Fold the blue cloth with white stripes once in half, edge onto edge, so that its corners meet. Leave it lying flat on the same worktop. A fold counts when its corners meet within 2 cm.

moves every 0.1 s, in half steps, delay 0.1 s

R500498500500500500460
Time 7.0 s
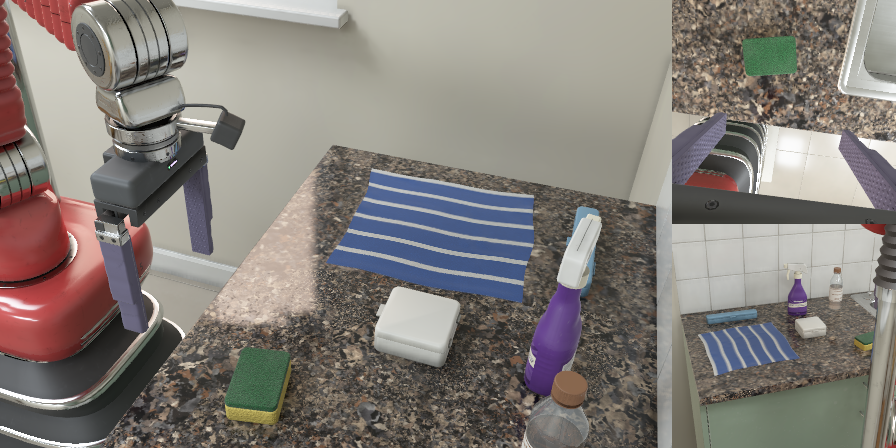C536 R453630398500600500466500406128

R514498508500500500460
R538498519499502497460
R567500532497504497500
R587500542498506495500
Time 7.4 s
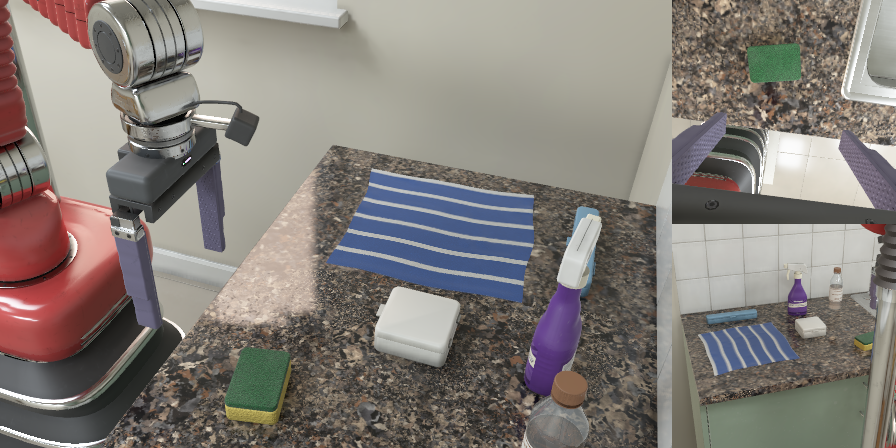C536 R460630401501600499465499406120

R602502547498506493460
R604504548497506492460
R606506549497506492460
R605508551497506492460
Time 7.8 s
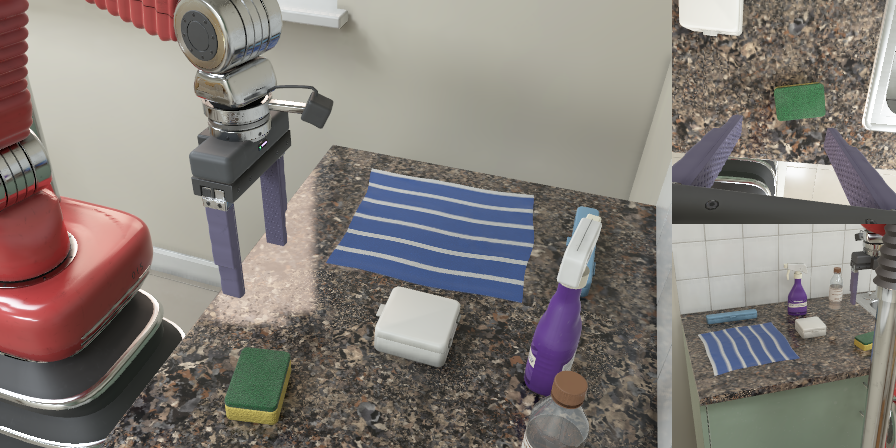C536 R481631411505600496461498408084

R605510551497506492460
R605510551497506490460
R606512549499506491462
R604514548498506493500
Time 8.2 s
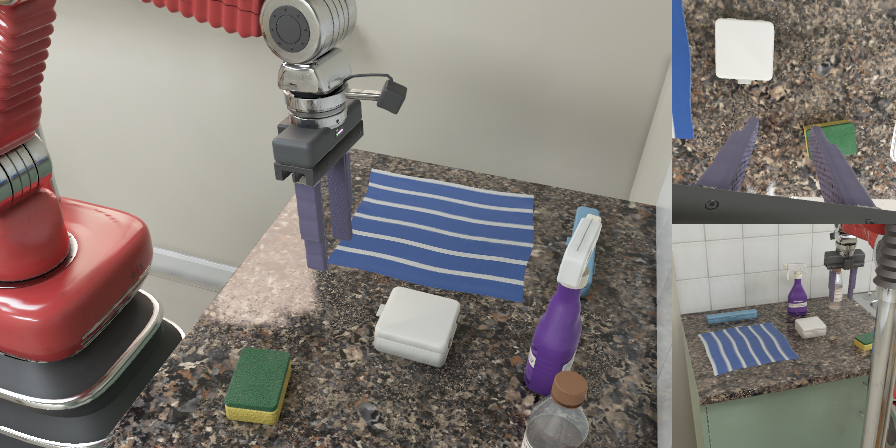C536 R499633420509599494457499410053

R604518548497506492500
R603520550497506492500
R604522548497506492500
R604526548497506492500
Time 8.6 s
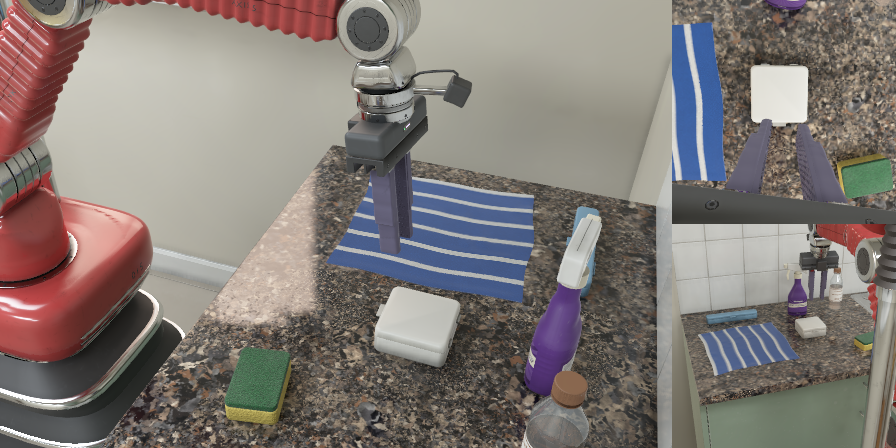C536 R523638431513599491452499412028

R602528547497506490500
R600532547497506490500
R598536546497506492500
R597542548497506492500
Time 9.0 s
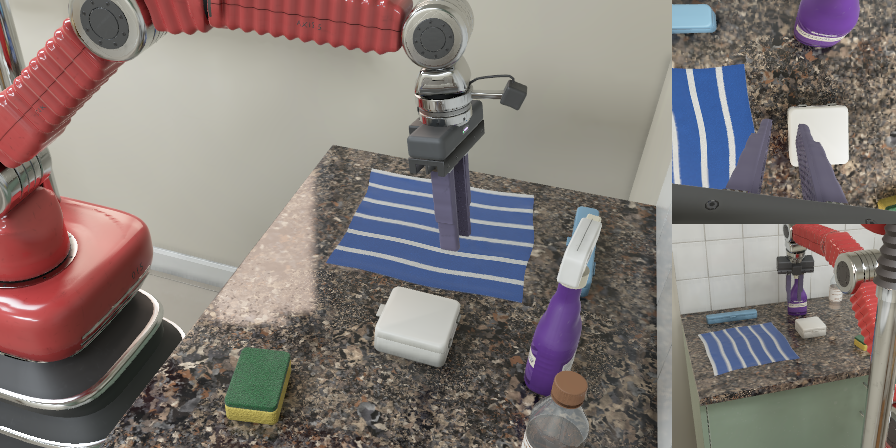C536 R544645441518598488448499414028

R594548545497506492500
R589554541497506492500
R573554534497504492500
R552548526497504492500
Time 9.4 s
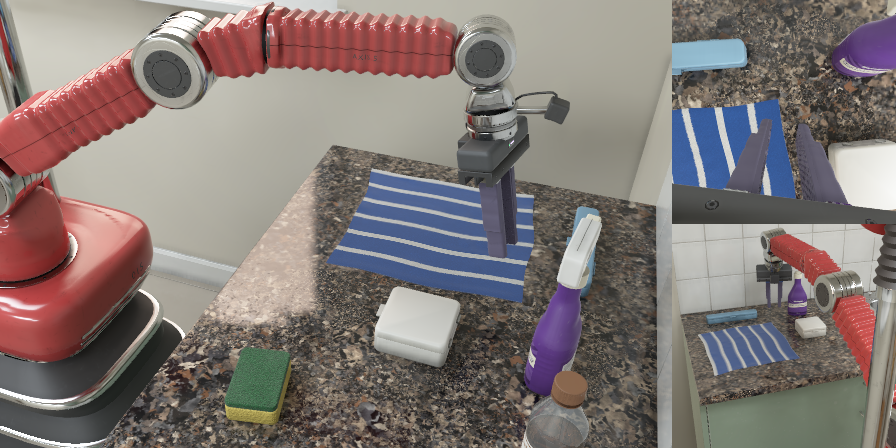C536 R560654449521597486445499416028

R529528513498502493500
R514512508
hold
hold
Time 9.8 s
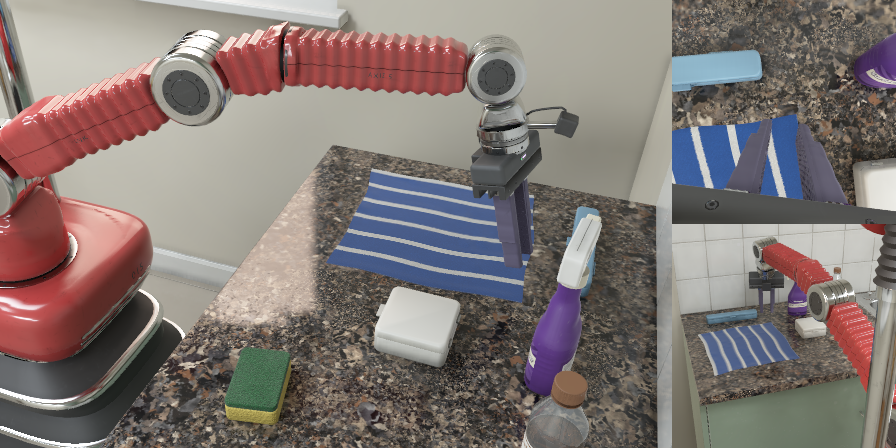C536 R565660451524596484444500417028

R498496499
R499504497
R498526495
R498550493
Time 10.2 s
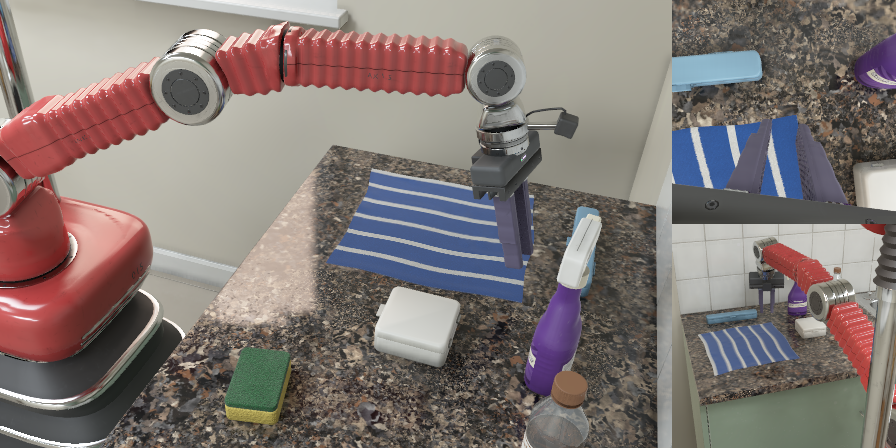C536 R565661451524596484444500417028

R500558496499500502500
R499554497
R500540500
R498526499
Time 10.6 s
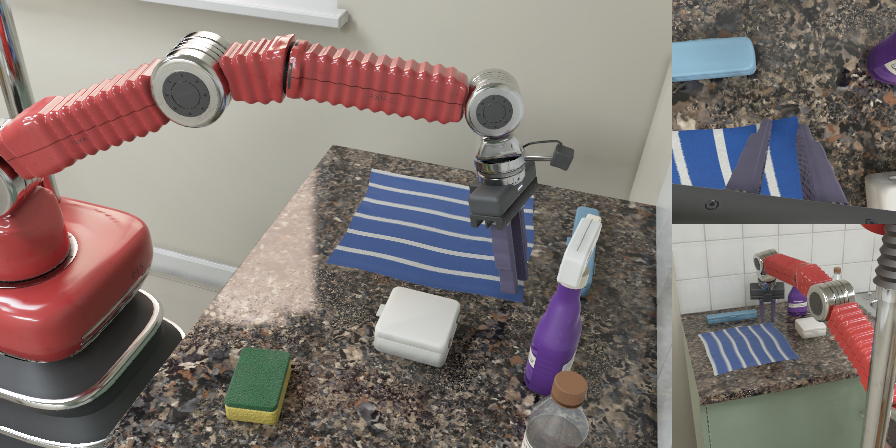C536 R565673450523596484444499417028

hold
R497504501
hold
hold
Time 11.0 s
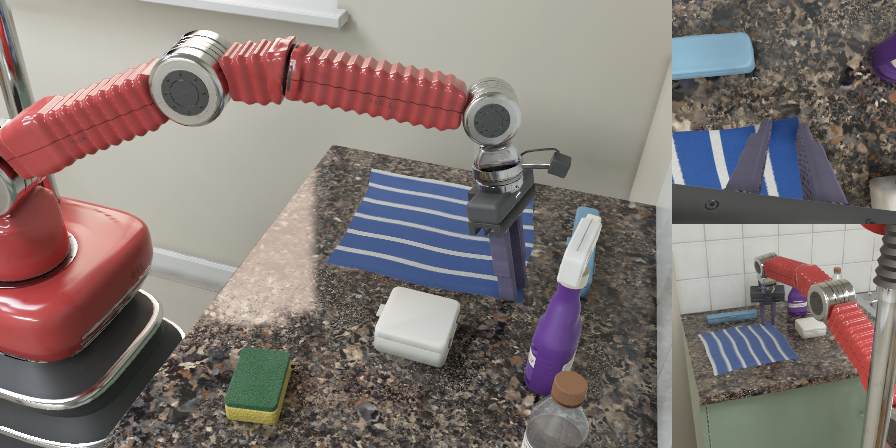C536 R565674450523596484444500417028

R500504504502500501490
R502504507502500501490
R503504508500500500490
R503504508
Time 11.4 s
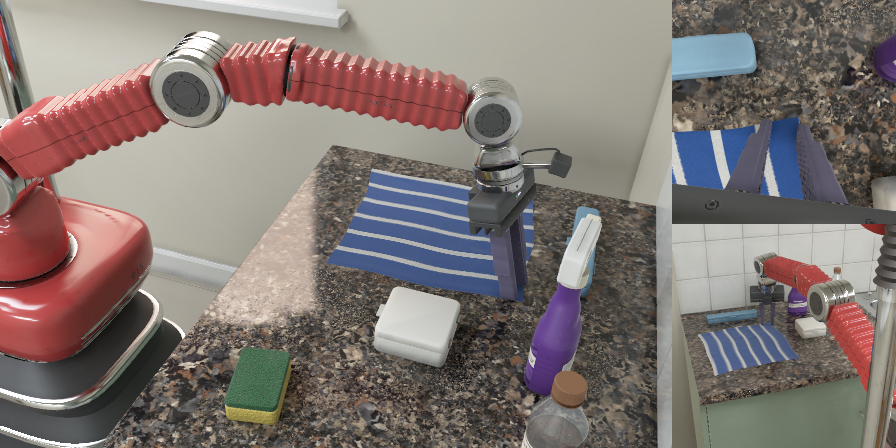C536 R566674451523596484444500417028

R503504508
R503504508502500501490
R503504508502500501491
R503504508500500500491
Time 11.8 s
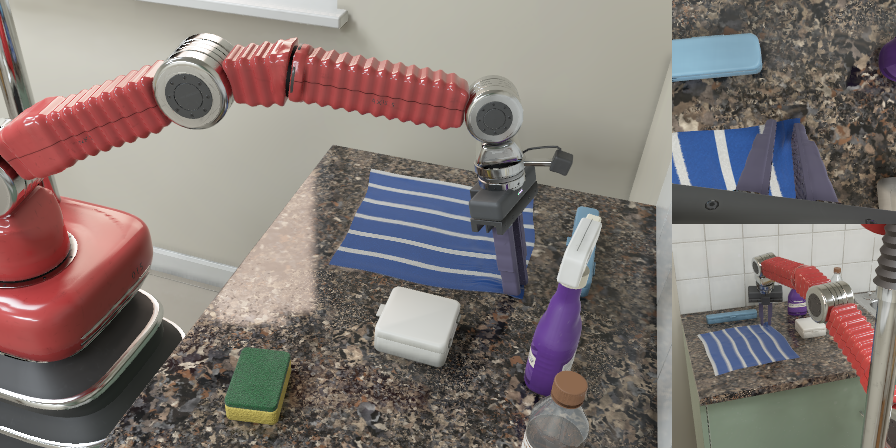C536 R566674452523596485444500417019

R502504505500500500491
R502504505
R500504500502500501495
R500504500500500500495
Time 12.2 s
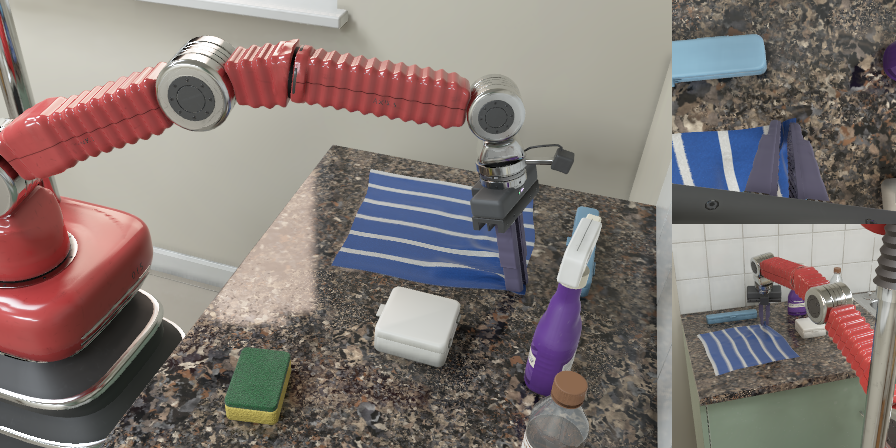C536 R567674453523596485444500417009

R498504499500500500495
hold
hold
hold
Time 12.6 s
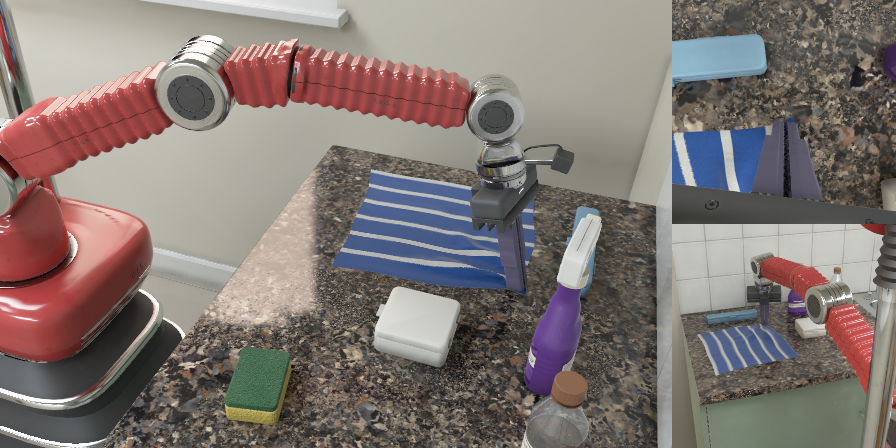C536 R567674453524596484444500417003

hold
R502482507500496500500
R504460517501490498500
R508432529500486496500
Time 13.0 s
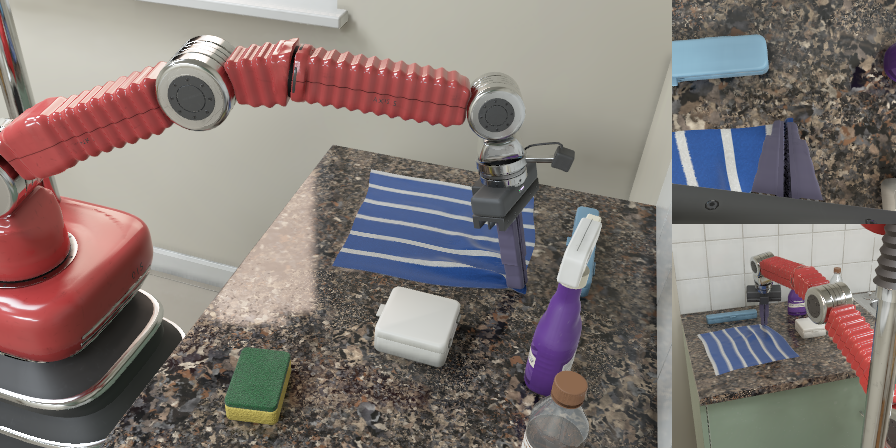C536 R568671454524596485447501415003

R511422538498482495500
R514420553498480493500
R517428562499480491500
R520438572499480491500
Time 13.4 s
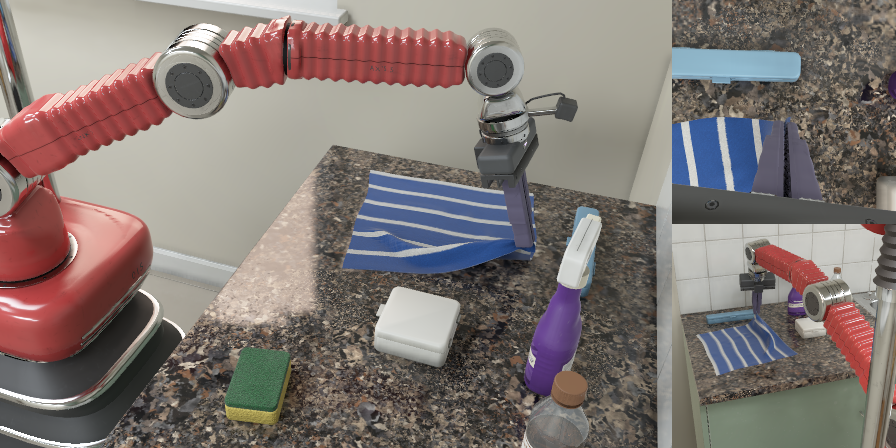C536 R570658462530595488457502410003

R523450580497478490500
R525468585497478490500
R527480587500480489500
R526500589499480491500
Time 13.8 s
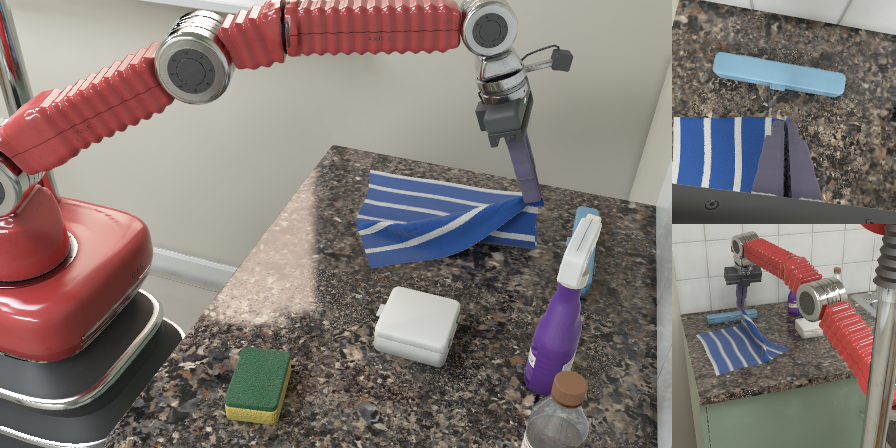C536 R575650479537592491471502404003

R526514589498480493500
R524532584498480495500
R523542573500480496500
R517540556501482498500
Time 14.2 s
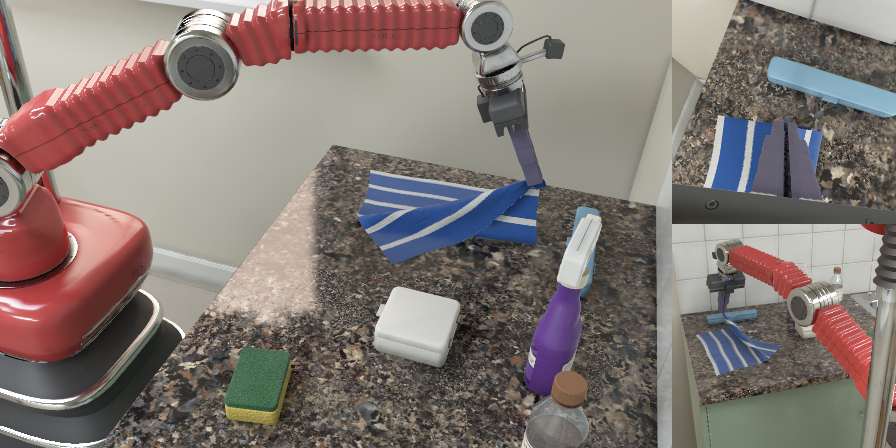C536 R580655498543590496486502401003

R511534538501488498500
R505518521
R501504509
hold
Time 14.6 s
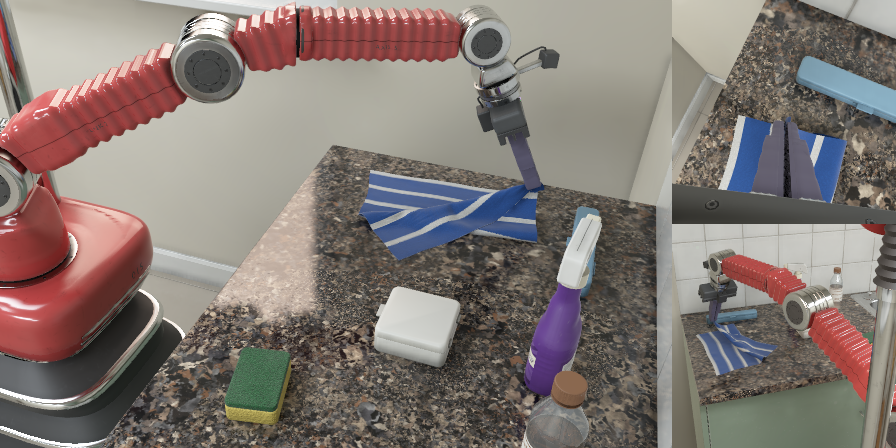C536 R582660503543590498491503400003

hold
hold
hold
hold
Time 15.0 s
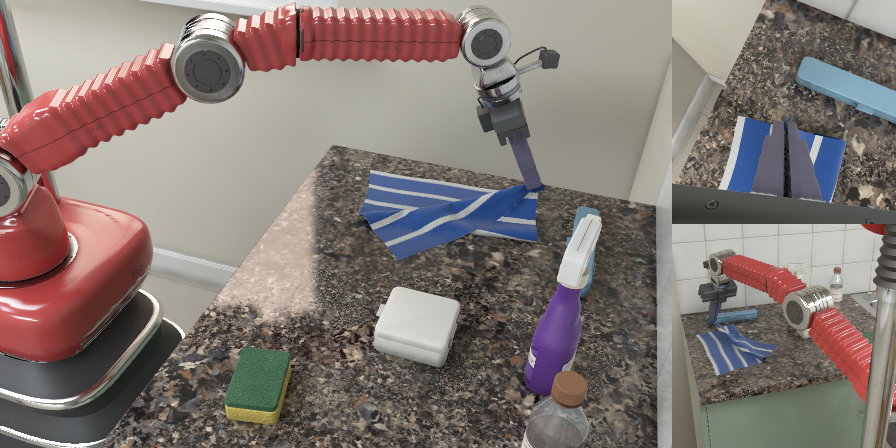C536 R582660503543590499491503400003

R498494499
hold
hold
hold
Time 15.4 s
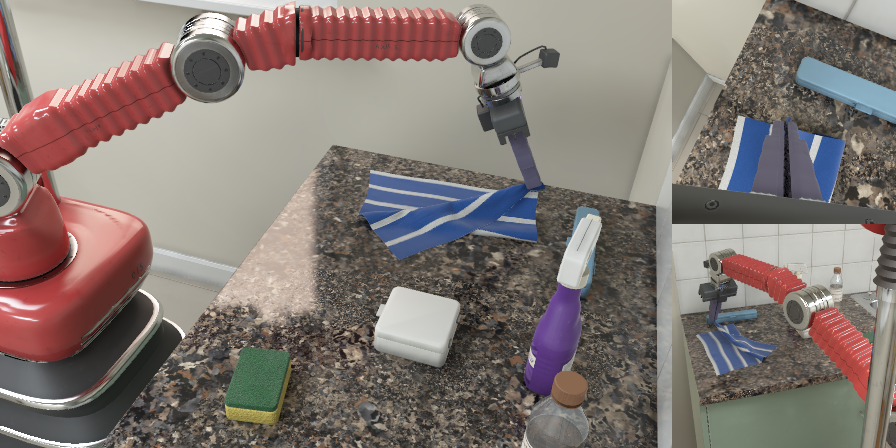C536 R582660503543590499491503400003

hold
R503510514499492497500
R507526526497486497500
R509538531498484495500
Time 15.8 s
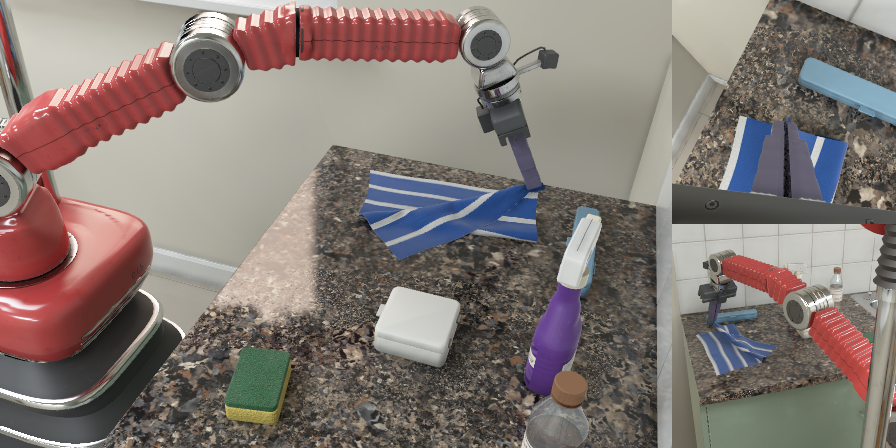C536 R582661504544590500495502400003

R511542528498484495500
R509540523498484493500
R505536519498484495520
R501518509
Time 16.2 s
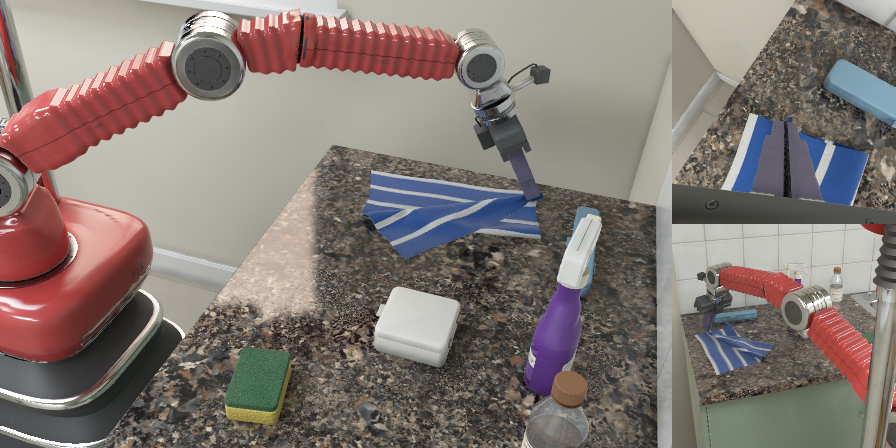C536 R584671510548588503507500400003

hold
hold
hold
hold
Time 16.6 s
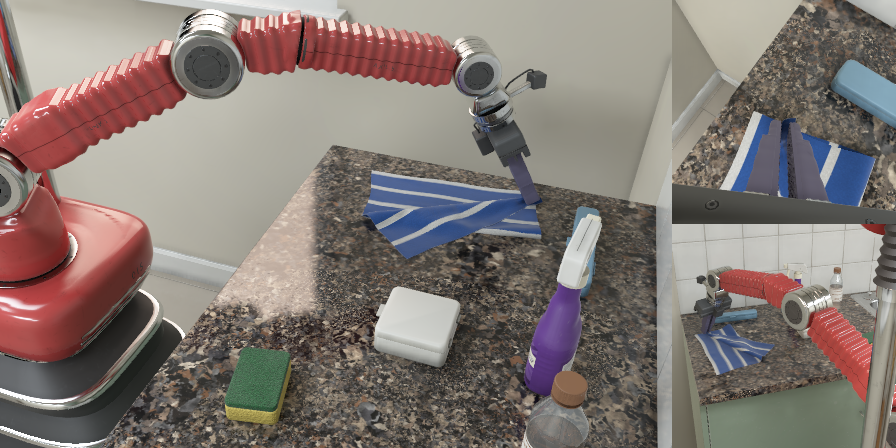C536 R584672510548588504508500400017

R499498502
hold
hold
hold
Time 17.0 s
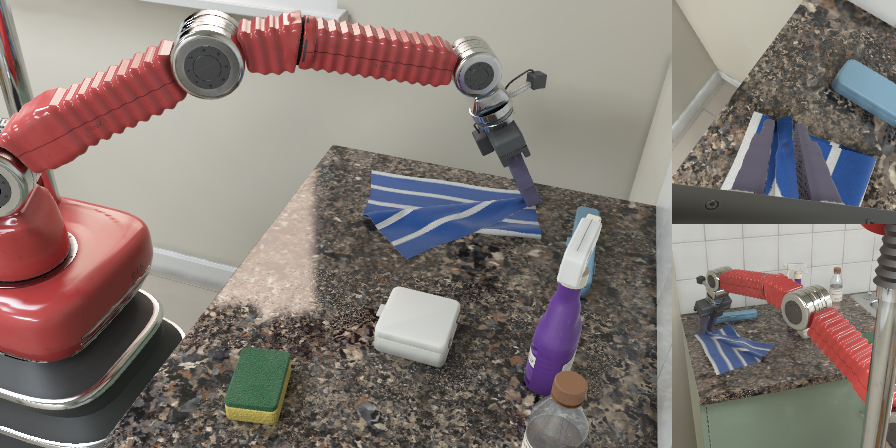C536 R584672511548588504508500400023

R496472499501500498513
R490446494500500500500
R469426480500502504500
R447430465500506511500
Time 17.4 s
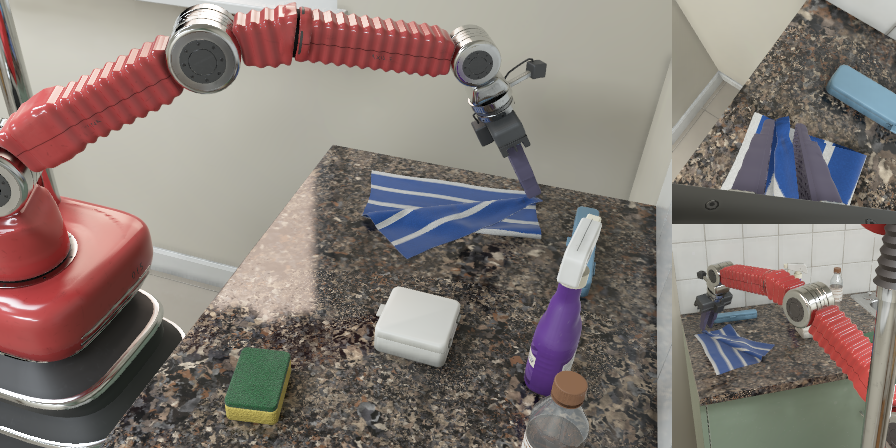C536 R582664509547588504508500400023

R426442452501510515500
R412464445502514522500
R405482440501516524500
R404494438501516526500
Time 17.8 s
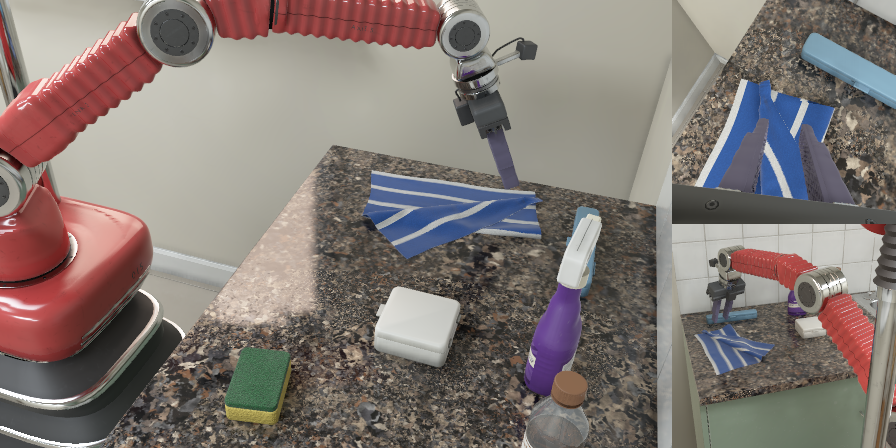C536 R566656498536593501499502400036

R403502439501514526500
R403510439503516527500
R404514438503516527500
R406520438503516527500
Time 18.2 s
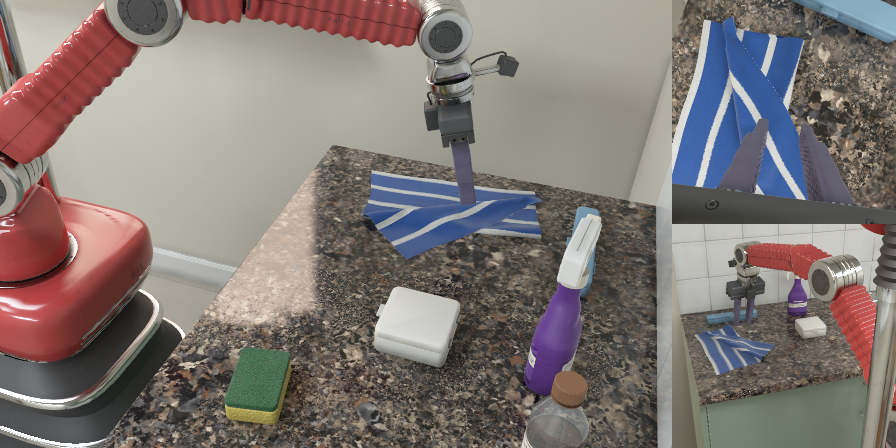C536 R547658486520598500488502401036

R409524442501516526500
R414526446501514524500
R431526456501512520500
R450522468501510515500
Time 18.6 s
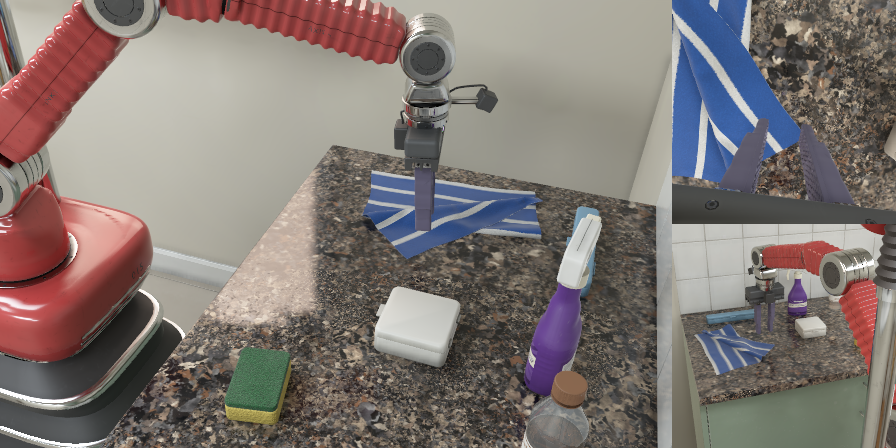C536 R531662476506600500479501402036

R473514486
R490502494500502504500
hold
hold
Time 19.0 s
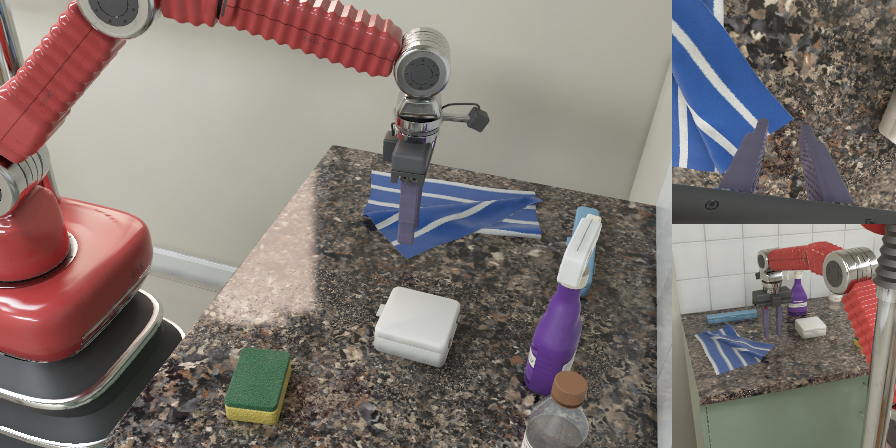C536 R526665473500600500476500403036

hold
R501518496500498500500
R504536495500494500500
R504546495500494500500
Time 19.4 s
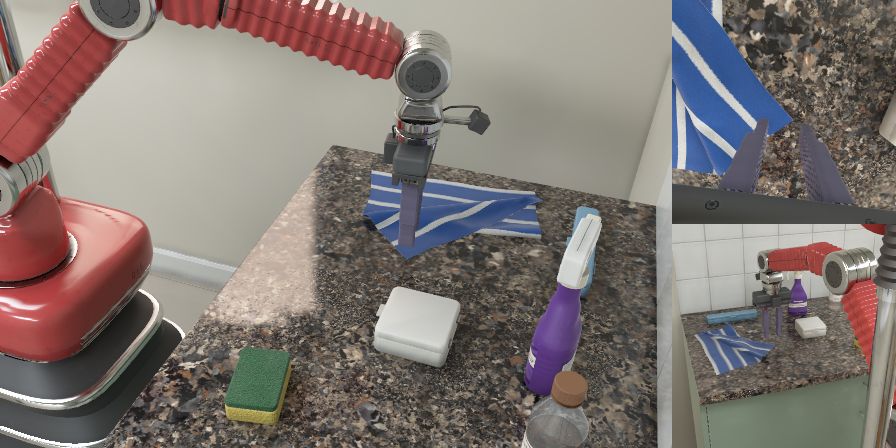C536 R527667472500600500477500403036

R501540496498494499500
R501530498
R499520502500498500492
R500508504
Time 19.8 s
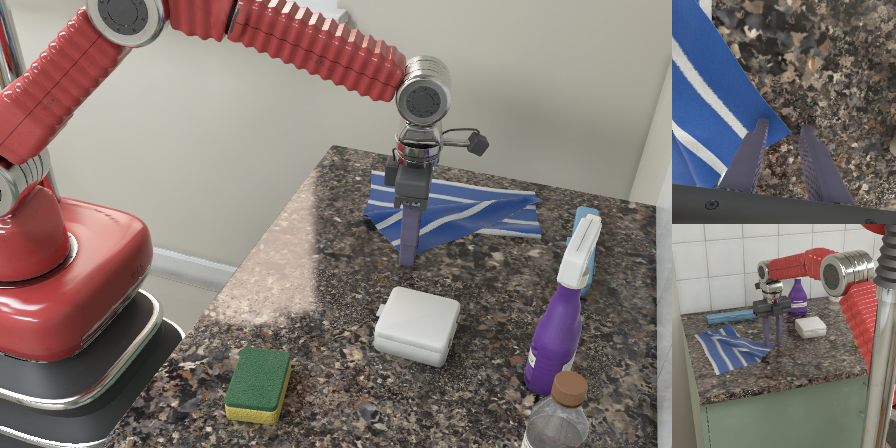C536 R527675472500600500480500402035

R502506507500500500483
R500504511
R500504511500500500490
R500504511500500500491
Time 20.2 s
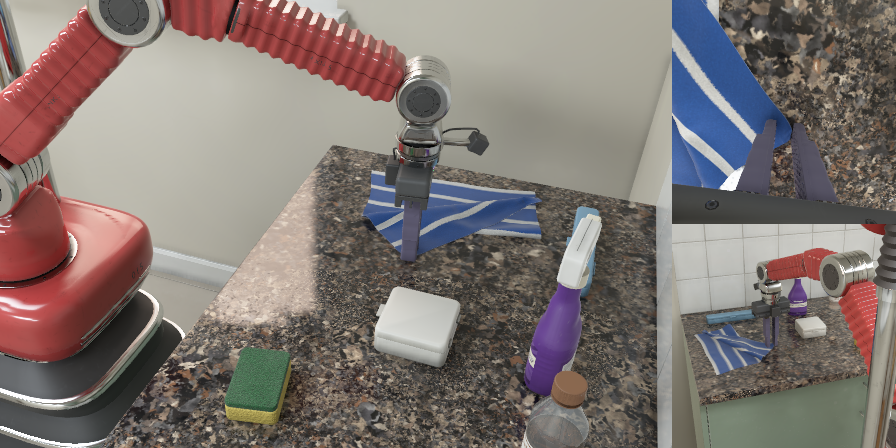C536 R528675473501600500480500402015

R500504511499500502493
R500504511
R500504511500500500495
R501506509500500500500
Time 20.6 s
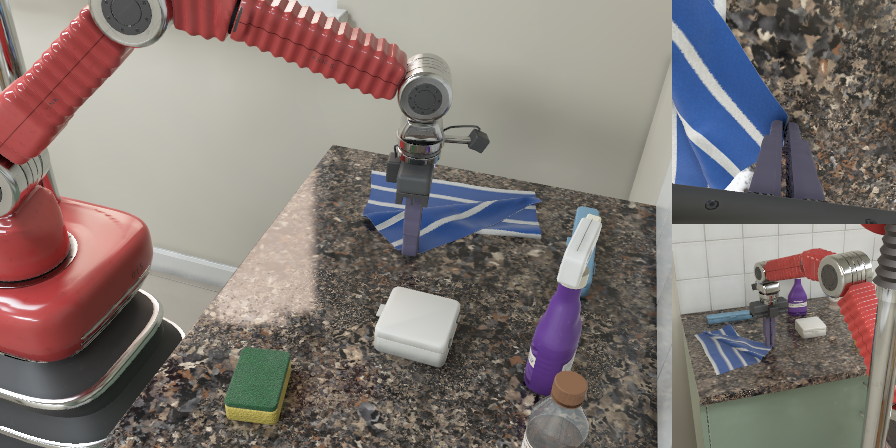C536 R528675475500600500480500402003

hold
R499504504
hold
hold
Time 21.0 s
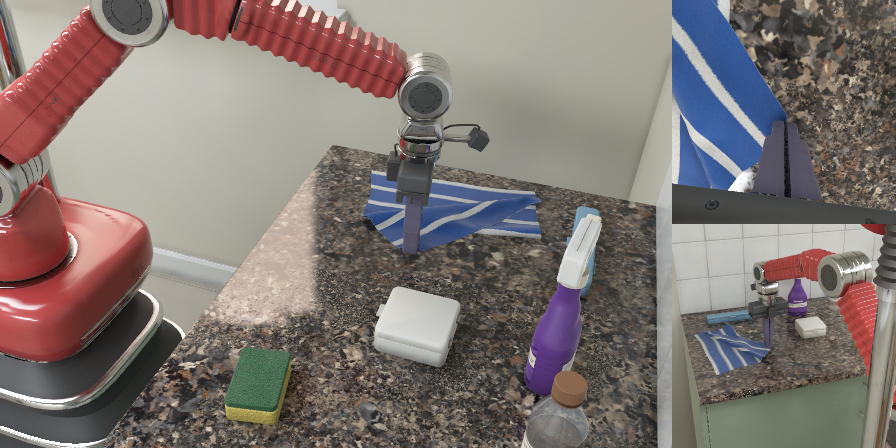C536 R528675476500600500480500402002

hold
R497480507496496500500
R494454515490490498500
R494422528484482496500
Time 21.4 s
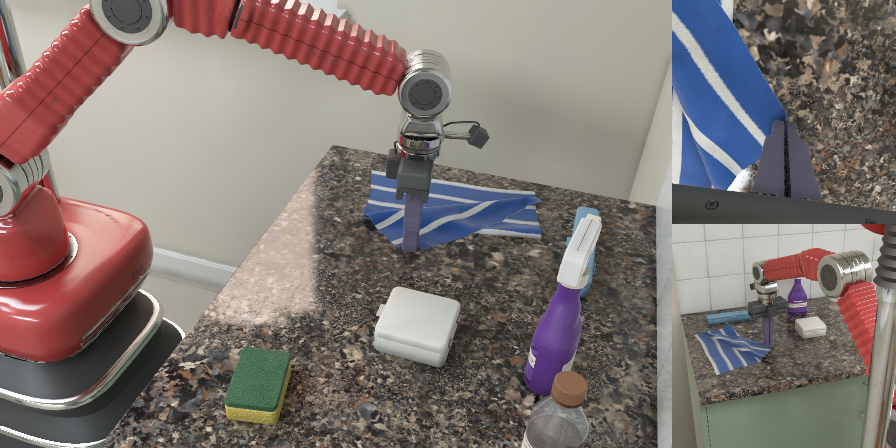C536 R528671477501600497483497401002

R492408538480476497500
R491404552475474497500
R488412564475474497500
R485422578476474495500
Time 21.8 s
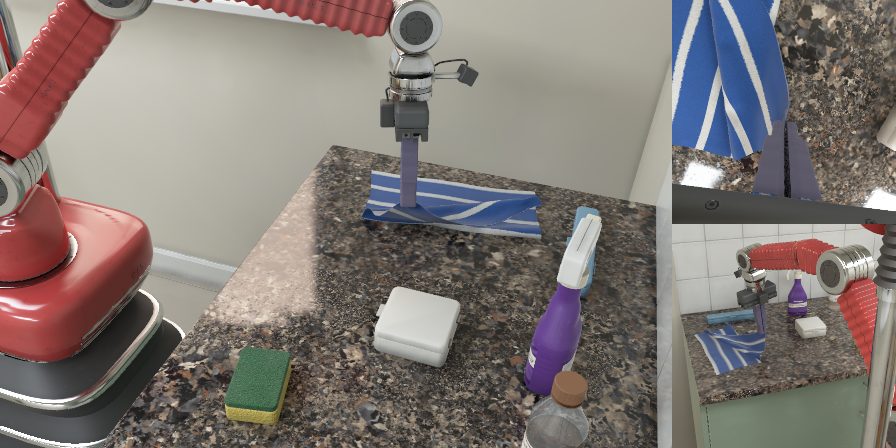C536 R526654487505598482500482402002

R484436586476474495500
R483460596475474497500
R481484600475474497500
R482516598475474497500
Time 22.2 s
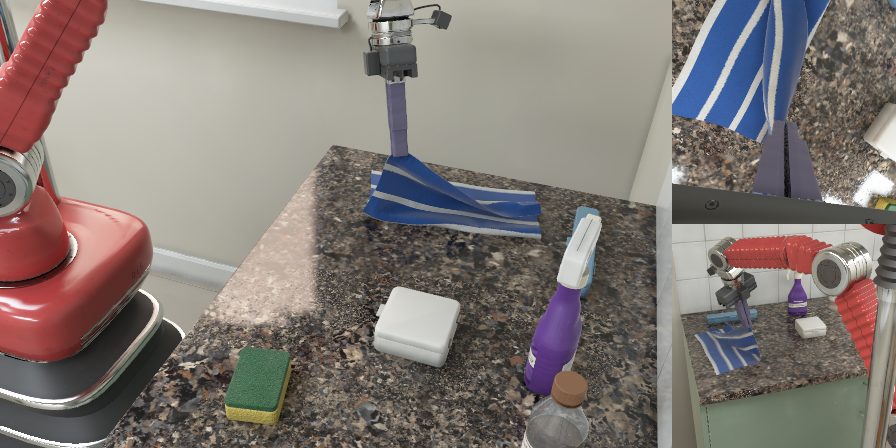C536 R523645506513594467517465408002

R483542590478474496500
R486566580478474496500
R487574574478474496500
R489580569476474495500
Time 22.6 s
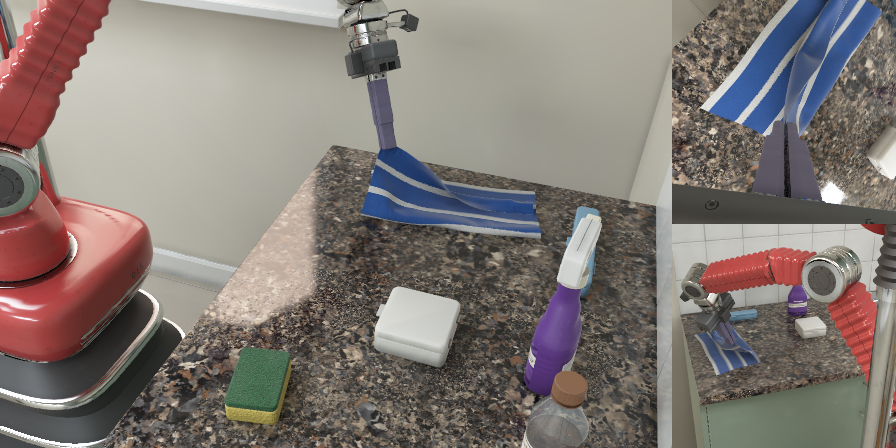C536 R520655521521588457530452418002

R489578562478474496500
R492566548482478495500
R493550534486484497500
R496526516
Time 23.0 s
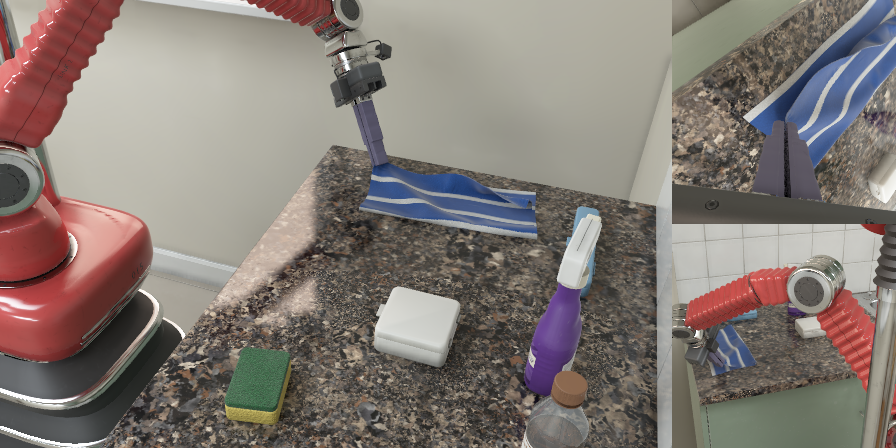C536 R518670532532580449540440431002

R498508506
hold
hold
hold
R501476498
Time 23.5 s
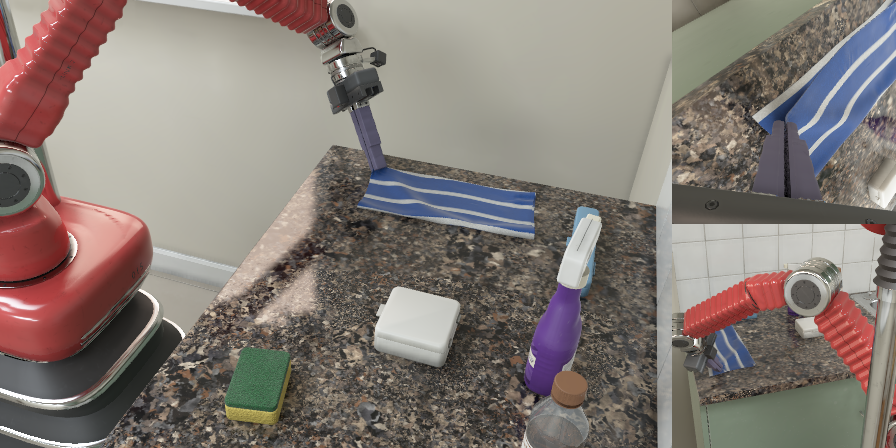C536 R518672534533579448542438433002

R502454494
R507432488
R509424482
R511418476
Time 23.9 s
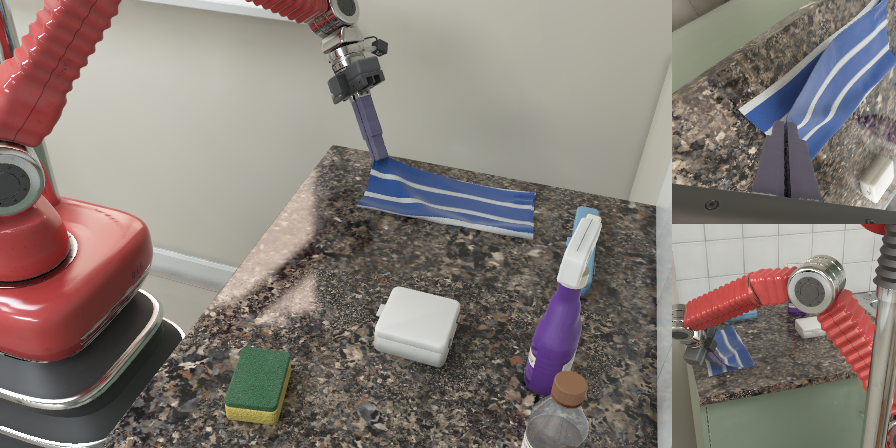C536 R518665532533579448542438433002

R513420473
R517426466
R519432462
R519446462
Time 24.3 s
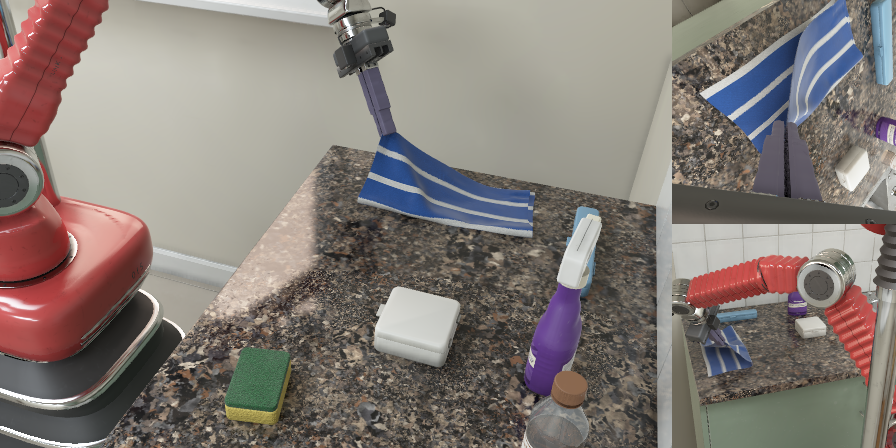C536 R522647526533579448542439433002

R517462468
R512480481
hold
hold
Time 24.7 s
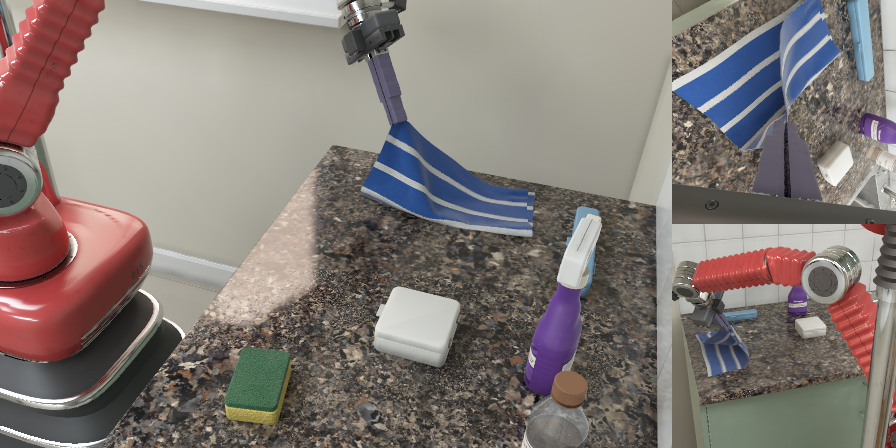C536 R525641521533579448542438433002

hold
hold
R495510519
R489524541
R485542556
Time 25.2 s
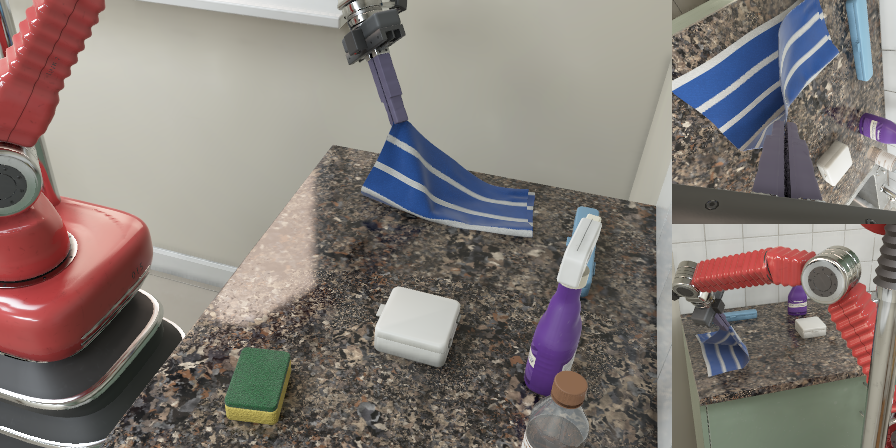C536 R525642522533579448542438433002

R485554556
R486568554
R488574549
R489578541
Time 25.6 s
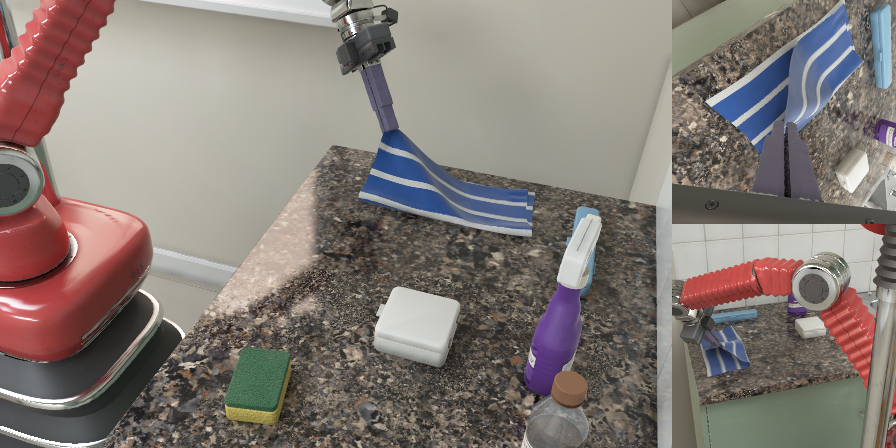C536 R521655534533578448541438433002

R491576535
R493566525
R496552516
R497528507
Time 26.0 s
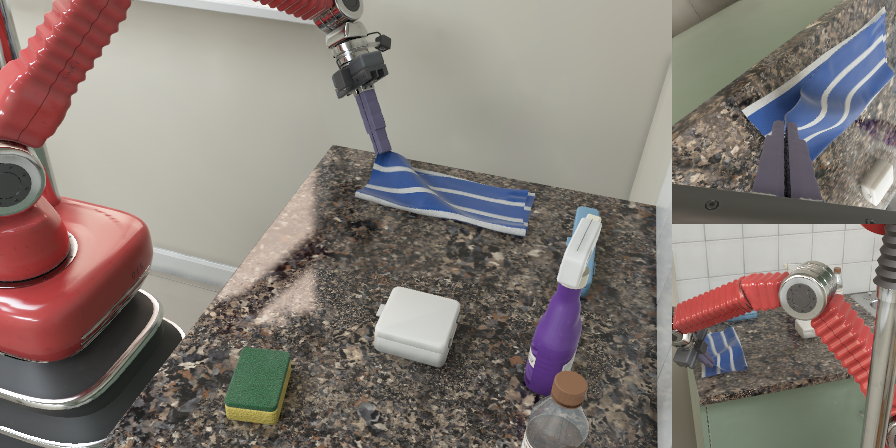C536 R520668540533578447541438433002

hold
hold
hold
hold
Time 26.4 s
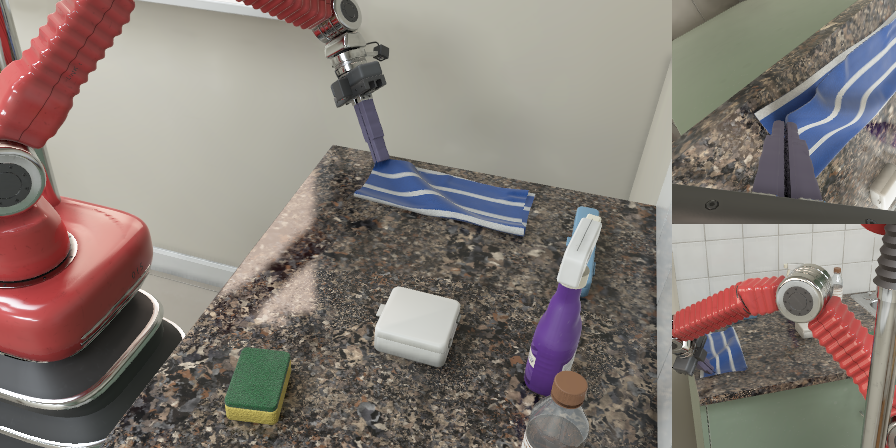C536 R519672541533579448542438433002

R504474495
R506450490
R513428477
R518422469
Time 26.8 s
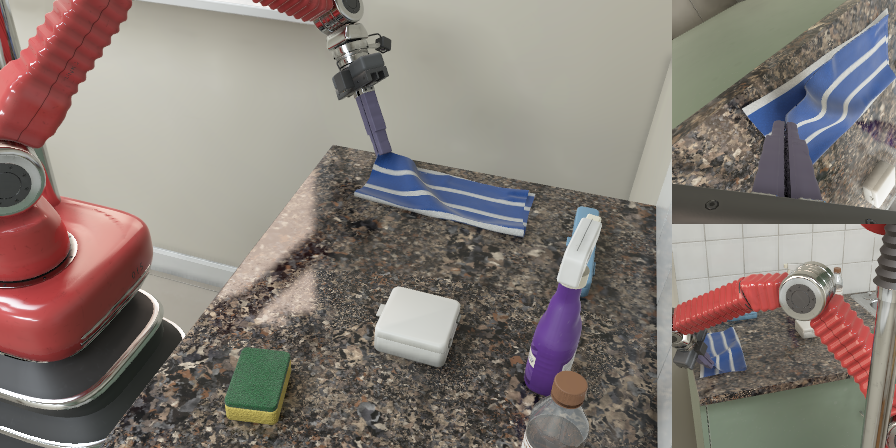C536 R521664539533579448542438433002

R525422456
R527428451
R527446452
R521468463
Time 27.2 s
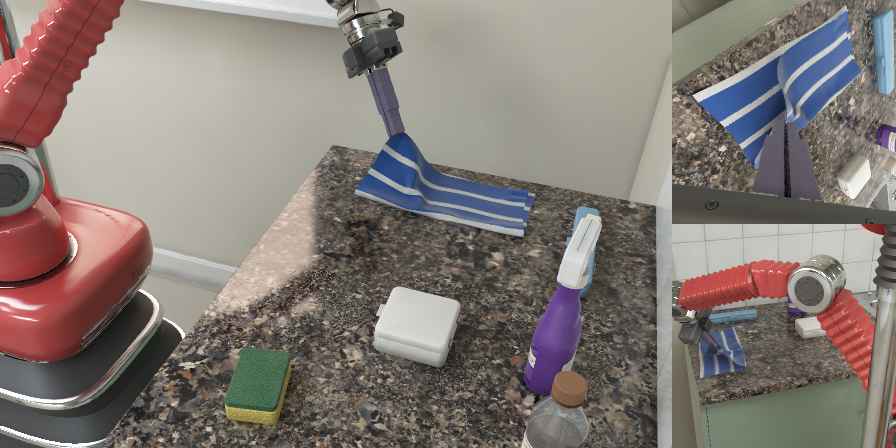C536 R526651531533579448542439433002

R508494497
R490514531
R480540557
R480560559
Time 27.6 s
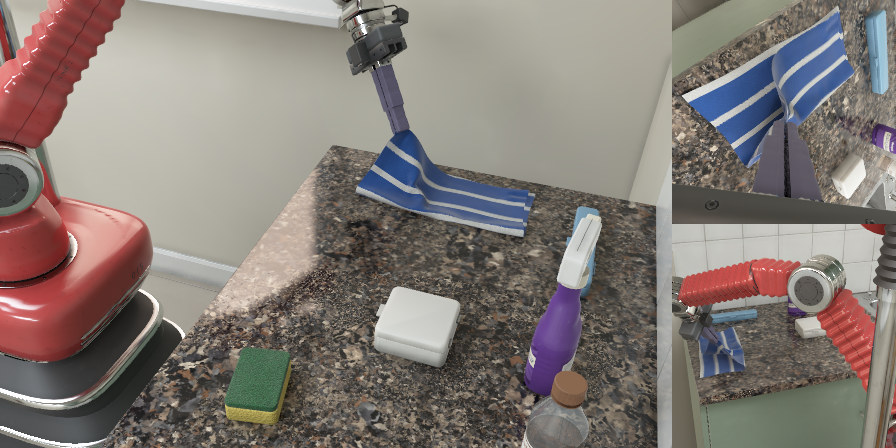C536 R526653533533579448541438433002

R482574553
R484578541
R489568528
R494554515
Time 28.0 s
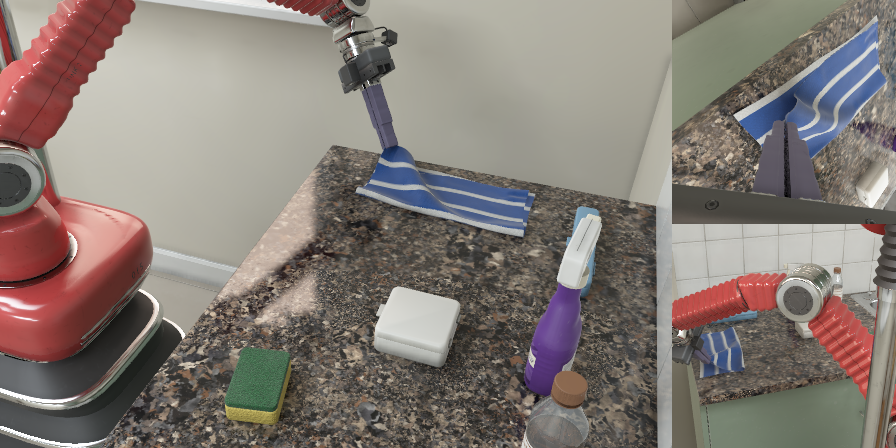C536 R523666541533578447541438433002

R497528507
hold
hold
hold
hold
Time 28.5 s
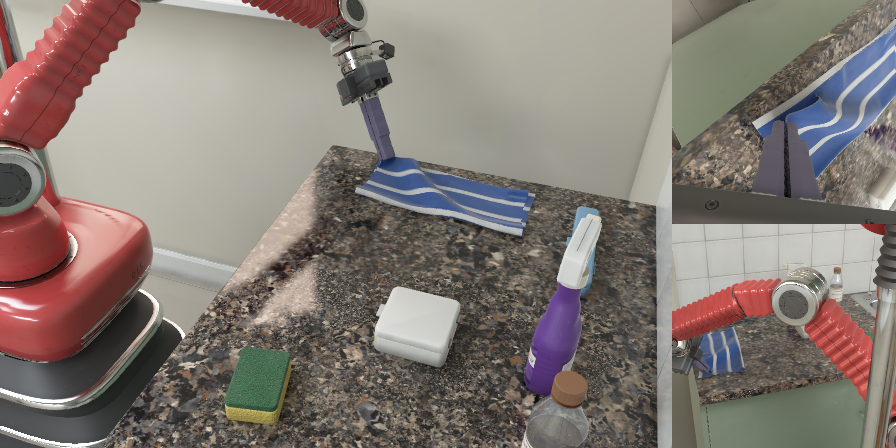C536 R522672543533579448542438433002

R500498500500500500511
hold
hold
hold
hold
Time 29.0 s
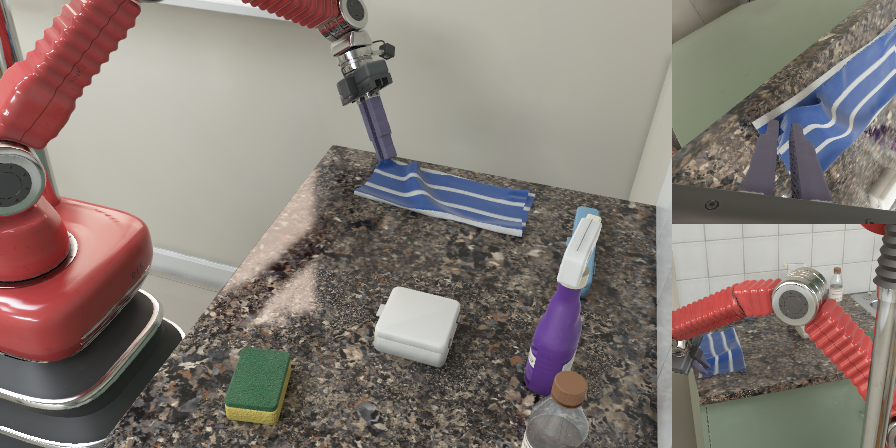C536 R522672543533579448542438433013

hold
R497496501507500505507
R493494506519500512500
R493494506528500517507
R496496505531500520500
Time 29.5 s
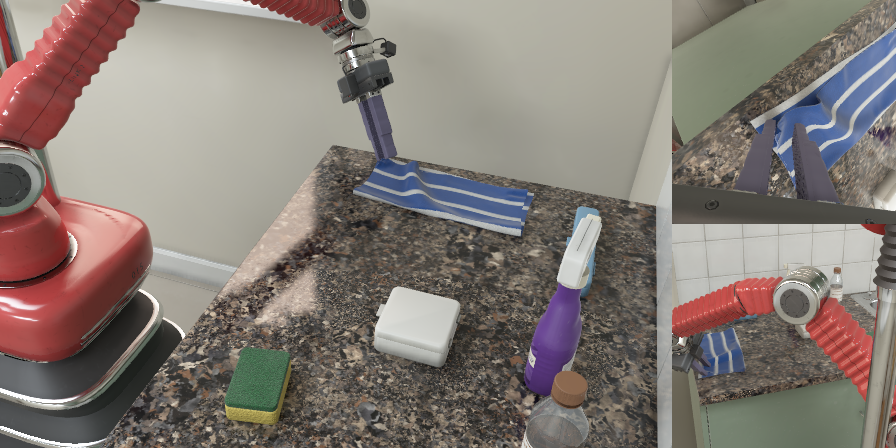C536 R522672544529584454544446429024

R499500504533500521500
R499504504533500521500
R499504504533498519500
R496506505533498519500
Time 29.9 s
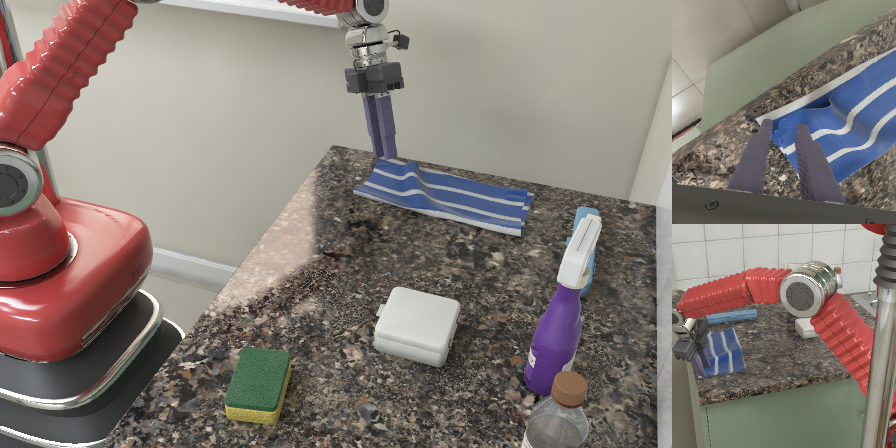C536 R521672544516595474551470419027

R494504510533500519500
R489508517533500521500
R485504522526500516500
R482500525514500509500
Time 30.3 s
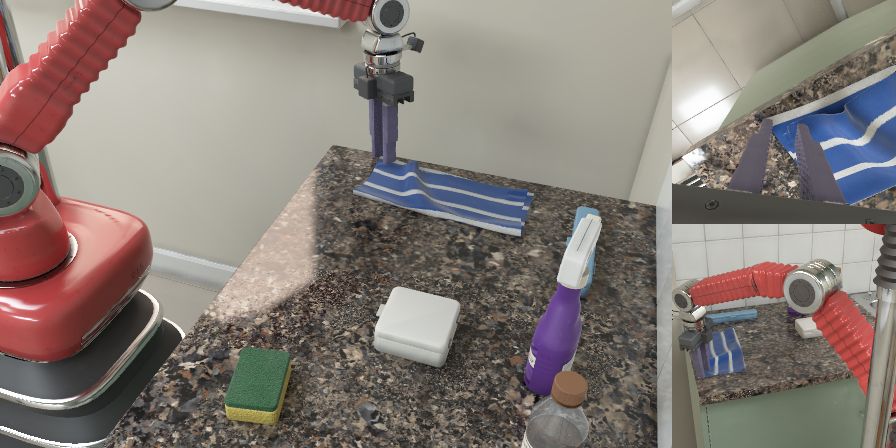C536 R520674547502600496554496416027

R485502522
R493508512
R497510501
hold
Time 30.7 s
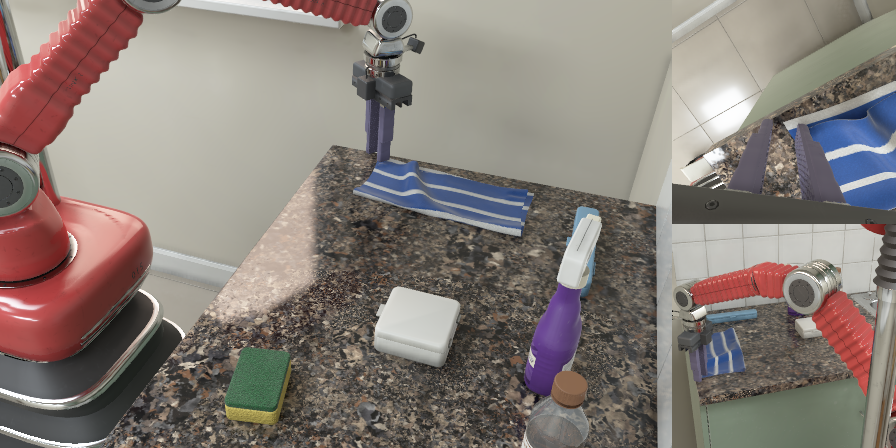C536 R518675550500600500554500416027

R498494499
R498480499
R498456499
R494430498
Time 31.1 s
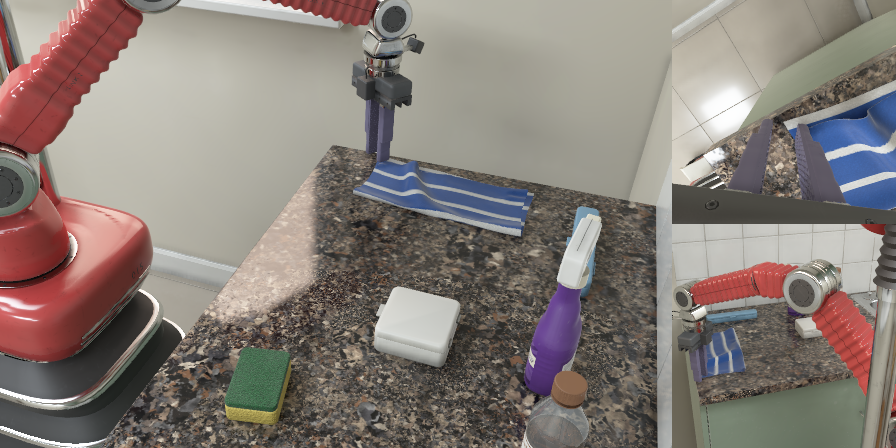C536 R518674550500600500554500416027

R487412495
R479406492
R470408489
R463416486
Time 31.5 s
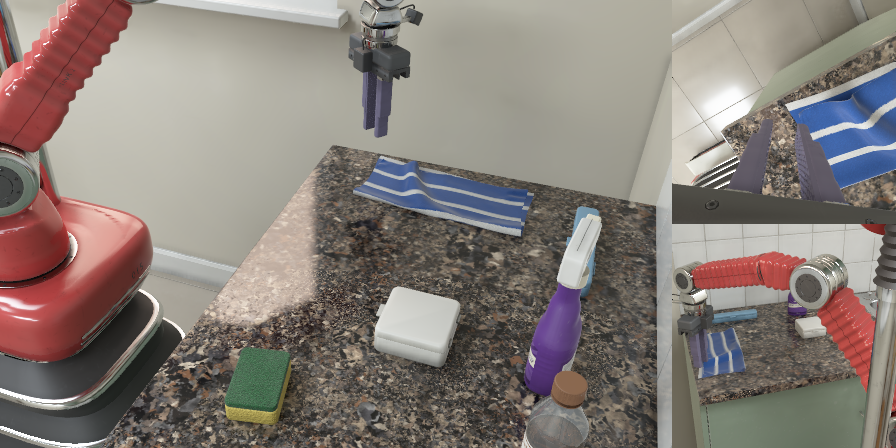C536 R515656549500600500553500416027

R458432486
R460454487
R469474490
R485488494
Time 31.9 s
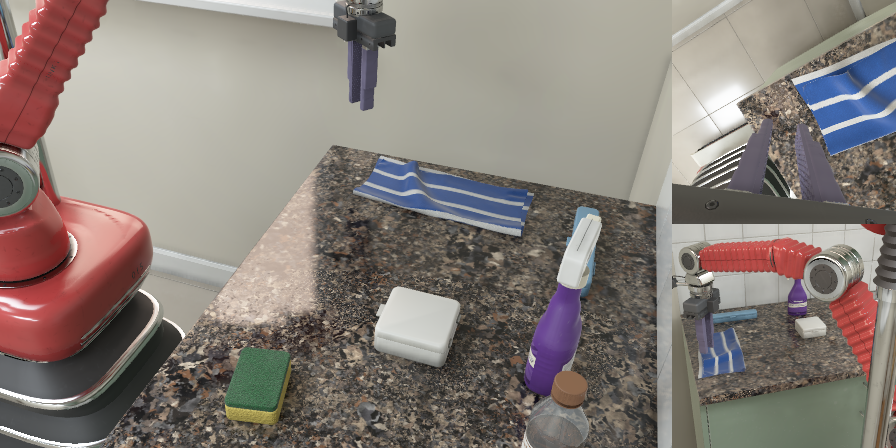C536 R508645546500600500553500415027

hold
hold
R500470500500500500509
R504448500
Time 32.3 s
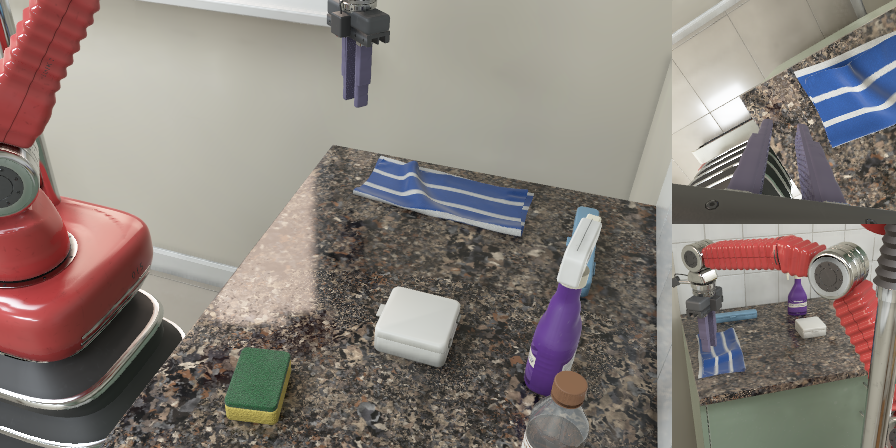C536 R506643546500600500553500415027

R524458499502504501500
R543498499502508501500
R550550498504512501500
R545586500506514502500
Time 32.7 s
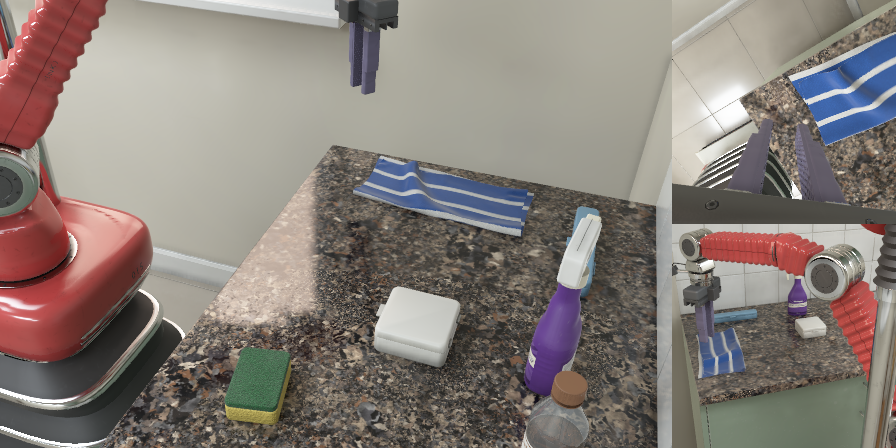C536 R512638545500600501550501414035

R542606497507516505500
R537602497506516502500
R530584499504514501500
R521562502504510500500
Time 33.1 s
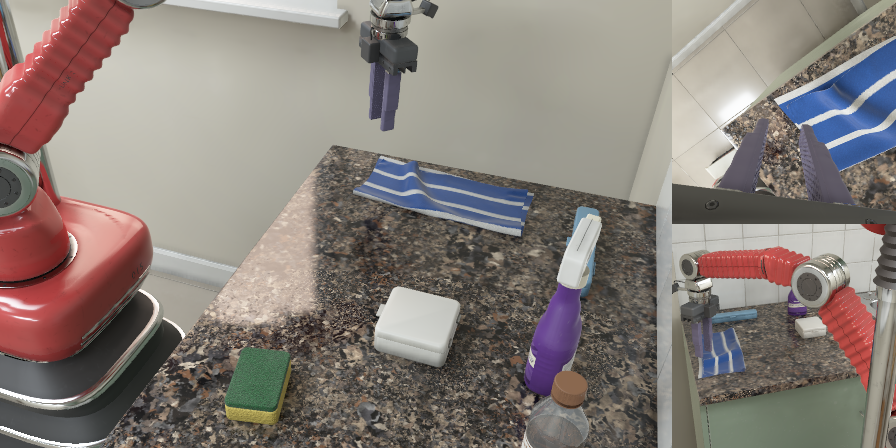C536 R520659545497600505541505409036

R513532501503506499500
hold
hold
R498496499500500500500
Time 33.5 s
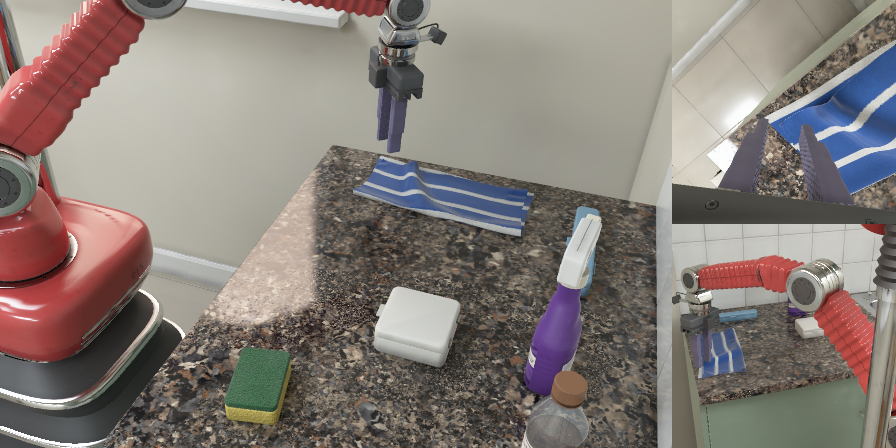C536 R522665545498600506537507407036

hold
R498506499
R497522501
R495534502
R497536503
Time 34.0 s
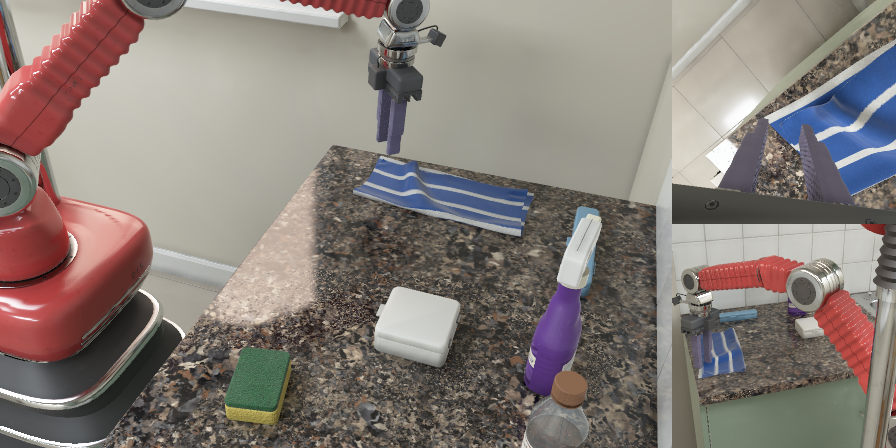C536 R522667545498600506537507407036

R497528501
R500520500
R501508498500500500491
R502502494
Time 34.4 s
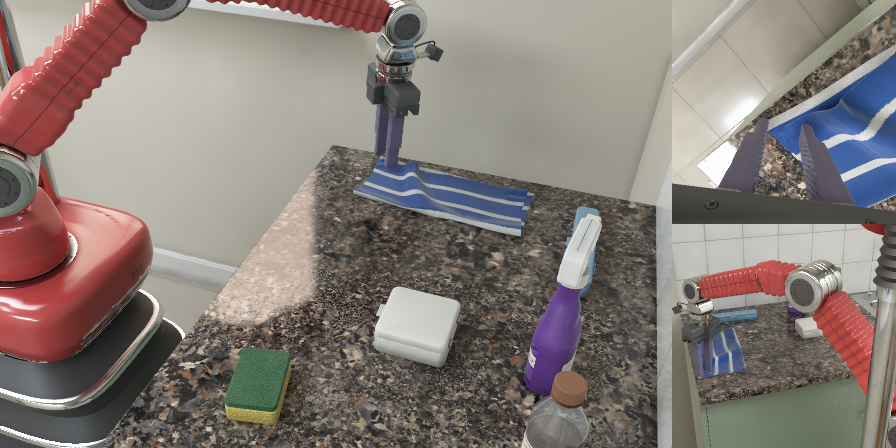C536 R521674545497600506537507407036

R503498493500500500482
R504498491
R504498491500500500480
R502498490
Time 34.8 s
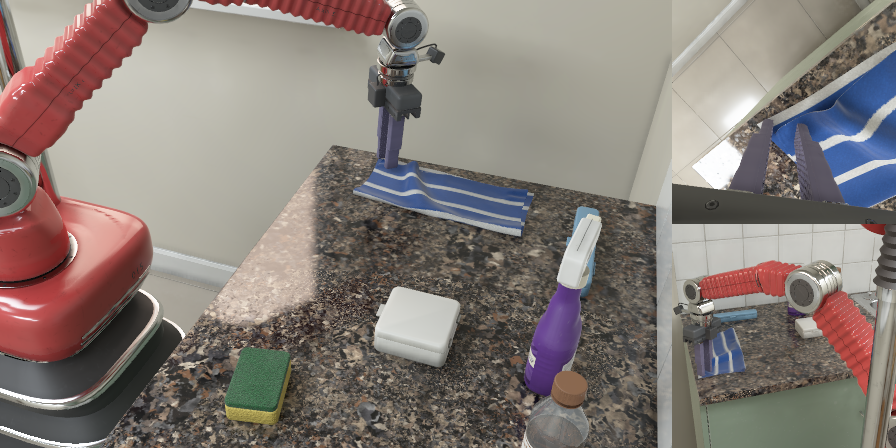C536 R522674544497600506537507407016

R504498491500500500494
R504496491500500500495
R503496493
R500498496
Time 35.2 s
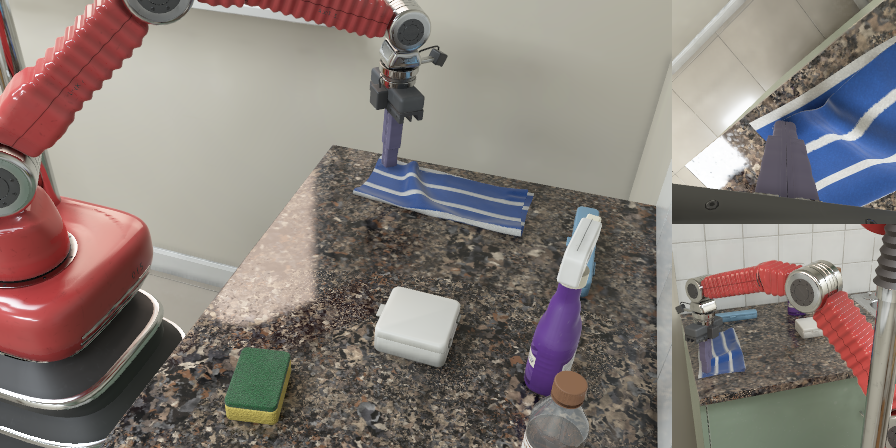C536 R523674542497600506537507407000

hold
hold
R500496500
hold
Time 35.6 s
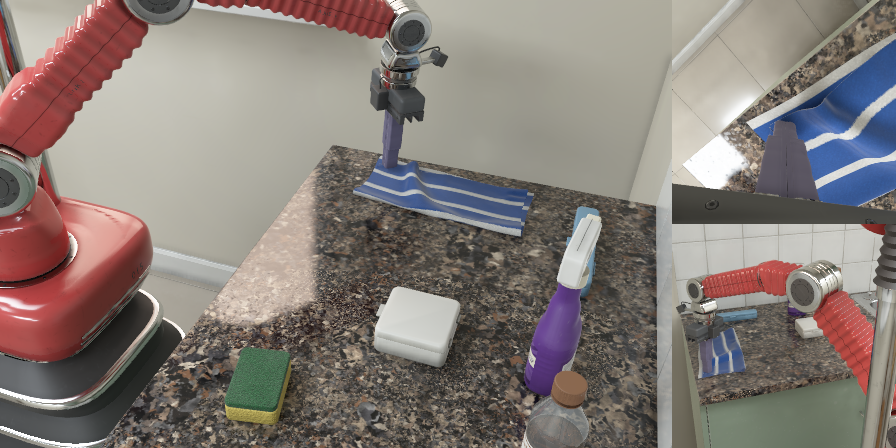C536 R523674541497600506537507407000

hold
R501486498
R498476499500500500530
R495476507
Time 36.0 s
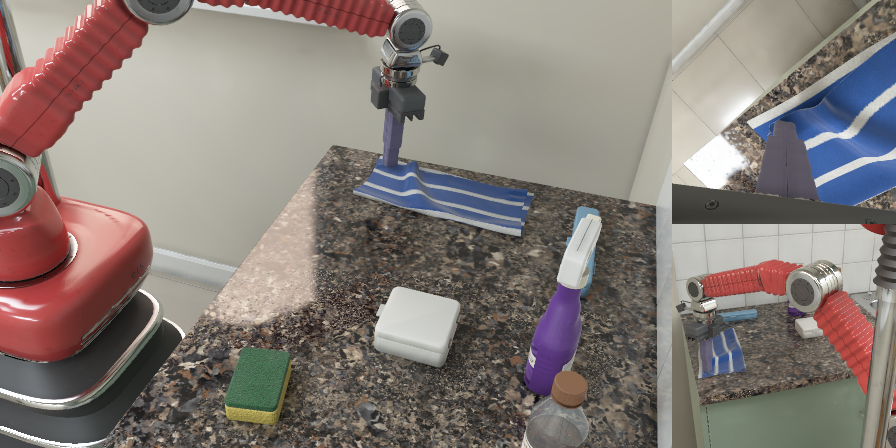C536 R523672541497600506537507407000

R492486514
R494492517
R494496515
R496500511
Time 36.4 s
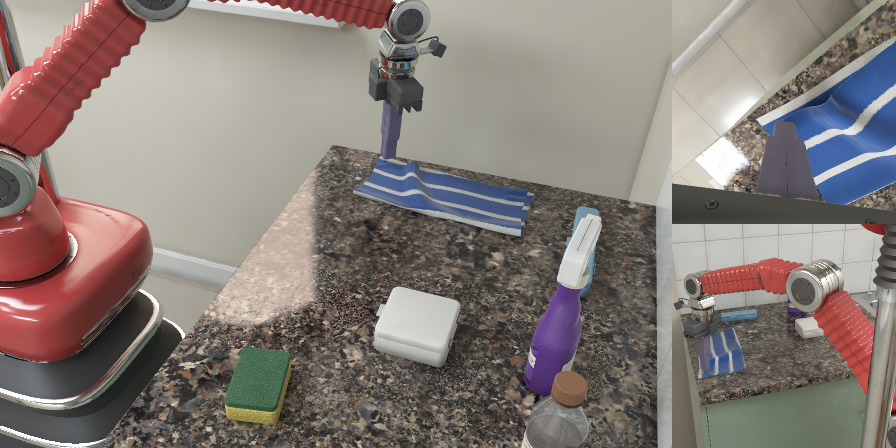C536 R522671544497600506537507407000

R499502504
R500508500
R500516500
R498522499
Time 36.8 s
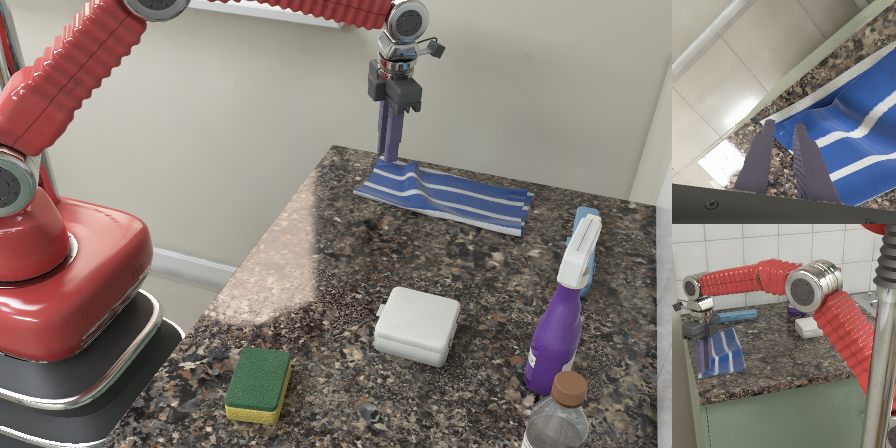C536 R522672544497600506537507407025

R498522499
R500514500
hold
hold
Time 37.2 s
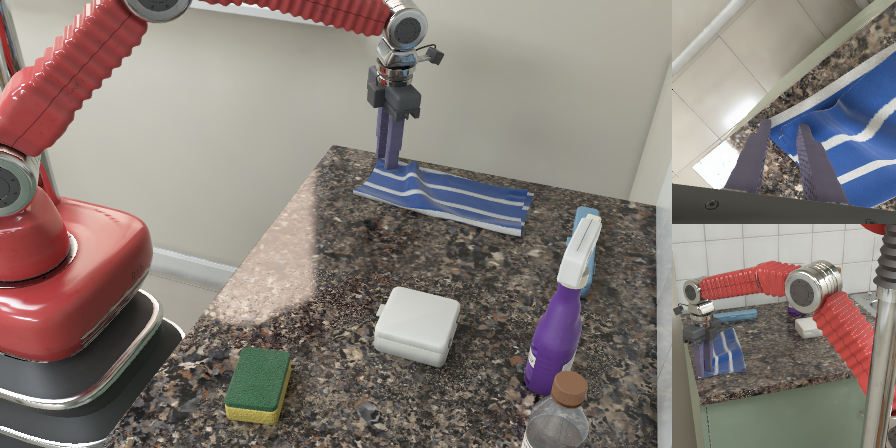C536 R522675544498600506537507407030

R500506500
R500502500502500501493
R501502498
R502502494500500500486
R503502493
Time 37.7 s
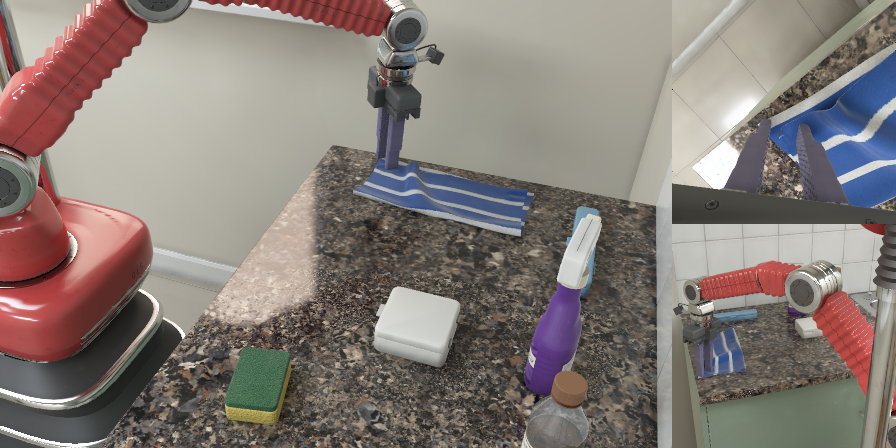C536 R522675544498600506537507407030

R502500490500500500479
R502500490
R503500493502500501477
R502498494
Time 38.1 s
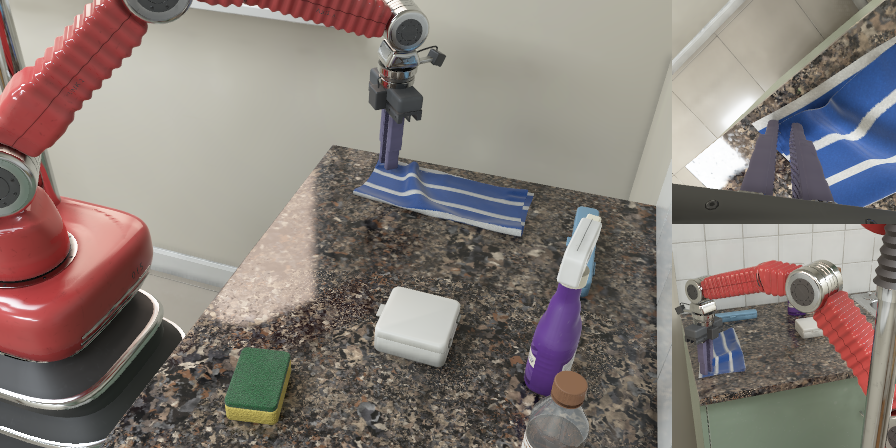C536 R523675542498600506537506407010

R502498494
R502498494
hold
hold
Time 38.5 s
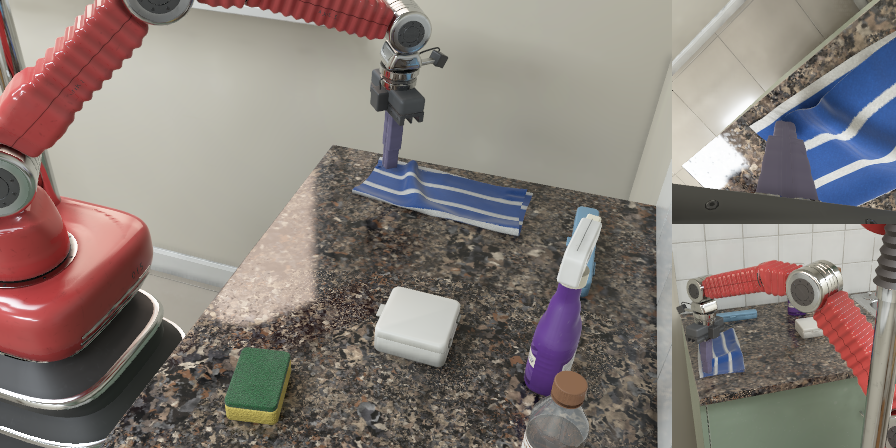C536 R523675541497600507537507407000

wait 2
R498500499
R498502499500500500513
R498502506
R496502511500500500524
R492502514
R492502514500500500534
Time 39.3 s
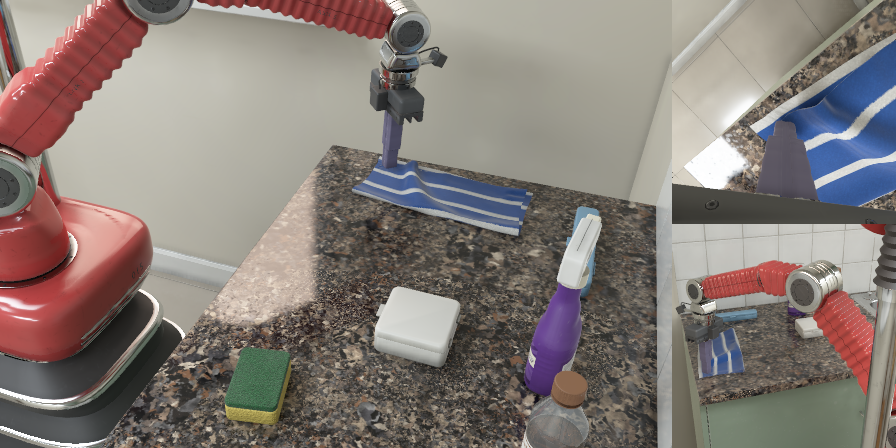C536 R523675542498600507537507407002

R493502512
R494500510
R495498507
R497492503
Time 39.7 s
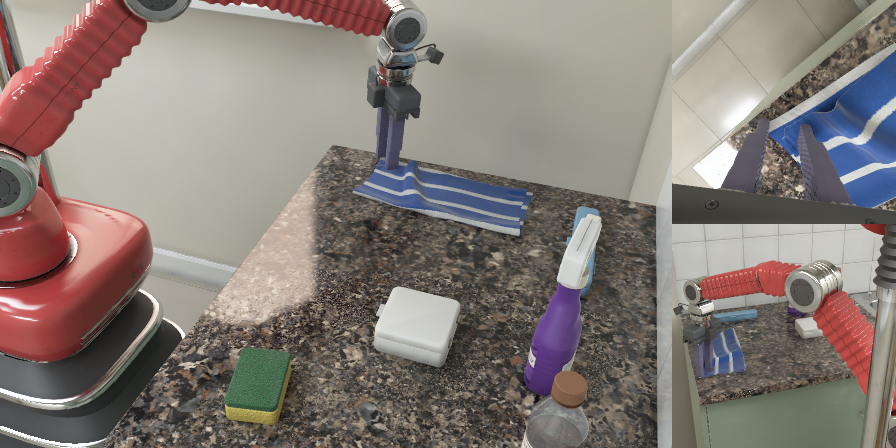C536 R522675545498600507537507407034

R497476501
R500462500
R500452500
R500452500
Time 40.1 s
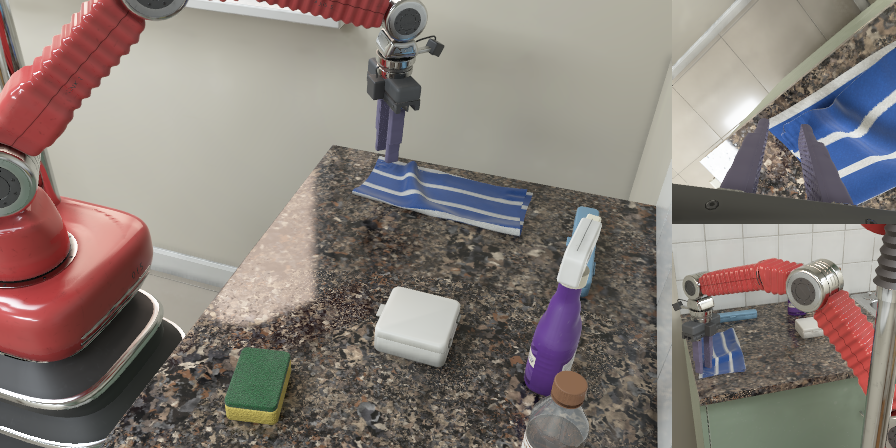C536 R522670545498600507537507407034

R497466501
hold
hold
hold
R500498500
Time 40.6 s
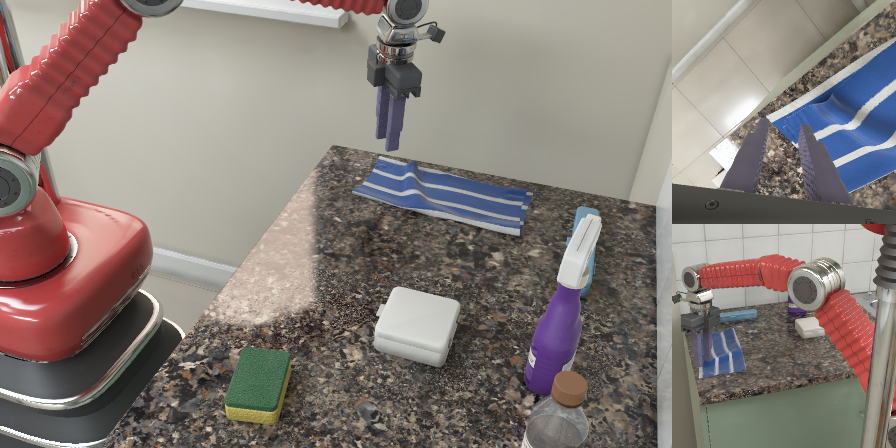C536 R521665545498600507537507407034

hold
R499496491498508499478
R499494474496524500500
R498494454496536500500
R500494438496542500500
R498496426496542499500
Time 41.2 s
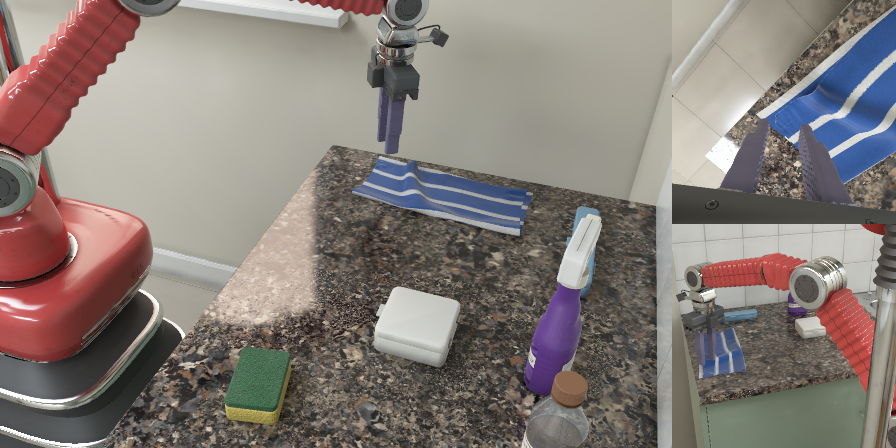C536 R521664539498600505520505402032

R498504420496542499500
R497516424496542500500
R498532437496542500500
R499540457496540500500
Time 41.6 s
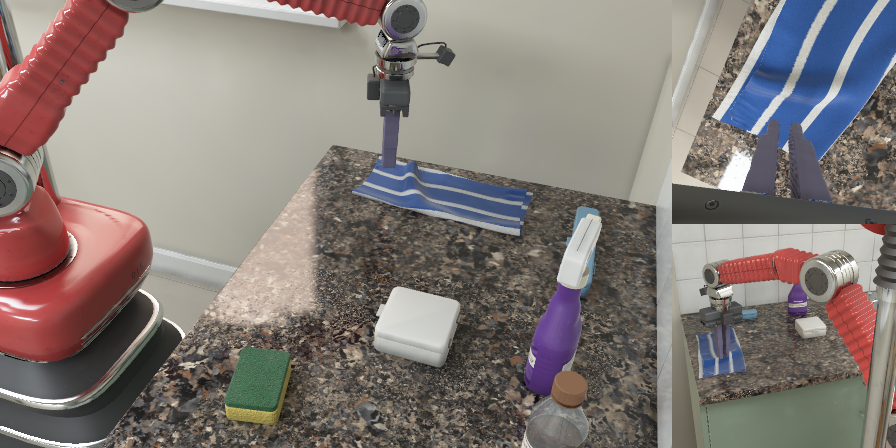C536 R521666523500600503490503400012

R500538478496540500500
R499532491496532500500
R499526497496518499500
R498516499
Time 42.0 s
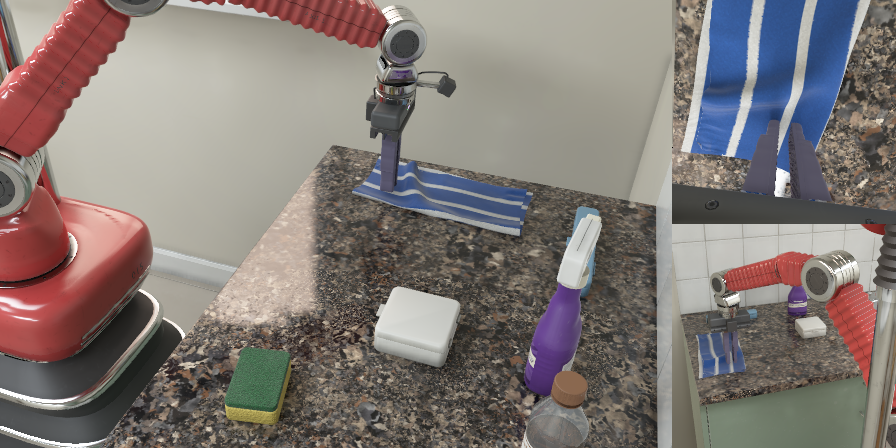C536 R521674519500600500466500406012

R500506500500500500500
R493506497
R479506494
R464506488
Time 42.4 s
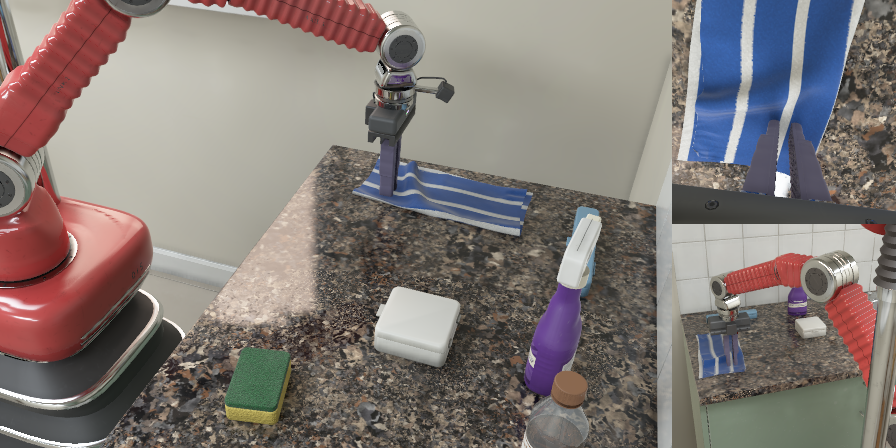C536 R521675519500600500465500406012

R454506485
R451506483
R448506484
R448506484
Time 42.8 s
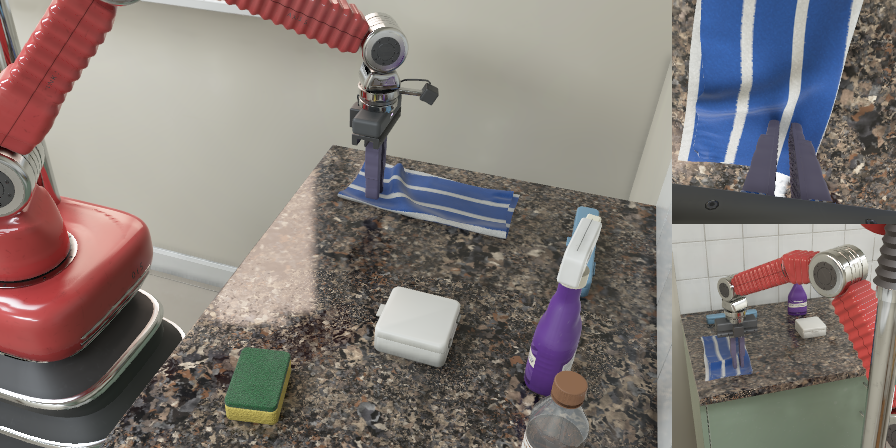C536 R513675516501600500465500406012

R449506483
R453506484
R458506486
R469496492
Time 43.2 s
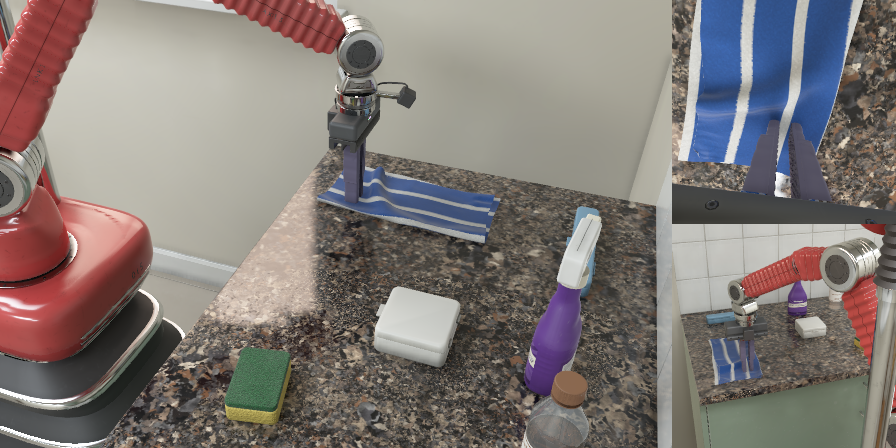C536 R505675513501600500465500406012

R482480502
R492460521499500502524
R499446549500500500500
R497450574
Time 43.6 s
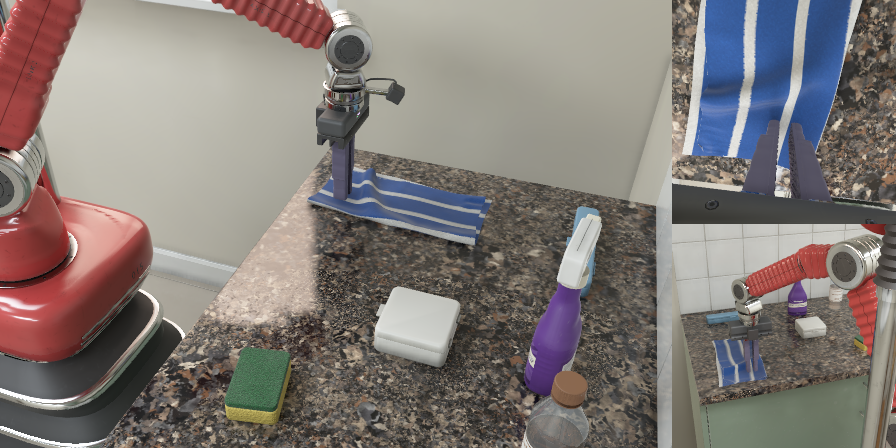C536 R501670514500600500465500406012

R500468590
R499484585
R499494570
R500496545
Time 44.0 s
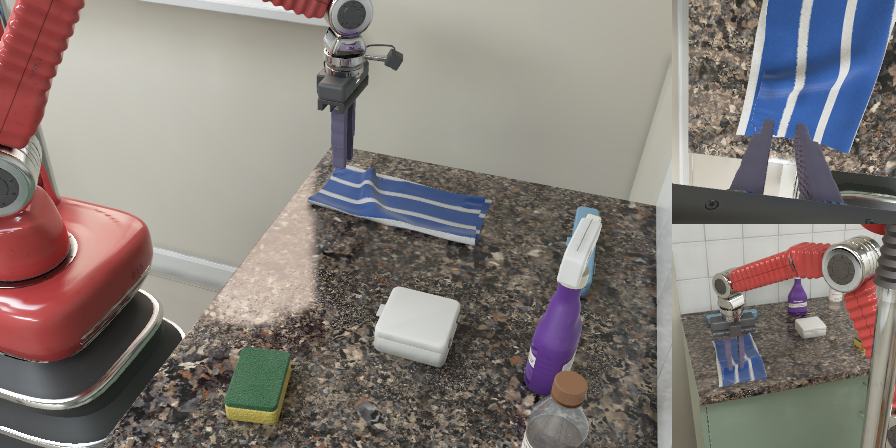C536 R500665531500600499465500406033

hold
R499498504
hold
hold
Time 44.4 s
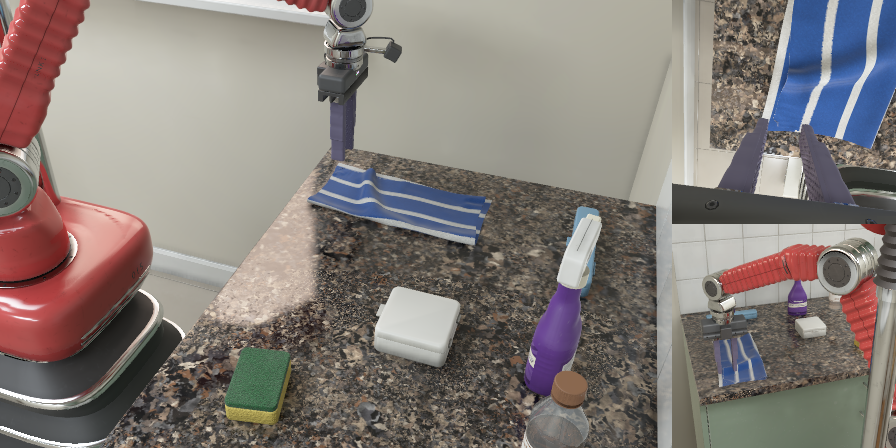C536 R500665535500600500465500406036

R519512496500504500500
R533528491500510500500
R534542489500512500500
R520542493500512500500
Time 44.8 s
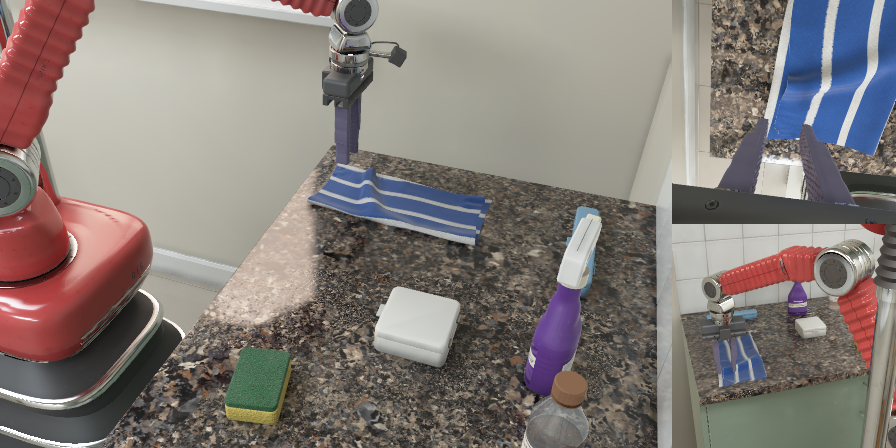C536 R504667534500600500463500407036

R510532497
R502520501500502500491
R497506497501500498500
R496500494501500498482
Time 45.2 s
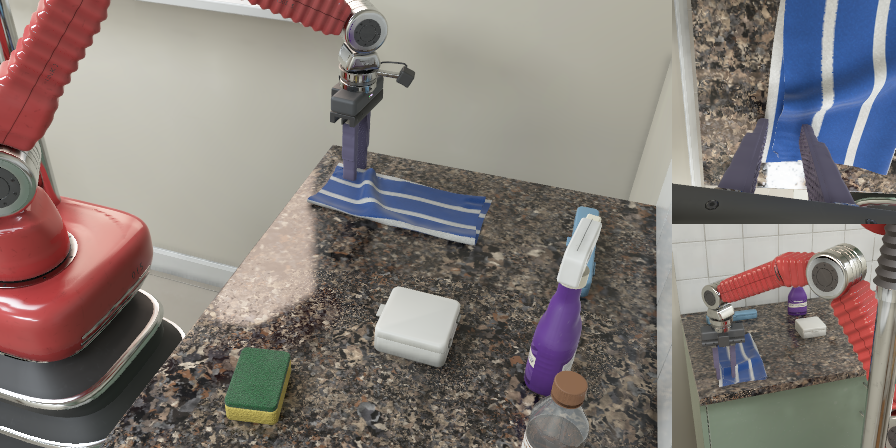C536 R506674533500600500458500409036

R494496489
R495498492500500500490
R495498492500500500491
R495498492500500500492
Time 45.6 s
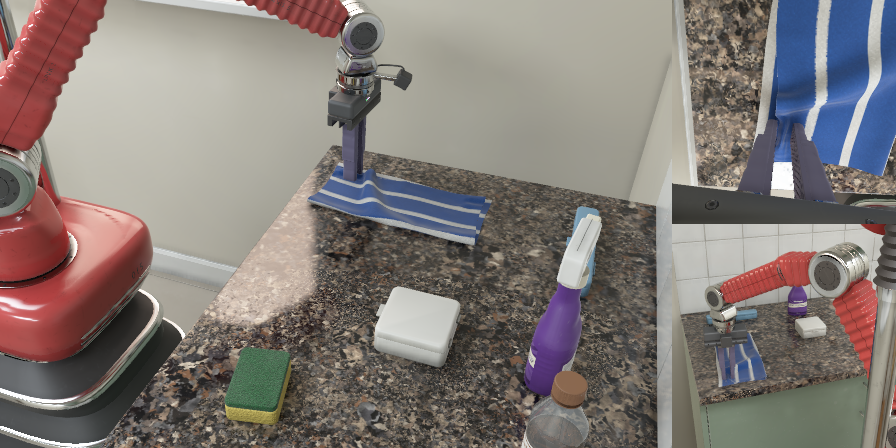C536 R505675532500600500458500409012

R495498490
R495498490500500500495
hold
R497498497
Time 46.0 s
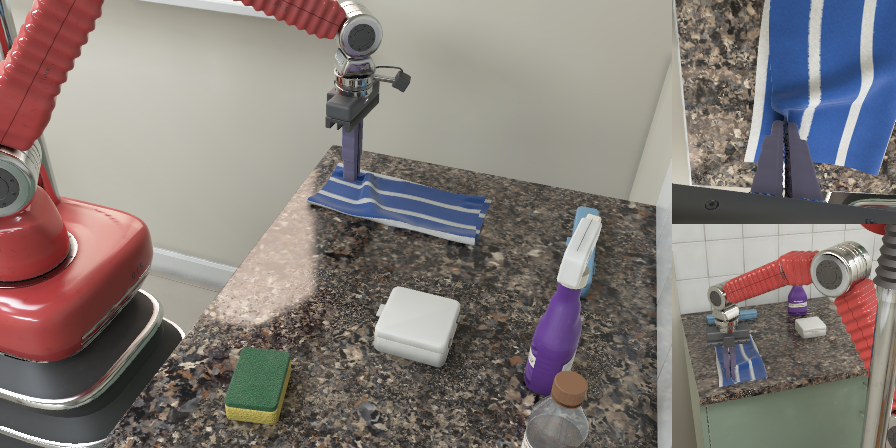C536 R504675530500600500458500409003

hold
hold
hold
R501474496
R505448493
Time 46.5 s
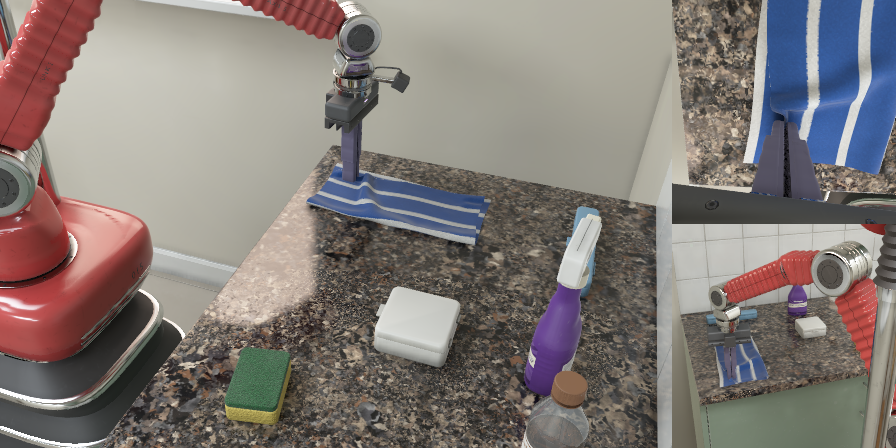C536 R504675530500600500458500409003

R512422485
R517414477
R523408468
R525410462
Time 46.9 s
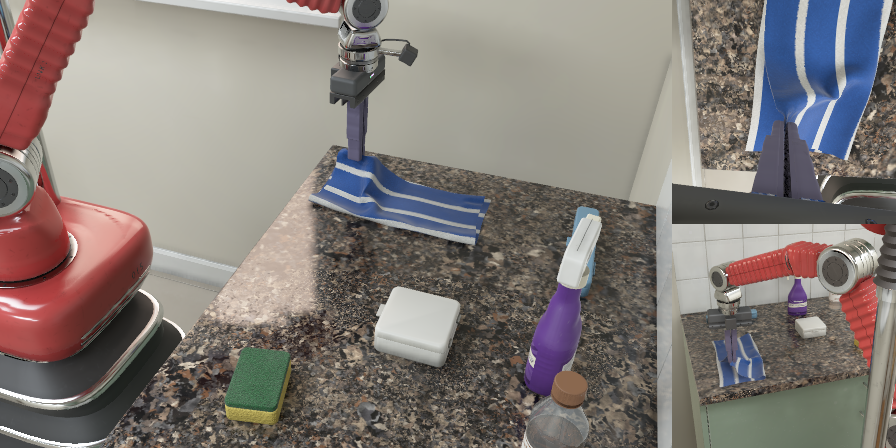C536 R507660526500600500458500409003

R530416456
R533426453
R532446455
R525468467
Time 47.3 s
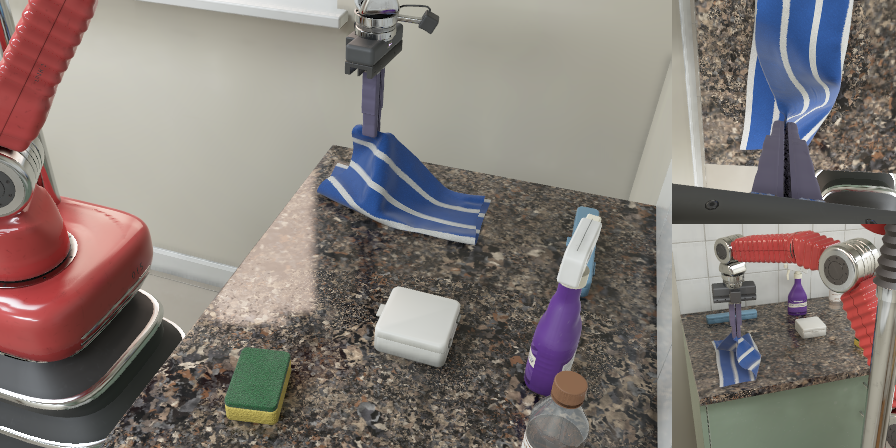C536 R514643516500600500458500409003

R508498497
R487526529
R472548551
R466560560
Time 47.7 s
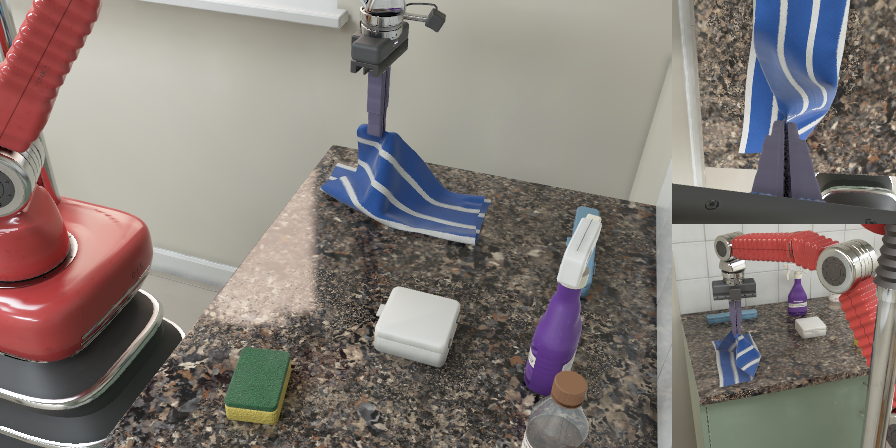C536 R513647519500600500458500409003

R469568559
R473576554
R477582545
R479582537
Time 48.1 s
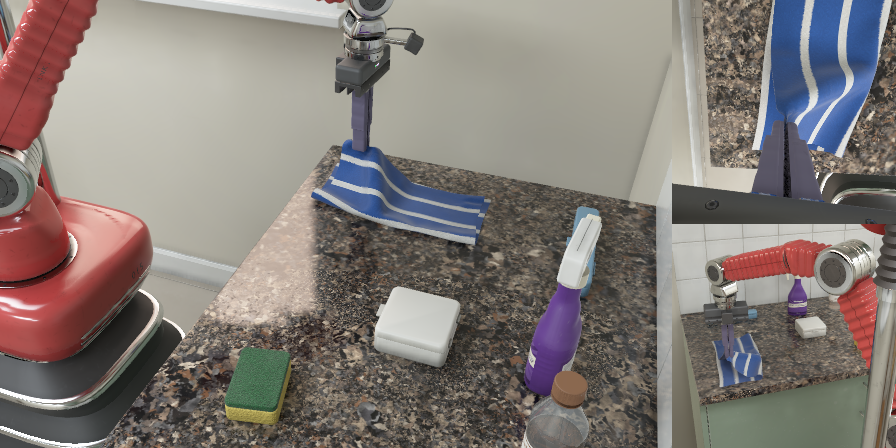C536 R507662530500600500458500409003

R486570527
R491554518
R495532509
hold
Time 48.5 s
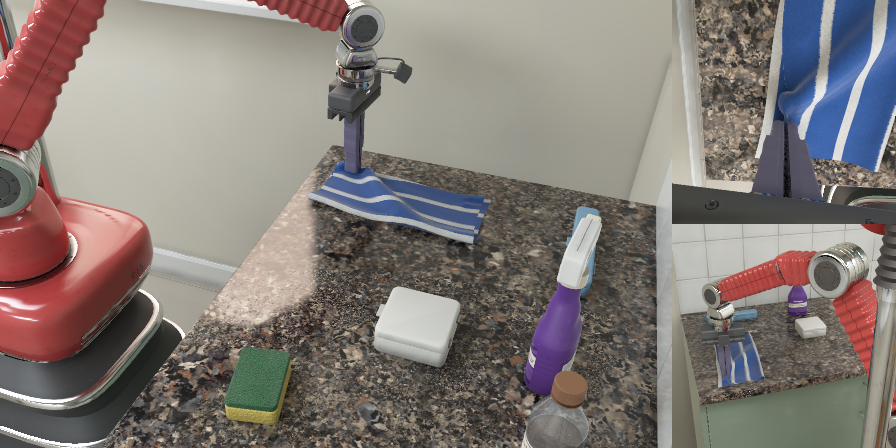C536 R505674534500600500458500409003

hold
hold
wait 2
R502498507500500500511
R504498512500500500522
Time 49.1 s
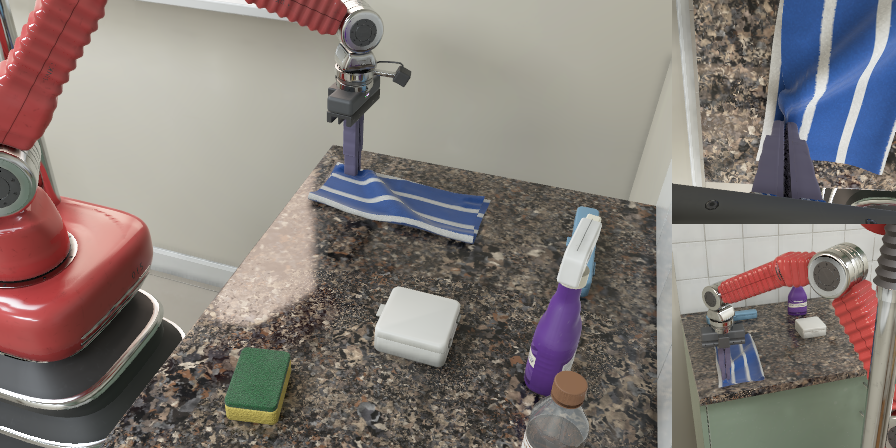C536 R505674534500600500458500409003

R505498515
R506496513
R503494508
R501492503
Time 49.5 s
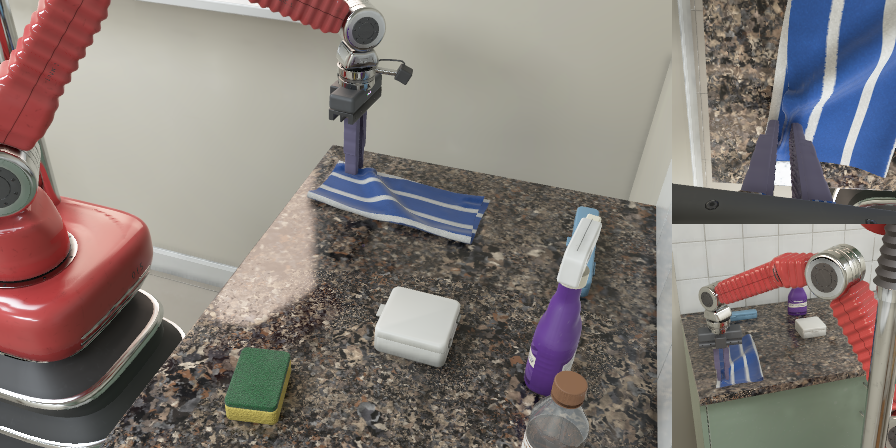C536 R506674537500600500458500409022

R500490500
R500488500500498500500
R500484500500484500500
R498482499500468500500
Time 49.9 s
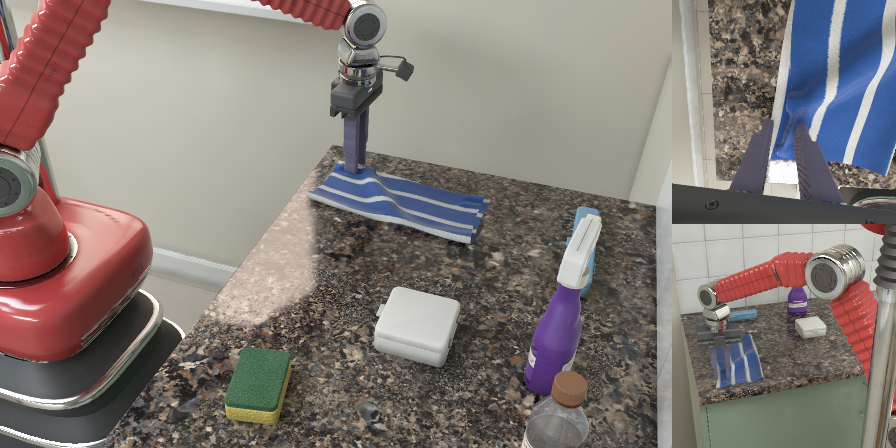C536 R506672537500600500459500409025

R498480499500460500500
R498476499500460500476
R496472499500460500500
R497472497500458500500
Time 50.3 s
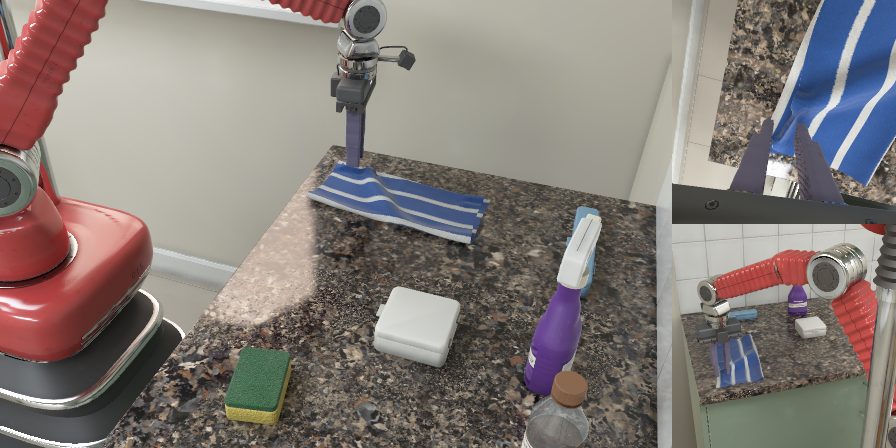C536 R506669537500600500481500402025

R495474496500458500500
R494478493500458500500
R492482493500460500500
R490488492500460500500
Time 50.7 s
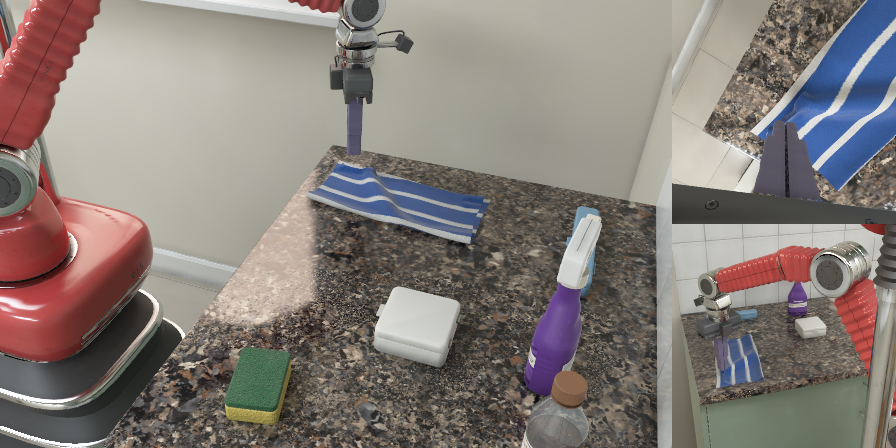C536 R505664536500600500511500401000

R491494495500460500500
R495500496500462500500
R499504497499474502500
hold
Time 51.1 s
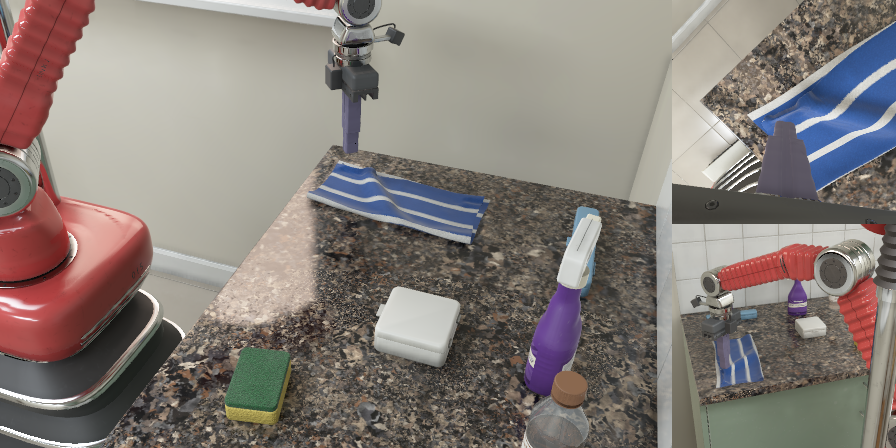C536 R504663535500600500540500409000

hold
hold
R493502512500516500526
R486508527501530498500
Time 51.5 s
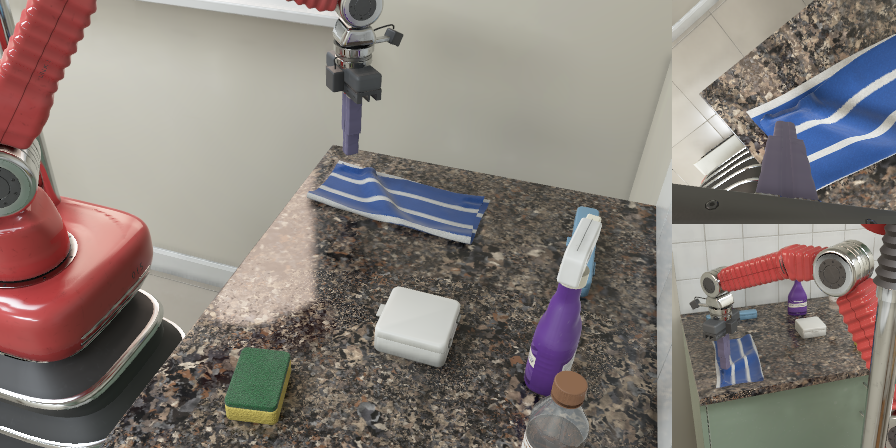C536 R504664535500600500542500409000

R479522537498538499500
R479532537500538500500
R486536527500538500500
R492532514500536500500
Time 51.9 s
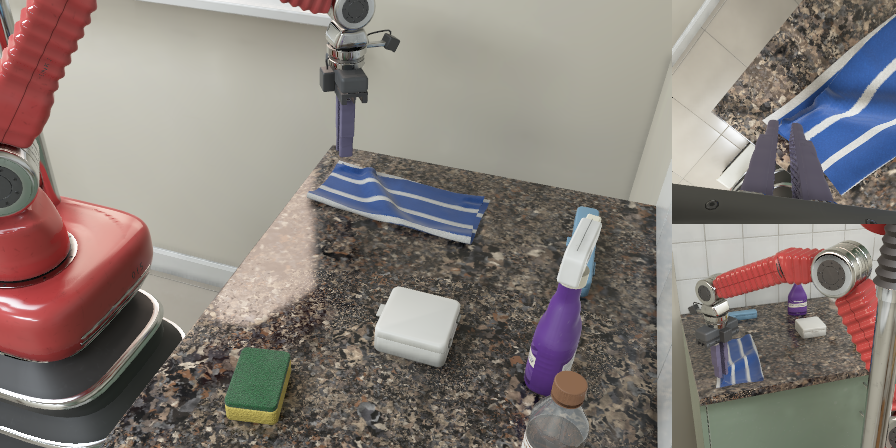C536 R500669541500600500517500401023

R498524506500524500500
R499516502
R499506502
R500502504
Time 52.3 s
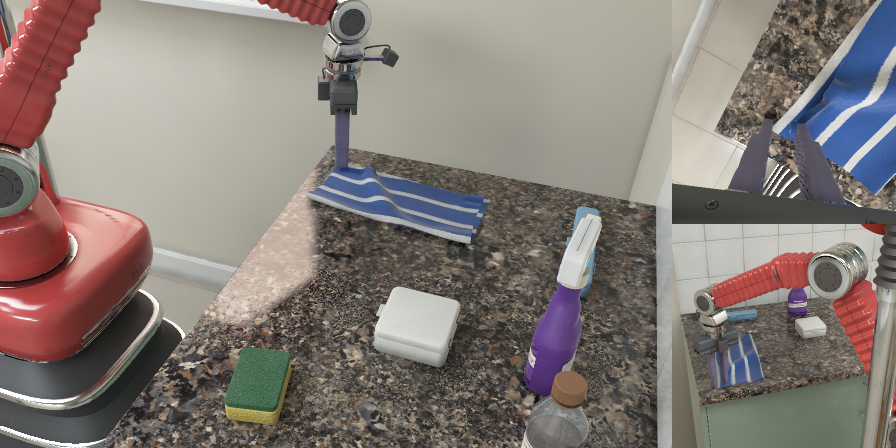C536 R500674543500600500503500400026

R499498508
R499498513
R499496515
R499498513
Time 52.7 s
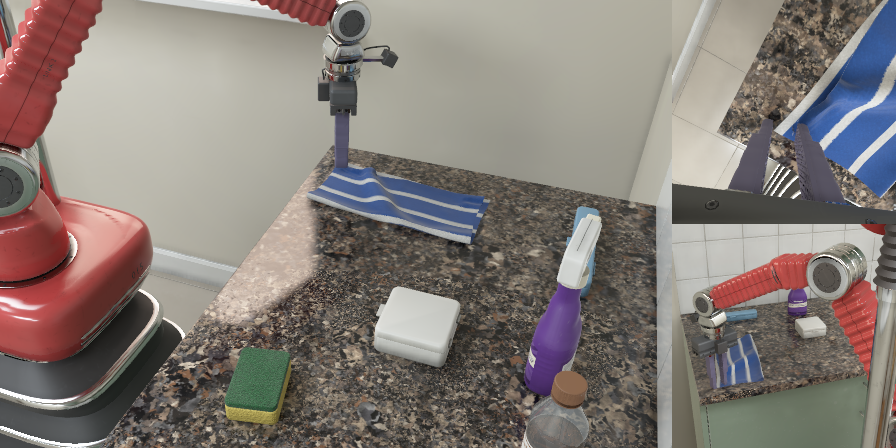C536 R500674545500600500503500400026

hold
R499498504
hold
hold
hold
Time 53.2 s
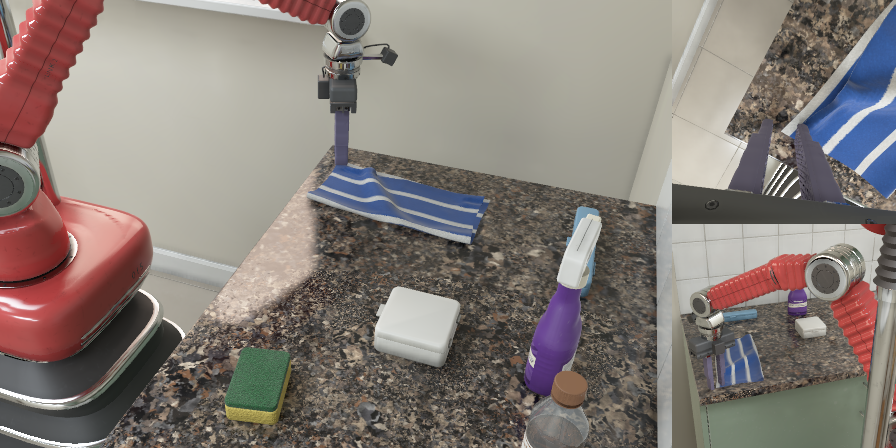C536 R500674546500600500503500400026

R499500502
R499502502
R499506502
R499506502
hold
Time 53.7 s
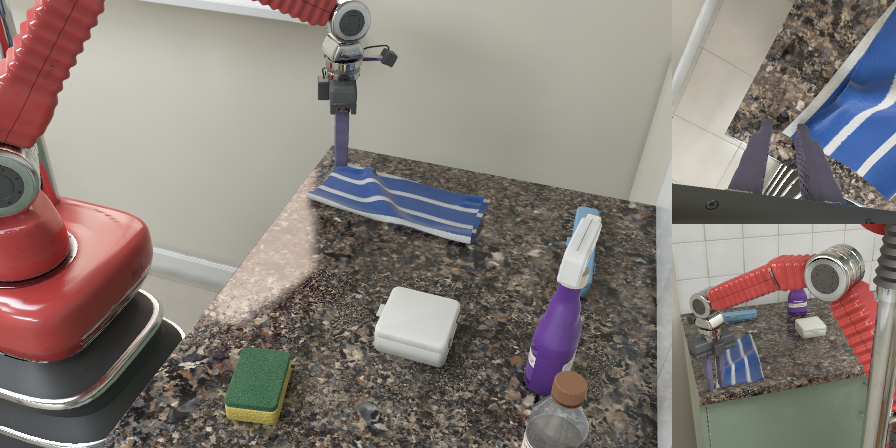C536 R500675546500600500503500400026

R500502500
R500488500
R498470499
R494442498
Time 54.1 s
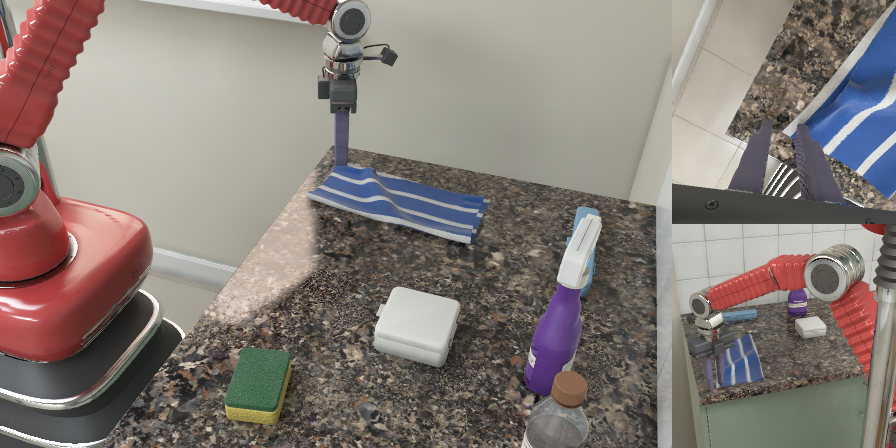C536 R500673546500600500503500400026

R491420496
R485406494
R478406491
R466410487
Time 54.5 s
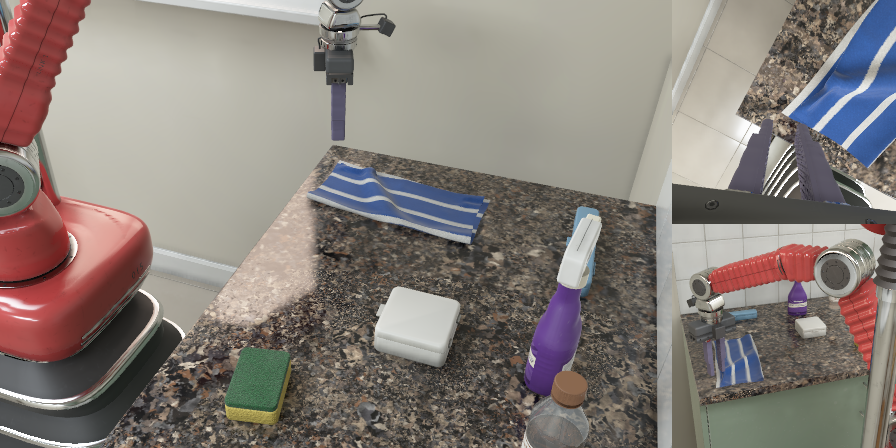C536 R498658545500600500503500400026

R459422484
R457444484
R465464486
R479482494
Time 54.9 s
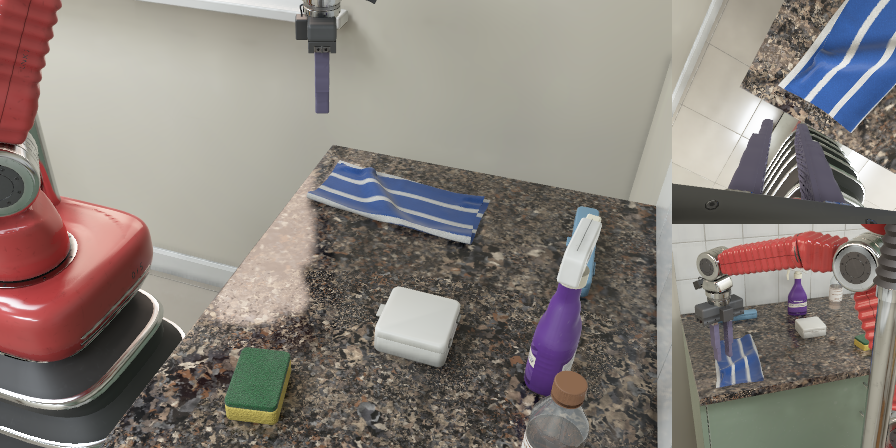C536 R490644542500600500503500400026

R490492498
R498498499
hold
hold
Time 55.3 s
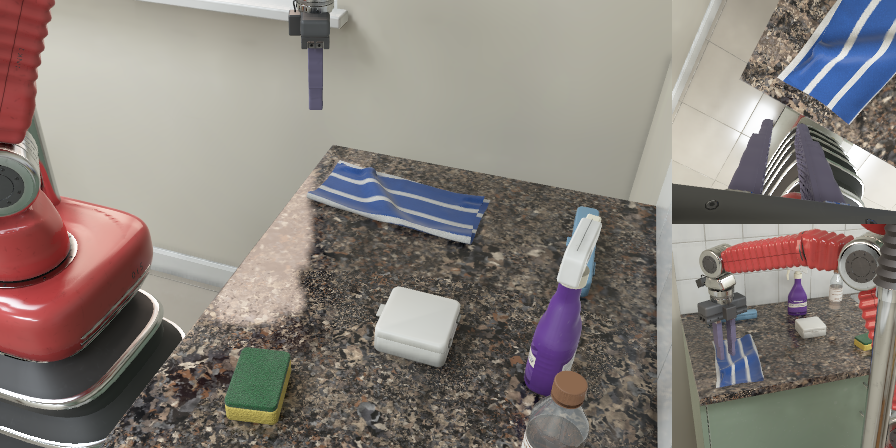C536 R488643542500600500503500400026

hold
hold
hold
hold
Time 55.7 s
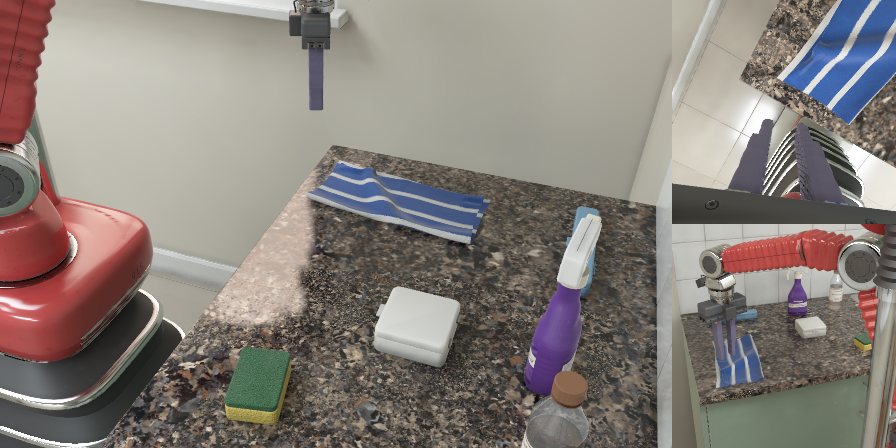C536 R488643542500600500503500400026

hold
hold
hold
hold
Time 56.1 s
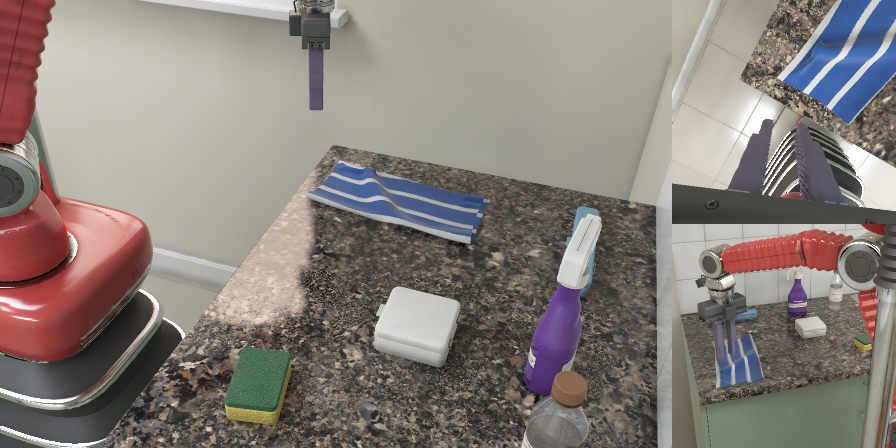C536 R488643542500600500503500400026

done
